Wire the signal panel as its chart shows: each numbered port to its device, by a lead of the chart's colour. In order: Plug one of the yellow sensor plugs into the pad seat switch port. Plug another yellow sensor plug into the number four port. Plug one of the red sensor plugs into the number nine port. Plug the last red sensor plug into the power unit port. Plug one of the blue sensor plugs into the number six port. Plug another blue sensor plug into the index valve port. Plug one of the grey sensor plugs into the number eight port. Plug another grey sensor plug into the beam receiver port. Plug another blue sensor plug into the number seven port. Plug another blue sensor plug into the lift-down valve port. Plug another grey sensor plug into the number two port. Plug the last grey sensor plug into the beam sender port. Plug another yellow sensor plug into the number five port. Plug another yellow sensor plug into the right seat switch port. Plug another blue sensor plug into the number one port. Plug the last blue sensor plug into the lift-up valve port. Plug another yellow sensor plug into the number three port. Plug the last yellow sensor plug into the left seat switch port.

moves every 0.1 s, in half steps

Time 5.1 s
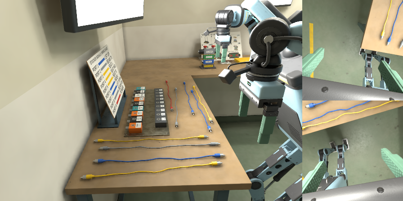C526 R594575527500600499504501600110e655527575 L558576356500600500504500600110e628530323

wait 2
R501500503
R500500507497500501500
R500502512496500500500
R500502516493500500500e512514512
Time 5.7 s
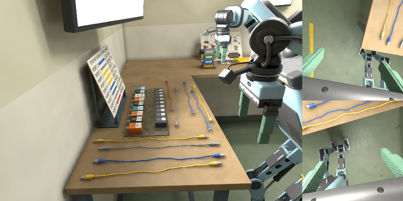C526 R594575528499600498504502600110e655529576 L558576356500600500504500600110e628530323

R499504521493500500500e515518514
R500504523490498501500e515526518
R501508526488498500500e517532522
R501510529487498502500e516538524
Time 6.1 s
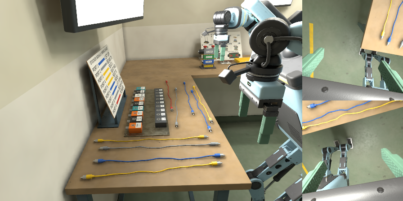C526 R594576534499599490504510599110e659535580 L558576356500600500504500600110e628531323

R500514531486496501500e514544527
R500518531484494500500e511548528
R498522529483492501500e511552528
R498526527481490500500e507558527
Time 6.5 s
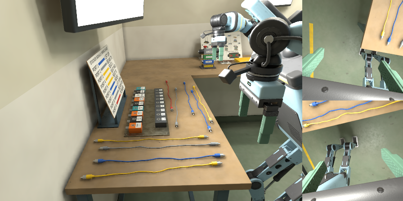C526 R594580540499597478499522597110e662546586 L558576356500600500504500600110e628530323

R498532522479488499500e501564526
R496536518478486501500e497568524
R493540512478482501500
R491544504478478501500
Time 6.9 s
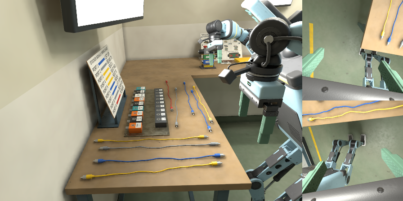C526 R593588545501592462488538592110e661561592 L558576356500600500504500600110e628530323

R486548496478476501500e472572516
R484548488478472501500e464576513
R483548478478468501500e453574509
R477546469480466502500e444572503
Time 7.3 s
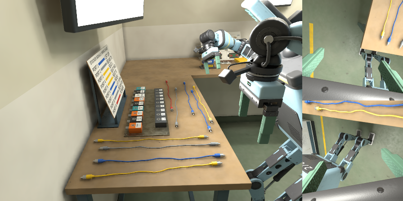C526 R590597543509586449472551581110e653577595 L558576356500600500504500600110e628530323

R472546462481464505500e437568497
R468542452482464506500e427552489
R465538446487464506500e423548484
R458528442490464508500e416534477
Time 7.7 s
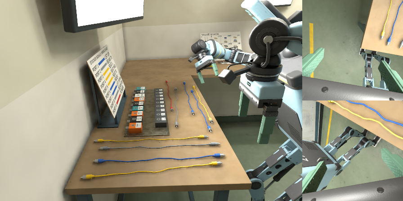C526 R582608533522578441448560560110e637590593 L558576356500600500504500600110e628530323

R454526437492464509500e412522472
R452522433494466510500e410510467
R450518432498468511500e412502460
R448514431503470514500e411490453
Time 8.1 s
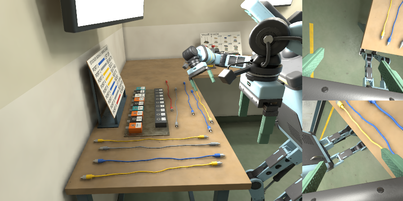C526 R571613518532577446430558541110e617593585 L558575356500600500504500600110e628531323

R450512432508472514500e417476452
R453508434512472514500e422462450
R455504440514472516500e429456447
R458504446517474518500e437450445
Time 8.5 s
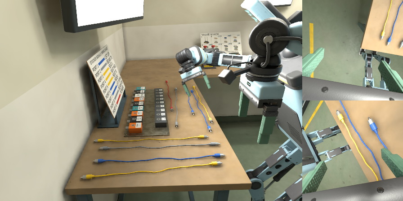C526 R561615504534585460416547528110e599586574 L558576356500600500504500600110e628530323

R461502453520476517500e444442442
R461500460522478518500e451442442
R460498469522480518500e462440447
R463496475525480517500e469438446
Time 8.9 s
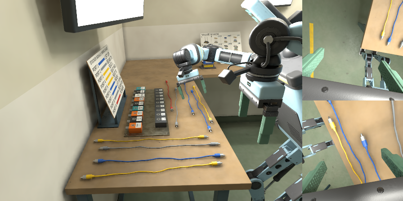C526 R552615495528594480407532519110e588573562 L558576356500600500504500600110e628531323

R464490483525482517500e474438447
R465488488525484517500e483440450
R465488495525488517500e489444453
R467484496523490516500e492450455
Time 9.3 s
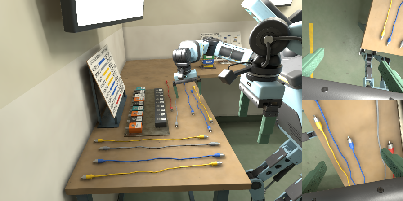C526 R544613493518598502402517512110e584560550 L558576356500600500504500600110e628530323

R469482500521490515500e495452457
R473480502519490514500e500454462
R476480504518492513500e501462468
R478482505515496509500e504470474
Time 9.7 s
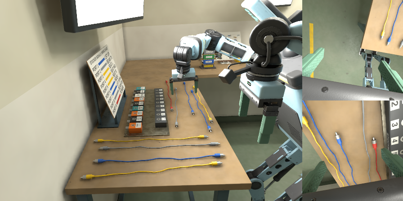C526 R538608493507598518400506507110e583550542 L558575356500600500504500600110e628530323

R482486506512496507500e503474476
R486488503510496506500e504478482
R491490504506498506500
R495496501503500502500
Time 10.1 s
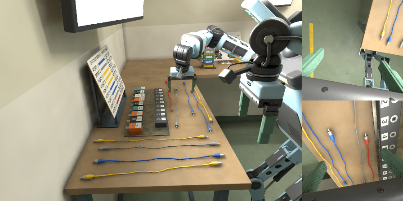C526 R535606494502597525400500505110e584546538 L558576356500600500504500600110e628530323

R499498502502500501500
R500500500
hold
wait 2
L501500498
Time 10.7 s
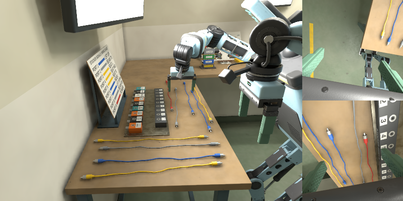C526 R534606494501597526400500505110e584546538 L558576356500600500504500600110e628530323

L503500495502500501500
L504502493505498503500
L508502491508498502500
L510502487508500502500e518512485
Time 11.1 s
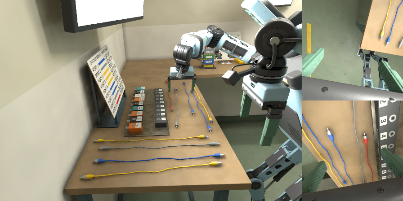C526 R534606494501597526400500505110e584546538 L559576355498600503503497600110e630533320

L510504487510500503500e523514486
L510506487512498503500e523520481
L513508487514498504500e525528475
L513508487516500505500e528534473
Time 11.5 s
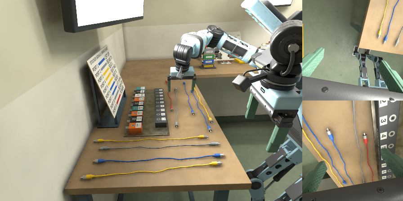C526 R534605494501597526400500505110e584545538 L562577352495599512503488599110e635537316

L514512488517502506500e527542472
L514514492519502507500e527546472
L513514498521502508500e524550472
L512518503524504507500e518556474
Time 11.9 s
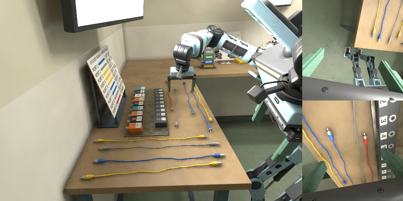C526 R534605494501597526400500505110e584545538 L564579350491597525505476597110e640547310

L509520508526508507500e515562476
L505520515526508507500e509566477
L504522521526508507500e501570479
L503522530526510507500e494574482
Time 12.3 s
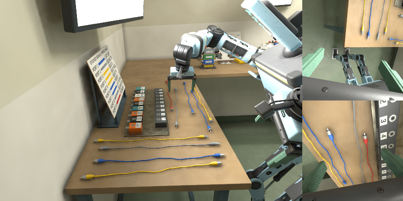C526 R534605494501597526400500505110e584545538 L566584352488588546512455589110e642562304

L500524538525512506500
L496522545524514503500e475574492
L495522551525516501500e466570498
L495522558522516499500e458568500
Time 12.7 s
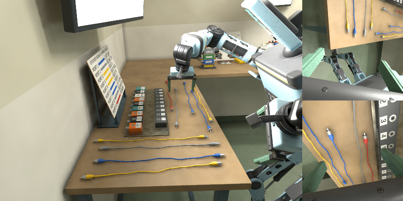C526 R534606494501597526400500505110e584546538 L566589362491577563522440577110e637578303

L494518567520518498500e445562509
L495512577517520499500e437556515
L497510582514522497500e432546519
L501506587511526497500e426536525
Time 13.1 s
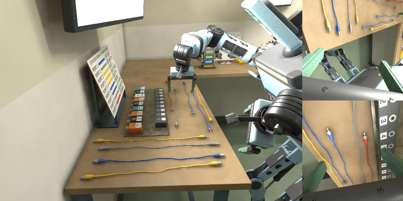C526 R534606494501597526400500505110e584546538 L565593378503568573531430564110e624591306

L505500592508528498500e419528533
L509498592504528498500e419516537
L516496594500530500500e418502542
L523494593495530501500e418492546
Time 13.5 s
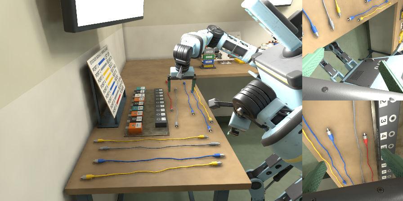C526 R534606494501597526400500505110e584545538 L568593399521566572543428554110e606594314

L528494592492530502500e422480548
L534496586488530504500e423470554
L537498578485530505500e428462557
L541502572481530507500e436452559
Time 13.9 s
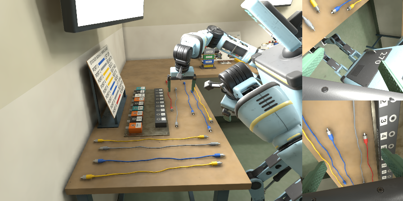C526 R534606494501597526400500505110e584546538 L575592418534573559557434548110e589588326

L542504565479526508500e443448559
L541508555476524509500e450440563
L539514547475522510500e458438561
L535514538474520512500e467436557
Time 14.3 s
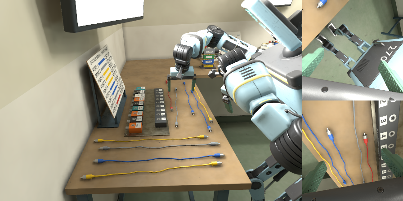C526 R534605494501597526400500505110e584545538 L584594431538584538571447547110e578575340

L533518530472518511500e474434559
L529518522473516514500e483432555
L526522516473514514500e487440555
L520520510473512514500e494438552
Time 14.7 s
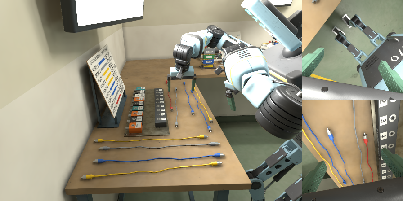C526 R534605494501597526400500505110e584546538 L591598436533593515581464546110e574561353

L517520503473510514500e499442548
L513516501476508513500e503444542
L509518496478506513500e507450539
L506516494478504513500e508456537
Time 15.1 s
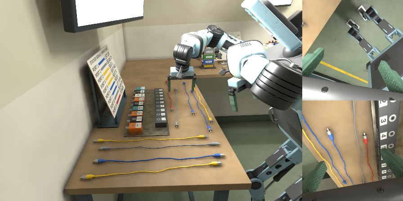C526 R534605494501597526400500505110e584545538 L594601437524597497586480546110e574549363

L503514495481502512500e509462536
L501510494485502510500e510466530
L500508493486502508500e509472524
L500506493489502507500e508478521
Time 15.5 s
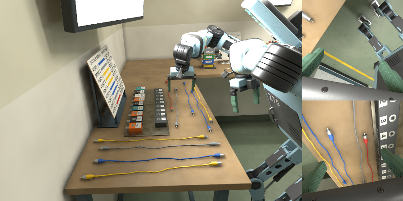C526 R534605494501597526400500505110e584546538 L595605435515597482589495546110e576542370

L499506495491502506500
L499504497495500504500
L499502497496500502500
hold
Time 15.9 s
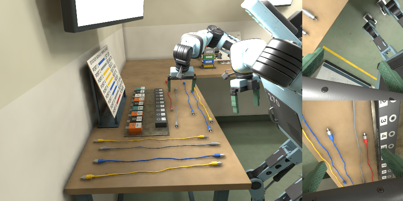C526 R534606494501597526400500505110e584546538 L594606434512597477589500546110e577540372

hold
hold
R503508502503498499500 Le503494499
R509518505 L499502497
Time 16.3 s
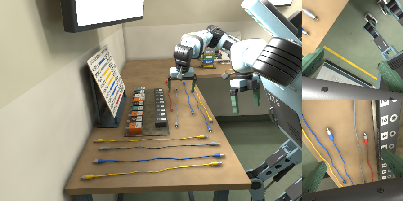C526 R535607494501596527400500504110e584546538 L594606434512597477589500546110e577539372

R517534510507496500500 L496506491500502500500
R526546518512494500500 L493512484500504500500
R536552529518490501500 L488518474500506500500
R541552541525486501460e503504511 L483524462498508499460
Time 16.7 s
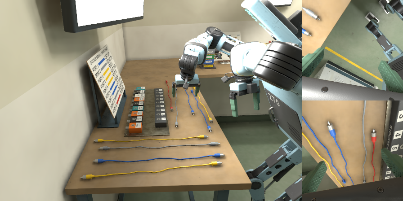C526 R542617499499593537400500498109e584548541 L592609430511597476591500542109e577541369

R543542549531484500460e504496505 L481532451498510499460
R541526553534484502460e506488501 L477536446498512499460
R533508550531484503460e509482501 L477536449498510499460
R525498543527488502460e507486500 L480532455498510499460
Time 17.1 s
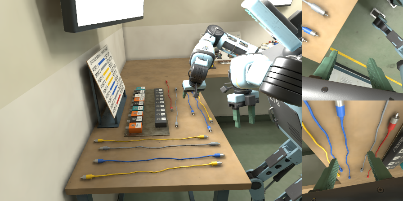C526 R550622510492581558401500486051e585546541 L587617419510596474594500535053e577547359

R516492531520492503467 L488522467500508500465
R509492520512494503500 L492514479500504500500
R504494509 L495506490
R501498503503500499500
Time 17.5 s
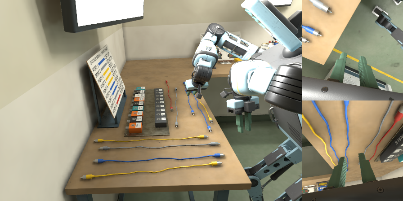C526 R552620514489576564402500483026e586544542 L585619414509596474595500532025e577550354

hold
hold
hold
B500497498
B501492494
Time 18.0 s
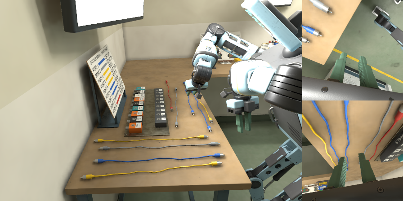C526 R552620514489576564401500483026e586544542 L585619415509596474595500532025e577550354

B502485490
B503480486
B504475482
B504471479
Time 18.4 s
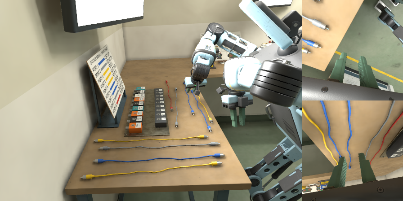C526 R553620525492576564401500486026e589544553 L584619425508596474596500529025e573550367

B504468478
B504466476
B505465475
B505465475
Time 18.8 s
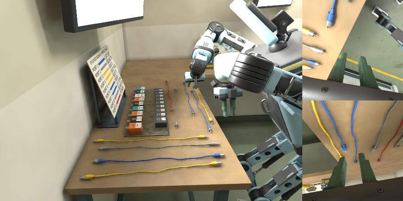C526 R559620550497576565400500494026e596544574 L581619448506596473598500521025e566550388

B504466476
B504468477
B504471479
B503475482
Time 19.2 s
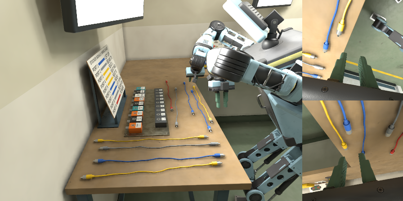C526 R566620572501576565400500501026e604544593 L581619468504596473599500514025e561550410

B503480486
B502485490
B501491493
B501496497
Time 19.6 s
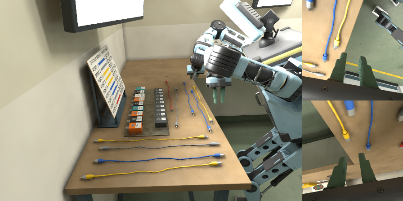C526 R569620583504576565400500505026e609544602 L581619479503596472599500511025e559550421

hold
hold
R500500500
hold
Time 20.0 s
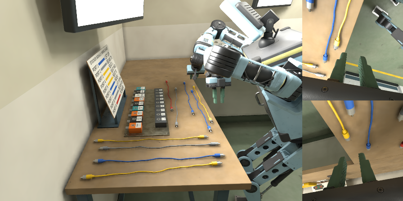C526 R569620583504576565400500505026e609544602 L580619478503596473599500511025e559550421

hold
hold
hold
R503500502503498499500 L492504493498502499500
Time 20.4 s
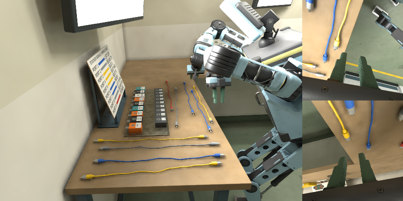C526 R569620583504576565400501505026e609544602 L580619478503596472599500511025e559550421

R506502506507498500500 L486508484496506500500
R506514509509496501500 L477512477496508500500
R508528510512494500500 L474514473496510500500
R511536509512496500500 L474514473495510501500
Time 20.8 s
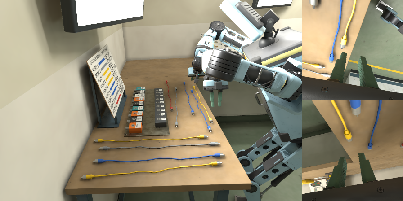C526 R571625585501571571400500502026e607545601 L575622473502595469600500504025e559552417

R509538508509496501500 L475512475495508501500
R506536506 L484508483496504500500
R502530501502498501500 L494504491498502499500
R500516500
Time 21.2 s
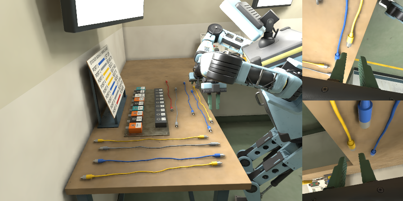C526 R572631586500568573400500500026e604550600 L572624470501594467600500501025e559554415

hold
hold
hold
R499502502500502500500
R497506505500504500500
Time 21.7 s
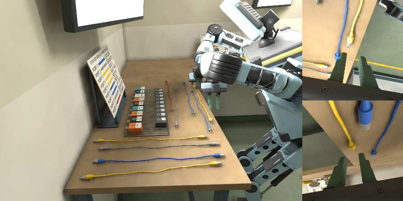C526 R572632586500568573400500500026e604550600 L572624470501594467600500501025e559554415

R497508505500504500500
R495508504500504500500
R496508502
R500510500
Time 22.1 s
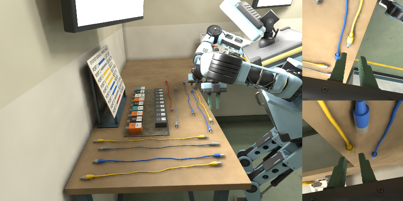C526 R571634587502568573400500503026e603552600 L572624470501594467600500501025e559554415

R500512500
R500512500
R500510500e495502492
R500508500
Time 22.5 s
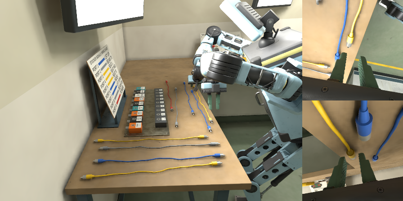C526 R571636587502568573400500503026e602553599 L572624470501594467600500501025e559554415

R500506500
R500508500
R500508500
R500508500
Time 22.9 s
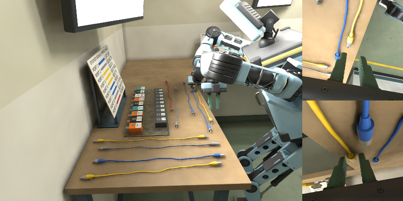C526 R571638587502568573400500503026e602554599 L572624470501594467600500501025e559554415

R500508500
R500508500
R500508500
R500500500
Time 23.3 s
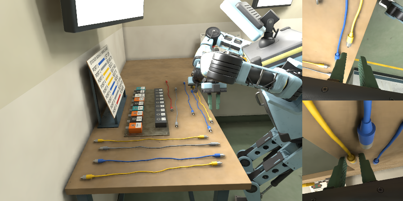C526 R571639587502568574400500503026e601555599 L573624470501594467600500501025e559554415

hold
hold
hold
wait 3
R500502500500500500475
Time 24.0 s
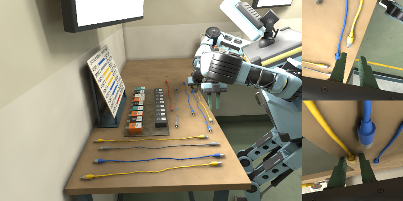C526 R571639587502568573400500503026e602554599 L572624470501594467600500501025e559554415

hold
R500502500
hold
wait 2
R500490500 L499498497497500501500
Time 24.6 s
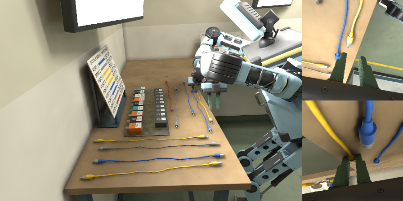C526 R572639587502568573400500503014e601554599 L572624470501594467600500501025e559554415

R498478499496500500500 L498496496496500500500
R499462497488500500500 L499492495488502500500
R501452494479500499500 L501490491484502500500
R501450491467500501500 L500490488478502501500
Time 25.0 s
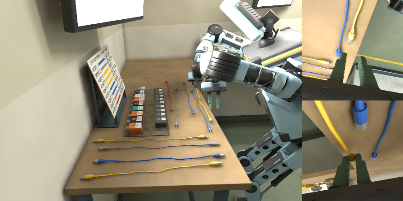C526 R571633586502573569400500503014e607550604 L572622469500592461600500500025e559553417

R500456488455500501500 L499492490474502501500
R499470486446500500500e566498568 L500500496469502500500e496480561
R500484481440500499500e566514568 L501508498469502500500e500474573
R499494478437500499500e563530566 L502520501472500499500e497490571
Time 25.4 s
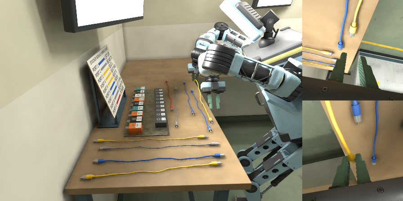C526 R571624583501592539400500503014e621549618 L572622467499582443600500499025e558549430

R499498478439500500500 L502530501475500499500e496502568
R500500481449500499500 L500534500478500501500e499500560
R499500486460500501500 L498532499486498501500e500506547
R499498490471500501500 L498526499490498501500
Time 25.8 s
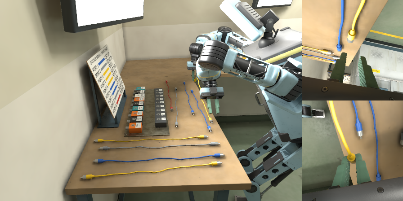C526 R571624579500600495400500502014e631557628 L572629467499570429600500499025e558550443

R500498493482500499500 L499518497496498500500
R500500496491500499500 L499510497
L498504499500500500500
hold
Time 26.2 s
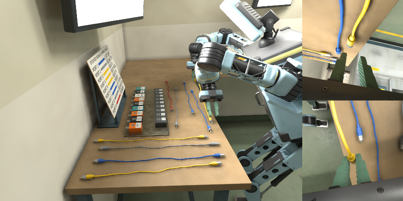C526 R571623578499599486400500502014e633559630 L572632467500568427600500500025e557552444

hold
L499502502
L495504504
L493504508
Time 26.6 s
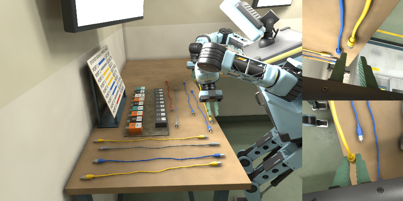C526 R571623578499599486400500502014e633559630 L572632467500568427600500500025e557552445

L493504508
L493506508
L491506506
L492506505
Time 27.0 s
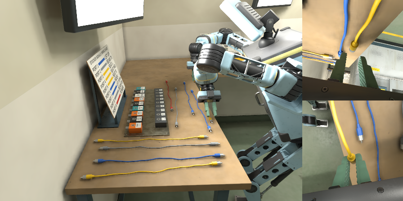C526 R571623578499599486400500502014e633559630 L570633469500568427600500500025e557554446

L496508502
L500512500
L500512500
L500510500
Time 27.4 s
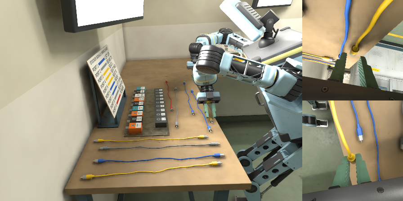C526 R571623578499599486400500502014e633559630 L570635469500568427600500500025e556555447

L500510500
L500508500
L500508500
L500508500
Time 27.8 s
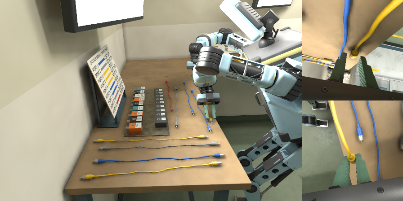C526 R571623578499599486400500502014e633559630 L570637469500568427600500500025e556556447

L500508500
L500508500
L500508500
L500508500
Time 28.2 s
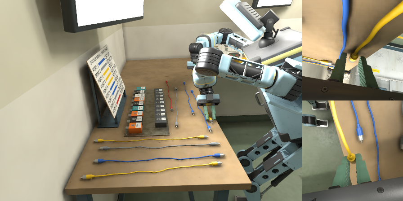C526 R571623578499599486400500502014e633559630 L570639469500568427600500500025e556557448

L500500500
hold
hold
hold
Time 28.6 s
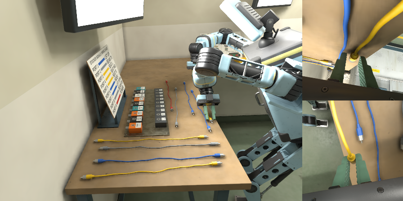C526 R571624578499599486400500502014e633559630 L570639469500568427600500500025e556557448

hold
hold
hold
L500502500500500500475
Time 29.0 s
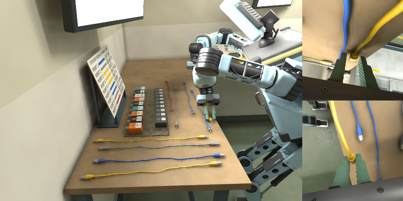C526 R571623578499599486400500502014e633559630 L570639469500568427600500500025e556557448

hold
hold
hold
hold
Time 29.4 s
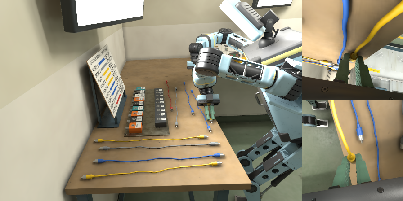C526 R571623578499599486400500502014e633559630 L570639469500568427600500500013e556558448

hold
hold
R491498495497502501500 L501492498
R481494489496506500500 L501480498
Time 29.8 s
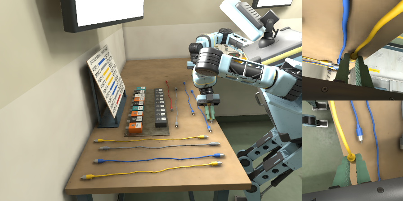C526 R570623578499599485400499503014e633559630 L570638469500568427600500500013e556557447

R464488478493512500500 L499466502503498499500
R449486469488516500500 L498454503507494500500
R430482457483522501500 L495444504512488500500
R415478451481528505500e449496464 L491440506516484500500
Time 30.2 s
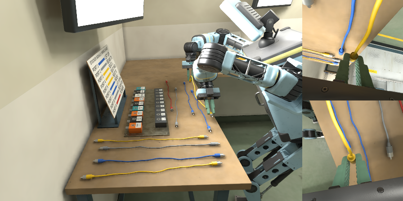C526 R559620571497597477401500515014e625559625 L569628470503572431600500505013e557551441

R407478448481528505500e449494460 L489446510524478503500
R409478449480528506500 L487454513528474503500
R424484456482524506500 L487468513527476505500
R439486465487518506500 L488476512523480505500
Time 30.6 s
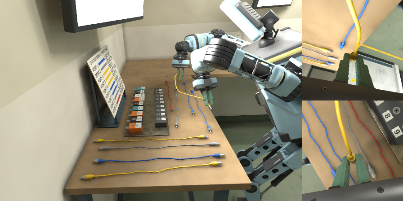C526 R540615561487593465406500535014e614560617 L566618472512584447598500522013e560546429

R458492477492514505500 L493486508517484503500e510488471
R473494486495508504500 L496492507510490503500e508490484
R490496494497504501500 L498496503505496503500
hold
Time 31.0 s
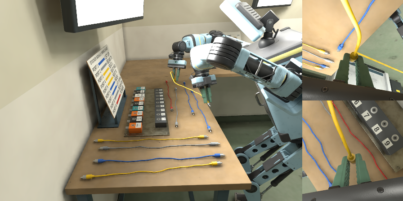C526 R534614557483591462409500541014e611560614 L565616474514589456595500530013e561544425

R500500500
hold
hold
R500500500 B502497503
B504491509
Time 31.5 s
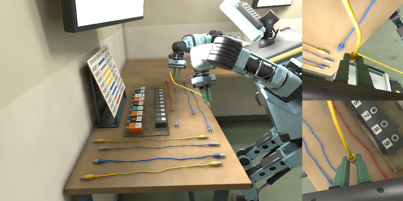C526 R533614557483591462409500541014e610560614 L565616474514589457595500530013e561544425

B507484516
B510478522
B512474526
B514470530
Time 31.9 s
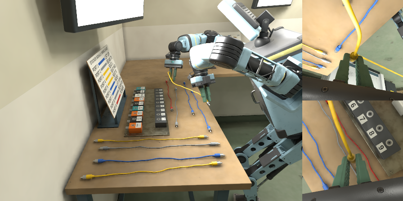C526 R528614559486591461406500535014e601560620 L565616477517589457593500536013e564544428

B516468533
B516467534
B516467533
B515468532
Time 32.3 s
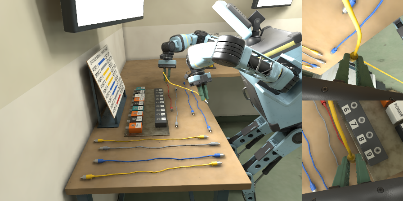C526 R519614560490591460403500526014e585560628 L564616483521589459589500545013e568544433

B514470530
B512474526
B510479521
B507485516
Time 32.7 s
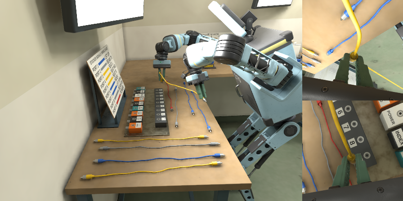C526 R511614561493591459402500518014e572560634 L563616487524589461585500552013e571544438

B504491510
hold
hold
R495498492499502502500 L497500501503496502500
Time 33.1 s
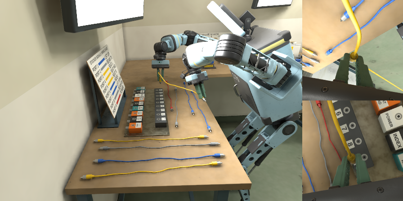C526 R510614560494591459401500516014e570560635 L562616488525589462584500554013e572544439

R487496487497504501500 L492500505509492505500
R477496479493508500500 L487498511513486510500
R467492470490514501500 L482498515518478516500
R455488459489518503500 L475498518524470522500
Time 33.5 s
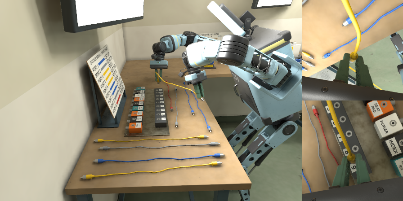C526 R505613556490589456403501522014e568562631 L560616490522594473578500563013e574545435

R445486448488520504500 L469496521528466527500
R441488443485522505500e481502451 L463496522530462532500
R438488444484522507500 L460496523528460535500e530494462
R437486445486524508500 L460492523525460539500e524502465
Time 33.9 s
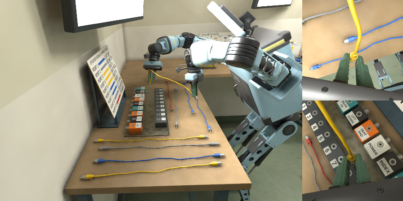C526 R492610544480584449407501537014e563563621 L552615494503600497557500582013e579545426

R439490446486524508500 L460490520523460540500e514516469
R442496449486522508500 L459492517520462540500e512506479
R446508453488520509500 L458492514516462543500e510494495
R456516461490516508500 L460488516513462543500e497506501
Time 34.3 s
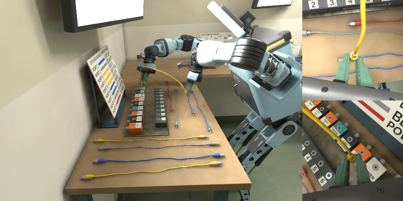C526 R479609533467577446415500552014e559565609 L543613498472595509530500595013e582545422

R467530470491512506500 L466490514510464541500e488508509
R475538480493510503500 L470490510506468536500
R484540488496506502500 L477492507503474530500
R492532493 L485494505502482520500
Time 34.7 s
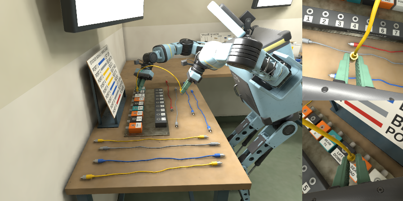C526 R474617529461574445419500558014e558571603 L536611501446584503506500600013e579545426

R498522499 L492496502500490512500
R500510500 L496498500499496506500
hold
hold
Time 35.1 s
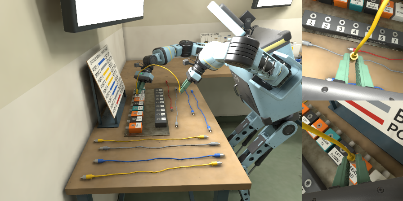C526 R473620528460573445419500558014e558573603 L535610501441580501501500600013e578545428

R499502502
R498506508
R494510513
R494514513
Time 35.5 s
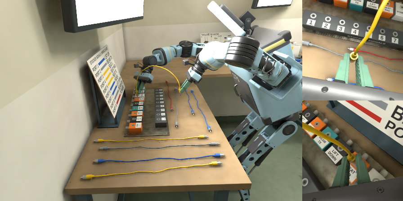C526 R472622530460573445419500558014e558574604 L535610501441581501501500600013e578545428

R498514508
R498512503
R500512500
R501514498
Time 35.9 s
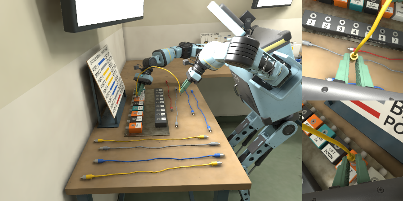C526 R472625531460573445419500558014e557576604 L535610501441581501501500600013e578545428

R500514500
R500514500
R500516500
R500518500
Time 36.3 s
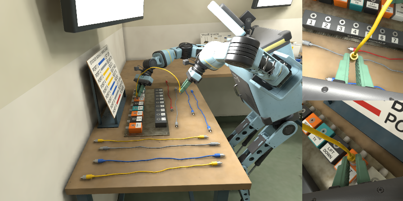C526 R472626531460573444419500558014e557577604 L535610501441581501501500600013e578545428

R500518500
R500520500
R500522500501500498500
R500524500
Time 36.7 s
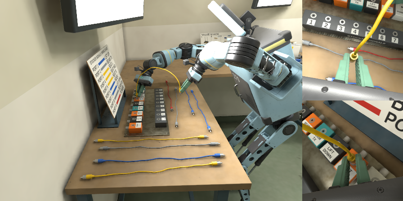C526 R472627531459572444419500559014e557578605 L535610501441581501501500600013e578545428

hold
R501522498
R501520498501500498500
hold
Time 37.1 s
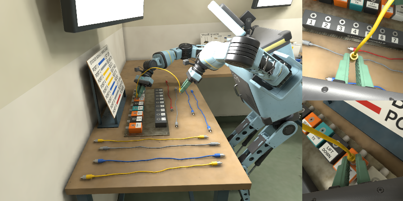C526 R472628531459572444419500559014e557579605 L535610501441581501501500600013e578545428

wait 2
R501512498
R501506498504500498511
R501504498
L500500500
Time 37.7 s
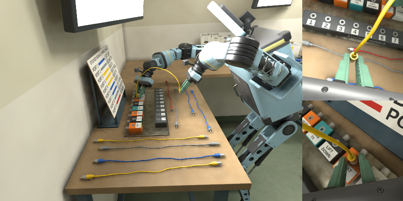C526 R472628531460573445419500559025e557578605 L535610501441581501501500600013e578545428

hold
R502496501
R501488503 L497500501
R503478507 L496502500
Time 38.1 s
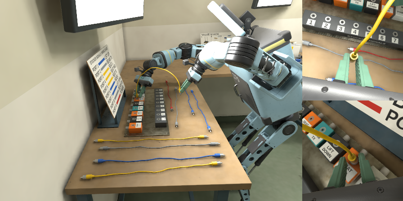C526 R472628531460573445419500559025e557578605 L535610501441581501501500600013e578545428

R505456510 L491502499
R510436515 L484502500
R518424525e511448535 L474500501501500503500
R526420534 L461502502501500505500
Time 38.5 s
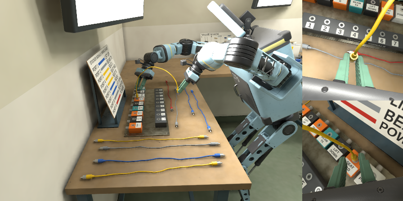C526 R475614534460573445419500559025e559570610 L531611501440580501501500600013e577546428

R531432542501502498500 L442504502500500507500e488508512
R532456543505502496500 L428510503499500509500e483512516
R530480539508502495500 L415518505501500510500e477522519
R524496533508502495500 L414526504501500510500e474528519
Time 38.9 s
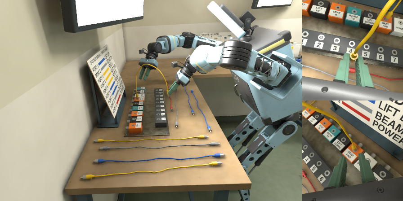C526 R482603543460575447420499560025e563561621 L516613502436577501501500600013e573549431

R516504524506500494500 L423530503499500509500e475526522
R508508517506498494500 L441530504500500507500
R504508509505498496500 L465526504
L483522501
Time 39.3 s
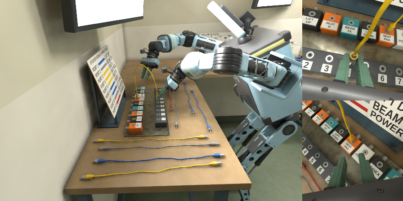C526 R484605547463578450420500560025e564560623 L503619503432574501501500600013e569554435

hold
R500500500
L500500500
hold
hold
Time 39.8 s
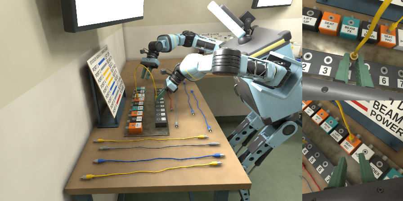C526 R484605547463579450420500560025e564560623 L502621503432573501501500600013e568556435

hold
L501502498
L506508494
L507514492
L503514495
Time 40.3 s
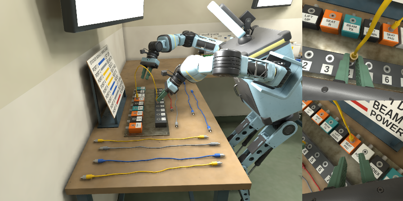C526 R484605547463579450420500560025e564560623 L503623501432573501501500600013e568556434

L501514498
L500514500
L500514500
L500512500
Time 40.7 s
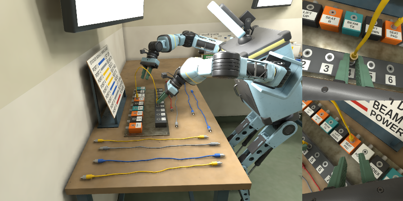C526 R484605547463579450420500560025e564560623 L503626501432573501501500600013e568558434

L500512500
L500516500
L500518500
L500516500
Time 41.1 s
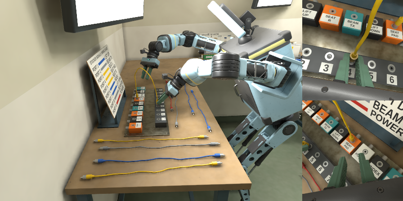C526 R485605547463579450420500560025e564560623 L504627501431573501501500600013e567559434

L500518500
L498520499
L498520499
L499520497
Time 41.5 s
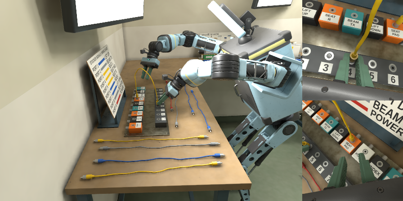C526 R485605547463579450420500560025e564560623 L504628501431573501501500600013e567560434

L501516498501500498500
L500516500
L498518499499500497500
hold
R497502501
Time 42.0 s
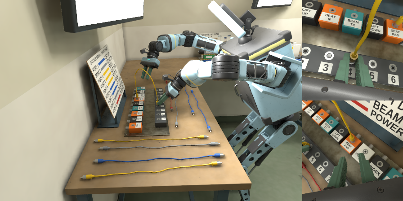C526 R485604547463579450420500560025e564560623 L504628501430571501501500600013e567561434

hold
hold
L498508499
L498502499499500495511
L498500499499500497500
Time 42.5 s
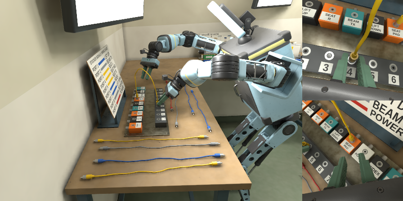C526 R484605547463579450420500560025e564560623 L504628501431573501501500600019e567560434

L500498500
hold
R502500501501500498500
R503506507504498498500 L504490500
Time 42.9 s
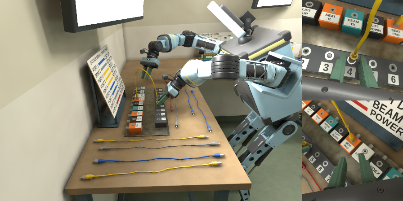C526 R484605547464579451420500560025e564560623 L504628501431573501501500600024e567560434

R507512516508496495500 L512478500
R515520533512492491500 L523460500499504497500
R526526549520488486500 L534448502499508495500e522462487
R536534568532484482500 L544442508499514490500
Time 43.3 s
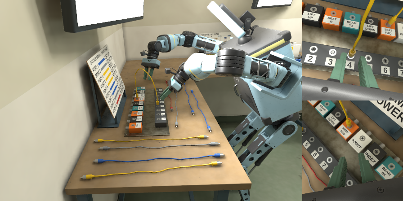C526 R488609554472586456416500555025e565560624 L508620501433574502504500600024e570555431

R541538586539480479500e506488506 L551446512499522483500
R547538596545478476500e507486504 L549462516496532476500
R550536603550478476500e506484501 L544480520494540471500
R550532603553478478500e508484502 L540500522491546469500
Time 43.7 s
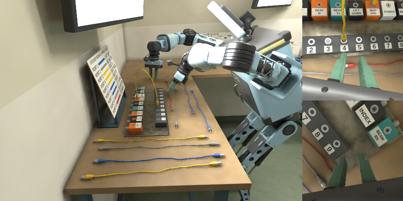C526 R499617574493598483409500541025e566557626 L519611505447584514527501596024e576549427

R549526600554476481500e505482499 L535512524488550467500
R547516596552478485500e509476501 L530520523483552466500
R548512595552480485500 L528526519479554469500
R546504594552480487500 L525524517477554472500
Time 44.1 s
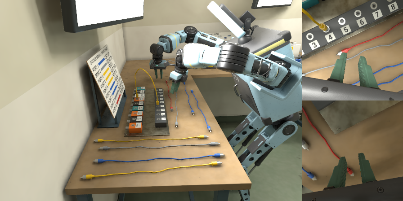C526 R511621597506596526403500523025e568553627 L527615510479596517566501575024e572551431

R545504591553480490500 L522526514476554474500
R544504585551480493500e510494518 L515524509474554477500
R541506579548482494500e509500520 L509524505470552480500
R536518568542484497500e504502512 L501524503468552483500
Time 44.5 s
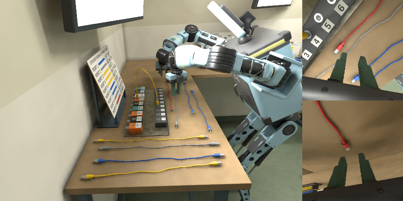C526 R520622613506582556401500510025e571552630 L530620512498600503588500548024e566554442

R528530557534486497500e501504505 L492524498471550487500
R522534541526490499500 L488520493473542491500
R515534525517494499500 L486516492477534495500
R509530512510496499500 L487510494485524498500
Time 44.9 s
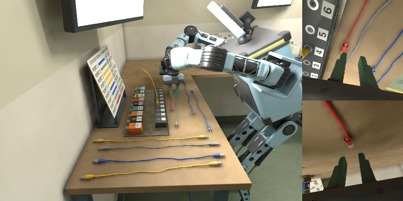C526 R525630623502569573400500502025e570553631 L527625511503598481599500514024e562556454

R504524505 L490508497491514499500
L495504497495506501500
R500504500 L498500499497502501500
L500500500
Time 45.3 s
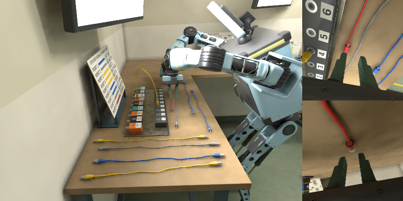C526 R525632623501568574400500502025e570555631 L526625510502597477600500510024e561557456

hold
hold
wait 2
R497500501
hold
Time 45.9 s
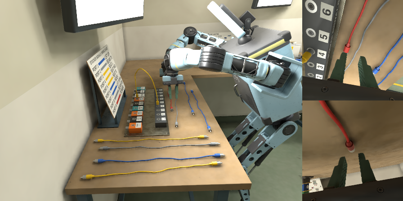C526 R525633624501568573400500502025e569555631 L526625510502597477600500510024e561557456

R500500500
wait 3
R499502497
R499504495500502500500
R500504493
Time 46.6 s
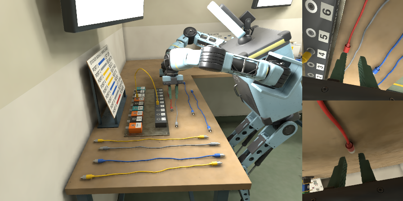C526 R525633623502568573400500503025e569556630 L526625510502597478600500510024e561557456

R500504496
R499508497
R500512500
R500512500
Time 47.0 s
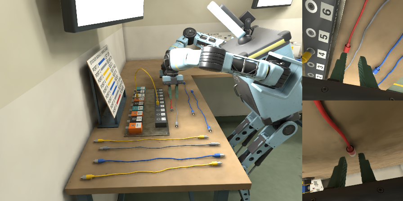C526 R525635622502568573400500503025e568557630 L526625510502597478600500510024e561557456

R500510500e497516505
R500508500e498520511 Le502494501
R500508500e497516505
R500508500
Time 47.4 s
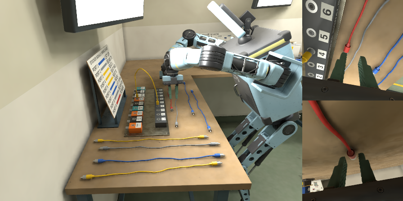C526 R525637622502568573400500503025e568560631 L526625510502597478600500510024e561556456

R500508500
R500508500
R500508500
R500508500
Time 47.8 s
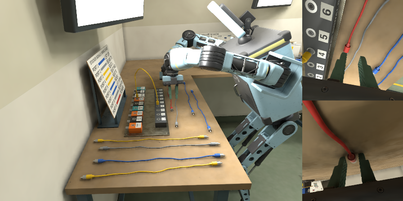C526 R525638622502568573400500503025e568561631 L526626510502597478600500510024e561556456

R500508500
R500508500
R500500500
hold
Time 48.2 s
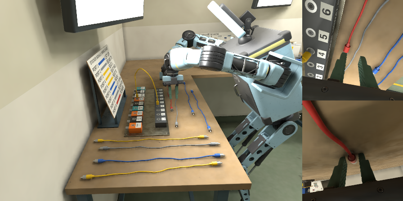C526 R525639622502568574400500503025e567561631 L526626510502597478600500510024e561556456

hold
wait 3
R498502499
R498502499500500500475
hold
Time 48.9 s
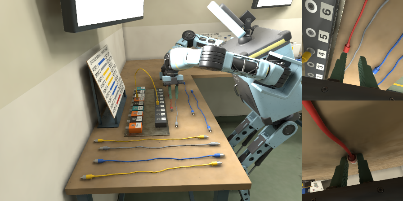C526 R525639622502568574400501503014e567561631 L526625510502597478600500510024e561556456

hold
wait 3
R500492500 L500502500497500501500
R500478500495500501500 L501504498494502499500
R499464497487500502500 L501506494488504497500
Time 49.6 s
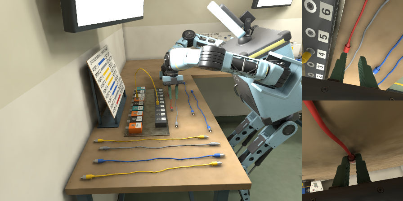C526 R525637622502569573400500503014e568560632 L526626510502597475600500509024e561556457

R501456494478500501500 L502508492482504499500
R502454492465500500500 L502510492475504499500
R503458488454500498500 L499508490469506497500
R500472484446500500500e549494565 L496506491466508498500
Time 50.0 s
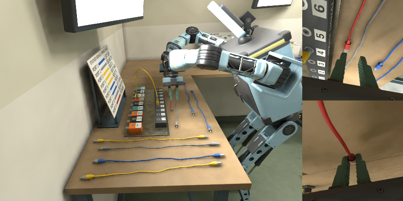C526 R525628620501582557400500502014e576556642 L527628508502592461600500506024e560557465

R501486479439500500500e548508564 L494506491465506500500
R501492479437500499500e548522564 L491508492465506500500
R500496481440500499500e543530557 L490510494468506499500
R499500483449500499500e536530545 L491512495472506499500
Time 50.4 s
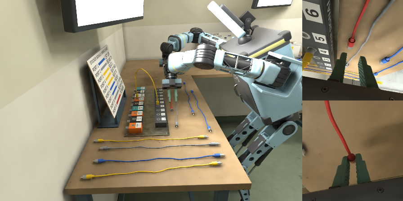C526 R525625616500599510400500502014e586559655 L525630506500577437600500501024e559560478

R498498485460500501500 L491512495477504500500
R497498489471500501500 L493512496484502500500
R499498495481500500500 L497512498491502499500
hold
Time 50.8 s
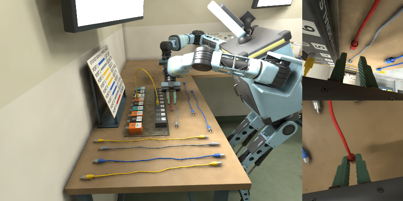C526 R525624614499599488400499502014e591564660 L524632505499569427600499499024e559564484

hold
hold
hold
L498500499
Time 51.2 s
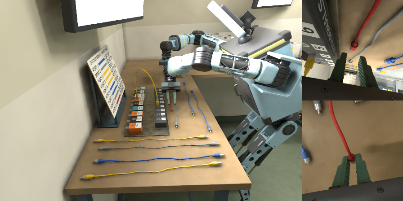C526 R525624613499599486400499502014e591564661 L524632505499568427600500498024e559564485

R501502498
L500500500
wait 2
L501502498
L500506496
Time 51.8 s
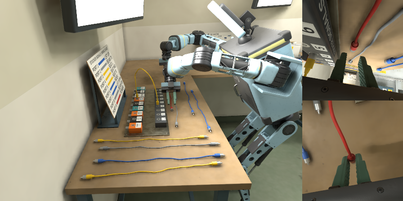C526 R525624613499599486400499502014e591564661 L524632505499568427600500498024e559564484

L500508493500498500500
L498508492
L499508495500498500500
L499510497
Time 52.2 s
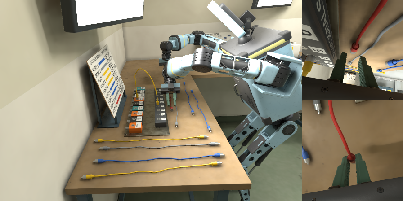C526 R525624613499599486400499502014e591564661 L523634504500568427600500499024e559565483

L500512500
L500512500
L500510500
L500510500
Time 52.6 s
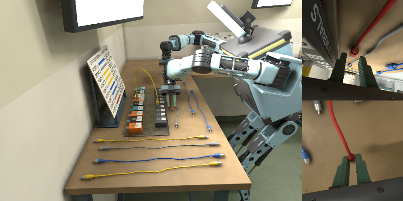C526 R525624613499599486400499502014e591564661 L523636504500568427600500500024e559566484

L500508500
L500508500
L500508500
L500508500
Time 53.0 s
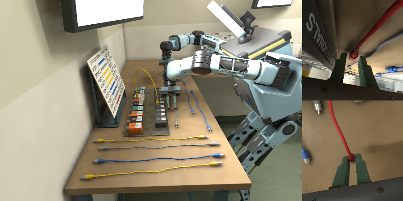C526 R525624613499599486400499502014e591564661 L523638504500568427600500500024e558568484

L500508500e500500507
L500508500
L500508500
L500500500500500500500
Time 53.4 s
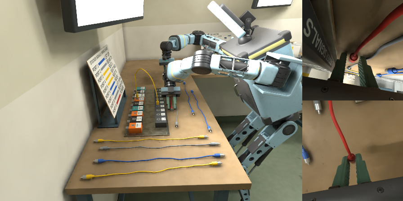C526 R525624613499599486400499502014e591564661 L523639504500568427600500500024e559568485

hold
hold
hold
hold
hold
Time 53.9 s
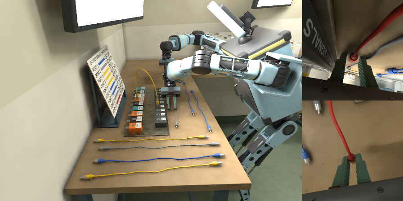C526 R525624613499599486400499502014e591564661 L523639504500568427600500500024e559568485

hold
L500502500500500500476
hold
hold
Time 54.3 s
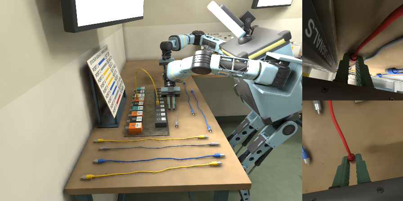C526 R525624613499599486400499502014e591564661 L523639504500568427600500500014e559568485

hold
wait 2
R499498497498506499500 L502494501
R499492495497512501500 L502482501
R499486490495522501500 L498466503503498499500
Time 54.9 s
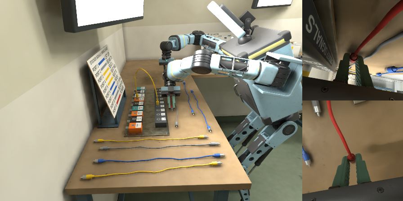C526 R525624613498599485400499507014e591564661 L523638504500568427600500500013e559567484

R497480486493532500500 L497456510507494500500
R495476481490544501500 L493450519513488501500
R495474478488552504500 L488448530522482502500
R495476478487554506500e513486506 L485454544530476504500
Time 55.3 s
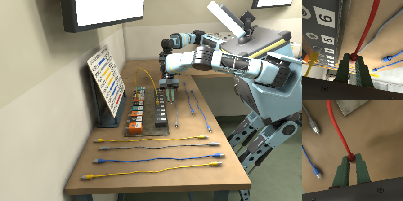C526 R524619609491598480407499538014e593563662 L522627508505575435600500508013e560562483

R495480478487554506500 L481464554536470506500
R494484480490552505500 L477476561541466509500e502496504
R493488481491550506500 L472484565546462514500e501496498
R493490481493548508500 L468486567545462518500
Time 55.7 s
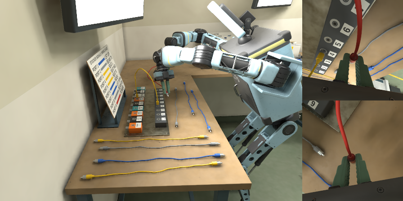C526 R522615604478595478429500571014e595561663 L517621521513592463594500533013e560561484

R494490482493546508500 L468488565544462520500
R495492481493544508500 L464490563542462523500
R494494482495544509500e497486493 L461490560542462528500
R494494482497544510500e495480490 L457488556540462531500
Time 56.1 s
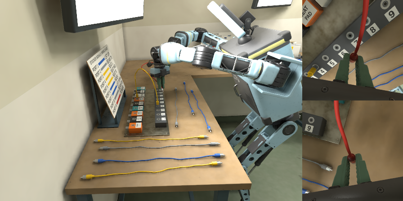C526 R521613601466593484458500591014e595559662 L509618535502600497580500559013e559561480

R497494482497544510500e492478486 L454486549536462533500
R501496479497546510500 L448488543533460534500
R500496477498546511500e477490479 L442486537531460538500e505484480
R503496472498548511500e468496471 L432484527527462540500e506482487
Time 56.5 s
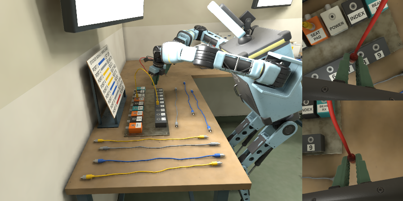C526 R520612596456589496491499600014e592555658 L498615545475595518559500581013e560558475

R508496463499552513500 L424488517523464542500e504488498
R517496452501552514500 L421498506520466540500e502496504
R526496441503554514500 L422504497516470535500e499506513
R534498432503552514500 L432516492509476527500e496516521
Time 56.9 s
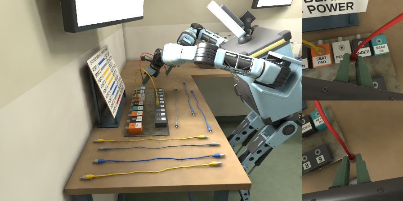C526 R524611586449585516530499595014e582549645 L481614547445580522536500593013e560558476

R540498426505550515500 L446528488506482520500e495520520
R542498432506542513500 L464530490503490514500
R537500443505532510500 L481530493500496507500
R527498460503520507500 L492522498
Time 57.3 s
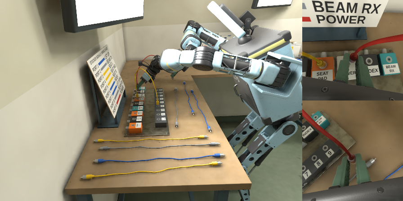C526 R532611570450578536558500582014e571543623 L473619545435574519527500596013e559562479

R517500475501512503500 L500518500
R507500488
R502500497500502500500
R500500500 L500500500
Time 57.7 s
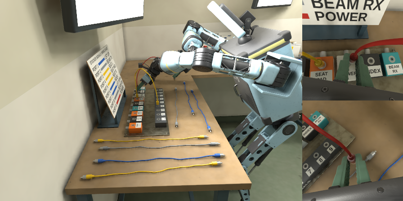C526 R534611567451578539563500578014e570543617 L472622545435573518527500596013e559563479

hold
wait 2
L501502498
L501508494
L501512491
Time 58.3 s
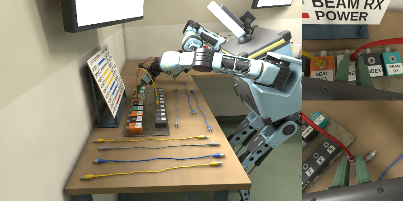C526 R534611567451578539563500578014e570543617 L473622544435574518527500596013e559563479

L501514494
L501514498
L500514500
L500514500
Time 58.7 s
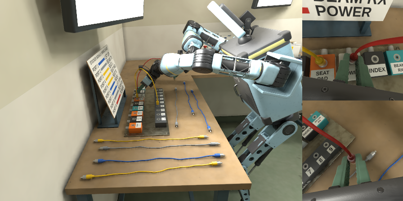C526 R534611567451578539563500578014e570543617 L473626544435574518527500596013e558565478

L500514500
L502516501
L502516501500500500500
L500518500
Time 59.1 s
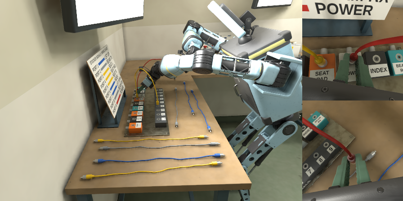C526 R534611567451578539563500578014e570543617 L473627543434573518527500596013e558566478

L500520500
L500520500
L500522500
L500522500499500497500
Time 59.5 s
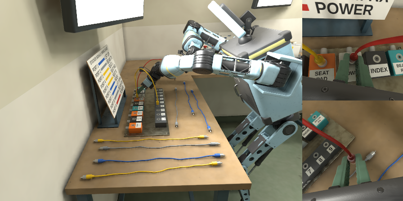C526 R534611567451578540563500578014e570543617 L473627543433572519527500596013e558566478

L500524500
hold
hold
L500510500
L500504500499500497511
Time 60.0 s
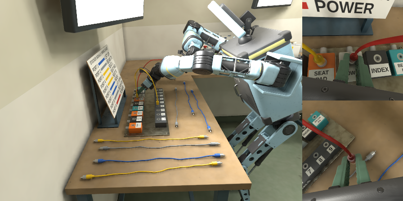C526 R534611567451578539563500578014e570543617 L473628543433572519527500596013e558566478

L500502500
L500498500
hold
hold
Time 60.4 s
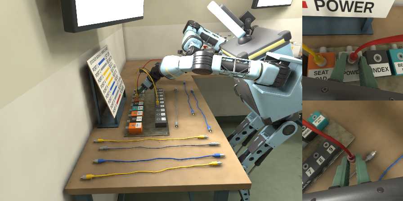C526 R534611567451578539563500578014e570543617 L473628544434573519527500596024e558566478

L501490498
R499502502 L504478498
R500502504 L509458496
R500502507 L516442496
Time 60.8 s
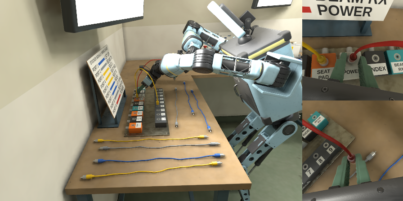C526 R534611567451578539563500578014e570543618 L474624543434573519527500596024e558563476

R499500509502498501500 L526424492501500503500e516442474
R497502510 L534414486500502507500e522430464
R491502506501500503500 L542410481503506514500e527428448
R485502502501500503500 L542414477506508518500e531436437
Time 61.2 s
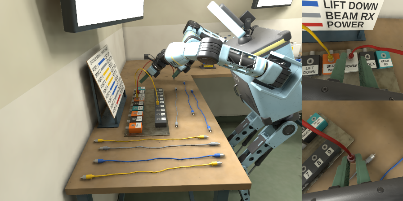C526 R533611569450577540562500579014e570543619 L480608541431570520528500596024e563549468

R473500495502500504500 L532420478509514527500e530452432
R461502488 L518428483512522531500e523476427
R443504479503502502500 L497438489515526530500e514498434
R427508474502504504500 L480448495514528527500
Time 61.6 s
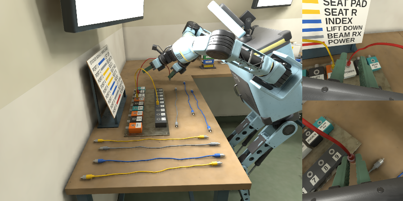C526 R524612567449575542563500578014e568545615 L485588536421549537542500591024e568543453

R420516474 L467468501510526518500
R420522477501502503500e481526458 L462480505505522510500
R435528484e483524462 L466494505501516503500
R451528489 L476502504498510499500e496500514
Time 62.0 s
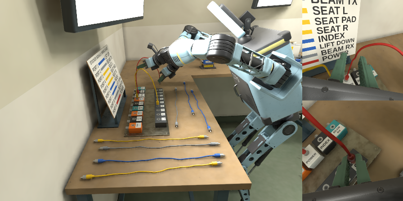C526 R508616563449574544565500576014e563551606 L478584537425541552557500582024e567545450

R468524495 L488504504499504497500e495506509
R485520498 L495510501498502496500e495508504
Le499500502
R500504500
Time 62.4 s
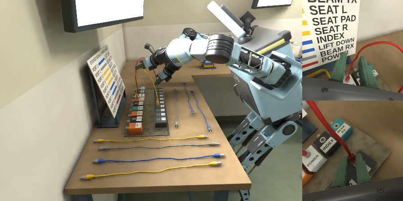C526 R503620562448574543564500577014e562554604 L476585537427543553559500581024e566546452

hold
hold
hold
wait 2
R502502501
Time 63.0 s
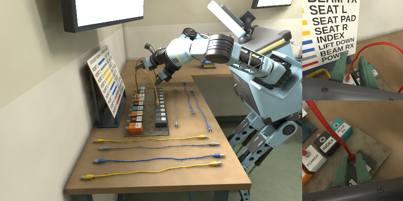C526 R503621562448574543564500577014e562554604 L476585537427543553559500581024e566546452

R503508502
R505512503
R503514502
R502514501
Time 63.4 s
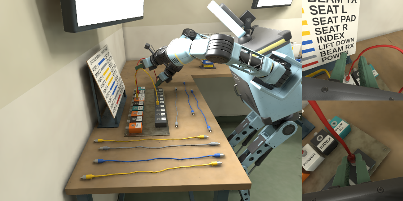C526 R504623563448574543564500577014e562555605 L476585537427543553559500581024e566546452

R500514500
R500512500
R500512500
R501514498
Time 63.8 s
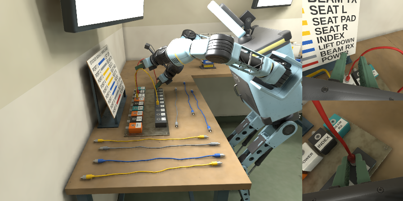C526 R504626563448573544564500577014e561557605 L476585537427543553559500581024e566546452

R501516498
R501514498
R500514500
R500516500499500497500
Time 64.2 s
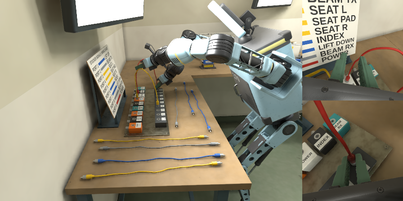C526 R504626563447573544564500576014e561558604 L476585537427543553559500581024e566546452

R500518500
R500518500
R500518500498500499500
R499514502
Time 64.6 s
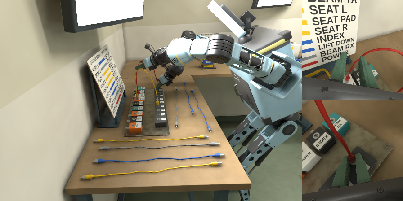C526 R504627563447572545565500576014e561558604 L476585537427543553559500581024e566546452

R499514502
R499516502
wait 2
R499508502
R499500502499498497511
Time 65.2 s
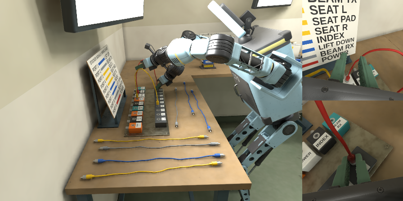C526 R504627563447572544565501576014e561558604 L476585537427543553559500581024e566546452

R499498502
hold
hold
hold
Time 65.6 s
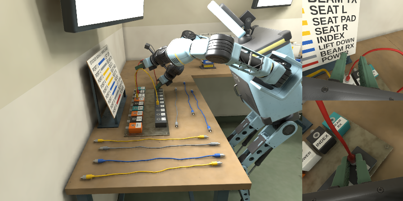C526 R504627563447573544564500577022e561558604 L476585537427543553559500581024e566546452

hold
R501498498 L502502501
R505490496 L508502498500504500500
R509480494 L519502495500510500500
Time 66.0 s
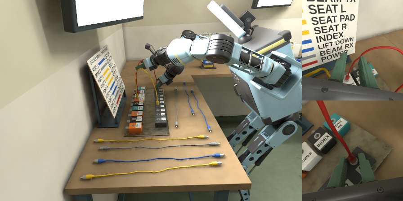C526 R505626563447573544564500577025e561558604 L477585537428543555560500580024e567546451

R519466493501498498500 L536506491499520497500e513496468
R527456491499496497500 L552514487497526493500e513508452
R532454494498492496500 L561520484491530492500e509534435
R534458497497486493500 L569526483487532490500e503554434
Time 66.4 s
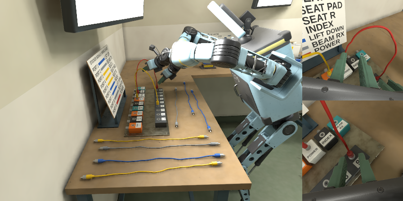C526 R511616561447574540560500580025e563552607 L489588534442548565575501566024e569548441

R536464503495482492500 L577534481485532486500e506552440
R542472512493472489500 L590548475476532481500e510536452
R550482521492462483500 L600562470467534478500e512520465
R550492530492456479500 L600566467458532477500
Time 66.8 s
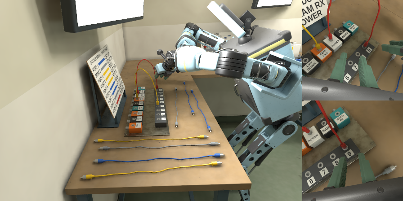C526 R521611564447581523539500592025e569547620 L508599528465568565588500547024e571556430

R546506533494452475500 L593568463452528475500
R542510535495450474500e538516591 L583564459447524475500
R539512536498450473500e540520585 L575558457444522477500
R538514537499450474500e538522572 L569548455441520481500
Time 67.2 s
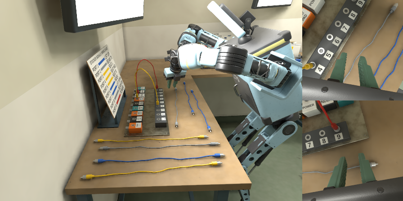C526 R529612570456590503507499600025e577550640 L524611520486590542595500532024e571553432

R539516540502450473500 L561540453440518482500
R539516540505450473500 L553532451439516484500e489466557
R537516539507450474500 L549526450439516484500e490464562
R535516542510450476500 L545520450439518489500e493466566
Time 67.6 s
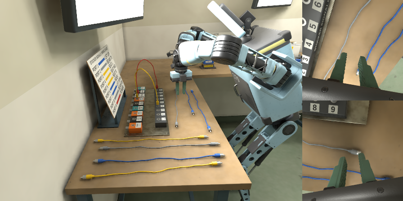C526 R538616580478597492464500593025e584556652 L538619509501600495599500517024e570545442

R536516545512448477500 L542516451440518491500e492472568
R537516546515448476500 L539512451439516493500e492478570
R536514548518448478500 L535508454440514494500e493482573
R537516551520446479500 L531514456444514496500e491492572
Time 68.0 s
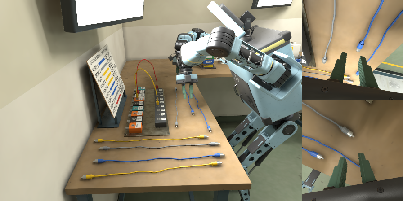C526 R547620590498600498430500572025e587559656 L546622498502588453600500504024e568540457

R534514551520446482500 L527518463451514500500
R533514550524448484500 L523526470458512500500
R530514546524452487500 L516532477468508499500
R524510541521458489500 L509534485478506501500
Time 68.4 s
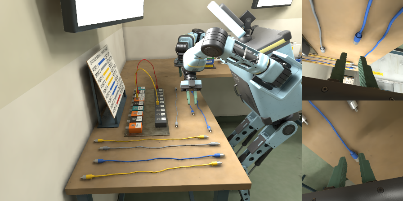C526 R554623601507599516408500540025e589560658 L550628492497571430600500496024e566542469

R518508532516468493500 L506530490487504502500
R513506522511478497500 L505524496
R508504514507488497500 L501516498497500501500
R503502507504494498500 L500508500
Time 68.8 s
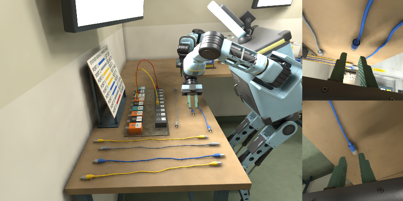C526 R557624605507597523404500527025e590561659 L551632491496568427600501495024e564546473

R500500500
hold
hold
L500502500
L500504500
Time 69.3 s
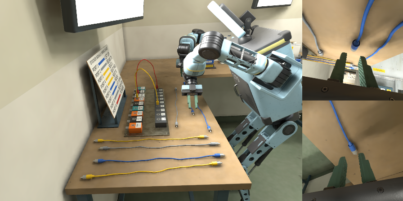C526 R557624605507597524403501526025e589561658 L551633491496568427600501495024e564546473

L499506502
L499506502
L500508500
L500510500
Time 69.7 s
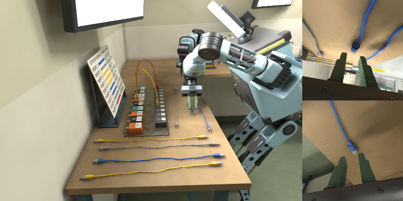C526 R557624605507597524403500526025e589561658 L551634492496568427600500495024e564547474

L500510500e499504506
L500510500e499504506
L500510500e498504503
L500510500e498506503
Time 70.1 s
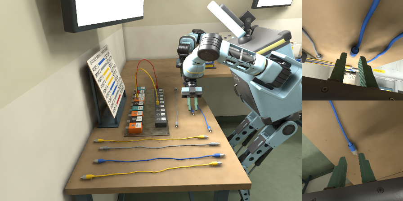C526 R557624605507597524403500526025e589561658 L551636492496568427600500495024e563548475

L500510500e498506503
L500508500
L500506500
L500508500
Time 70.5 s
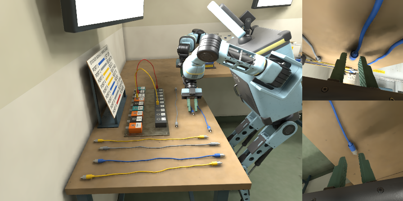C526 R557624605507597524403500526025e589561658 L551638492496568427600501495024e563549475

L500508500
L500508500
L500508500
L500500500
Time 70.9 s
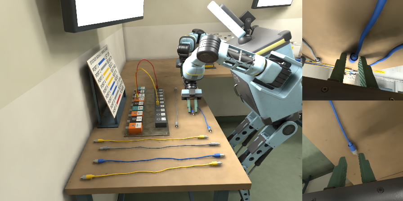C526 R557624605507597524403500526025e589561658 L551639492496568426600501495025e562550476

hold
hold
hold
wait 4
L500502500500498500475
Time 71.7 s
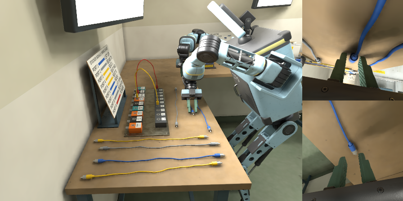C526 R557624605507597524403500526025e589561658 L551639492496568427600500495024e562550475

hold
hold
L500502500
hold
hold
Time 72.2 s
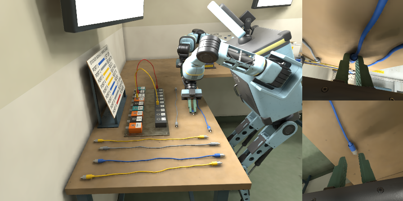C526 R557624605507597524403500526025e589561658 L551639492497568427600500496013e562550475

R500500500503500499500 L500490500503500499500
R501502503505498499500 L500478500505500499500
R500504504511494497500 L501462503512500500500
R501506505518492497500 L500454507521500501500
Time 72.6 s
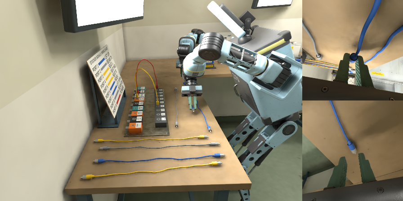C526 R557624605508596528403501524025e588561657 L551635492497571430600500496013e564547472

R503506507525492497500 L501452510533500499500
R504508509531490495500 L500456512544500496500e518488397
R501510510534488495500 L500470516554500496500e519508380
R501512510534488495500e465480450 L500486519560500497500e525518382
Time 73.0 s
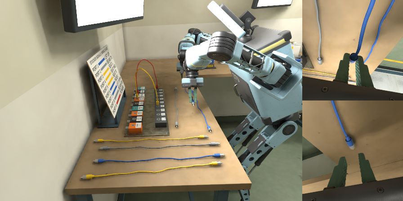C526 R557626607508587549401500516025e581559649 L551625495498590456600500496013e568543451

R501514510533488496500e468474445 L501494522562502498500e531522388
R501516510530488497500e468484448 L502496520559500499500
R500518507524490498500 L500498519552500499500
R500518504520492498500 L500500516543500498500
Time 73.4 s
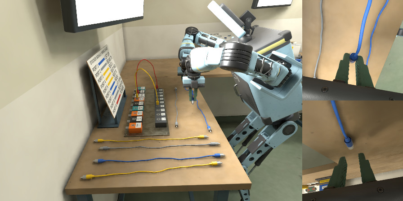C526 R557630609505572569400500507025e574556639 L551624499500600502600500495013e574550429

R500516504514494499500 L501500510530500497500
R501512503509496501500 L500498507517500499500
L501498505507500500500
R500502500 L501500503
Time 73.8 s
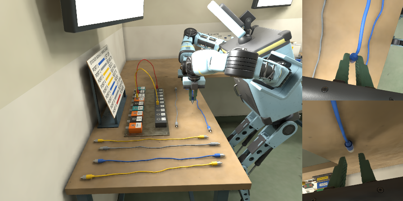C526 R558632610503568573400500505025e571557635 L551624501501599514600500495013e577554422

hold
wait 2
R500502500500502500500
R500504500500504500500
R501506498500504500500
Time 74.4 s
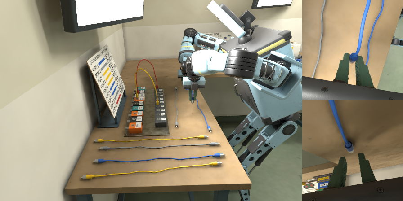C526 R557633610504568573400500506025e571558635 L551624501501599514600500495013e577554422

R501508498500504500500
R501510498
R501510498
R500510500
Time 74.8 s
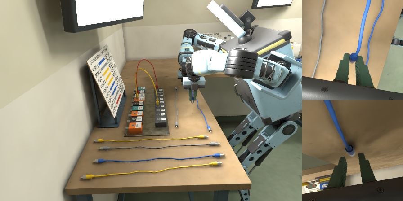C526 R558634609506568573400500508025e570559634 L551624501501599514600500495013e577554422

R500510500
R500510500
R500510500
R500508500
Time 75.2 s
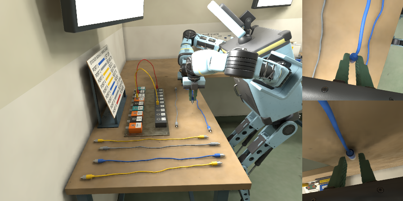C526 R558637609506568573400500508025e569561634 L551624501501599514600500495013e577554422

R500508500
R500508500
R500508500
R500508500
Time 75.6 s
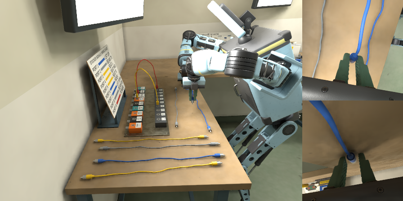C526 R558638609506568573400500508025e569562634 L551624501501599514600500495013e577554422

R500508500
R500500500
hold
hold
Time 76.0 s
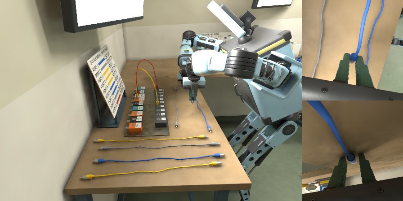C526 R558639609506568573400500508025e569562634 L551624501501599514600500495013e577554422

hold
hold
hold
hold
R500502500500500500476
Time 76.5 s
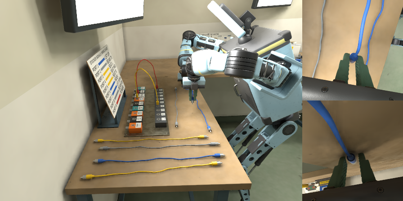C526 R558639609506568573400500508024e569562634 L551624501501599514600500495013e577554422

hold
hold
hold
hold
hold
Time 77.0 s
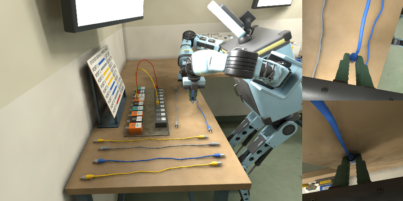C526 R558639609506568573400500508014e569562634 L551624501501599514600500495013e577554422

R498492499 L499496502502496501500
R497480498 L499492506503490499500
R491464495493500500500 L498484508507480500500
R483452490487502502500 L497478510509470501500
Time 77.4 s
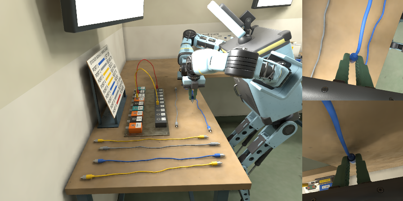C526 R557635609506570571400500508014e570560635 L551622502499599516600500504013e577554422

R468446480478504501500 L495472509512462503500
R453448469468506502500 L492470509514456504500
R437458457456508504500 L491468506514454504500e522480487
R423470449447508506500 L492468505513454506500
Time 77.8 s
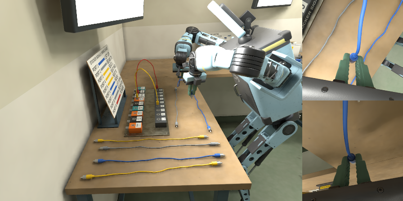C526 R549624603506582557401500512014e575555640 L550617503492597523595500531013e581551419

R415480444444508508500e504510512 L490470501513456506500
R408486439443510510500e499514506 L490474501512460507500
R403486436441510509500e493524503 L488474500511460509500
R401484435440510510500e489530498 L488474500511460509500e508502491
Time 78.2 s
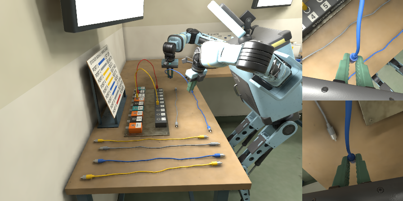C526 R529620591503598517402500519014e575559642 L548610504479594528580500560013e585547417

R400482434442512514500e485532493 L487474502511460509500e503504495
R396478432444512515500e480532483 L486476503510462511500e500500500
R392478432447512514500e474536473 L486476508509462512500e492500509
R391478433448512515500e471538463 L484476514508460514500e486492519
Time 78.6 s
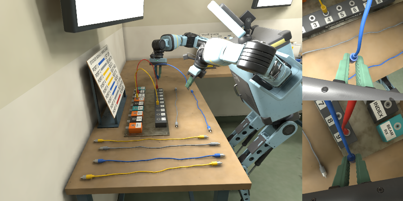C526 R503614576491595471404500528014e570565638 L545604505462589526556500583013e585548417

R392486435453514516500e469540455 L479476523507460516500e483474536
R396496439458516514500e468542448 L474474531507460516500e472476551
R410512448465514511500e473544448 L469474544506460518500e458484566
R427528455472512511500 L464476551506460520500
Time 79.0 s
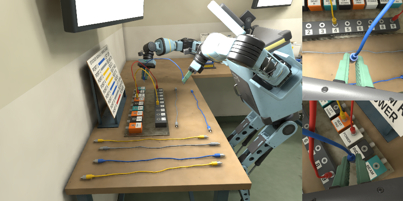C526 R481612564477580445408500538014e563574627 L539598512445582516528500596013e579543427

R447536468483510508500 L465478554505464519500
R466534479490508505500 L473480549502472515500
R482530487493504503500 L480486537500480512500
R495524492 L486492522500488507500
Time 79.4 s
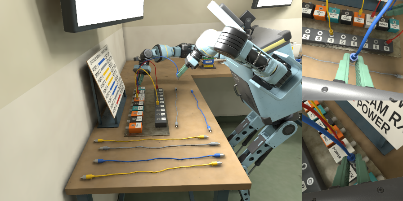C526 R473619560471574439410500543014e561581621 L534595521435576505507500600013e573538445

R499512497 L494496510
L498500503502498501500
hold
hold
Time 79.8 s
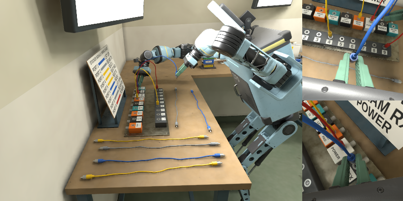C526 R472621559470573439410500543014e561582620 L532594524433574502503500600013e572538447

R502502501
R502506504
R504510509
R502512508
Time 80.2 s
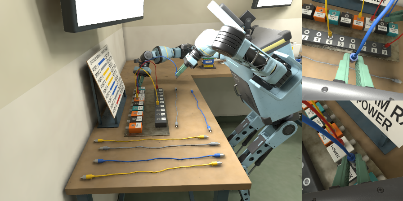C526 R473622560471573439410500543014e561583622 L532594523433574502503500600013e572538447

R501514505
R501514503
R500514500
R500514500
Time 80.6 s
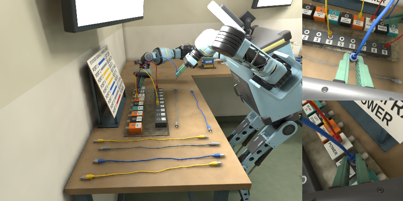C526 R473625561471573439410500543014e561585622 L532594524433574502503500600013e572538447

R500514500
R500516500
R500516500
R500518500
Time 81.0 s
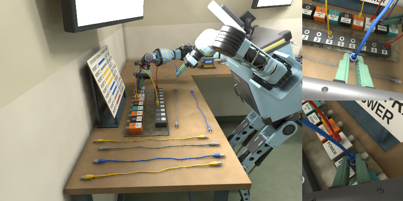C526 R473626561470573438410500543014e561586622 L532594524433574502503500600013e572538447

R500520500
R500522500
R500524500501500498500
R500524500
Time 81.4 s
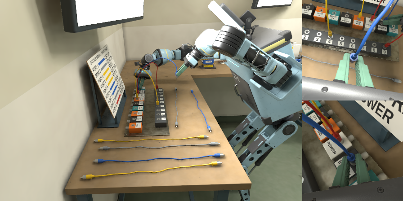C526 R473627561469572437410500544014e561587623 L532594523433574502503500600013e572538447

R500526500
hold
R501520498
hold
R501520498501498498500
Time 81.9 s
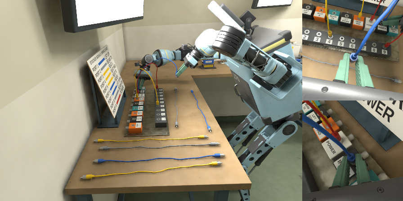C526 R473628561469572437410500544014e561587623 L532594524433574502503500600013e572538447

L498500499
hold
hold
R501512498
R501506498504500498511
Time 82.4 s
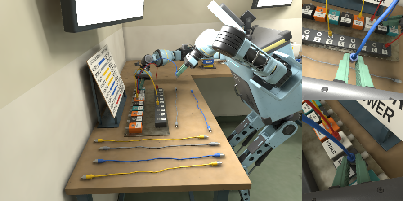C526 R473628561470572437410500543014e561587623 L532594523433574502503500600013e572538447

R501504498
hold
hold
L500500500
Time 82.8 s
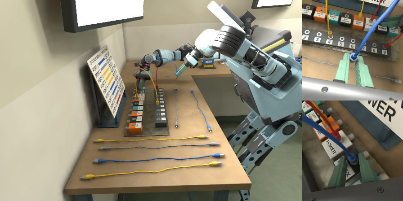C526 R473628561470573438410500543025e561587622 L532594523433574502503500600013e572538447

R501492503 L497502501
R501480505 L496504500
R504462509 L493504500
R506448513 L488506500
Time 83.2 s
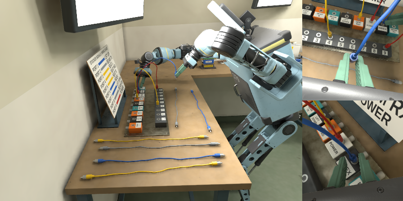C526 R474624562470573438410500543025e562585624 L531594523433574502503500600013e572539447

R510432522 L482510499
R514426532e509458527 L475516499
R515436537504500498500 L466528498
R518452539507498497500 L456538499500498500500
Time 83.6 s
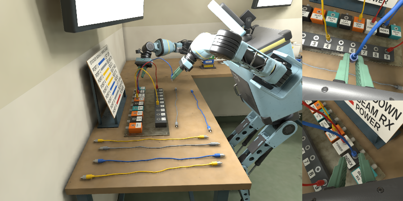C526 R477608569471574439410500543025e564577629 L525599523433574502503500600013e570541447

R520476540508498495500 L443548501e481530512
R517488541510500495500 L433554506e479534515
R514502534510500495500 L434560509e475542522
R510506525509500496500 L439562508e475544522
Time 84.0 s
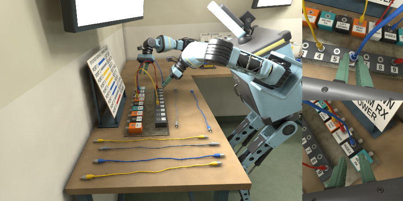C526 R481606577474579444410500543025e566574634 L511612524433574501502500600013e565549451

R507508519 L450556509501500503500e479538523
R505502510503500499500 L462544509
R506502506 L477530507
R502496504 L489518503
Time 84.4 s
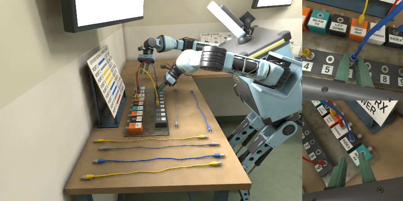C526 R482606579474580446410500543025e567573635 L503620526432573501502500600013e561556455

L497510501
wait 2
L500500500
L501506498
L502512497
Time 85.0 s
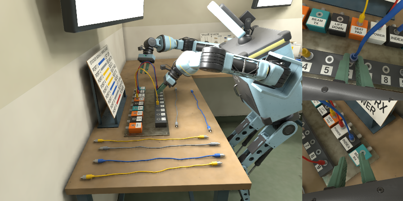C526 R482606579474580446410500543025e567573635 L503622526432573501502500600013e561557455

L501514498
L501512498
L502514501
L502514501
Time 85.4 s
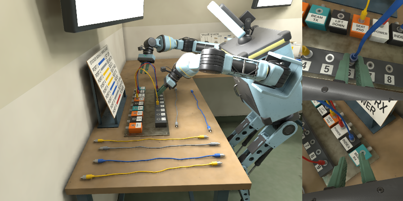C526 R482606579474580446410500543025e567573635 L504625526432573501502500600013e561559455

L500514500
L500514500
L500514500
L500516500
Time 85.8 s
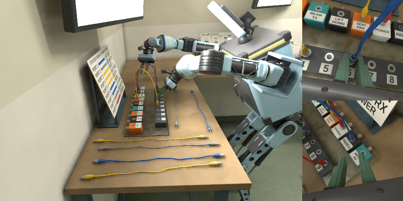C526 R482606579474580446410500543025e567573635 L504627525431573501502500600013e560561455

L500516500
L500518500
L500520500499500497500
L500520500
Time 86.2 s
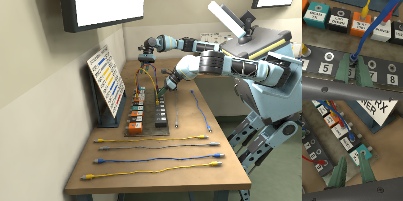C526 R482606579474580446410500543025e567573635 L504627525431572501501500600013e560561455

R497502501 L500520500
L501522498499500497500
L501518498
hold
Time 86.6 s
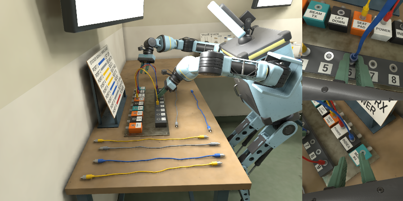C526 R482606579474580446410500543025e567573635 L504628525430572501501500600013e560562455

L500518500
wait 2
L501510498
L501502498499500497511
L501500498
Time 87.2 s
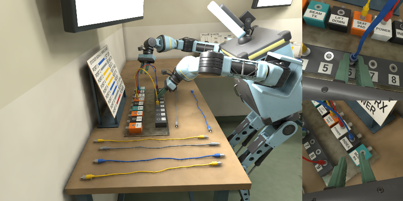C526 R482606579474580446410500543025e567573635 L504628525431572501501500600019e560562455

hold
hold
L500498500
R504504500501500498500 L504492500
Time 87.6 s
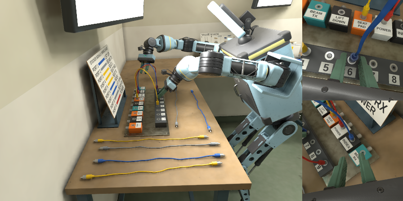C526 R482606579474580446410500543025e567573635 L504628525431572501501501600024e560562455

R510506499504498498500 L510480499
R521510501508496495500 L521464496499504497500
R529514502512496496500 L531452491500508493500e517462475
R541518502516496493500 L538448483499514486500
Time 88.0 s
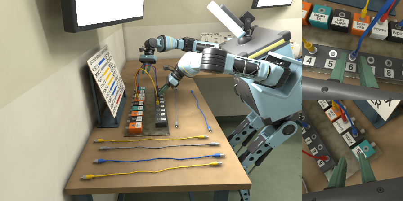C526 R485608579477583449409501541025e568573637 L507622525432573502503501600024e562557452

R548522501519494493500e509482512 L543452472498520480500
R552522503521492492500 L543468460496528472500
R551518501521492492500 L539486451493536465500
R548520501520492491500 L533506445491542462500
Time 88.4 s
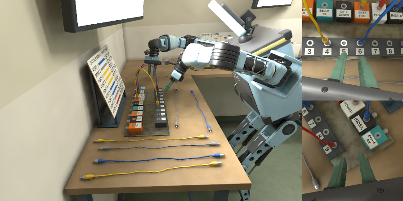C526 R497613580485591462407500536025e571569640 L517613516450586512525501597024e568551438

R546514502518494494500 L528514442487544459500
R543514503518494494500 L525520440482544461500
R540510503518494494500 L521522438480544464500
R538510502516494493500 L520524437477544465500
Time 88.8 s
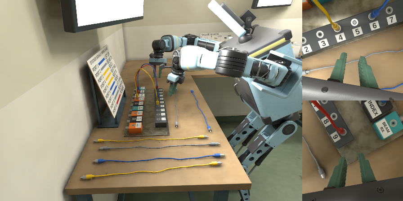C526 R505615580491596473405500532025e572567641 L522616505477596513552501585024e571556430

R538510502516494493500e503484499 L517524433474544466500e497510501
R537510501516494496500 L515522437470544468500e488510516
R537508501516494496500 L514518438466544472500e488504521
R537508501515494495500 L511512439465544476500
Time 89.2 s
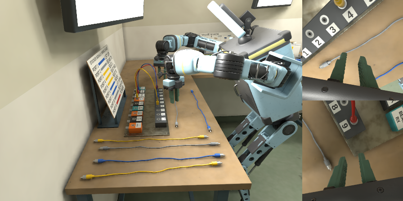C526 R515617580496599486404500527025e572564641 L526622489505600493580500560024e569558432

R537510501516494496500 L507512439462544477500
R536510499516494496500 L505508442460544481500
R536510499518494494500 L503504445458544484500
R536512499519494495500 L499502448459542487500
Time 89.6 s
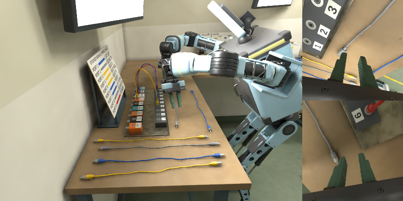C526 R523620579500600498403500523025e572563640 L527624476512591461595500530024e566558437

R537512497519494495500 L498504450459542491500e493486526
R540512496521492496500 L496512456459540494500
R541512494523492497500e491484476 L495520462463534496500
R535512493521492496500e488484469 L494526471469528500500
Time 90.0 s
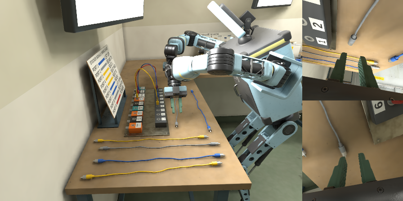C526 R532622578502599514402500518025e570560636 L526626466501575434600499501024e565556442

R527510493518494497500 L496528479480520502500
R519508495513496498500 L497526489487512502500
R514506497508498498500 L499522495493506500500
R508502498505498499500
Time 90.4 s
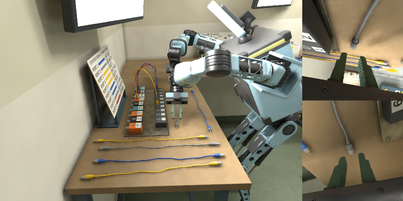C526 R536624577504597525401500514025e568559631 L526632463493567426599500490024e563559444

R503500499 L500504500
hold
hold
L500502500
L499506497
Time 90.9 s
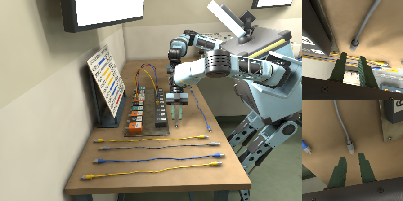C526 R537624577504597526401500514025e568559631 L526632463493567426599500490024e563559444

L498508496500498500500
L496508495
L497510498
L498510499
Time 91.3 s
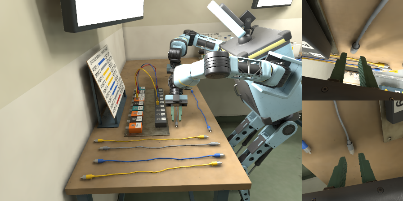C526 R537624577504597526401500514025e568559631 L525634462493567426600500491024e563560444

L500510500
L500512500
L500512500
L500510500
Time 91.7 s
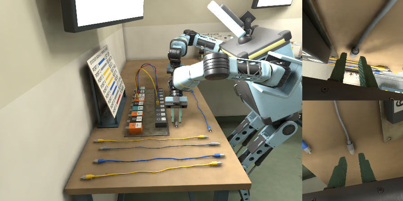C526 R537624577504597525401500514025e568559631 L525636462493567426600500491024e562562445

L499508502
L501508503
L502508501
L500508500
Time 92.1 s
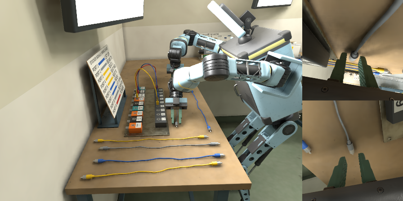C526 R537624577504597525401500514025e568559631 L525638462493567426600500491024e562563445

L500508500
L500508500
L500508500
L500500500
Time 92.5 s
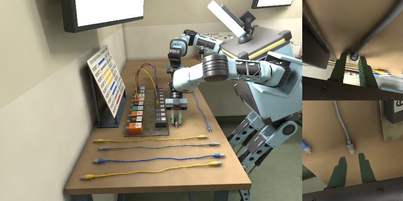C526 R537624577503597525401500514025e568559631 L525639462493567426600500491024e562564445

hold
hold
hold
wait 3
L500502500500500500476
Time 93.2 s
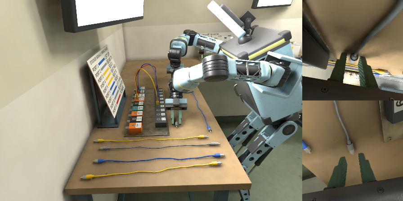C526 R537624577504597525401500514025e568559631 L525639462493567426600500490024e562564445

hold
hold
hold
hold
hold
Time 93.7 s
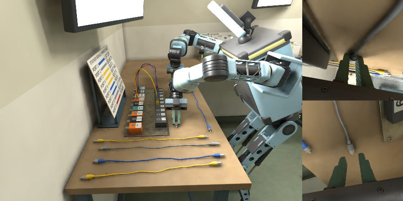C526 R537624577504597525401500514025e568559631 L525639462493567426600500490013e562564445

R500500500503500499500 L501490498503500499500
R502502501505500499500 L502478501505500499500
R501502503512500500500 L501462503512498500500
R501504505519498500500 L501452505520498498500
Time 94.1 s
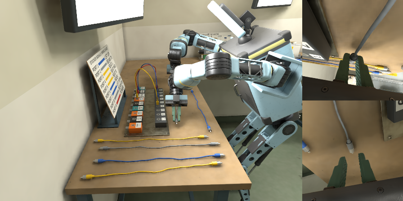C526 R537625578504595532401500513025e567559629 L525633463494572431600500491013e563561442

R502506504525498497500 L501450510534500497500
R504508505530498497500 L502456513545500495500
R503510507532498498500 L501472514555500494500e540494431
R503512507533498496500e487488441 L501486517561498495500e545504427
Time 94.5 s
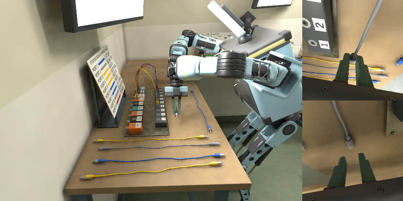C526 R538627579506585552401500512025e564558619 L525625466497592461600499491013e571557429

R501514505533498496500e489484433 L502494520561498495500
R501516505530498497500e490496440 L504496521561500495500
R502516504524500498500 L503498518554500496500
R502518504520500498500 L501498514543500495500
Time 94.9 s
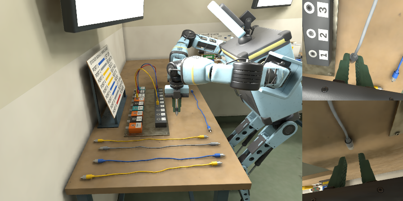C526 R538630579508572569401500511025e561557607 L526624470501600502600500491013e579562415

R502516504514498499500 L500500512529500499500
R501512503509498501500 L500500507517500499500
L501500503508500498500
R500502500
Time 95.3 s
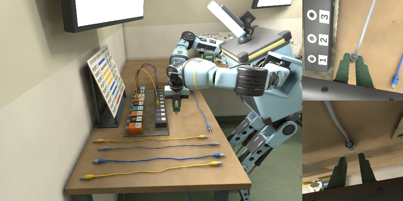C526 R538632580507568573401500510025e560560603 L526624471502599514600499491013e582566412

hold
hold
R500502500
R500504500500502500500
R498504499
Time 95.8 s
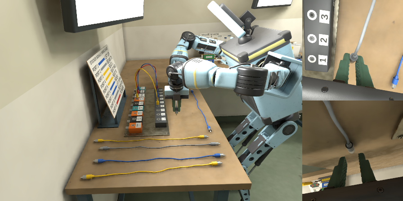C526 R538633580508568573401500511025e560560603 L526624471502599514600499491013e582566412

R498504499
R501506498
R501510498500502500500
R500512500
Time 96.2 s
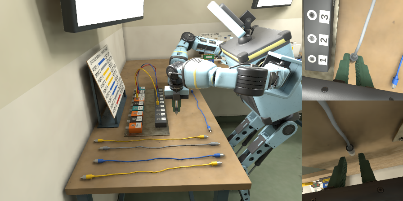C526 R538634580508568573401500512025e560561603 L526624471502599514600499491013e582566412

R499512502
R500510500
R500510500
R500508500
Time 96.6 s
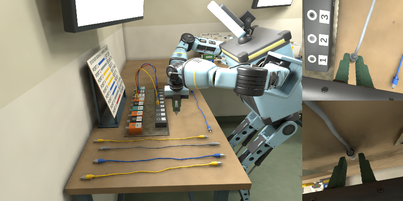C526 R538637580509568573401500512025e559563602 L526624471502599514600499491013e582566412

R500508500
R500508500
R500508500
R500508500
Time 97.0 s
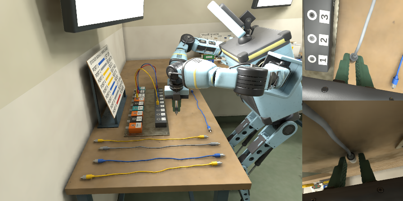C526 R538638580509568573401500512025e559564602 L526624471502599514600499491013e582566412

R500508500
R500508500
R500500500
hold
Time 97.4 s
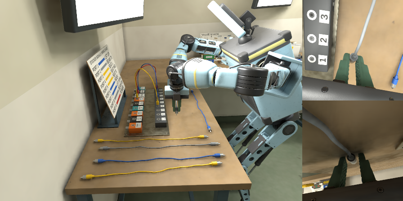C526 R538639580509568573401500512025e559564602 L526624471502599514600499491013e582566412

hold
hold
hold
hold
hold
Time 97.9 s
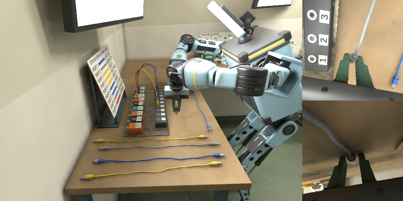C526 R538639580509568573401500512025e559564602 L526624471502599514600499491013e582566412

R500502500500500500475
hold
hold
hold
hold
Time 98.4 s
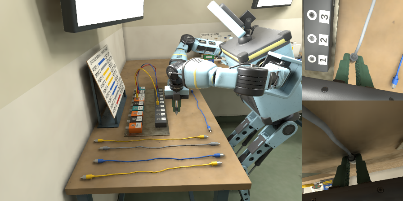C526 R538639580509568573401500512014e559564602 L526624471502599514600499491013e582566412

hold
R500492500 L504496509503496499500
R499482502 L507492523504490500500
R498468503496500500500 L514486542509482501500
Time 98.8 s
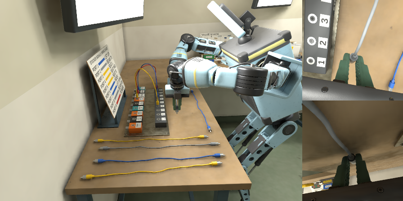C526 R538636580509569572401500512014e559563603 L527623474501599516600500497013e582565412

R496458507490502501500 L520480559513474501500
R491454511480506502500 L527474579516466500500e498482508
R483456516470508503500 L530468593520462503500
R475466522462510505500 L530466598520460505500
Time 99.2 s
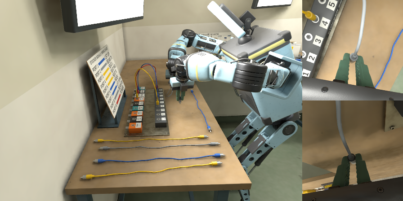C526 R535626583510581558401500517014e562557613 L533617492493596528597500523013e581562414

R467476524454512507500e530484589 L528466597520458505500
R454484521447514510500 L524464594517458506500
R445484518443516512500 L520460590516460508500
R438486514445516513500 L518458586515462509500e485452544
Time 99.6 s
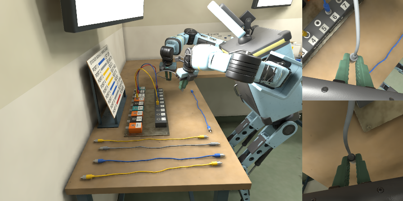C526 R525622588506598521404500528014e569557632 L538608513478591536586500551013e578556420

R427480509446518516500 L516456582514462508500
R419474502446518519500 L511454579512462507500
R412472495445518521500 L505452576511462509500
R403470486447518522500e504526516 L500450573510460511500
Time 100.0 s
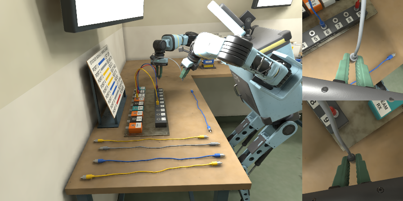C526 R506617588492598481409500541014e574564642 L541598530462586535568500574013e574545433

R398470475449518523500e495524501 L497454571509458512500
R394476463452518525500e484532488 L490460566507458511500e487462590
R395488457457518525500e477538477 L483468562507456511500e485476594
R409506454464516520500 L474484554507452511500
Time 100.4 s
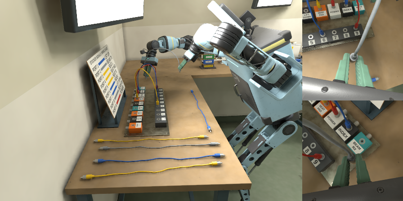C526 R484612582471583453415500553014e570570640 L538590545445580524540500592013e572536453

R424520456472512518500 L466496547504452512500
R446530465480508514500 L467506539503458511500
R466534475488506509500 L471510529502466508500
R483530482 L476512516501476505500
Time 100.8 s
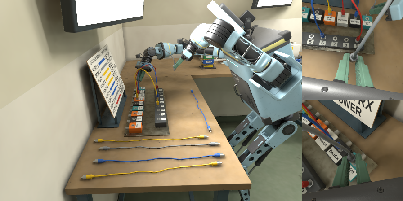C526 R473619576461573445418499558014e566579634 L531591553435576507511500599013e571534472

R495524490 L483512508501486503500
R500512496500500500500 L492506502500494500500
R501504498 L499502502500498500500
hold
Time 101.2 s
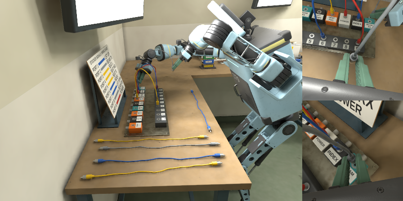C526 R472621575460573445418499558014e566581634 L530593553435576504506500600013e571535476

L500500500
hold
R502506501
R504510505
R504514505
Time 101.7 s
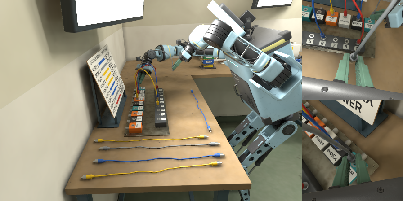C526 R473622576460573445418499558014e566581634 L530593553435576504506500600013e571535476

R502514501
R500514500
R500514500
R500514500
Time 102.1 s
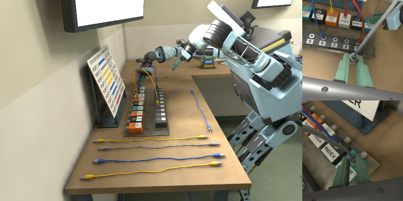C526 R473625576460573445418499558014e566583634 L530593553435576504506500600013e571535476

R500512500
R500516500
R500518500
R500520500
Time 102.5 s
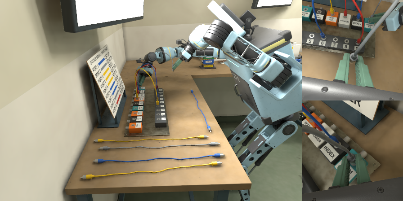C526 R473626576460573444418499558014e567584635 L530593553435576504506500600013e571535476

R500520500501500498500
R500522500
R500524500
R501526498
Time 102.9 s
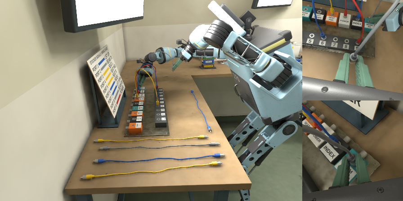C526 R473627576459572444419499558014e567585635 L530593553435576504506500600013e571535476

R501526498502500497500
R501522498
R502522501
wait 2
R501514498
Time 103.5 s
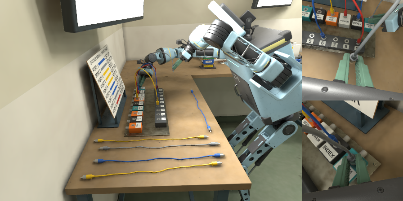C526 R473628576459572444419499558014e567585635 L530593553435576504506500600013e571535476

R501508498502498497511
R503506499
R500500500500500500500
hold
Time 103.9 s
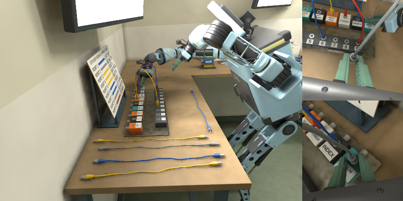C526 R473628576460572444418500558025e567585635 L530593553435576504506500600013e571535476

R500498500
R501492503 L498502499
R502480504 L497504498
R506462509 L494506499
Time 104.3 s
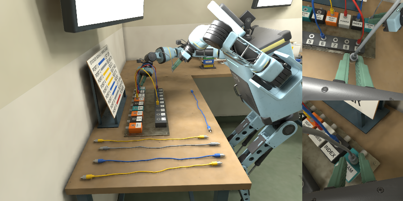C526 R474625576460572444418500558025e567584636 L529593553435576504506500600013e571535476

R508446514 L490508497
R513432522 L485512493500498500500
R518426525e516460524 L477518491
R522436532502500497500 L470528488500498500500
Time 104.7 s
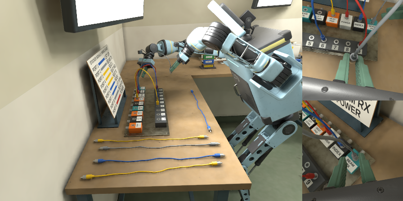C526 R477610581460573444418500558025e570578640 L525596552435576504505500600013e569537475

R525452536505498496500 L462538486500496500500
R525474536508498495500 L450554486500496500500
R523486535508500495500 L441558490499496502500e483536508
R519502530507500492500 L440564494e483540513
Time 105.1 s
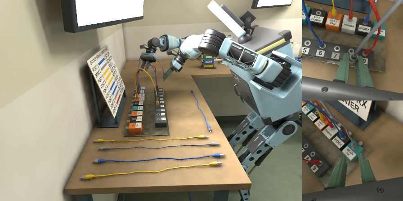C526 R483605589463577447418500557025e574573645 L514608549434576501502501600013e565544476

R515508525506500494500 L444564499501498503500e480546514
R511504516505500496500 L454554502e483540516
R508504510504500498500 L464544506501500503500e490530517
R506502506 L477530507e492524514
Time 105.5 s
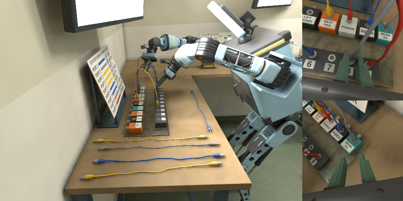C526 R485606592465579450418500557025e575573647 L504620550433574501501500600013e562552479

R502500504 L489520503e494516506
L497510501
hold
hold
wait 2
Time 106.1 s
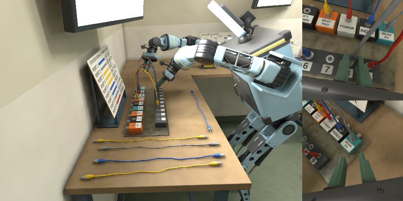C526 R485606593465579450418500557025e575572647 L504621550433574501502500600013e561554480

hold
L500506500
L501510498
L501514498
L501514498
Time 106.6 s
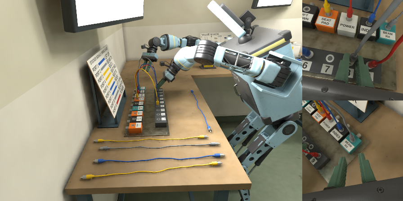C526 R485606593465579450418500557025e575572647 L504623550433574501502500600013e561555480

L500514500
L500514500
L500514500
L500514500
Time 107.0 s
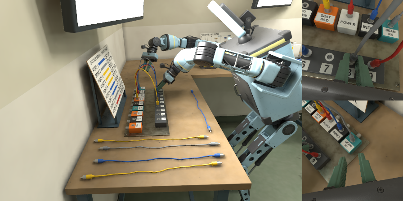C526 R485606593465579450418500557025e575572647 L504626550433574501501500600013e560557480

L500516500
L500516500
L500516500
L500518500
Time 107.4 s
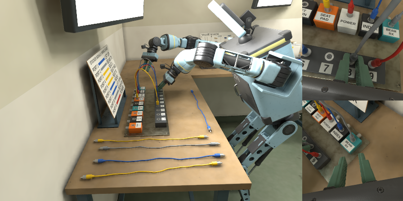C526 R485606592465579450418500557025e575572647 L504627550432573501501500600013e560558481

L500520500
L500520500499500497500
L500520500
L500516500
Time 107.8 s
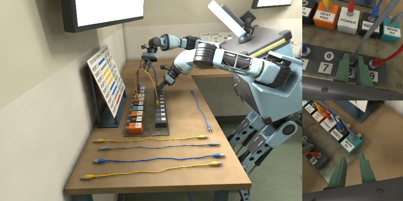C526 R485606592465579450418500557025e575573647 L504628550432573501501500600013e560558481

L500516500
L500518500
L500520500499500497500
hold
L500520500499500497500
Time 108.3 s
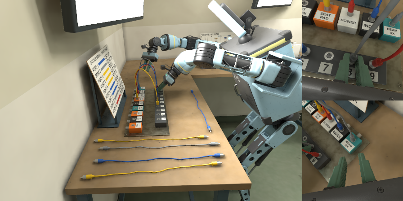C526 R486606592465579450418500557025e575572647 L504628550431573501501500600013e560559481

hold
hold
L500510500
L500500500499500495511
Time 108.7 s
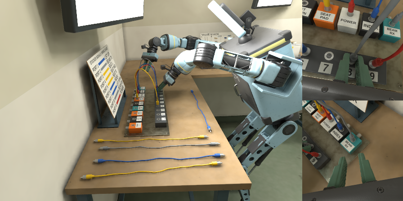C526 R485606593465579450418500557025e575573647 L504628550432573500501500600013e560559481

hold
L500498500
L502498501500500500500
R502500501
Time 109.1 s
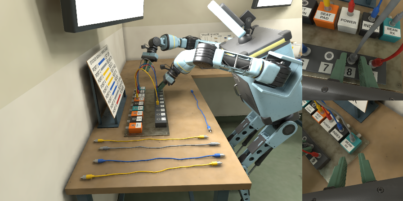C526 R485606593465579450418500557025e575572647 L504628550432574500501501600024e560558481

R507504500504498498500 L504492500
R516508496508498495500 L510480499
R531514491511494493500 L519466495500502500500
R547522489518490490500e505482503 L530454490499504497500
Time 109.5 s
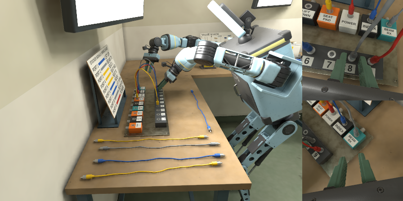C526 R490608591471584454416500554025e576572648 L507622549433574501502501600024e561556479

R568528485527486483500 L543444479500510493500e515452456
R585530479535484481500 L554444465500516488500e518450436
R597530475540480480500 L562454449499524483500e521458412
R603530476543478479500 L565470432496530476500
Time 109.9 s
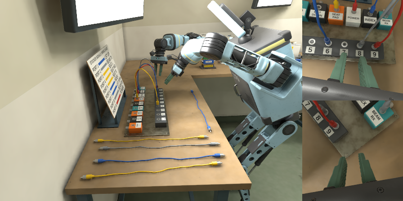C526 R509615586488596476410500543025e576566647 L519611540441580509517501599024e564546465

R603526476546480481500 L566488418494536471500
R601518477548480482500 L565500408491542469500
R596514477548480482500e478466452 L563512400488546467500
R592510476547480484500e478462444 L561518396485546467500
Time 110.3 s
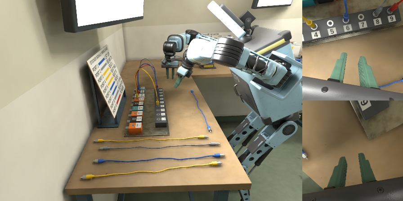C526 R531619580502599510404500528025e573560640 L533612520465592518547501588024e570547439

R586508478547480489500 L559522395482546468500
R583506478548480490500 L558524393479548469500
R577506477547482491500 L557524392477548472500e539522432
R573508476545484492500e478468405 L556524389475546475500e542512443
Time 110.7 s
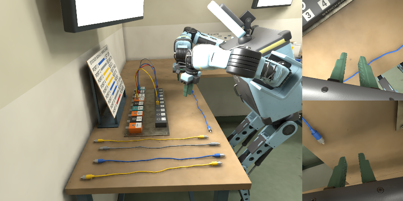C526 R548620575506589544401499514025e567554625 L545616496490599510575501566024e578553421

R567510478543484495500e487462398 L557522387471546478500
R559516480540486496500e492468394 L554522388470546480500
R550526483533488496500e495482401 L549522389469546481500
R539534486524490498500e494500417 L545520396470542484500
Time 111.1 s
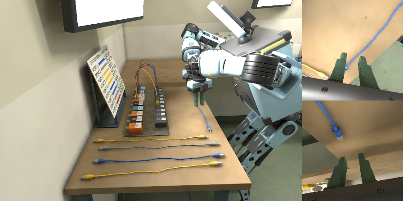C526 R561625570502574568400500503025e565547602 L556621472503599490593501537024e587556410

R527536491517494499500 L537516412472536488500
R519534493512496500500 L528512431478530494500
R509528496507498500500 L518510450484520495500
R504520498 L512506470490512497500
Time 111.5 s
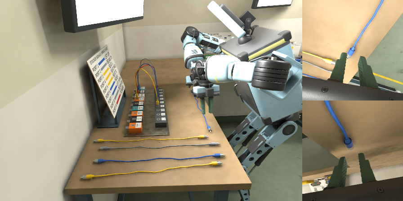C526 R564632569500568574400500501025e563551592 L561623458505597476598500518024e593559404

R500510500 L507502485494506499500
hold
hold
hold
hold
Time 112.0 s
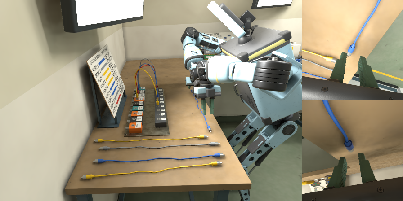C526 R564632569501568574400500501025e562552592 L562623457504596474599500517024e594559404

R500504496
R500506493
R500506493
R501506494500502500500
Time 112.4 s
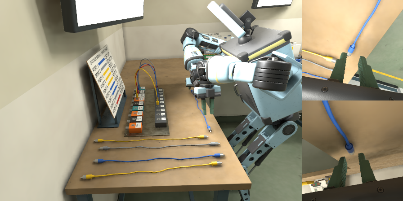C526 R564634568501568574400500501025e562553591 L562623457504596474599500517024e594559404

R500508496
R500510500
R500512500
R500512500
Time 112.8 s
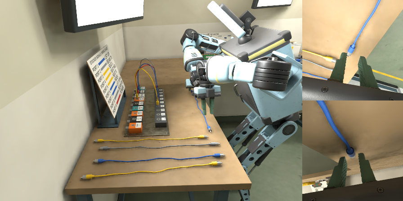C526 R564636567501568574400500502025e562555590 L562623457504596474599500517024e594559404

R500510500
R500508500
R500508500
R500508500
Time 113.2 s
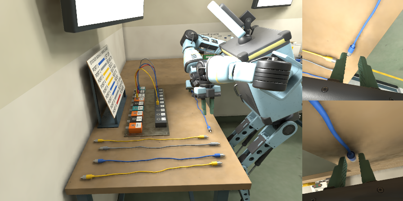C526 R564638567501568573400500502025e561556590 L562623457504596474599500517024e594559404

R500508500
R500508500
R500508500
R500500500
hold
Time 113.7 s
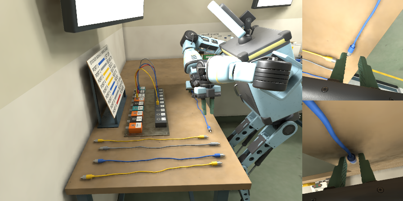C526 R564639567501568574400500502025e561557589 L562623457504596474599500517024e594559404

hold
hold
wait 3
R500502500500500500476
hold
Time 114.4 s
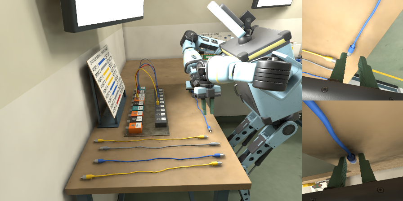C526 R564639567501568574400500502018e561557589 L562623457504596474599500517024e594559404

hold
hold
hold
hold
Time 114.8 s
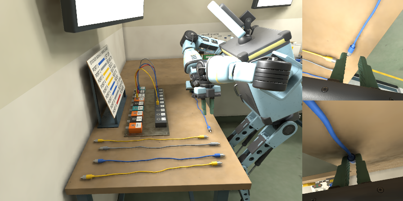C526 R564639567501568574400500502014e561557589 L562623457504596474599500517024e594559404

hold
hold
hold
R500492500497500501500 L500500500498500499500
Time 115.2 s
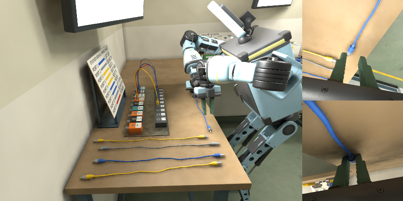C526 R564639567501568573400500502014e561557589 L562623457504596474599500517024e594559404

R500478500495500501500 L499502497494502499500
R499464497488500500500 L500504496487504499500
R499456495479500499500 L500506496480504497500
R501456491465500500500 L500508496474506496500
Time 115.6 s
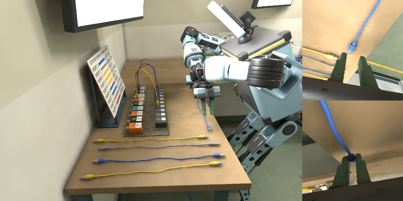C526 R564630566501577564400500501014e562552596 L562625456505593463599500514024e590558407

R501460487453502500500 L500510493470508496500
R500472484446502500500e520484601 L502510492468510495500
R500486481440500499500e523500608 L503512490469510497500
R501494479438500498500e526516612 L505516489469510497500
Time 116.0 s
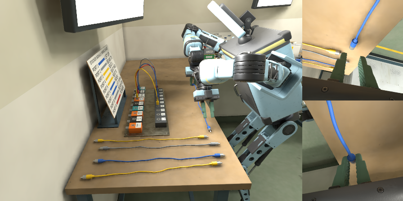C526 R564625562500596527400500502014e567548618 L563627454504581442600500507024e581556416

R501496479440500499500 L506518487471510498500
R500496481449500499500 L505518489477508500500
R502496485458500500500 L505518489482506499500
R500498488471500501500 L505516491487504499500
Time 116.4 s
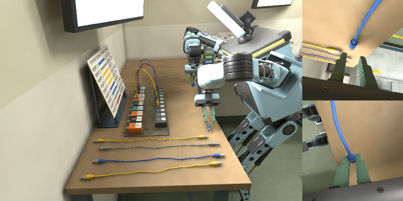C526 R564624559499600491400499502014e573555637 L564631452501570429600500501024e575558423

R500500493484500500500 L504512493493504500500
R499500497491500499500 L502506497
hold
hold
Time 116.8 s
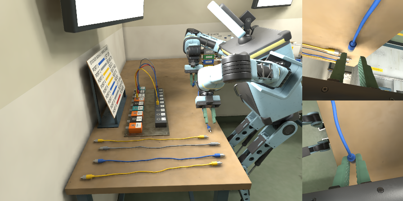C526 R564624558499599485400500502014e575558642 L564632451500569427600500500024e574559424

hold
L498502499498500499500
L496504495e499496502
L494506494500502500500
L494506494
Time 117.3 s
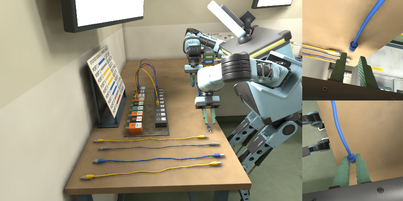C526 R564624558499599485400500502014e575557642 L563633451499568427600500499024e574558424

L495510492500502500500
L498510496
L500510500
L499510502
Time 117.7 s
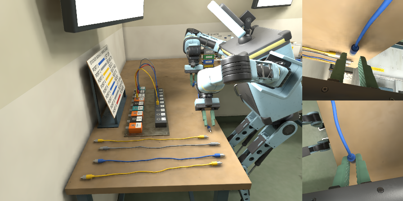C526 R564624558499599486400500502014e575557641 L563635450499568427600500498024e573560424

L500512500
L500510500
L500508500
L500508500
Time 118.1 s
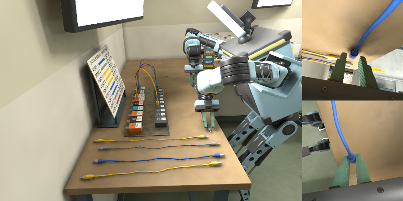C526 R564624558499599486400500502014e575557641 L563637450499568427600500498024e573561424

L500508500
L500508500
L500508500
L500508500
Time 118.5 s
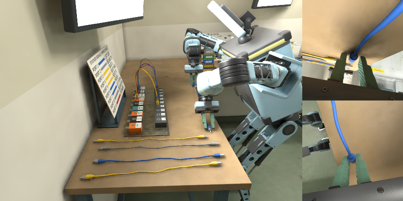C526 R564624558499599486400500502014e575557641 L563639450499568427600500498024e572562425

L500508500
L500500500
hold
hold
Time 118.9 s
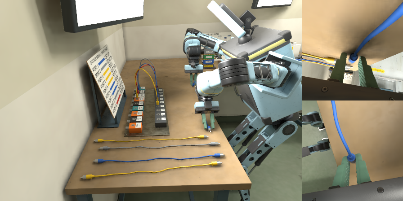C526 R564624558499599486400500502014e575557641 L563639450499568427600500498024e572562425

hold
hold
hold
L500502500
L500502500500500500475
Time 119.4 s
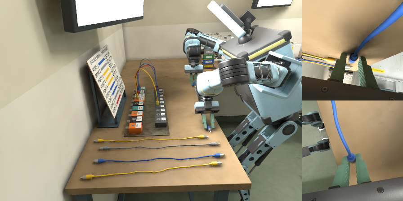C526 R564624558499599486400500502014e575557641 L563639450499568427600500498023e572562425

hold
hold
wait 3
R499494497498504499500 L500492500
R497488493497510501500 L500480500503500499500
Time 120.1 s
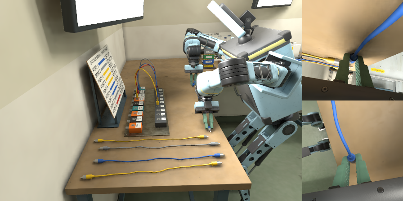C526 R564624558500599485400500504014e575557642 L563639450499568427600500498013e572562425

R494478491495518501500 L491464506507500500500
R493468489492526502500 L481454512512498500500
R489458487489534503500 L463448522519496500500
R488452486487540502500 L445448532529496499500
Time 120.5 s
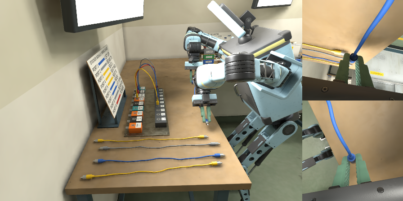C526 R562617556494598480403499523014e577554642 L558629453500575434600500500013e576557421

R486450489486542503500e519472507 L427456542539496501500
R485452491485542505500e521470508 L414468553550494502500e511494490
R485454493487540506500 L404478561555494503500e500506496
R484458495489538507500 L398484564556494504500e492516502
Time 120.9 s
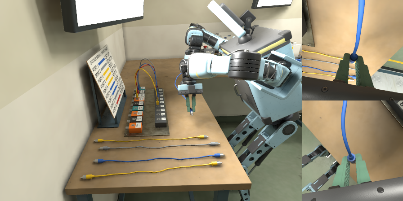C526 R559606554484595473415500552014e581548644 L540621464502593463600499504013e578555420

R485462498490536508500 L397488566558494505500e486520508
R486462496490536508500 L396486568558494505500
R486462496490534508500e507486500 L396484570555494505500
R483466497490532508500e499498497 L396482570554492507500
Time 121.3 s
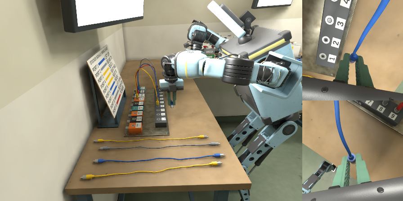C526 R556599553472592473430500571014e584544644 L521618477501600500600499508013e573561423

R482470496491532511500e500492493 L396478570551492508500
R481472493492534514500e495490485 L398478571549492509500
R479474488492532514500e487494478 L400480575547490507500
R474478484492532514500e487488471 L404484577544490508500
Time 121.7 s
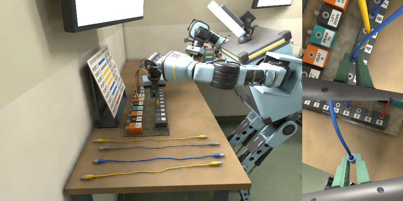C526 R552591552456587476452500588014e582543641 L496612494495591541599499515013e565568434

R464486478493534515500 L408496578539490509500
R458492470493534515500 L418506574533488508500
R450502463495534516500 L433520564526490507500
R443508458495532516500 L447532552520492505500
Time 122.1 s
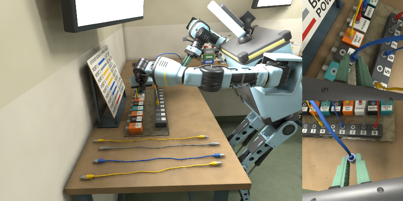C526 R544589547444581485474500596014e577539629 L480612508487579560598500521013e558576451

R444512461497528512500 L464538539512494503500
R453514466499522509500e480494436 L480536525506496501500
R468512476499516506500 L490528513
R480506483500510504500 L498518503
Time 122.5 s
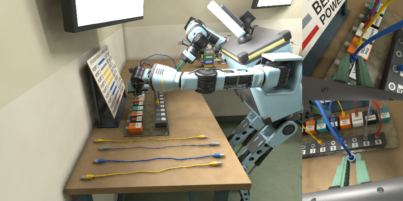C526 R532592539435576496493500600014e572538616 L473620515483573566597500525013e557581460

R490504494 L501508503
R498502499499500502500
hold
R500500500500500500500
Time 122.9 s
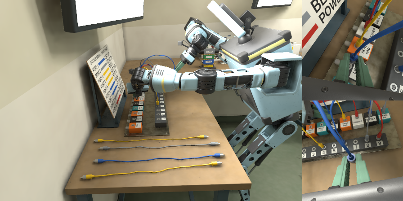C526 R531593538434575497496500600014e572538614 L473621515483573566597500525013e557582460

hold
L501502498
L500506493
L498512487
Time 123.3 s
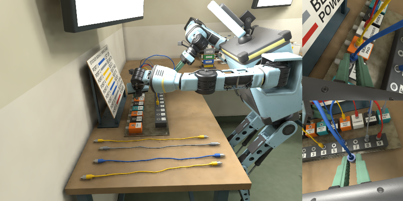C526 R531593538434575498496500600014e572538614 L473622514483573566597500525013e557582460

L500514488
L501514494
L501512498
L500512500
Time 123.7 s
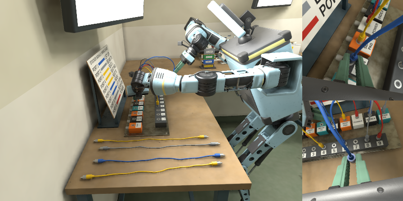C526 R531593538434575498496500600014e572538614 L473625513483573566597500525013e557584458

L498514499
L498514499
L500514500
L500516500500500500500
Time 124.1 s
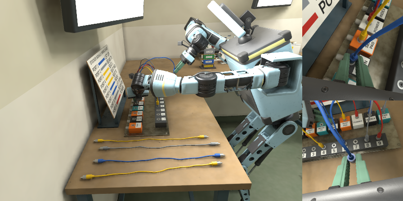C526 R531593538434575498496500600014e572538614 L473627513483573566597500525013e557585459

L500518500
L500518500
L500520500
L500522500
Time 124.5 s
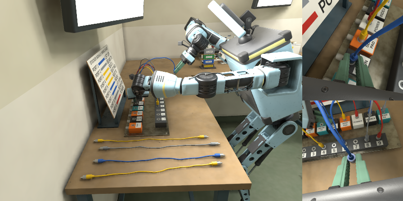C526 R531593538434575498496500600014e572538614 L473628513482572567597500525013e557586459

L500522500
L500524500498500499500
hold
L500518500
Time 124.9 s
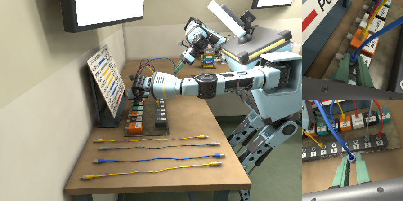C526 R531593538434575498496500600014e572538614 L473629513482572567597500525013e557587458

hold
R497500501
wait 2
L500512500
L500504500498500499511
hold
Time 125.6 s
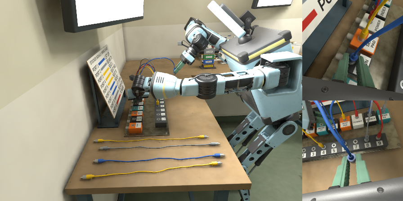C526 R531593538434575498496500600014e572538614 L473629513483572567597500525023e557587458

hold
hold
L500496500
R500502500 L501490498
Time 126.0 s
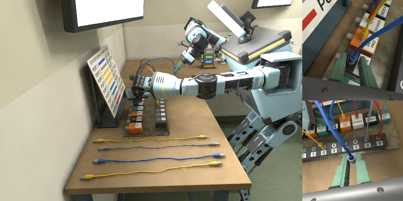C526 R531593538434575498496500600014e572538614 L473629513483572567597500525024e557587458

R498504499 L501478494
R497504501 L503460488
R496506500 L505442484
R493512500500502500500 L510428476
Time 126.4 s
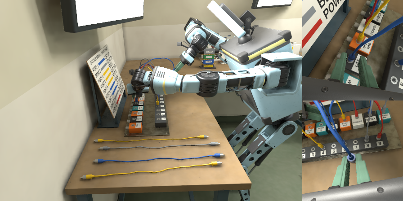C526 R530594538434575498497500600014e571539614 L473618510482572567597500525024e557583455

R486518501 L512422465
R477530500 L514430457499500497500
R467540501500502500500 L515446453498500496500e512466470
R451550500 L514470454494500499500e514474466
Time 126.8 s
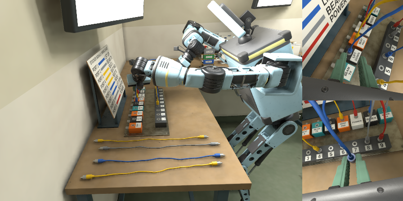C526 R525600538434575499498500600014e569543613 L476605502483573566597499525024e559575447

R436554498499502502500 L512488458494500499500
R431562498499502502500e477542484 L508502467492500498500
R431564498498502503500e480540483 L503508476490500497500
R440554499 L501510487492502498500
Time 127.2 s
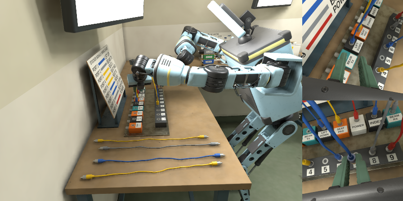C526 R509615538433574500500500600014e564551610 L478605494484578561597500525024e561573443

R454542498501500503500 L501510494494502499500
R473528498 L500504496497500498500
R488520500
R496512500 L500502500498500499500
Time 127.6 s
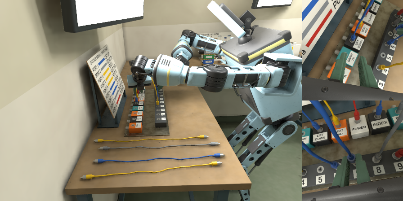C526 R503621538432574500500500600014e562557608 L478606493485579560597499525024e560573444

hold
R500500500
L501500498
hold
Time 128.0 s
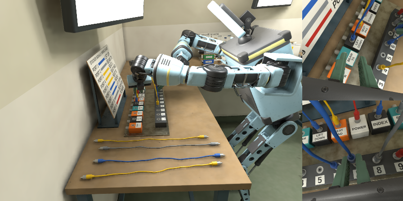C526 R503621538432574500500500600014e561557608 L478606493486579559597499525024e560573445

hold
hold
R501506503
R502512504
R502514504
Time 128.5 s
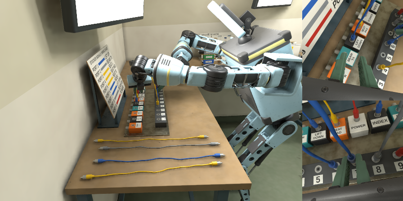C526 R503622538432574500500500600014e561558608 L478606493485579559597499525024e560573445

R501514503
R501514503
R502514501
R500512500
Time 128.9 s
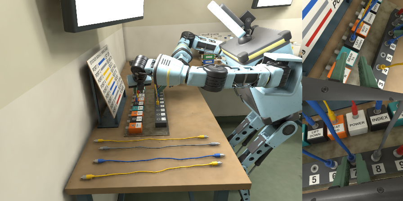C526 R504625539432573500500500600014e561560609 L478606493485579559597499525024e560573445

R500514500
R501514498
R500516500
R500516500
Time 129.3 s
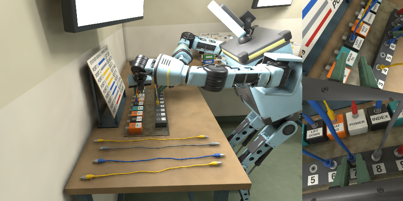C526 R504626539431573500500500600014e560561608 L478606493485579559597499525024e560573445

R500518500499500497500
R500520500
R500520500
R500520500
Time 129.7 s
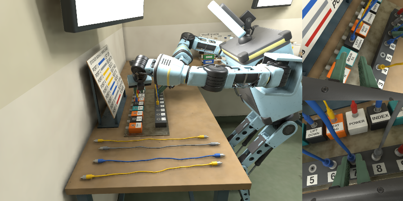C526 R504627539431573500501500600014e560562608 L478606493485579559597499525024e560573445

R500518500501500498500
R502516501
R500518500
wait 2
R500510500
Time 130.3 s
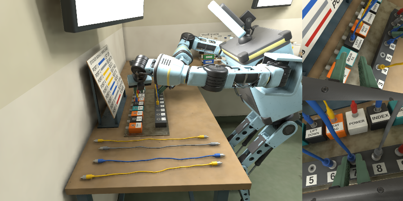C526 R504628539430572501501500600014e560562608 L478606493485579559597499525024e560573445

R500502500499500497511
hold
R500500500
hold
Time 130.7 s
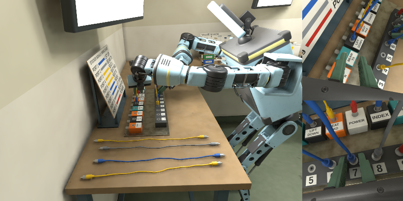C526 R503628539431572501501500600025e560562609 L478606493486579559597499525024e560573445

R502496501
R504490500 L503504499497504501500
R512480500501500498500 L508508498496508500500
R523466500500500496500 L516510496489516498500
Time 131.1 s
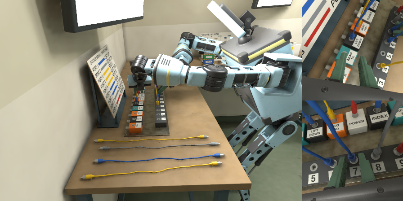C526 R504626539431573500501500600025e561560609 L478606493487580558597500523024e560573445

R534452497501500494500e511464505 L525516494485524498500
R549446492500500488500e514458504 L529520494478534498500
R563450485501500479500e513462501 L534526490473540498500
R574468479502500466500e507476488 L533526488469546500500
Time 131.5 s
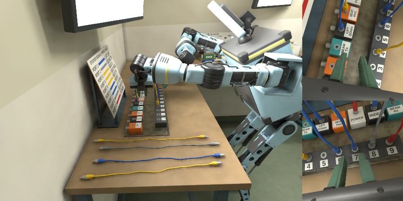C526 R514616537437578500500500600025e563553610 L484610491499587549600500502024e559572450

R580484472501502456500e501490479 L527524486467550504500
R585502465501502449500e494504471 L518522485468550506500
R587516461500502442500e489520465 L510520487470548510500
R586524459501502437500e486530458 L500514488472548511500
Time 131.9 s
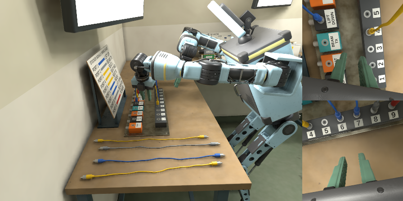C526 R534614529472596500501500600025e562553604 L489616488509597522592500461024e558570455

R583526459501502437500 L493510489474548512500
R578524461501500440500 L485506491476546516500
R574522463500500442500 L480506490481544516500
R563518466500502451500 L481504493484538514500
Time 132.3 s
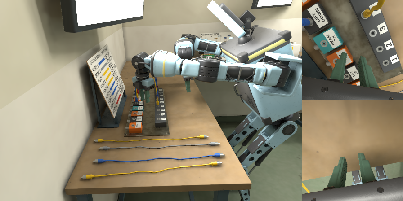C526 R551619520517598500501500600025e559563595 L487617486502600502573500432024e558569459

R550512472500502462500 L483502497487530513500
R534508483499500474500 L487500499492520509500
R521506489500500484500 L492500498496512507500
R510504495501500491500
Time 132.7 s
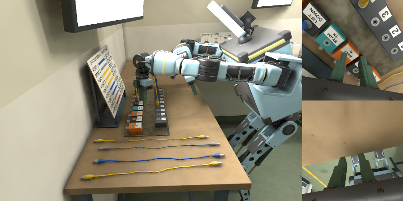C526 R559621516538593499502500600025e558569591 L484618485495600496560500420024e558568459

hold
hold
hold
B500501500
B501503500
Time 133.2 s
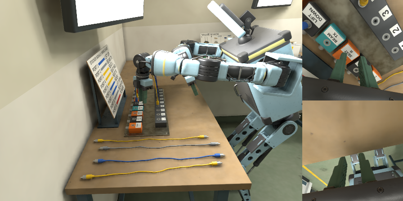C526 R559621515539592499502500600025e558570590 L484618485494600496560500420024e558568458

B501507500
R498500499 B501511500
B502514500
B503517500
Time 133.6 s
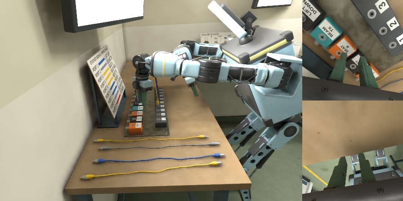C526 R558621510539592499502500600025e557570586 L483617480494600496560500420024e557568454

B503520500
B504523500
B504526500
B504529500
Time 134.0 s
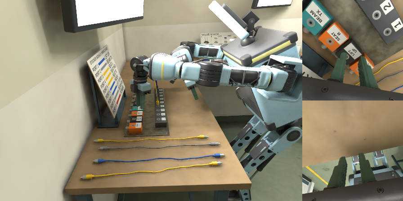C526 R557621500539592499502500600025e555570576 L481618469494600496560500420024e556568444

B505531500
B505533500
B505534500
B506536500
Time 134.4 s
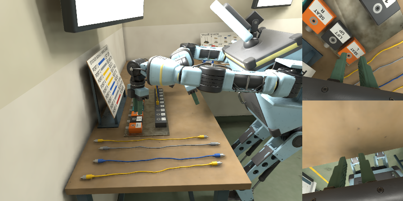C526 R555621487539592499502500600025e553570562 L479618457494600496560500420024e553568429

B506537500
B506538500
B506538501
B506538501
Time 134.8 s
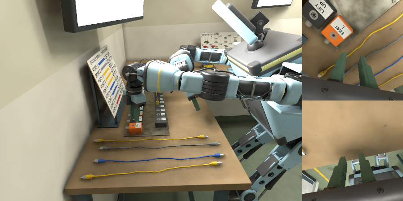C526 R552621470539592499502500600025e550570545 L476618440494600496560500420024e551568413

B506538500
B506538500
B505537500
B505535500
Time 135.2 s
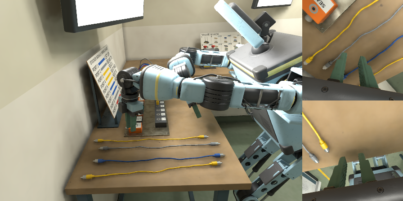C526 R549621451539592499502500600025e548570528 L473618421494600496560500420024e548568396

B505534500
B505532500
B505530500
B504527500
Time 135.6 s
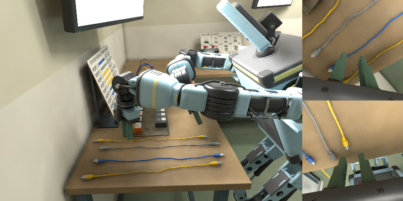C526 R547621439539592499502500600025e546570514 L471618409494600496560500420024e546568382

B504525500
B504522500
B503519500
B502516500
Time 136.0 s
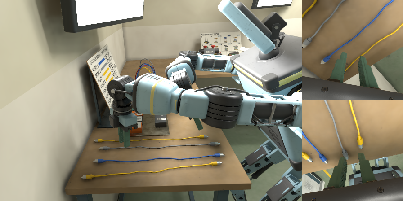C526 R545621428539592499502500600025e544570504 L470618398494600496560500420024e544568372

B502512500
B501509500
B501505500
hold
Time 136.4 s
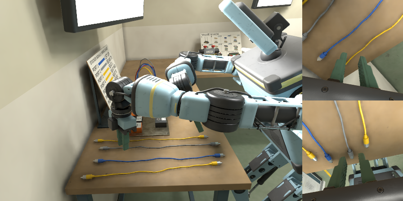C526 R545621425539592499502500600025e543570500 L469618394494600496560501420024e544568368

hold
hold
hold
hold
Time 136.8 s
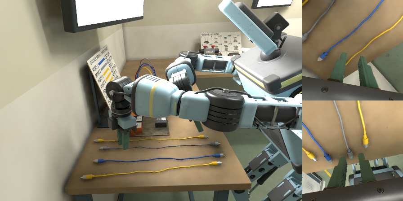C526 R545621425539592499502500600025e543570500 L469618395494600496560500420024e543568368

R503500499499500497500 L495500501499504502500
R508498498500500493500 L490500505498510503500
R515498495500500488500 L483502508496518507500
R521498492500500484500 L475504510493526512500
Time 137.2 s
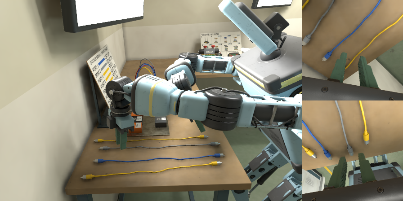C526 R547620424545589499502501600025e543571499 L466618396489599494552501414024e543569370

R529496492501498479500 L465504516491536515500
R534496490501498475500 L459504522490544520500
R537502490501500472500 L459504529492548525500
R535512489501500472500 L461504533493548526500
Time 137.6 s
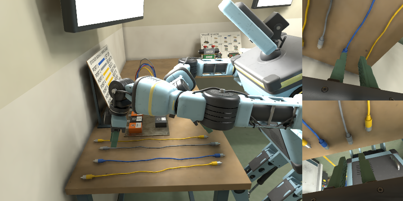C526 R554621422561579499501500600025e543577496 L458619401471596494520500402024e543570372

R531524491501498475500 L463506538496544526500
R526534492501498479500 L467508543499538525500e500504493
R519540495499500486500 L473506540499530521500
R512540496499500490500 L478504536501522514500
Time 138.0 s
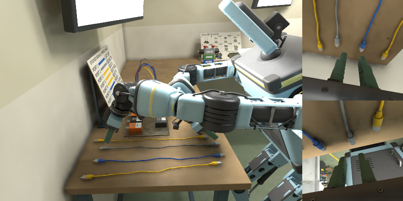C526 R559628420572570499501500600025e543586494 L451620410456590503494500400024e543571371

R505534499501500494500 L485506528502514508500
R503524499 L491504518501506505500
R500512500500500500500 L496502507501502503500
R500504500
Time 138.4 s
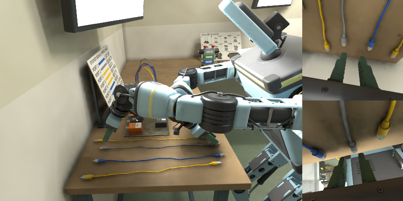C526 R560633420573568500500500600025e543590493 L449621413453588505489500401024e542573373

hold
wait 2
R500502504
R500504507500502500500
R500506507
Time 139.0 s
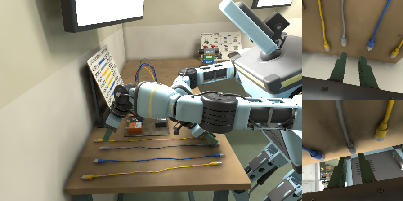C526 R560633421573568499501500600025e543590494 L449621413453588505489500401024e542573373

R500506504
R499508502e499496502
R500510500
R500510500
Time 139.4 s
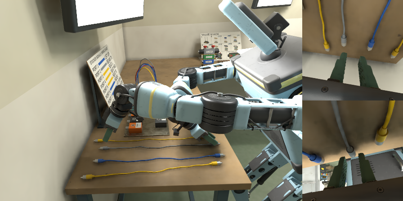C526 R560635422573568499501500600025e543590495 L449621413453588505489500401024e542573372

R500510500 L500498500
R500510500
R500508500
R500508500
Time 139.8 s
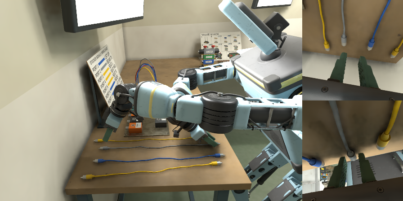C526 R560637422573568499501500600025e543591495 L449621413453588505489500401024e542573372

R500508500
R500508500
R500508500
R500508500
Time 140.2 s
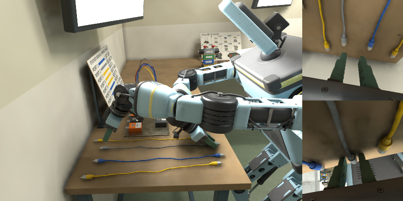C526 R560639422573568499501500600025e544592494 L449621413453588505489500401024e542573372

R500508500
R500500500
hold
hold
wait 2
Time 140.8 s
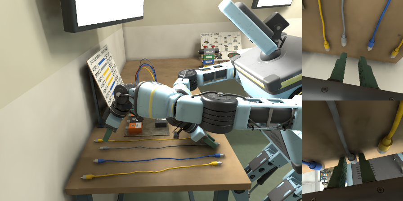C526 R560639422573568499501500600025e544592494 L449621413453588505489500401024e542573372

hold
hold
R500502500500500500476
hold
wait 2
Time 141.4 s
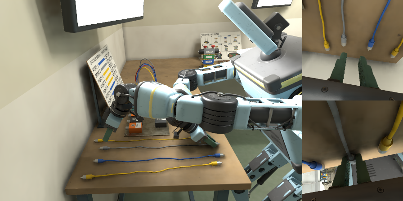C526 R560639421573568499501500600014e544592494 L449621413453588505489500401024e542573372

hold
hold
hold
R499492502 L500500500501500503500
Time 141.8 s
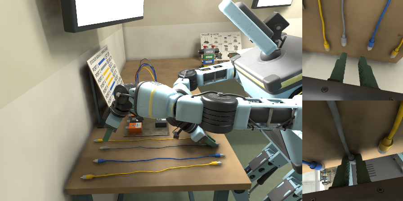C526 R560639421573568499501500600014e544592494 L449621413453588505489500401024e542573372

R498480503500500504500 L500502500500500504500
R498466503499502513500 L499504502500498507500
R496458502500502523500 L497508505500498512500
R493458500501500533500 L495512509502498515500
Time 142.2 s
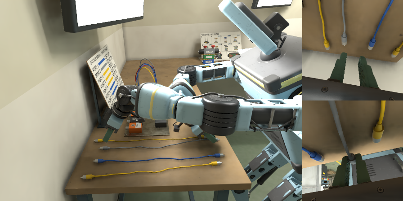C526 R559632422566575498502500600014e543586497 L449622414448585505490500401024e543573370

R487462502501500545500 L494516510503496518500
R484474500500500554500e504416509 L491518515503494518500
R480486497500500558500 L487520518500492519500
R478494498499498560500 L484522518500492519500
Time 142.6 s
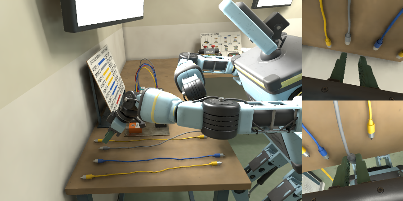C526 R556626422538593500502499600014e543569498 L447625416438578504494500400024e543575368

R478496498498498557500 L484526518500494516500
R480494497499500548500 L486524515501496514500
R484496500499500539500 L488522512500496512500
R488496500499498528500 L490518508500496507500
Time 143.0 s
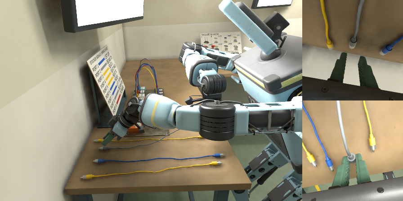C526 R552625422495600500502500600014e546558497 L444631420428570501498500400024e542579372

R493496500500500519500 L494512506
L497506501
L500504500499500502500
hold
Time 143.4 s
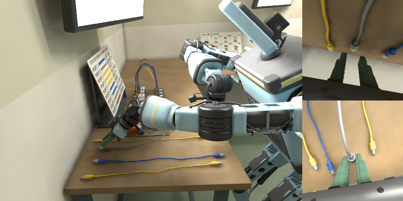C526 R551625422487599500502500600014e547555496 L443632421427568500500500400024e542580373

hold
hold
L498502499
L498504499500498500500
L499506502
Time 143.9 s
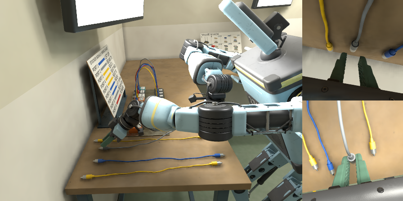C526 R551625422487599500502500600014e547556496 L443633421427568500500500400024e542581373

L499508502
L498510499
L498510499
L500510500
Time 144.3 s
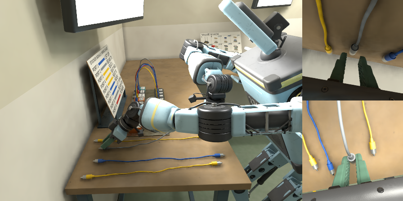C526 R551625422487599500502500600014e547556496 L443635421427568500500500400024e542582374

L500510500
L500510500
L500508500
L500508500
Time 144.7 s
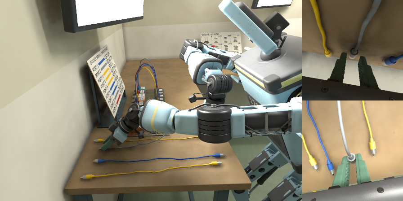C526 R551625422487599500502500600014e547556496 L443637421427568500500500400024e542583374

L500508500
L500508500
L500508500
L500508500
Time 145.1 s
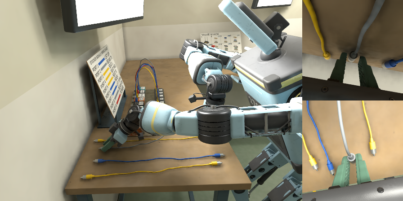C526 R551625422487599500502500600014e547556496 L443639421427568500500500400024e542584375

L500508500
L500508500
L500510500
L500500500
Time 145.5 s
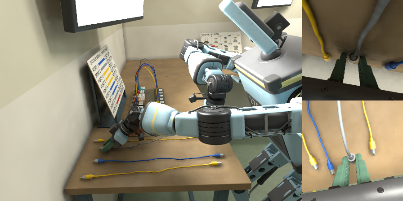C526 R551625422487599500502500600014e547555496 L443639421426568500500500400024e542585375

hold
hold
hold
hold
hold
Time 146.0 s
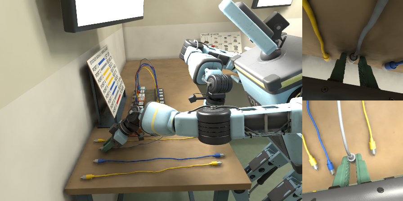C526 R551625422487599500502500600014e547556496 L443639421427568500500500400024e542585375

L500502500
L500502500500498500476
hold
hold
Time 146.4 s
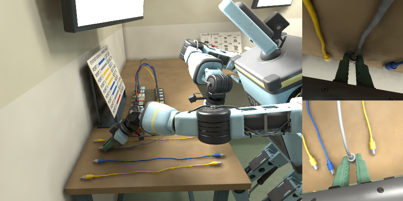C526 R551625422487599500502500600014e547555496 L443639421427568499501500400014e542585375

hold
hold
hold
Re497508501
Re492526502
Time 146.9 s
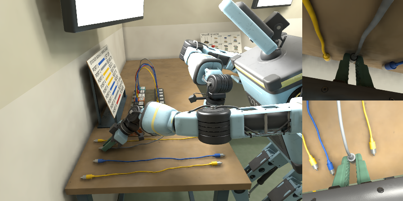C526 R551625422487599500502500600014e547556496 L443639421427568499501500400013e542585375

Re490534501
R498500499e491534499
R498500496501500503500e494522499 L500492500
R498502496500502504500e500504496 L500480500501500498500
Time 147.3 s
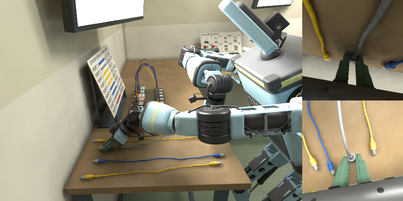C526 R550625421486599501502500600014e545563496 L443638421427568499501500400013e542584375

R499504495499504509500 L506462501500496496500
R502506492499504513500 L515452502501488491500
R503506490500506519500 L522440502501480487500
R504506493500508519500 L531438503503472480500
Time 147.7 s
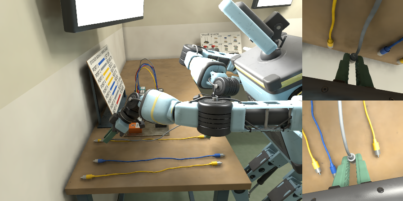C526 R551626420475597502507500600014e546561493 L446627421433574492512500401013e542578376

R508504495500508519500 L542442504504464474500
R508504498501508517500 L551452508506458471500
R507502500502508515500 L555462510509456470500
R506502501502506513500 L553472509512458472500
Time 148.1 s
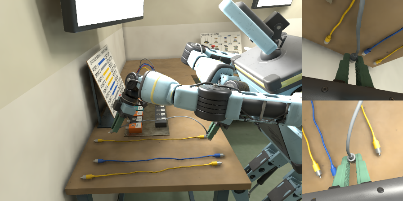C526 R552627419464593505513500599014e548558488 L457617423455587479542500409013e542571385

R506502501501504510500 L547480507512464477500
R503500502500504507500 L538486507510470480500
R502500501501504505500 L526490507507480488500
L516494505504488493500
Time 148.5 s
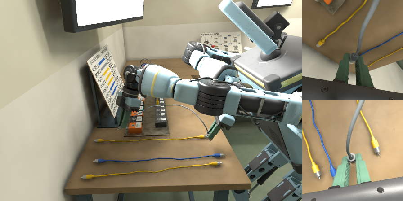C526 R553627420459591507515500599014e549557485 L464615424469593478558500419013e543569391

L507496500502494497500
R500500500499500502500 L503498499501498498500
hold
hold
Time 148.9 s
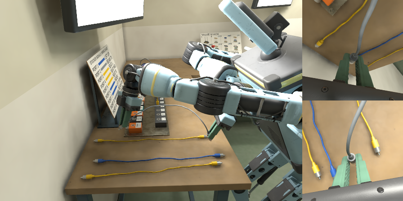C526 R553627420458591506515500599014e549557485 L465614424472593478560500420013e543569391

hold
B500501496
B500505484
B500510466
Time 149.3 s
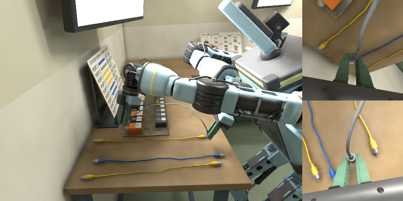C526 R552627421458591508519500598014e550557486 L465614428471593479557500418013e542569392

R501500498 B500514451
B500516442
B500517441
L499500502 B500515447
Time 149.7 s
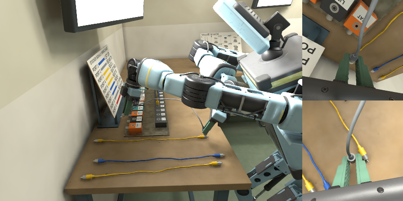C526 R550627430460591515535500594014e558557493 L465614452468593484543500410013e535569403

B500511460
B500506478
hold
hold
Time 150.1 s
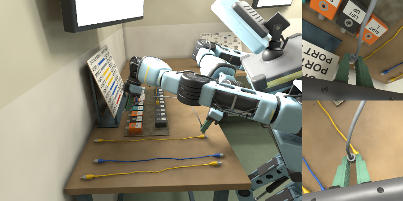C526 R549627433461591517541500591014e562557497 L466614460467593486537500407013e533569408

L500500500
hold
hold
hold
R499498506 L507502500502496497500
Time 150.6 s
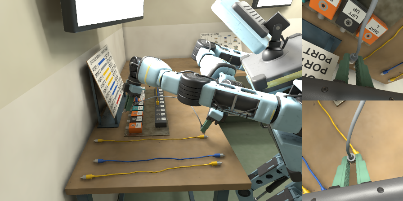C526 R549627433461591517540500591014e562557497 L465614460467593486537500407013e533569408

R499496513502502501500 L514502499504490493500
R498494522501504503500 L525506501505482489500
R496492533502506504500 L534508502509474482500
R494488545503506507500 L542510507515466476500
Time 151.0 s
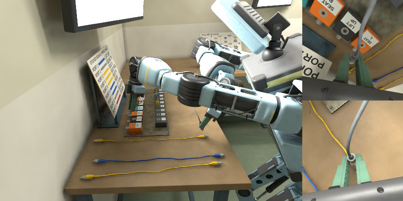C526 R549626439460589519543500590014e562555500 L472616460480597488552500415013e533570408

R494484552503508507500 L548510510518458474500
R493484557504508505500 L546508516521454473500
R492484559504508505500 L538504523526454473500
R492484559503510507500e514480546 L526500530529454475500
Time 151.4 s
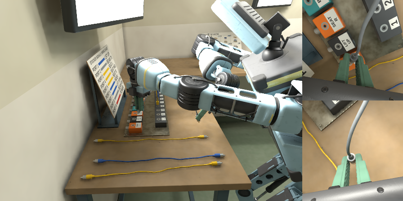C526 R548622451457587524549500587014e564553510 L481617464501600502578500438013e532572407

R491484560505510508500e516480543 L519496535532454478500
R490486559505510508500e516484543 L509490543535454481500
R491484558503508507500e518486544 L499488551535454484500
R490484559504508505500 L488486558538454488500
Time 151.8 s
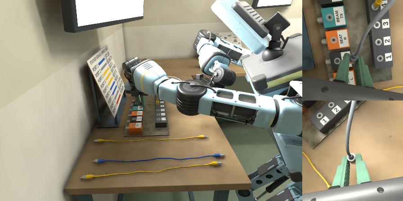C526 R546618464454584529554500584014e568549520 L482615474510595530595500469013e530575404

R487486560506510506500 L479484562538452491500
R486484554506510509500 L472488565539452493500
R482482550506510509500 L470492568537454497500e497520489
R476482539506510509500 L470506564532458501500e496522491
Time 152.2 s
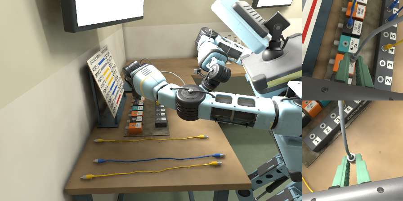C526 R542615476452580537561500579014e572547528 L476613489498583556600499504013e530579403

R473482528506508509500 L471518555528462503500
R473482517506508509500 L477528542521470504500
R474486508505506508500 L483532532514480504500
R481490500504504505500 L492530521507490504500
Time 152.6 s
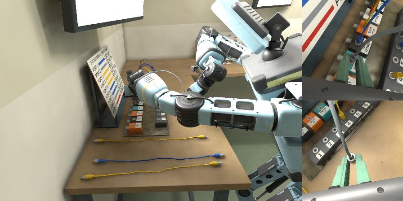C526 R537612479450576542564500576014e573545529 L472618497485574565597499523013e529585402

R488494497503502502500 L498526508503494502500
L499514502
R498500499501500503500
R500500500
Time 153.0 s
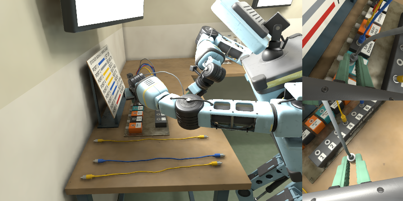C526 R536611479449574544565500576014e573545527 L472622498483573566597499526013e530588402

R500500500500500500500
hold
L500506500
L501512503
L501514503
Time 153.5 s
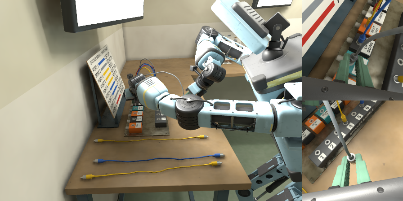C526 R536611479449574544565500576014e573545527 L472623498483573566597499526013e530588403

L501512503
L500514500
L500514500
L500514500
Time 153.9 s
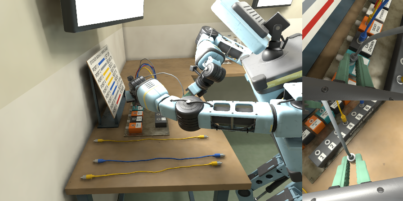C526 R536611479449574544565500576014e573545527 L472626498483573566597500526013e530590403

L500514500
L498514499
L500516500
L500518500
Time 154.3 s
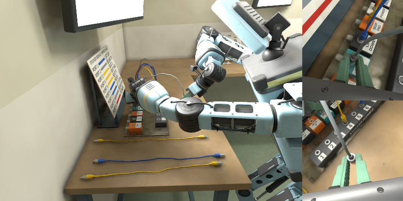C526 R536611479449574544565500576014e573545527 L472627498483573566597500526013e530591403

L498518499
L498520499
L498522499498500499500
L500524500
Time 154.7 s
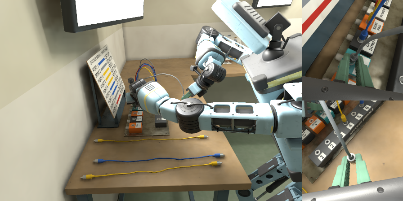C526 R536611479449574544565500576014e573545527 L472628498482572567597500526013e530592402

hold
L500522500
L500520500
hold
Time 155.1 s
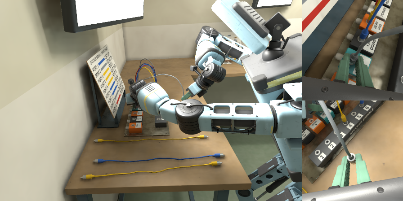C526 R536611479449574544565500576014e573545527 L472629498482572567597500526013e530593402

hold
hold
L500512500
L500506500497500501511
L500504500
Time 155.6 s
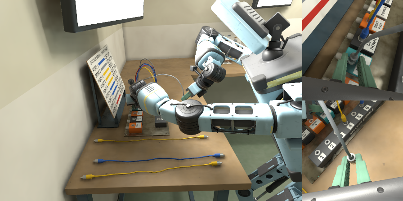C526 R536611479449574544565500576014e573545527 L472630498482572567597500526024e530593402

L500500500498500499500
hold
L500496500
L501490498
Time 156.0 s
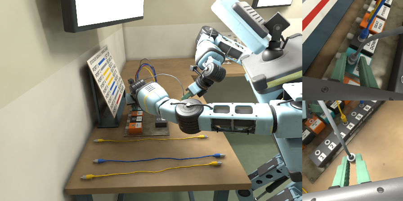C526 R536611479449574544565500576014e573545527 L472629498483573566597500526024e530592402

R497500498 L501478494
R495500497 L503460488
R492500498e500494496 L503442483
R488498497 L501426472
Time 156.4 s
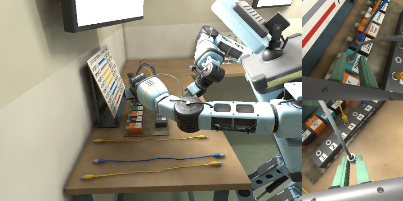C526 R534611479449574544565500576014e573545526 L472621496482573566597500526024e529589399

R482498496 L496418460502502501500
R469500493 L490428452
R456500492 L486446449498502499500
R437502492502498501500 L489470453496502500500
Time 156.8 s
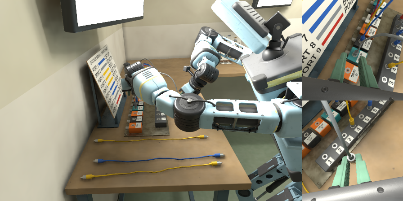C526 R526611477450574544565500576014e571546525 L470604485483573566597500525024e526582391

R424508494 L493488461494502499500e497484475
R417520498 L502502473492502498500
R416528500499498502500e483528482 L509510485490502497500
R430532504e486524484 L514512492490502497500
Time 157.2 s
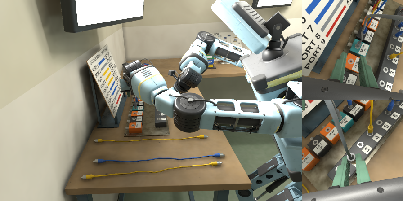C526 R508616478449574544565500576014e568551521 L471605480485577562597500523024e526580387

R447532506501498503500 L516506496494500499500
R469526505 L515502498
R485520502 L510504499498500499500
R495510501 L504502500
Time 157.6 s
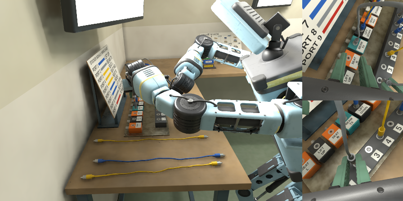C526 R502621479448573544564500577014e565556519 L473606479486578560597500523024e526580386

hold
hold
R500500500
hold
hold
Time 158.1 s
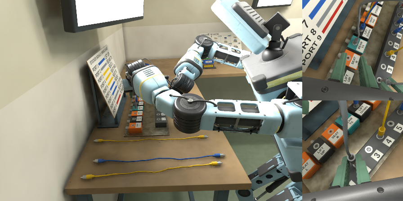C526 R502621479448573544564500577014e565556519 L473606479486578560597500523024e526580386

R503504499
R504508500
R504512500
R504514500
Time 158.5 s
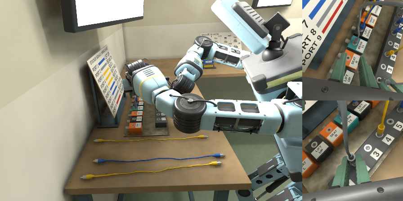C526 R503623479448573544564500577014e565557519 L474605479486578560597500523024e526580386

R503514499
R500514500
R500514500
R500514500
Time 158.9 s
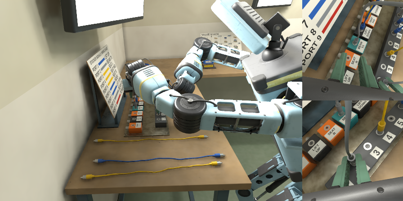C526 R503626479448573544564500577014e564558519 L474605479486578560597500523024e526580386

R501514498
R501514498
R501514498
R501516498
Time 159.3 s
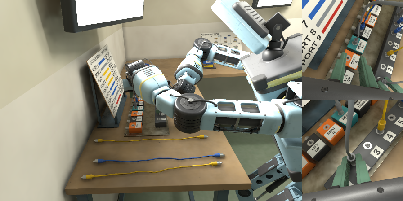C526 R503627479447572545564500576014e564559519 L474605479486578560597500523024e526580386

R500518500
R500518500498498499500
hold
R500516500499500497500
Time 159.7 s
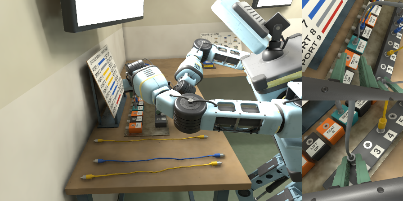C526 R503628479446572544564500577014e564560519 L474606479486578560597500523024e526580386

R500514500
R502516501
R501516503498500499500
hold
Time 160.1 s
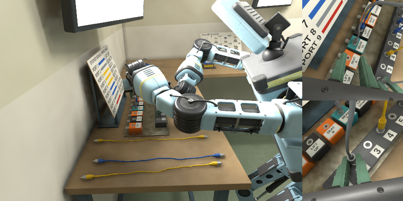C526 R503628479446571545564501577014e564560518 L474605479486578560597500523024e526580386

hold
R499508502
R499502502499500497511
R500500500499500497500
hold
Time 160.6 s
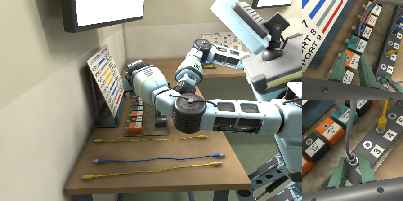C526 R503628479447572545564500577025e564560519 L473606479486578560597500523024e526580386

hold
R502498501 L501500498
R504490498 L501504494497504501500
R509478494 L500506488494510499500
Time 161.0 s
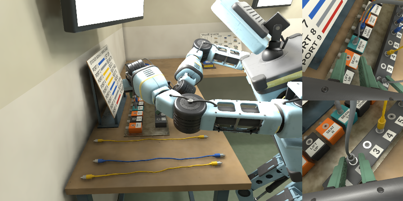C526 R503627479447572545564500577025e564560519 L474605479486579560597500523024e526580385

R518462485499498497500 L502510478489518498500
R528450477498498496500e510468499 L503516464485526498500
R540448468494494491500e513462501 L503522448479534499500
R551450458489490484500 L502526438474542501500
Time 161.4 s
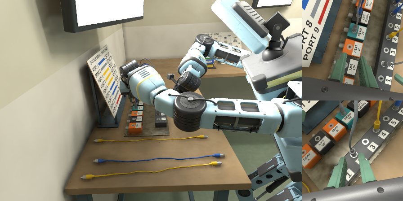C526 R510617474448575541562500578025e566553519 L474609471498585552600501503024e526579387

R560466452483486473500 L502528431468548502500
R563484450480482467500 L499526429467550504500
R564504448477478460500 L494522429468552506500
R565520446474476454500e494526513 L492518429469552512500
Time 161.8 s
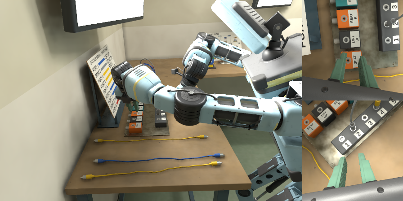C526 R523613462463590523551499586025e567553522 L474614455511595530594500466024e527576392

R563526447475476449500 L487516433473550514500
R559526449477476446500 L480514436473548517500
R553524451479476445500 L473508444475546518500
R550520453482476445500 L468506448478544517500
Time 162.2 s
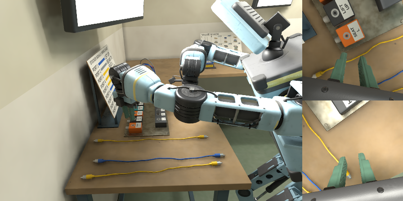C526 R536618451498600501533500594025e564562522 L470617442506600507575501434024e527574391

R546514455485478444500 L464506452481544519500e497488489
R542512458488478443500 L459506456482546522500
R538514460490478443500 L453504462484546523500
R535518462492478444500 L447508468487546525500
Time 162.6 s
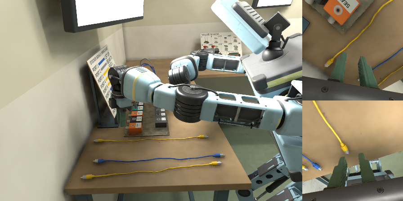C526 R544620442535593494518500598025e560574512 L462618433492600495551500414024e526573388

R529526468494480447500 L442510476491548527500
R524534472498484454500 L436512482491546527500
R516538477499488467500 L440512491494540525500
R509536485500490477500 L449512499496534521500
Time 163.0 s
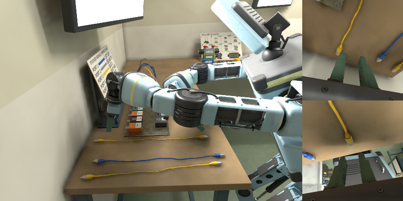C526 R550626435568573497504500600025e558587498 L449620428471596494519500402024e526575385

R505530491501494487500 L463508503498524515500
R502524497500496496500 L475506506499514509500
R500514500 L486504503
R500504500500500500500e500494500
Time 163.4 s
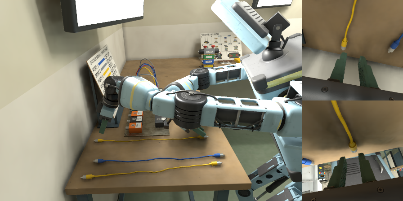C526 R551632434574567500500500600025e559591493 L441622429462592498503500400024e526576386

hold
hold
hold
R501502503500502500500
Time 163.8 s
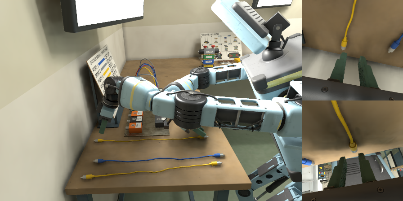C526 R551632434574567500500500600025e559590493 L441622429461592499503500400024e526576386

R501504505
R503506507500504500500
R503506507
R501508505500502500500
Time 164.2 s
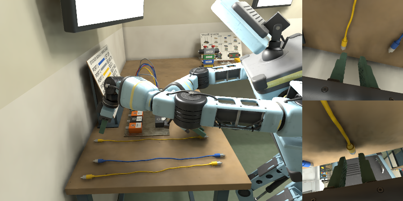C526 R551634435574567498502500600025e559591496 L441622429461592499503500400024e526576386

R499510502
R500512500
R501512498
R500510500
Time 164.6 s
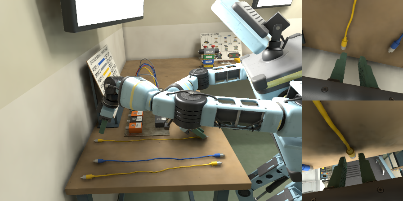C526 R551636435574567498503500600025e559592496 L441622429461592499503500400024e526576386

R500508500
R500508500
R500508500
R500508500
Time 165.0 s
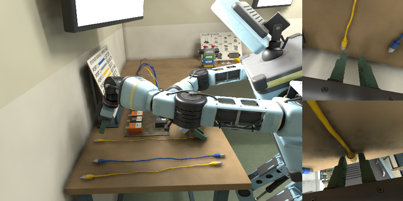C526 R551638435574567498503500600025e559593496 L441622429461592498503500400024e526576386

R500508500
R500508500
R500508500
R500500500
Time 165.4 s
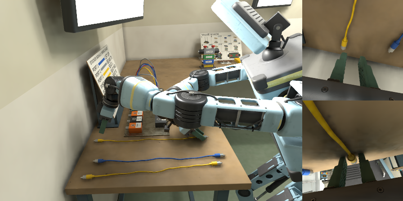C526 R551639435574567498503500600025e559594495 L442622429461592498503500400024e526576386

hold
hold
hold
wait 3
R500502500500500500475
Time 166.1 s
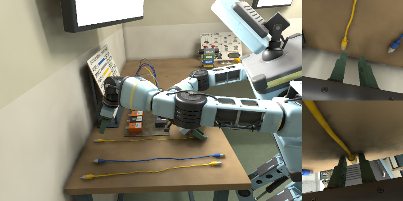C526 R551639435574567498503500600025e559594495 L441622429461592499503500400024e526576386

hold
hold
hold
hold
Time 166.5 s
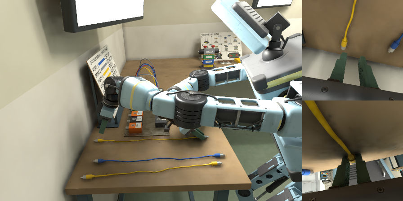C526 R551639435574567498503500600014e559594495 L441622429461592499503500400024e526576386

hold
hold
R501492503501500503500 L499502502501500503500
R501478503501500505500 L496502502500500504500
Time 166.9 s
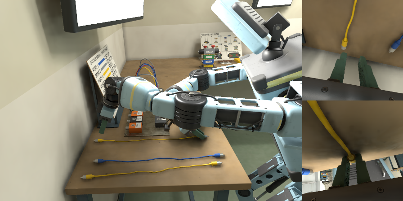C526 R551637435573568498503500600014e559593496 L441623429460592499503500400024e526577385

R499464502499500513500 L493504503499500509500
R496458502498500522500 L491508506499502513500
R491458504500502535500 L489512507500502519500
R487460502501502545500 L487512511500502523500
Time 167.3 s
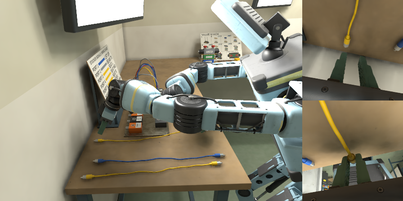C526 R550629436557582498504500600014e558585502 L439624430450586499502500400024e525578382

R483472501500500554500e503434534 L484514511500502523500
R479484499501500559500e506434532 L484516511500502523500
R477492500500500561500e508442529 L484520511500502523500
R478496498500498558500 L484522511500504523500
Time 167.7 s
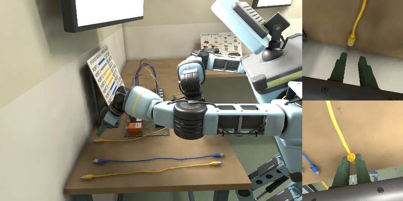C526 R545625436516599500503500600014e560571509 L435628433435576499501500400024e525581379

R482496499499498551500 L488522509499502521500
R485496498499500539500 L490522508501502514500
R488496500499500528500 L493516508501502510500
R493498500501500517500 L495512504500502507500
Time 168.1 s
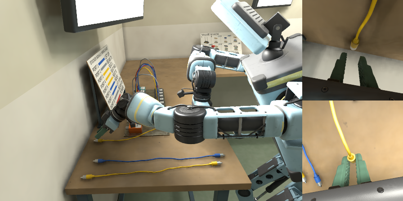C526 R543625436490600500503500600014e561565511 L433632434428569500499500400024e525585378

R497498501499500509500
hold
R500500500
hold
hold
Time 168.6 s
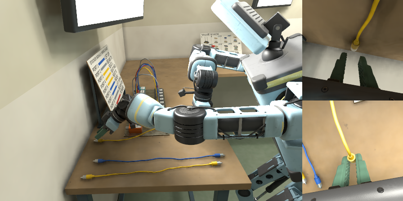C526 R542624436486599500503500600014e561564511 L433633435427568501499500400024e525585378

L501502498500498500500
L503506499500496500500
L504508500
L503506499500498500500
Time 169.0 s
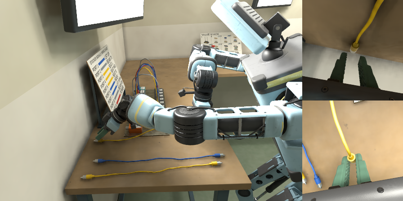C526 R542624436486599500503500600014e561564511 L434634434427568499501500400024e525586378

L501508498
L502510501
L501512503
L499512502
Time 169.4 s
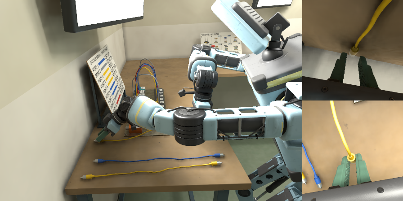C526 R542624436486599500503500600014e561564511 L434636435427568499501500400024e525587378

L500510500
L501508498
L500508500
L500508500
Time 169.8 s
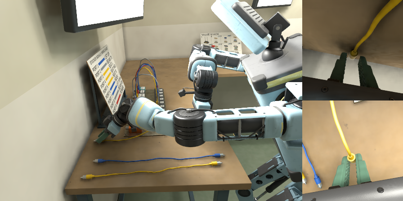C526 R542624436486599500503500600014e561564511 L434638434427568499501500400024e525588379

L500508500
L500508500
L500508500
L500508500
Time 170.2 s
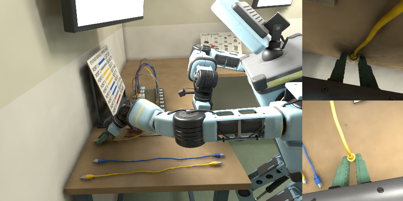C526 R542624436486599500503500600014e561564511 L434639434427568499501500400024e525589379

L500508500
L500510500
L500500500500500500500
hold
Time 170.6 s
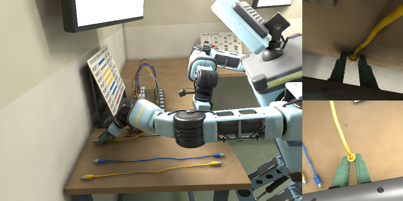C526 R542625436486599500503500600014e561564511 L434640434427568499501500400024e525589379

hold
hold
hold
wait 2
L500502500
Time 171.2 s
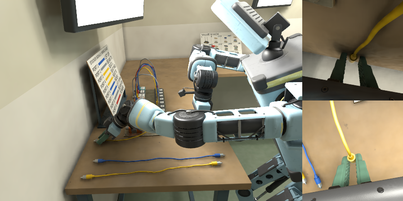C526 R542624436486599500503500600014e561564511 L434640434427568499501500400024e525589379

L500502500500500500476
hold
hold
hold
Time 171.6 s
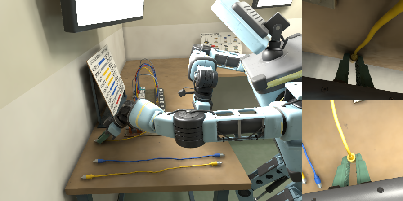C526 R542624436486599500503500600014e561564511 L434640435427568499501500400014e525589379

hold
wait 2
R497492505501500503500 L498492499
R493484512500500504500 L501480498499498497500
R489472522500498507500 L509462501501494494500
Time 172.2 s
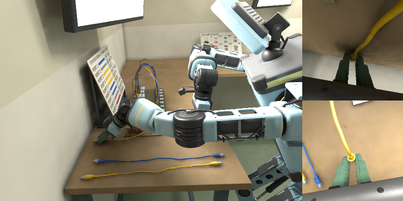C526 R542623437485599500503500600014e562563513 L434638434427568499502500400014e525588379

R487462532500498512500 L518450501502488489500
R485454540501500514500 L528444503501480482500
R485448544501498514500 L541444506501472475500
R486448546501498514500 L554456507504464470500
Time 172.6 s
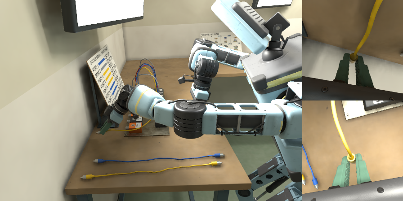C526 R539615444476597500502500600014e565558521 L439628435435576492513501401014e525581382

R490454543501498514500 L563468508507458465500
R494458536501498514500e525470536 L565480512514454462500
R496462533500500512500 L566486514517452461500
R495464532500500512500 L564490518519454465500
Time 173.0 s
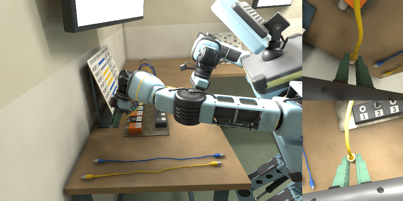C526 R537603454465594500500500600014e571552529 L454621437466592482548500412014e527577393

R495466532501498510500 L560490520522456467500
R496468530501498510500 L555490524524454468500
R496470530501500510500 L550490530528454470500
R496472533500500512500 L544490536531456472500
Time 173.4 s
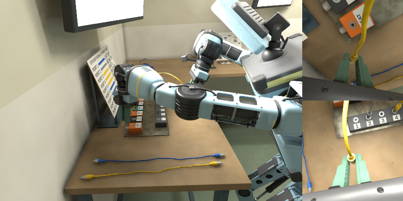C526 R536596461458591500500500600014e575549536 L466619443494600493575500434013e528576398

R496472533498500511500 L537490539533456476500
R494472534499498509500 L526488546536454480500e495506481
R494474536501498510500 L518486551536454482500
R495478539501500510500 L512482557539456486500
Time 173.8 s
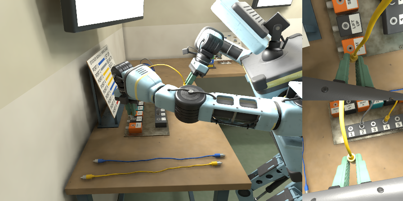C526 R536591467451587499499500600014e581548543 L472617451507598516591500459013e527577394

R495482544501500510500 L506482562540456489500
R491486549499500509500 L501484568540454492500
R491492558498500511500e542510551 L495488574540454496500
R488500570500500512500 L494498576538458500500
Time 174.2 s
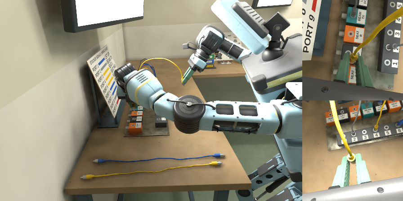C526 R534587478445584499499500600014e588550553 L473613465503589546600500493013e526584389

R487508583500500512500 L493506573534462502500
R486518592498500511500 L492520563526468504500
R485522594499502509500 L495528551518476504500e504532498
R487522583502502508500 L498532534512486503500e504526498
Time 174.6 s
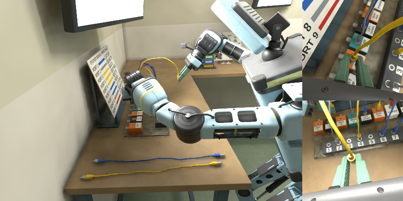C526 R531590499437578499499500600014e601559566 L472616481486575564598500522013e527593388

R490518566500502507500 L500530516508492502500e501522498
R495514546500500504500 L499526506
R496510530501500503500 L499516502
R498504515
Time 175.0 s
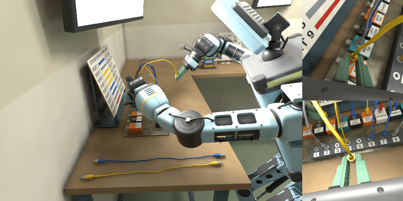C526 R530594510434575500499500600014e610565572 L472622484483573566597500525013e527596388

hold
hold
hold
hold
L501504498
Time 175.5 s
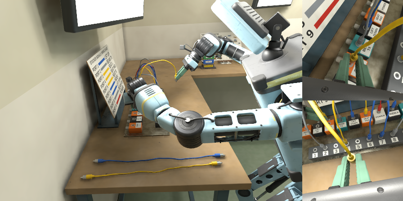C526 R530594511434575500500500600014e611565572 L472622484483573566597500525013e527596388

L501510498
L499514497
L499512497
L498512499
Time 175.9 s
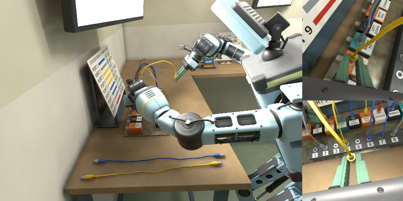C526 R530594511434575500500500600014e611565572 L472625483483573566597500525013e527598387

L500514500
L500514500
L500514500
L500514500
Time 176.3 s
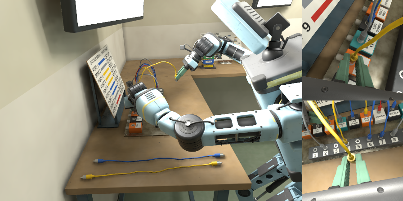C526 R530594511434575500500500600014e611565572 L472627483483573566597500525013e528599387

L500516500
L500518500
L500520500
L500520500
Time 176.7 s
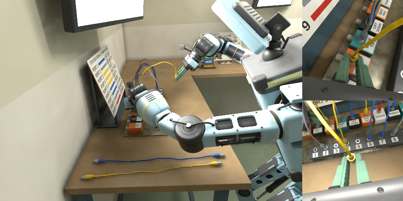C526 R530594511434575500500500600014e610565572 L472628483482572567597501525013e528600386

L500522500
L500524500
L500524500
L500524500498500496500
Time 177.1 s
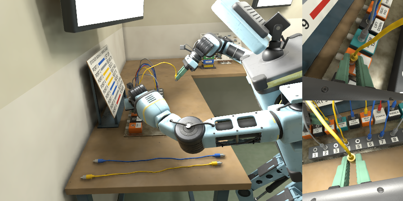C526 R530594511434575500500500600014e611565572 L472629483482572567597500525013e528601386

L500520500
L500522500498500499500
hold
hold
L500512500
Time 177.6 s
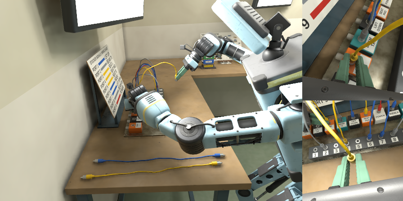C526 R530594511434575500500500600014e611565572 L472629483482571568597500525013e528601386

L500506500497500498511
L500504500
hold
hold
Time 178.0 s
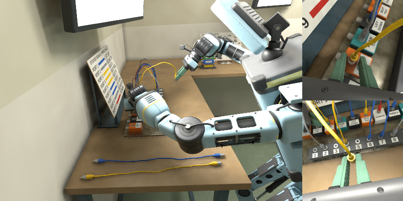C526 R530594511434575500500500600014e611565572 L472629483483572567597500525024e528601386

L500498500
R497502501 L501492498
R495504501 L501480494
R495504501 L502462489
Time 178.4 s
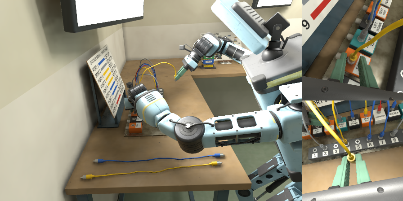C526 R530594511434575500500500600014e610565572 L472627483483572567597500525024e528600386

R492506502 L504446486
R484510504 L506432478
R477516507 L510426469498500499500
R469526509e490506497 L511432460496500500500
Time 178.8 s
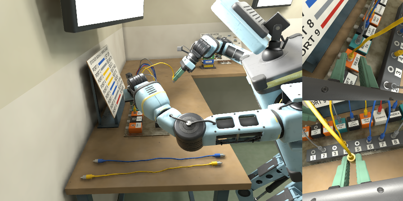C526 R527596512434575500500500600014e609566572 L473615479483572567597500525024e526594381

R459536510499500502500 L513448456494500499500
R446546512 L513468456492500498500
R438556509 L512486458490500497500e498480468
R436562505499502502500 L510500464490500497500
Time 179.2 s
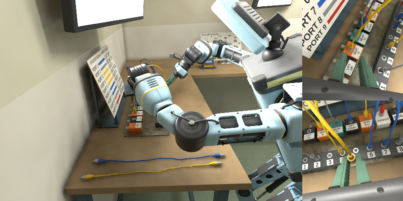C526 R515606515434575500500500600014e604570570 L476605468483576562597500526024e525589374

R440562503 L508508472490500497500
R452554499 L504508482492502498500
R463542496 L502504489494502499500
R477530495e483510490 L501504494
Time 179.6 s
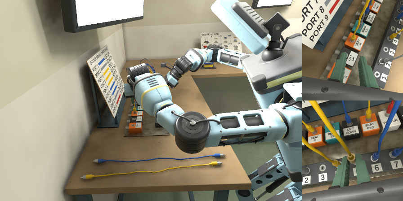C526 R504618515434575500501500600014e597576567 L477606464485580558597500525024e525588372

R489522498499498502500e495506497 L502502497498500499500
Re500502500
R500502500 L500500500
hold
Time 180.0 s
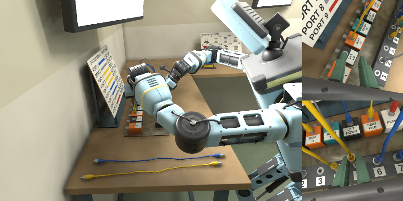C526 R503621515433574499500501600014e596577567 L477607463486581557597500525024e525588372

hold
R502504501
R506510506
R508514507
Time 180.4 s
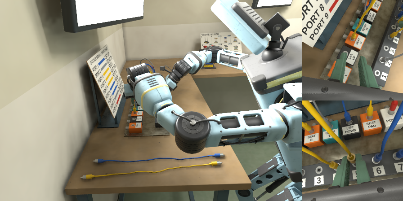C526 R503622515433574499500501600014e597577567 L477607463486581557597500525024e525588372

R505514503
R502514501
R500514500
R500514500
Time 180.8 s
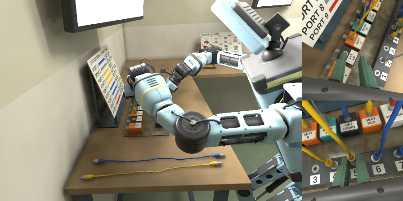C526 R504626516433574500500500600014e597579568 L477607463486581557597500525024e525588372

R500512500
R503514499
R503516499
R500518500
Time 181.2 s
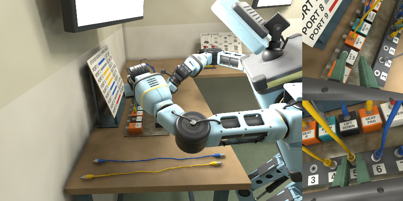C526 R504627516432573500500500600014e597580568 L477606463486581557597500525024e525588372

R500518500
R500520500
R500522500
R502522501499502497500
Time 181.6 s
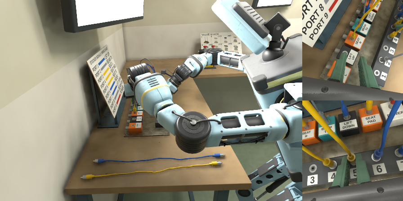C526 R504628516432573500500500600014e597581568 L477606463486581557597500525024e525588372

R500522500
R500518500502500497500
R500520500
hold
hold
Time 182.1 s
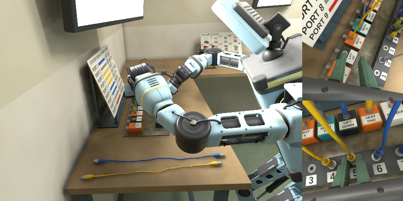C526 R504628516431572501500499600014e597582568 L477606463485581557597500525024e525588372

R502512501
R502504501499500497511
hold
R499496502
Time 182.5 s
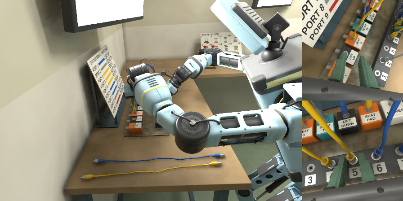C526 R504629516432573501500500600025e597582568 L477607463486581557597500525024e525588372

hold
hold
R504492500 L499504497498504499500
R510480499 L500508496494510499500
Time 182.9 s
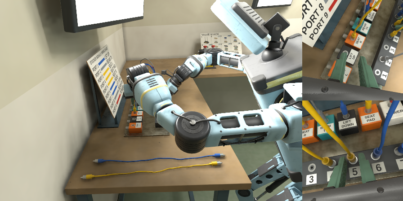C526 R504628516432573501500500600025e598581568 L477607463486581557597499524024e525588372

R520464498499500497500 L501512491489518498500
R530456493500502493500 L501516487487528499500
R538450483500502488500 L500520481482538499500
R547452472501504482500e496458495 L497524477475544499500
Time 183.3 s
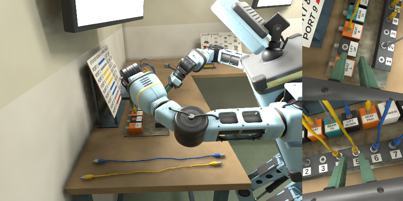C526 R512617513437577501502500600025e599576569 L477611459501588548600500499024e525586377

R551464458501506472500e478454482 L497524475471548501500
R553482443500508465500e458458465 L496522472471552506500
R554500430498510457500 L493518470471552508500
R553514420498510450500 L490516470472552511500
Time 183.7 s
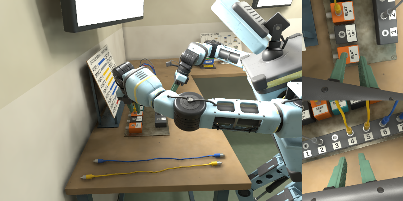C526 R523614499461592503508501600025e591568562 L476615453511596526592500461024e526580388

R553524413497510444500 L487516471473552514500
R553526408495512443500 L485510475475550515500
R553526406494512440500 L481508477478550517500
R551526405493512442500 L479504480480550521500
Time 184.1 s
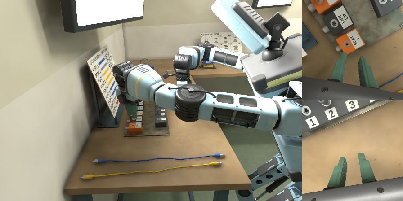C526 R535619479504600499516500599025e575568546 L472617448505600505570500429024e528576396

R548524405492512444500e447524421 L476504481481548519500
R545520410490510447500e456532426 L476504485484544518500
R539516425490508454500e468534441 L478502489489538519500
R531514442491508464500 L482500491493530515500
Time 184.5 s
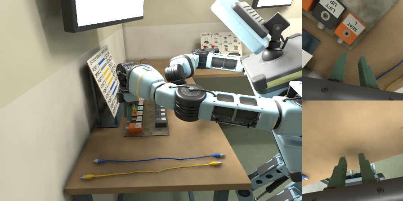C526 R543623460539591490524500597025e565574530 L467618445491599495545500411024e528576395

R520508459494506475500 L489500495497520510500
R513504475498502485500 L492500498497512505500
R505502489 L496500500498506503500
R502502497498500499500
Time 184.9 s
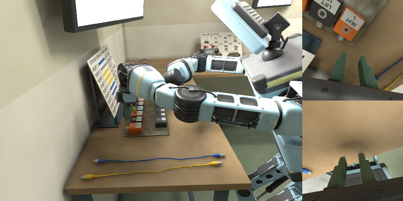C526 R545624455548587488525499597025e563578525 L466618444486599494537500407024e527576394

hold
hold
B500500501
B499503511
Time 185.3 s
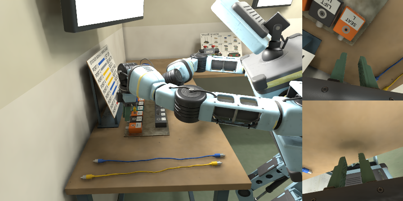C526 R546624455548587487525500597025e563578525 L466618444486599494538500407024e527576394

B498507527
L500500496 B498511544
B497514556
B496515560
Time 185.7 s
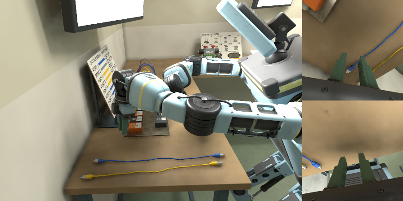C526 R543625436549587494511500599025e552578511 L466618413487599492550500414024e532576376

B496513555
B497510543
B499506527
R498500503
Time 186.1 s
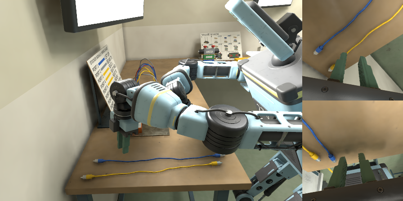C526 R543624421550587500499500600025e543578493 L469618389488599491560500420024e541576357

hold
hold
hold
hold
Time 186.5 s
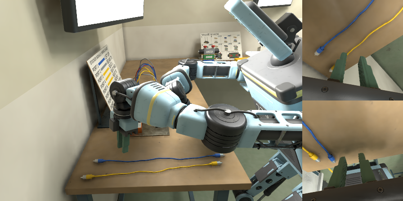C526 R543624422550587500500500600025e542578494 L469618391488599491560500420024e541576357

hold
hold
hold
R505498496501500498500 L496498500499504502500
R508496491500500496500 L489496498498510503500
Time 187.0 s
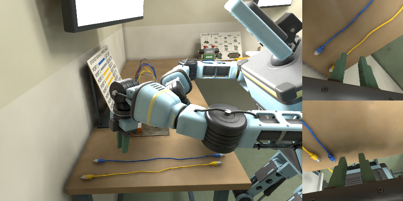C526 R543624421550587500500500600025e542578493 L469618390488599491559500419024e541576357

R515496483500500493500 L480494497496518507500
R521494477500500488500 L473492498495526509500
R529490468500500484500 L464490497493536512500
R535490462500500481500 L459490498492544516500
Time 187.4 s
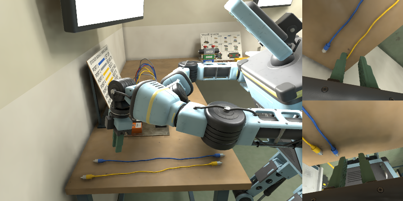C526 R547623417556583500500500600025e542580488 L464616390481598490545500411024e541574359

R537496459501500479500 L458496500494548522500
R537504459501500479500 L457504505495548523500
R532518463500500481500 L460512511496544521500
R525530471499500486500 L464516520499538521500
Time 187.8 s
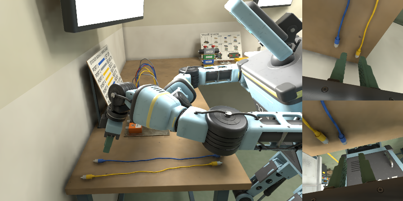C526 R555624407569572500500500600025e542585480 L454617391462592497507500400024e541577355

R518536478500500488500 L470518522500530519500
R512536484 L476518520501522514500
R507530492499500497500 L483512516500514507500
R504522498e501506498 L491508511501508503500
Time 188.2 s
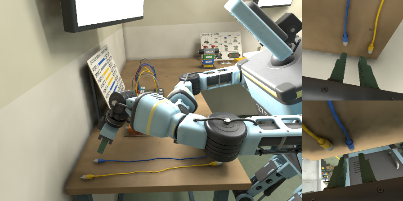C526 R558631404573568500500500600025e543591476 L448620395453588505490500401024e541580355

R501514498 L496504507
hold
hold
hold
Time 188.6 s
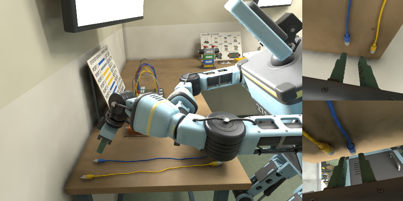C526 R558633403573568500500500600025e543591476 L448621396452588506488500401024e541581356

hold
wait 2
R502502501500502500500
R503504502
R503506502
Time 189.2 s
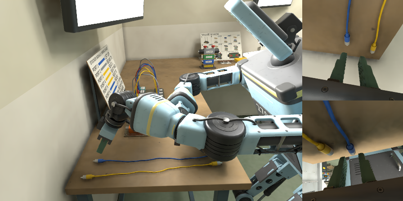C526 R559633404573568499500500600025e543592477 L448621396452588506488500401024e541581356

R502506501
R502510501
R500512500
R500512500
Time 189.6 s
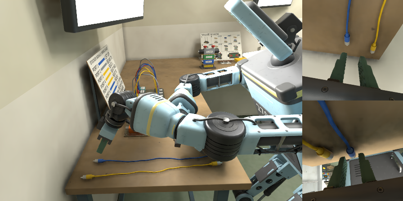C526 R559636404573568499501500600025e543593477 L448621396452588506488500401024e541581356

R500510500
R500508500
R500508500
R500508500
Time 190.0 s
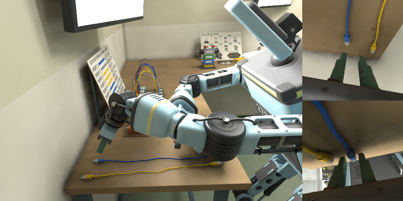C526 R559638404573568499501500600025e543594477 L448621396452588506488500401024e541581356

R500508500
R500508500
R500508500
R500508500
R500500500
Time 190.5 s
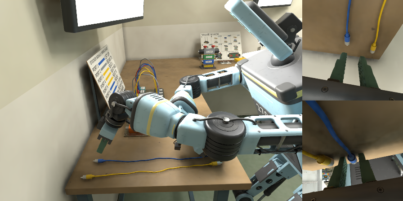C526 R559639404573568499500501600025e544595476 L448621396452588506488500401024e541581356

hold
hold
hold
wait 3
R500502500500500500475
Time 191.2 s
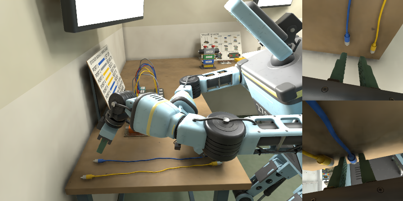C526 R559639404573568499501500600025e544595477 L448621396452588506488500401024e541581356

hold
hold
hold
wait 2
R501492503502500501500 L500500500501500503500
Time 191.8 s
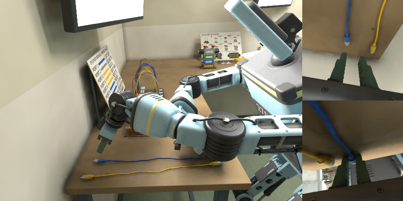C526 R559639404573568499501501600014e544595476 L448621396452588506488500401024e541581356

R500480504501500505500 L500502500500500504500
R498468503499502513500 L497506501500498507500
R496464502499502521500 L498508503502498513500
R492462502501502533500 L496512507502496515500
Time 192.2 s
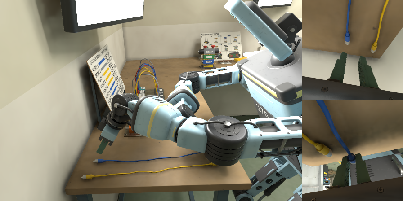C526 R558633404566575499502500600014e543589479 L447622396447585506489500401024e541582352

R488466500501500545500 L492516509503496518500
R485478498498500553500e499428509 L487518513502494520500
R480490497498500557500e503426502 L485520517501492517500
R477494495499498560500 L483524520501492517500
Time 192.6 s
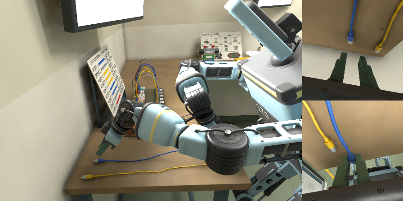C526 R555628404533594500502500600014e543574481 L445626399436577504494500400024e541586350

R477494495500498558500 L483526520501492517500
R480494497499498548500 L486528515500494512500
R485492498498498538500 L488522512499494509500
R490492501499500528500 L490516508500496507500
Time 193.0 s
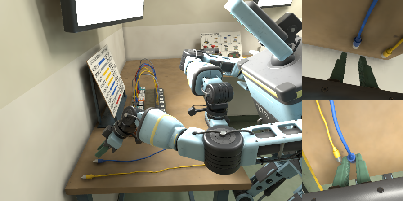C526 R551626403496600500500500600014e544563479 L442631402429570500499500400024e541590355

R495494501499500518500 L495512504501498505500
R497496501499500509500 L499506502
hold
L500500500
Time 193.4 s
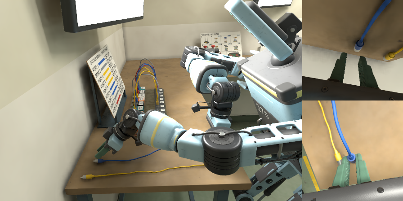C526 R550625404487599500501500600014e545560479 L441633403427568500500500400024e541591355

hold
hold
L500504496500498500500
L501506494500496500500
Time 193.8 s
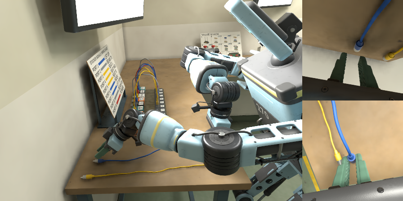C526 R550625404487599500501500600014e545560479 L441633403427568500501500400024e542592355

L502508492500496500500
L502508492500496500500
L500510496
L500510500
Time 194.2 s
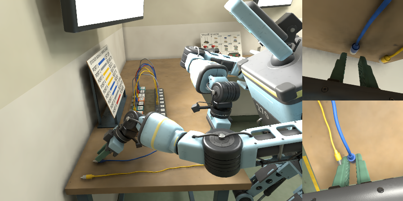C526 R550625404487599500501500600014e545560479 L442635401427568498503500400024e542593354

L500512500
L500512500
L500510500
L500508500
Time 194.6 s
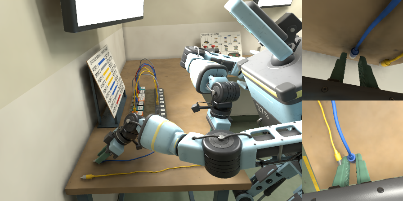C526 R550625404487599500501500600014e545560479 L442637401427568498503500400024e542594355

L500508500
L500508500
L500508500
L500508500
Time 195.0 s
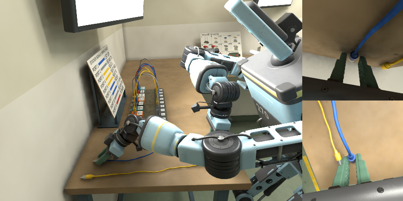C526 R550625404487599500501500600014e545560479 L442639401427568498503500400024e542595355

L500508500
L500508500
L500510500
L500514500
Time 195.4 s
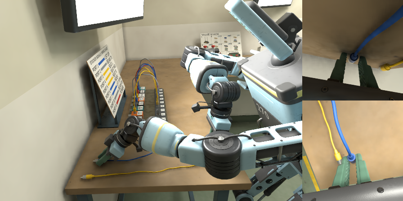C526 R550625404487599500501500600014e545560479 L442640401427568498503500400025e542595355

L500500500
hold
hold
hold
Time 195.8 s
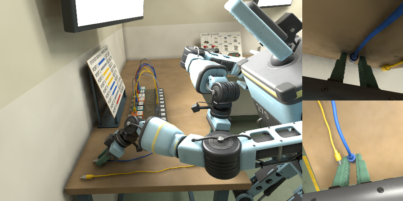C526 R550625404487599500501500600014e545560479 L442640401427568498503500400024e542595355

hold
hold
L500502500
L500502500500500500475
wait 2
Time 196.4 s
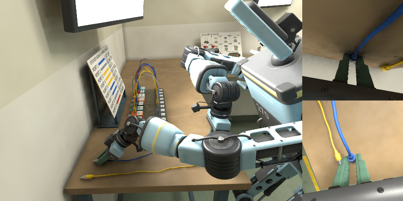C526 R550625404487599500501500600014e545560479 L442640401427568498503500400014e542595355

hold
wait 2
R501502503499502497500 L500492500
R501504505500506493500 L502480501499498497500
R503508511500512488500 L510462503499492495500
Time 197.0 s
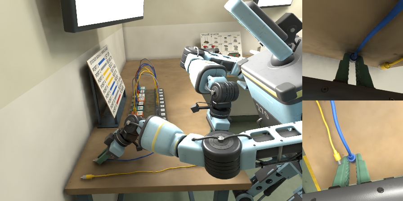C526 R550626404490599500503501600014e545561480 L442638401427569497504500400014e542594355

R503510518500516484500 L521450508501486491500
R503510525498520480500 L532446513503478483500
R504508528498520480500 L543446517503468476500
R503508534497520482500 L558458524506460471500
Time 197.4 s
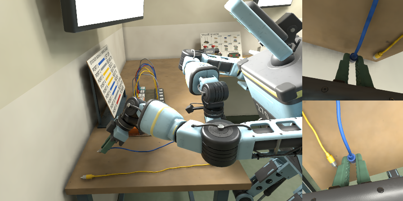C526 R551628409504600499517500599014e544565486 L449627404437577487520500402014e541587360

R500506538498518487500 L568470527511454467500
R499502539498516492500 L571482529515450464500
R497500543500514496500 L573488530516450465500
R495498546502512501500 L572492532520450468500
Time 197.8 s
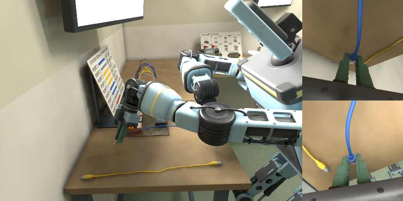C526 R551629418510599497529500596014e544568496 L464622410465591479553501415014e542581373

R493496547502510504500e509488547 L568492534523450470500
R490494548503510507500e511480547 L563492538527450472500
R488492551502510508500 L556492543529450475500
R485490552504510509500 L545494549531450477500
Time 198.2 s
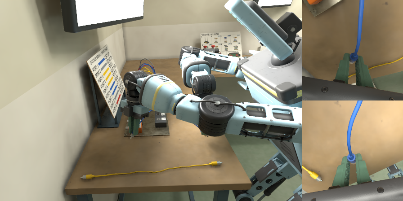C526 R549627429505600497537500593014e546565507 L478620419491599489581501442014e543579379

R483488551505508510500 L536492552533452480500
R480486551506508513500 L525490559535452484500
R480486551508508514500 L514488562536452487500
R479484553508508514500 L505486569537452492500
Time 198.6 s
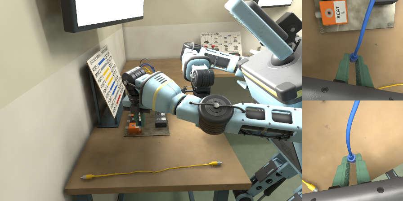C526 R546625439497600501542500591014e550561516 L483618429504599511596500471014e544580381

R478484555507508516500 L494486571537450497500e496518488
R478484555508508517500 L485486575538450500500
R478482555510508518500e522478532 L477486580538450502500
R475480553510506518500e523476531 L471488583538450507500
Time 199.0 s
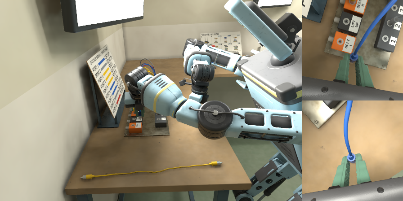C526 R541621453484598509548500588014e555558524 L481615448494591541599500513014e543585380

R476480551511506521500e523478528 L466494582536452510500
R475476548513508524500 L466508575530456512500
R476472544515508525500 L468518567526460511500
R478474536515506525500 L475526553520468510500
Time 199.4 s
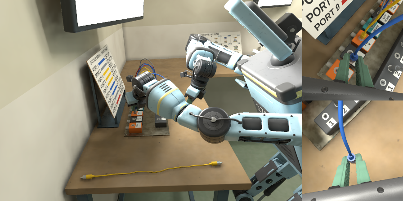C526 R536616463469593519553500585014e560553528 L474616464472578556589499546014e545592384

R482478526516504524500 L482530538514478508500
R488482516512502519500 L489530522508488507500
R493488508509502512500 L495526509502494504500
R498494503503502507500
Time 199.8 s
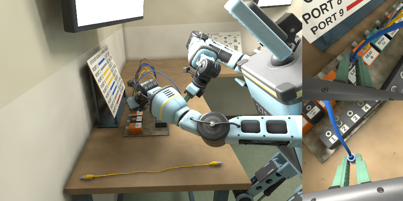C526 R533612468456585529555500584014e560550527 L471622470462573557583500556014e546597386

L500504500
R500500500
hold
hold
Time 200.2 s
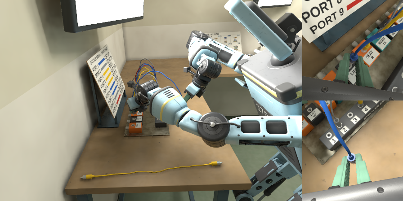C526 R533612468456585529555500584014e560550527 L471623470462573557583500556014e546597386

hold
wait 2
L501502498
L502508492
L502514489
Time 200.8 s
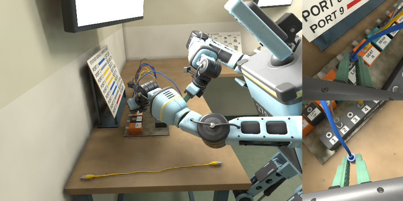C526 R533612468456585529555500584014e560550527 L472623469462573557583500556014e546598385

L501514491
L502512497
L500514500
L500514500
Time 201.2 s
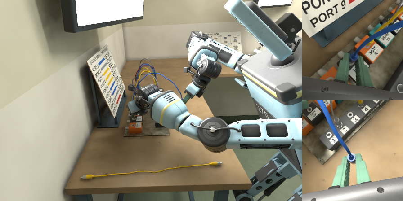C526 R533612468456585529555500584014e560550527 L472626468462573557583500556014e546600384

L500514500
L500514500
L500516500
L500518500
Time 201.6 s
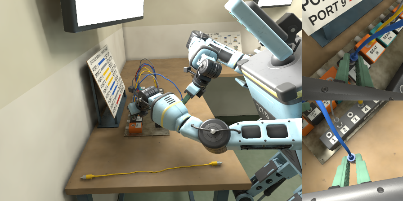C526 R533612468456585529555500584014e560550527 L472628468461572557583500556014e547602384

L500518500
L500520500
L498522499
L498524499
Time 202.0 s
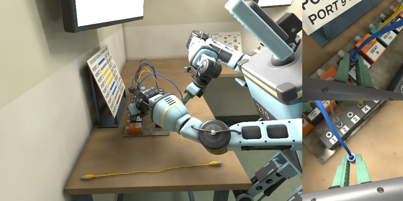C526 R533612468456585529555500584014e560550527 L472628468461572558583500556014e547602383

hold
L498522499498498499500
hold
L498520499
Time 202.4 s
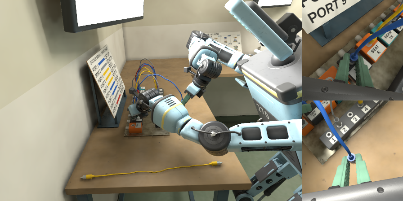C526 R533612468456585529555500584014e560550527 L472629468460571558583500556014e547603383

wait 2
L498512499
L498506499498500496511
L500504500
hold
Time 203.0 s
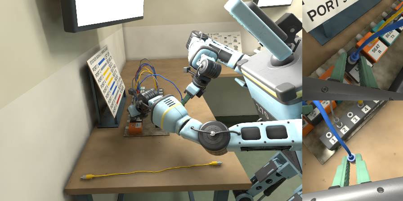C526 R533612468456585529555500584014e560550527 L472630468461572557583500556024e547603383

hold
L501496498
R497500501 L499490497
R495500501 L501480494
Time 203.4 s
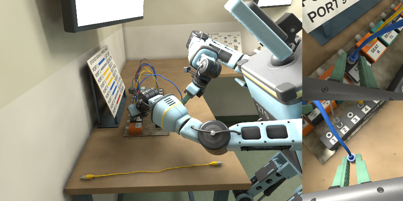C526 R533612468456585529555500584014e560550527 L472629468462573557583500556025e547602383

R493498500 L505462491
R488498500502498501500 L508446486
R483498501 L511428478
R479498504501498503500 L511420467502502501500
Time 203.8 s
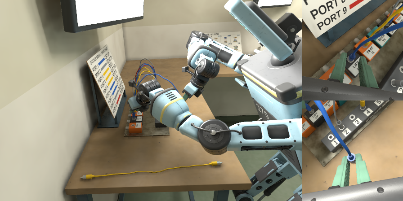C526 R530611468455585529554500584014e560550527 L473617465461572557583500556025e545599379

R470498507503494507500 L509426454502504501500
R459500510505492510500e502500504 L505440445500506500500
R444504508507494511500e497502498 L501458444498508499500
R434510504508494514500e490508489 L501478449498508499500
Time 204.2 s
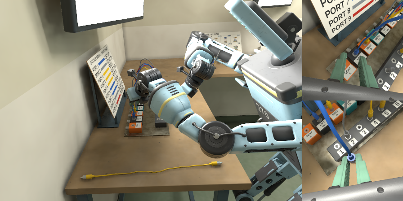C526 R523611470450581530551500586014e560551528 L475604455463572559584500554025e543595370

R430522500508496514500e483516482 L502494462497508498500
R431528493506498513500e478520475 L507504474493508496500
R442530488504500509500e477518472 L510508487493506496500
R456530485503502507500 L511508497495502497500
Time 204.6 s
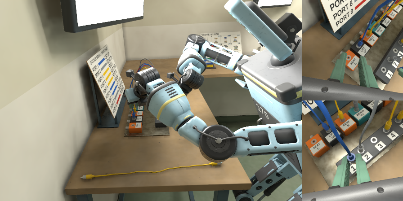C526 R507617469442574533549500587014e556555523 L476604447468575558588500548025e542595366

R474526489 L510506503497500498500
R488518493 L507504504
R498508496 L505500503
L503500502
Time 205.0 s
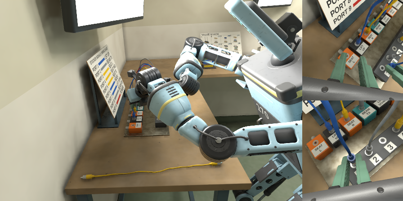C526 R503621468441573535550500587014e553557520 L477604448469576557588500548025e542595366

hold
hold
hold
hold
R498502499
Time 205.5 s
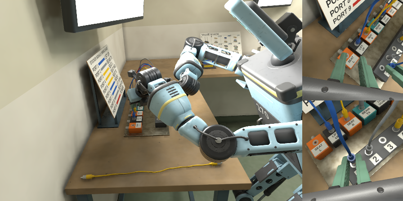C526 R503621468441573534550500587014e553557520 L478604448469576557588500548025e542595366

R499508497
R500514496
R500514496
R499514497
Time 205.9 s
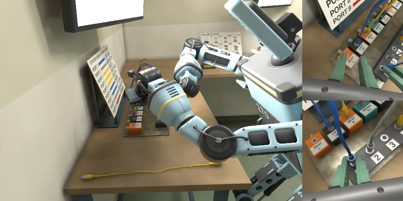C526 R503624467441573535550500587014e552558519 L478604448469576557588500548025e542595366

R500514500
R500514500
R500514500
R500514500
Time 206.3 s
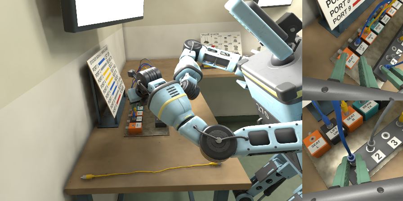C526 R503626467441573535550500586014e552560518 L478604448469576557588500548025e542595366

R500516500
R500516500
R500516500
R500516500
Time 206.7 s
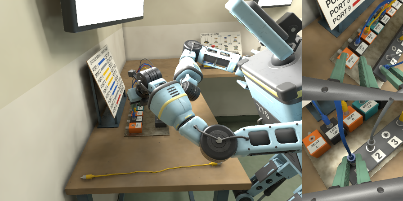C526 R503627467440572535550500586014e551561518 L478604448469576557588500548025e542595366

R500518500
R500518500499500497500
hold
R500512500
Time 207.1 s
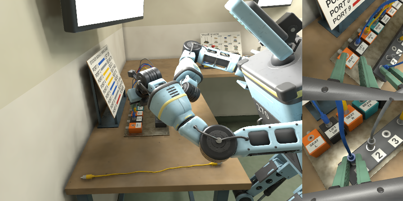C526 R503628467440572536550500586014e551562518 L478604448469576557588500548025e542596366

R499516502
hold
R499516502499500497500
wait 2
R499508502
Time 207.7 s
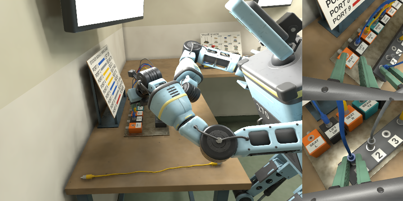C526 R503628467440571536551500586014e551562518 L478604448469576557588500548025e542596366

R499500502499500497511
R501498503
hold
R501498498
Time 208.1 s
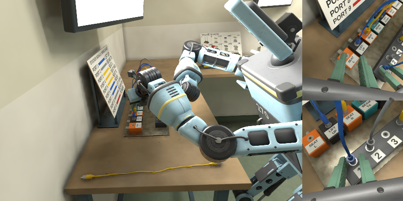C526 R503628467440572536551499586025e551562518 L478604448469576557588500548025e542595366

R501498498 L501500498500502500500
R504490498 L500504493498506499500
R509480496 L501508487495510497500
R518468494498498499500 L503512476491518495500
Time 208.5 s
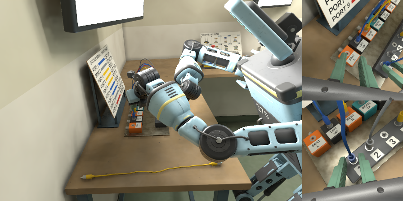C526 R504624466440572535550499586025e552560518 L478605446473578557590500543025e542595366

R529460492497494493500 L504518463487526494500
R541456490494490487500e520470521 L506524448481534493500
R552462487493486481500e523470528 L508528437476542493500
R561480481488482474500e520486529 L506528429473548495500
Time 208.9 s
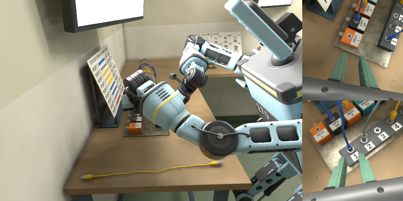C526 R514616463446580526542499591025e555555522 L479611434492587549599500516025e541591365

R565500474486482466500e513498524 L504526425469552497500
R566518461486482458500 L500522423468552499500
R567532447485484451500 L498520422468552502500
R566540435485486448500 L497520421468552506500
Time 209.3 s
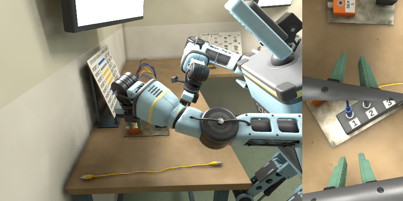C526 R529620453472596509530499595025e556557524 L479615417507596528597499476025e541583367

R562540425486488447500 L491516422469550509500
R559536419488488446500 L484510422469550512500
R556532412488488446500 L479506424472552516500
R552522407490488447500e468542426 L473504425472552518500
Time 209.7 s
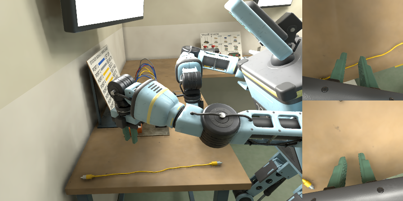C526 R541627435512599498520499598025e548566513 L475617400503600504581500441025e541579365

R547512404492486448500 L470502426474550519500
R539500402493484449500 L465498430478550521500
R534494401493484449500 L459500433481552524500
R527490402496482453500 L453498439483552527500
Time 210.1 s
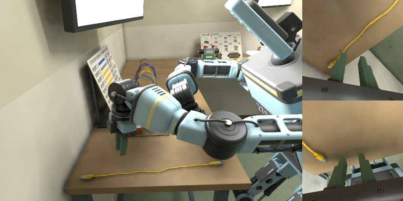C526 R549627413549587497508500600025e543576492 L467617384484598490552500415025e541580355

R522492406498482457500 L448500443485550528500e504502439
R519502415500484465500 L442502453488548528500
R512512430502486471500 L437502464491546527500
R508518449502488478500 L441504478495540523500
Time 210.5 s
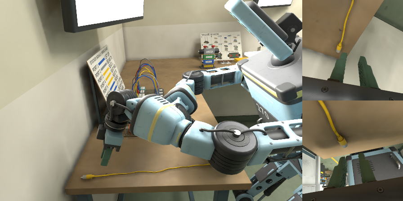C526 R552628396570571504495499600025e544585466 L454617375461592492519499402025e542581345

R505524465499492486500 L448508485499532518500
R501524479500496493500e515512464 L461506495499524513500
R500518493 L474504501499514509500
R499510497500500500500 L487502502500506504500
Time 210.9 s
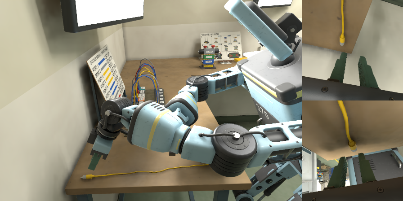C526 R553632392574567506492500600025e548589457 L446619374453588498503499400025e542583345

hold
hold
hold
R501502503
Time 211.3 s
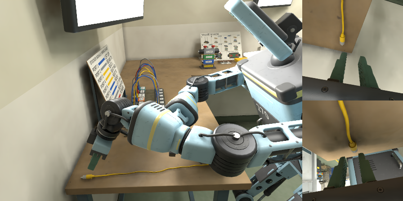C526 R553632392574567506492500600025e548589456 L446619374452588498503499400025e542583345

R501504505
R501506505
R501506505
R500506504
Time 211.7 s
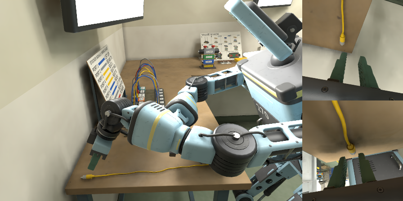C526 R553634393574567506492500600025e547590458 L446619374452588498503499400025e542583345

R500508504
R499510502
R500512500
R501512498
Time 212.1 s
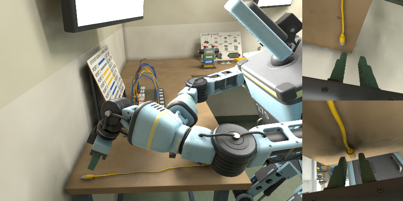C526 R553636393574567506492500600025e547591458 L446619374452588498503499400025e542583345

R500510500
R500508500
R500508500
R500508500
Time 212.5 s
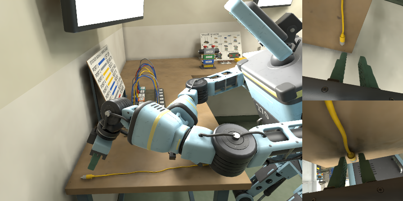C526 R553638393574567506492500600025e548592458 L446619374452588498503499400025e542583345

R500508500
R500508500
R500508500
R500500500
hold
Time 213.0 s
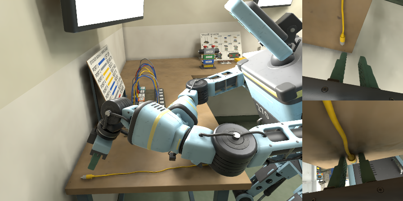C526 R553639393574567506492500600025e548593458 L446619374452588498503499400025e542583345

hold
hold
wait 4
R500502500500500500475
hold
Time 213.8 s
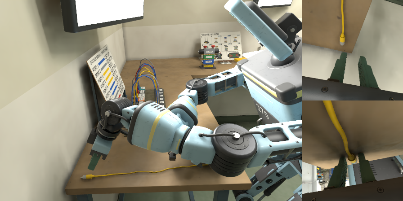C526 R553639393574567506492500600018e548593458 L446619374452588498503499400025e542583345

hold
hold
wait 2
R501492503501502503500 L499502502499500502500
R501480505500502504500 L496504502500500504500
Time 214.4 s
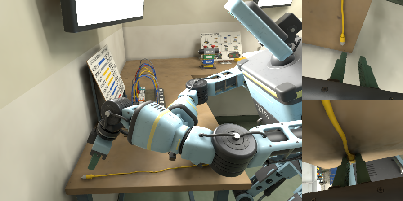C526 R553638393573568506493500600014e547593458 L446619374452588498503499400025e542583345

R500468507499502513500 L492508505500500507500
R499460509498504522500 L489512510501498510500
R495458509497504536500 L486516515501498514500
R490462508495502546500 L482518517499498518500
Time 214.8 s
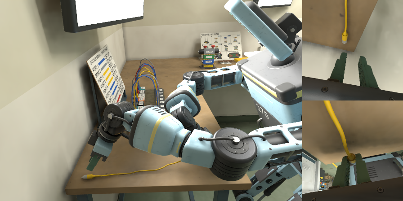C526 R553630395560580503495500600014e544584466 L444621376445584497504499400025e542586344

R485472502496500553500e496424530 L479522515500498519500
R479484496495500558500e502424520 L478524517500498519500
R475492492496498561500 L478526517499498518500
R474494489495496558500 L479528520499498518500
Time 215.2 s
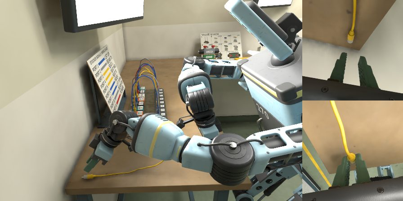C526 R549626395527596501495500600014e545568470 L440626379436576496506499400025e543590345

R477496491495496551500 L482528515501498514500
R482496491495496539500 L485524510500498512500
R487496494498498527500 L489520507499498509500
R492498498499498518500 L494514506
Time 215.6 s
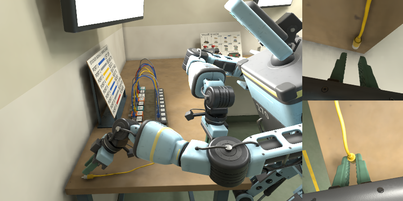C526 R544625393490600499493500600014e546561469 L436632382428569494507500400025e543594348

R497498498 L497506501501500503500
R498498499499500502500
hold
hold
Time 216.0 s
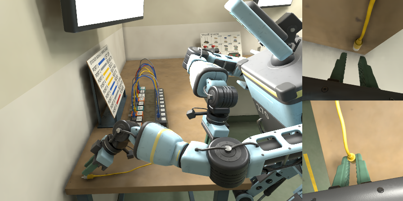C526 R544625393486599499492500600014e547560469 L436633382427568495507500400025e543595348

hold
L503504499500498500500
L507506497500496500500
L508508495
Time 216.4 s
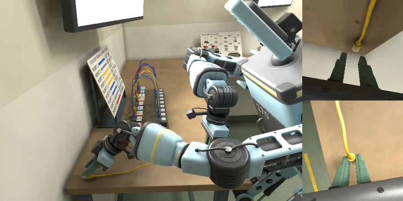C526 R544625393487599499492500600014e547560469 L436634382427568494509500400025e543595347

L507506497500498500500
L504508498500498500500
L502510501
L500512500
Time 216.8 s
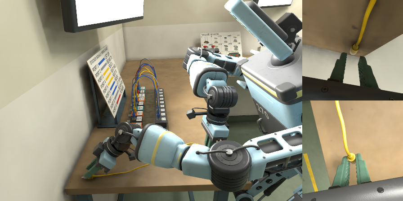C526 R544625393487599499492500600014e547560469 L437635381427568493510500401025e543597346

L500512500
L500510500
L500510500
L500508500
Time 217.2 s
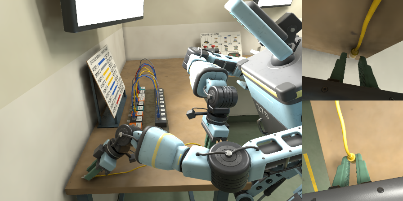C526 R544625393487599499492500600014e547560469 L437638381427568493510500401025e543598347

L500508500
L500508500
L500508500
L500508500
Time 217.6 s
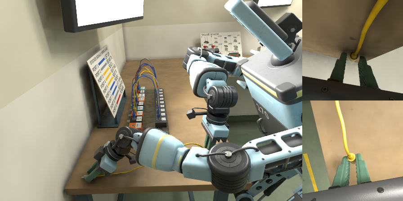C526 R544625393487599499492500600014e547560469 L437639381427568493510500401025e544598347

L500508500
L500508500
L500512500
L500502500500500500500
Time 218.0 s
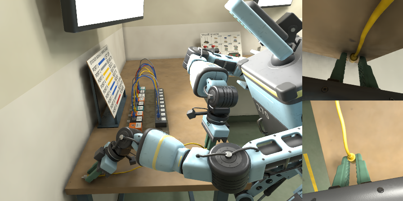C526 R544625393486599499492500600014e547560469 L437640381427568493510500401024e544599347

hold
hold
hold
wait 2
L500502500499500497500
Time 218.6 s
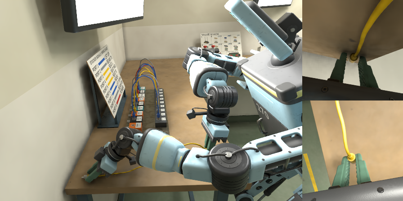C526 R544625393487599499492500600014e547560469 L437640381427568493510500401024e544599347

L500504500499500497475
hold
hold
hold
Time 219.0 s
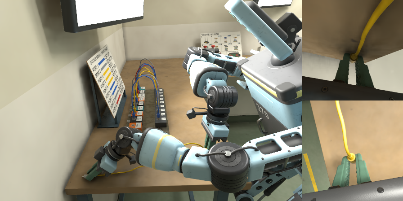C526 R544625393487599499492500600014e547560469 L437640382427568493510500400014e543599347

hold
hold
R496502507499498502500 L499492497
R492504516500494504500 L502480497499498497500
R490506531499488509500 L510462503500492496500
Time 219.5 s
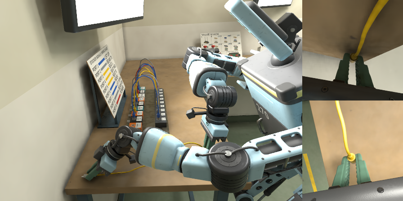C526 R543625394485599498490500600014e546560471 L437638381428569492510500401013e543598347

R487508544498484511500 L520450510502486492500
R482508557497482512500 L535444516502478485500
R480506563497482512500 L547446519505468477500
R485500563497484512500e501488571 L559460526508460472500
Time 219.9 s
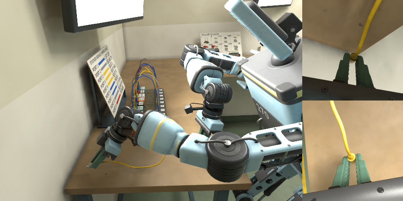C526 R540627406476597494477501597014e545559484 L444627384438576483527500404013e542591350

R489496561498488511500e505486569 L566472533512454470500
R491488558499492509500e508486564 L570480535515450467500
R493480554499496506500e511486563 L570488538520448468500
R495472551500498504500 L567490543522448471500
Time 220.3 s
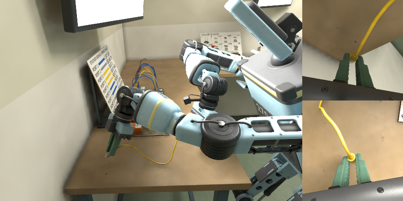C526 R538624419470595490471500596014e547556499 L459622392465590475559501419013e541584363

R498470550500500504500 L564494546524448472500
R499464548 L558492547527450474500
R500464549499502502500 L551492550528450477500
R499462548499502502500 L543492552530450481500
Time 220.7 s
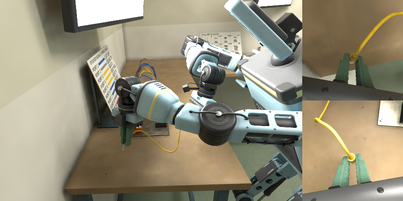C526 R538618428468594490471500596014e551553511 L471620401488598484583500444013e542581372

R498462550501504503500 L536492557533450485500
R498462550501504503500e530480551 L527490559535452489500
R499460548499504502500e533480553 L519488561536452491500
R499460551499504502500 L510486565536450494500
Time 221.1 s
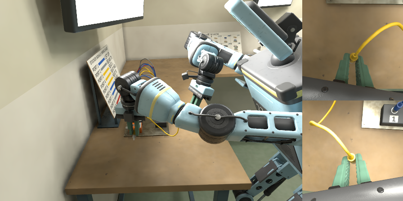C526 R538608441466593490473500596014e558549523 L478618415502599510599500483013e542583373

R499462551501504503500 L503486568536450499500
R498462553501504503500 L496488568537450501500
R497462555501504503500 L492486568537450504500e500538484
R494464560500504504500 L488486570535450507500
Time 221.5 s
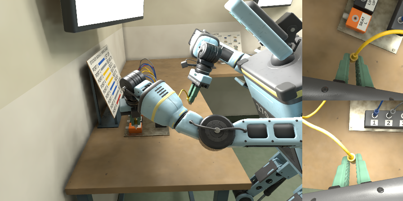C526 R538599453463593491476500597014e566548534 L478615430492593536598500522013e542591371

R494466564500504504500 L485488571533450511500
R490470574499504506500 L481494570531452514500
R486476581498504508500e561522565 L479502565530454516500
R482486587498504511500e567530567 L482516557524462515500
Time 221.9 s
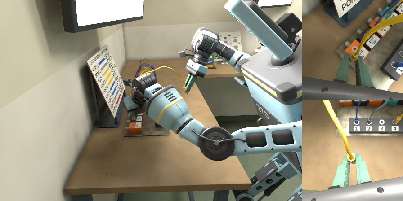C526 R536593469459591490478501598014e578552548 L474614445468581549583499555013e544601372

R476492589499504513500e568538562 L485526544518470513500
R477498580497504512500 L488530530511478509500
R478502566498504511500 L493532519506486506500
R483502548499502509500 L495526509502494504500
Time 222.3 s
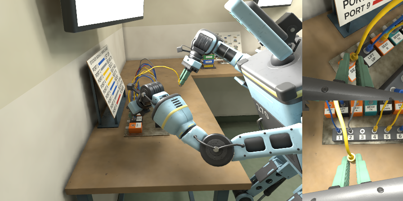C526 R531592487450586490481500598014e592561559 L472620453454574549572499569013e546608374

R490502529499502506500 L497518501
R494502513
L500504500
hold
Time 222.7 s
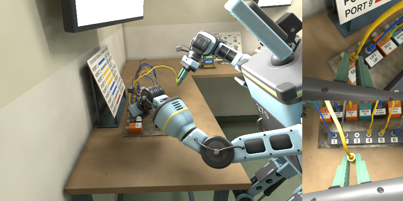C526 R530593491448585490482500598014e595563561 L471623453453573549572500570013e547610374

R500500500
hold
L503504499
L503510499
L502514501
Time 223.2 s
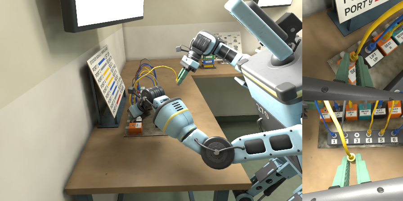C526 R530593491448585490482500598014e595563561 L472623453453573549572500570013e547611374

L502514501
L500514500
L500514500
L500514500
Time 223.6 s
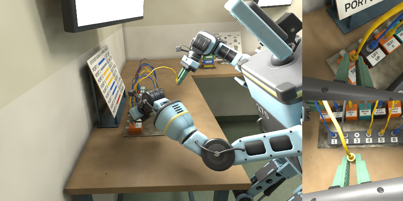C526 R530593491448585490482500598014e595563561 L472627453453573549572499570013e548612374

L500514500
L500516500
L500516500
L500518500
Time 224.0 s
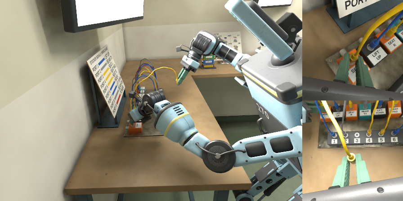C526 R530592490448585490482500598014e595563561 L472628453452572550572500570013e548613374

L500520500
L498522499
L498524499499500497500
hold
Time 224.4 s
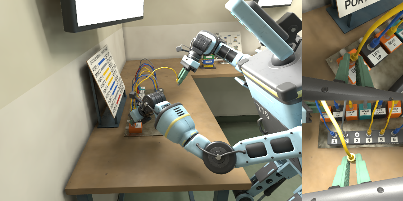C526 R530592490448585490482500598014e595563561 L472628453452572550572500569013e549614373

L497524501
L498520499
L498522499498498499500
hold
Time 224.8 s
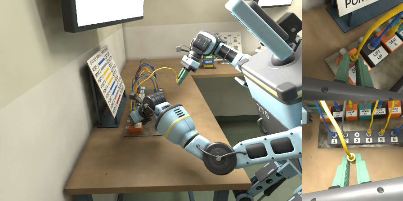C526 R530592491448585490482500598014e595563561 L472629453451571551572500570013e549615373

hold
L498512499498500496500
L498506499498500496511
L498504499
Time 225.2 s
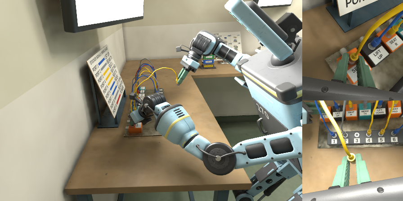C526 R530593491448585490482500598014e595563561 L472630453452572550572500570024e549615373

L499502502
hold
L500496500
R501500503 L502490497
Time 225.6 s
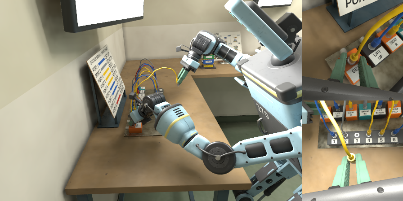C526 R530592491448585490482500598014e595563561 L472629453452572550572500570024e549614373

R500498507500498500500 L505480496
R501498514501496498500 L507462492
R502498520501496498500 L511442490
R502498527501496498500 L519426481
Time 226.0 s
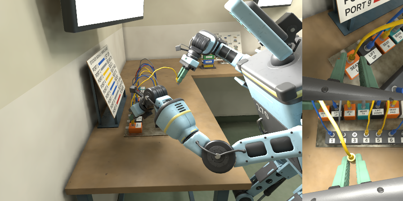C526 R530592493449585489480500598014e597565563 L473621452452572550572500570024e547612372

R500500535500494500500 L525416475502500501500
R492510537500494504500 L529422471503500502500
R480520532499496506500 L533434469502500504500
R465532519497498510500 L533456469
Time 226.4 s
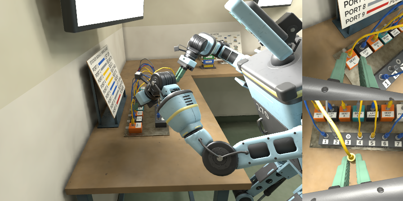C526 R527595502447584487476500597014e604570566 L480603445450570551571500570024e546608367

R451544503497500512500 L528476473
R439556484496504514500 L521496477499500497500
R431562467496506514500e454498484 L515508483495500492500
R432564458497508512500 L510514487492500490500
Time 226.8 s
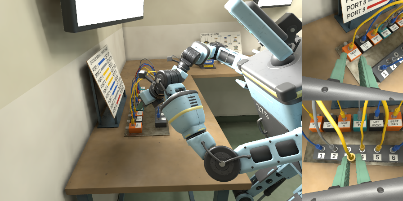C526 R514608498438578487479500598014e598572564 L485602440452573549571499570024e545609363

R439562458498508511500 L508516491491500492500
R454556465498504508500 L506516494491500492500
R464544474497502505500 L505514496492500490500
R479532485498502503500 L504508498
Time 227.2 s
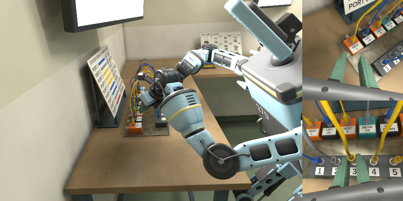C526 R504619492434574488483500598014e587573559 L486605439457578545571499570024e545608363

R488522493 L501506498497500498500
R495512497
L500500500498500499500
hold
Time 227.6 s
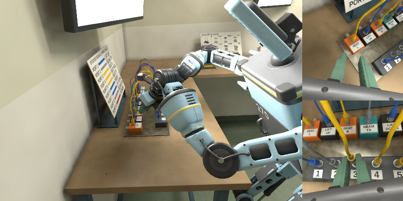C526 R503621491434574489483500599014e585574559 L486606438458579544571500570024e545608364

hold
hold
R503504502
R505510503
R503514502
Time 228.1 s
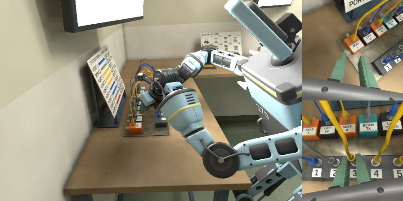C526 R503623491434574489483500599014e586575559 L486606438458579544571500570024e545607364

R502514501
R500514500
R500514500
R500514500
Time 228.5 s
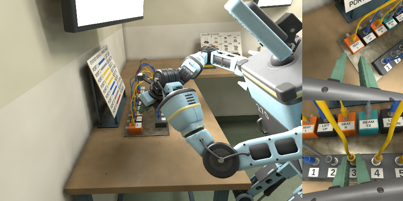C526 R503625491434574489483500599014e585576559 L486606438458579544571500570024e545607364

R500514500
R503514499500500500500
R503516499
R502516501
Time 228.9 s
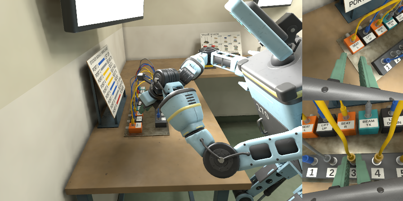C526 R503627491432573489483499599014e585577559 L486606438458579544571500570024e545607364

R500518500
R500520500
R500520500499500497500
R500520500
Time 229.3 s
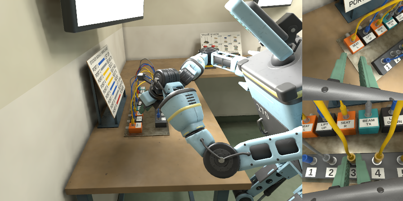C526 R503628492432572489483499599014e586578559 L486606438457579544571500570024e545607364

R500518500
R500516500501502498500
R500518500
hold
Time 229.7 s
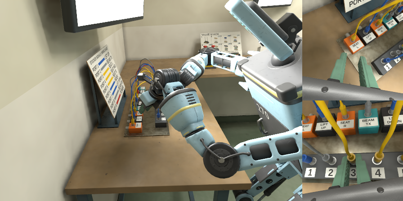C526 R503628492431572489484499599014e586578559 L486606438457579544571500570024e545607364

hold
R500510500
R500502500500500496511
hold
R500500500
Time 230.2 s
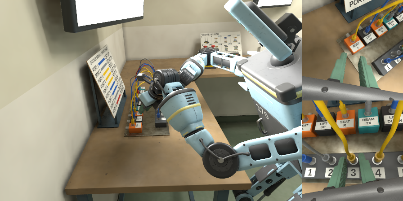C526 R503628491432573489484499599025e585578559 L486606438458579543571500570024e545607364

hold
R502496501
R503490502 L504502500
R510478503 L510502499
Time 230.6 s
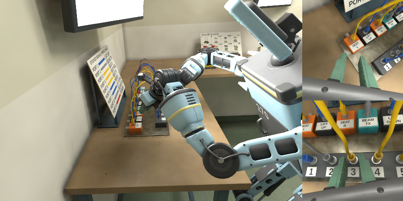C526 R504627492432573489484499599025e586578559 L487606438458579544571500570024e545608364

R522460506499498497500 L518502497502500501500
R531444510500498496500 L530500497
R538434518502498492500 L550502495
R544432524504498486500 L570504493500498500500e509520482
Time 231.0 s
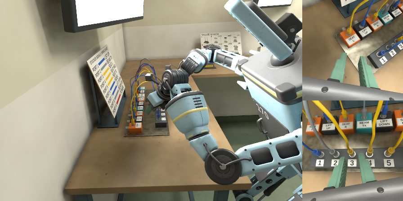C526 R511614495436576489482499598025e592574562 L495606437457579544571500570024e546611362

R548442529504496482500 L586502489498496499500
R550458530504496479500 L600500486498498496500e506512475
R553472525504498479500 L606496483496500495500e496486460
R551480517504500482500 L607492478494500494500e488460451
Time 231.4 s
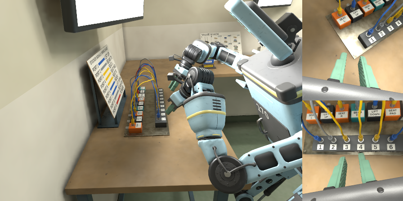C526 R523605500448585489480500598025e599572564 L517605434457580542570500571024e547613355

R544484508504500486500 L592488479494500494500e487446457
R538486502503502488500 L574486482494502494500e488446467
R527486498 L549486488496502495500e490454478
R518488494500502496500 L529490492496502495500e494468487
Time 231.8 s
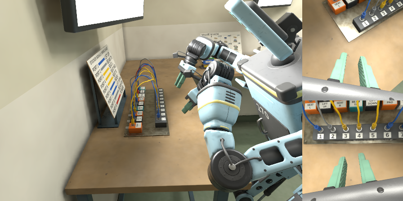C526 R530602500454588491481500598025e601570565 L531602431460582540570500571024e544602347

L512492496
R501498498 L504498498
R500502500
hold
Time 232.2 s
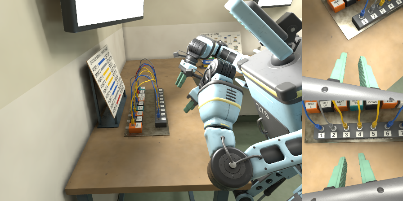C526 R531601499455589491481501598025e601570565 L532602430461583539571500571024e544600347

hold
hold
hold
hold
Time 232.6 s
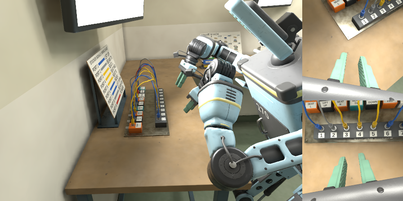C526 R531601499455589491481501598025e601570565 L532602430461583539571500571024e544600347

done
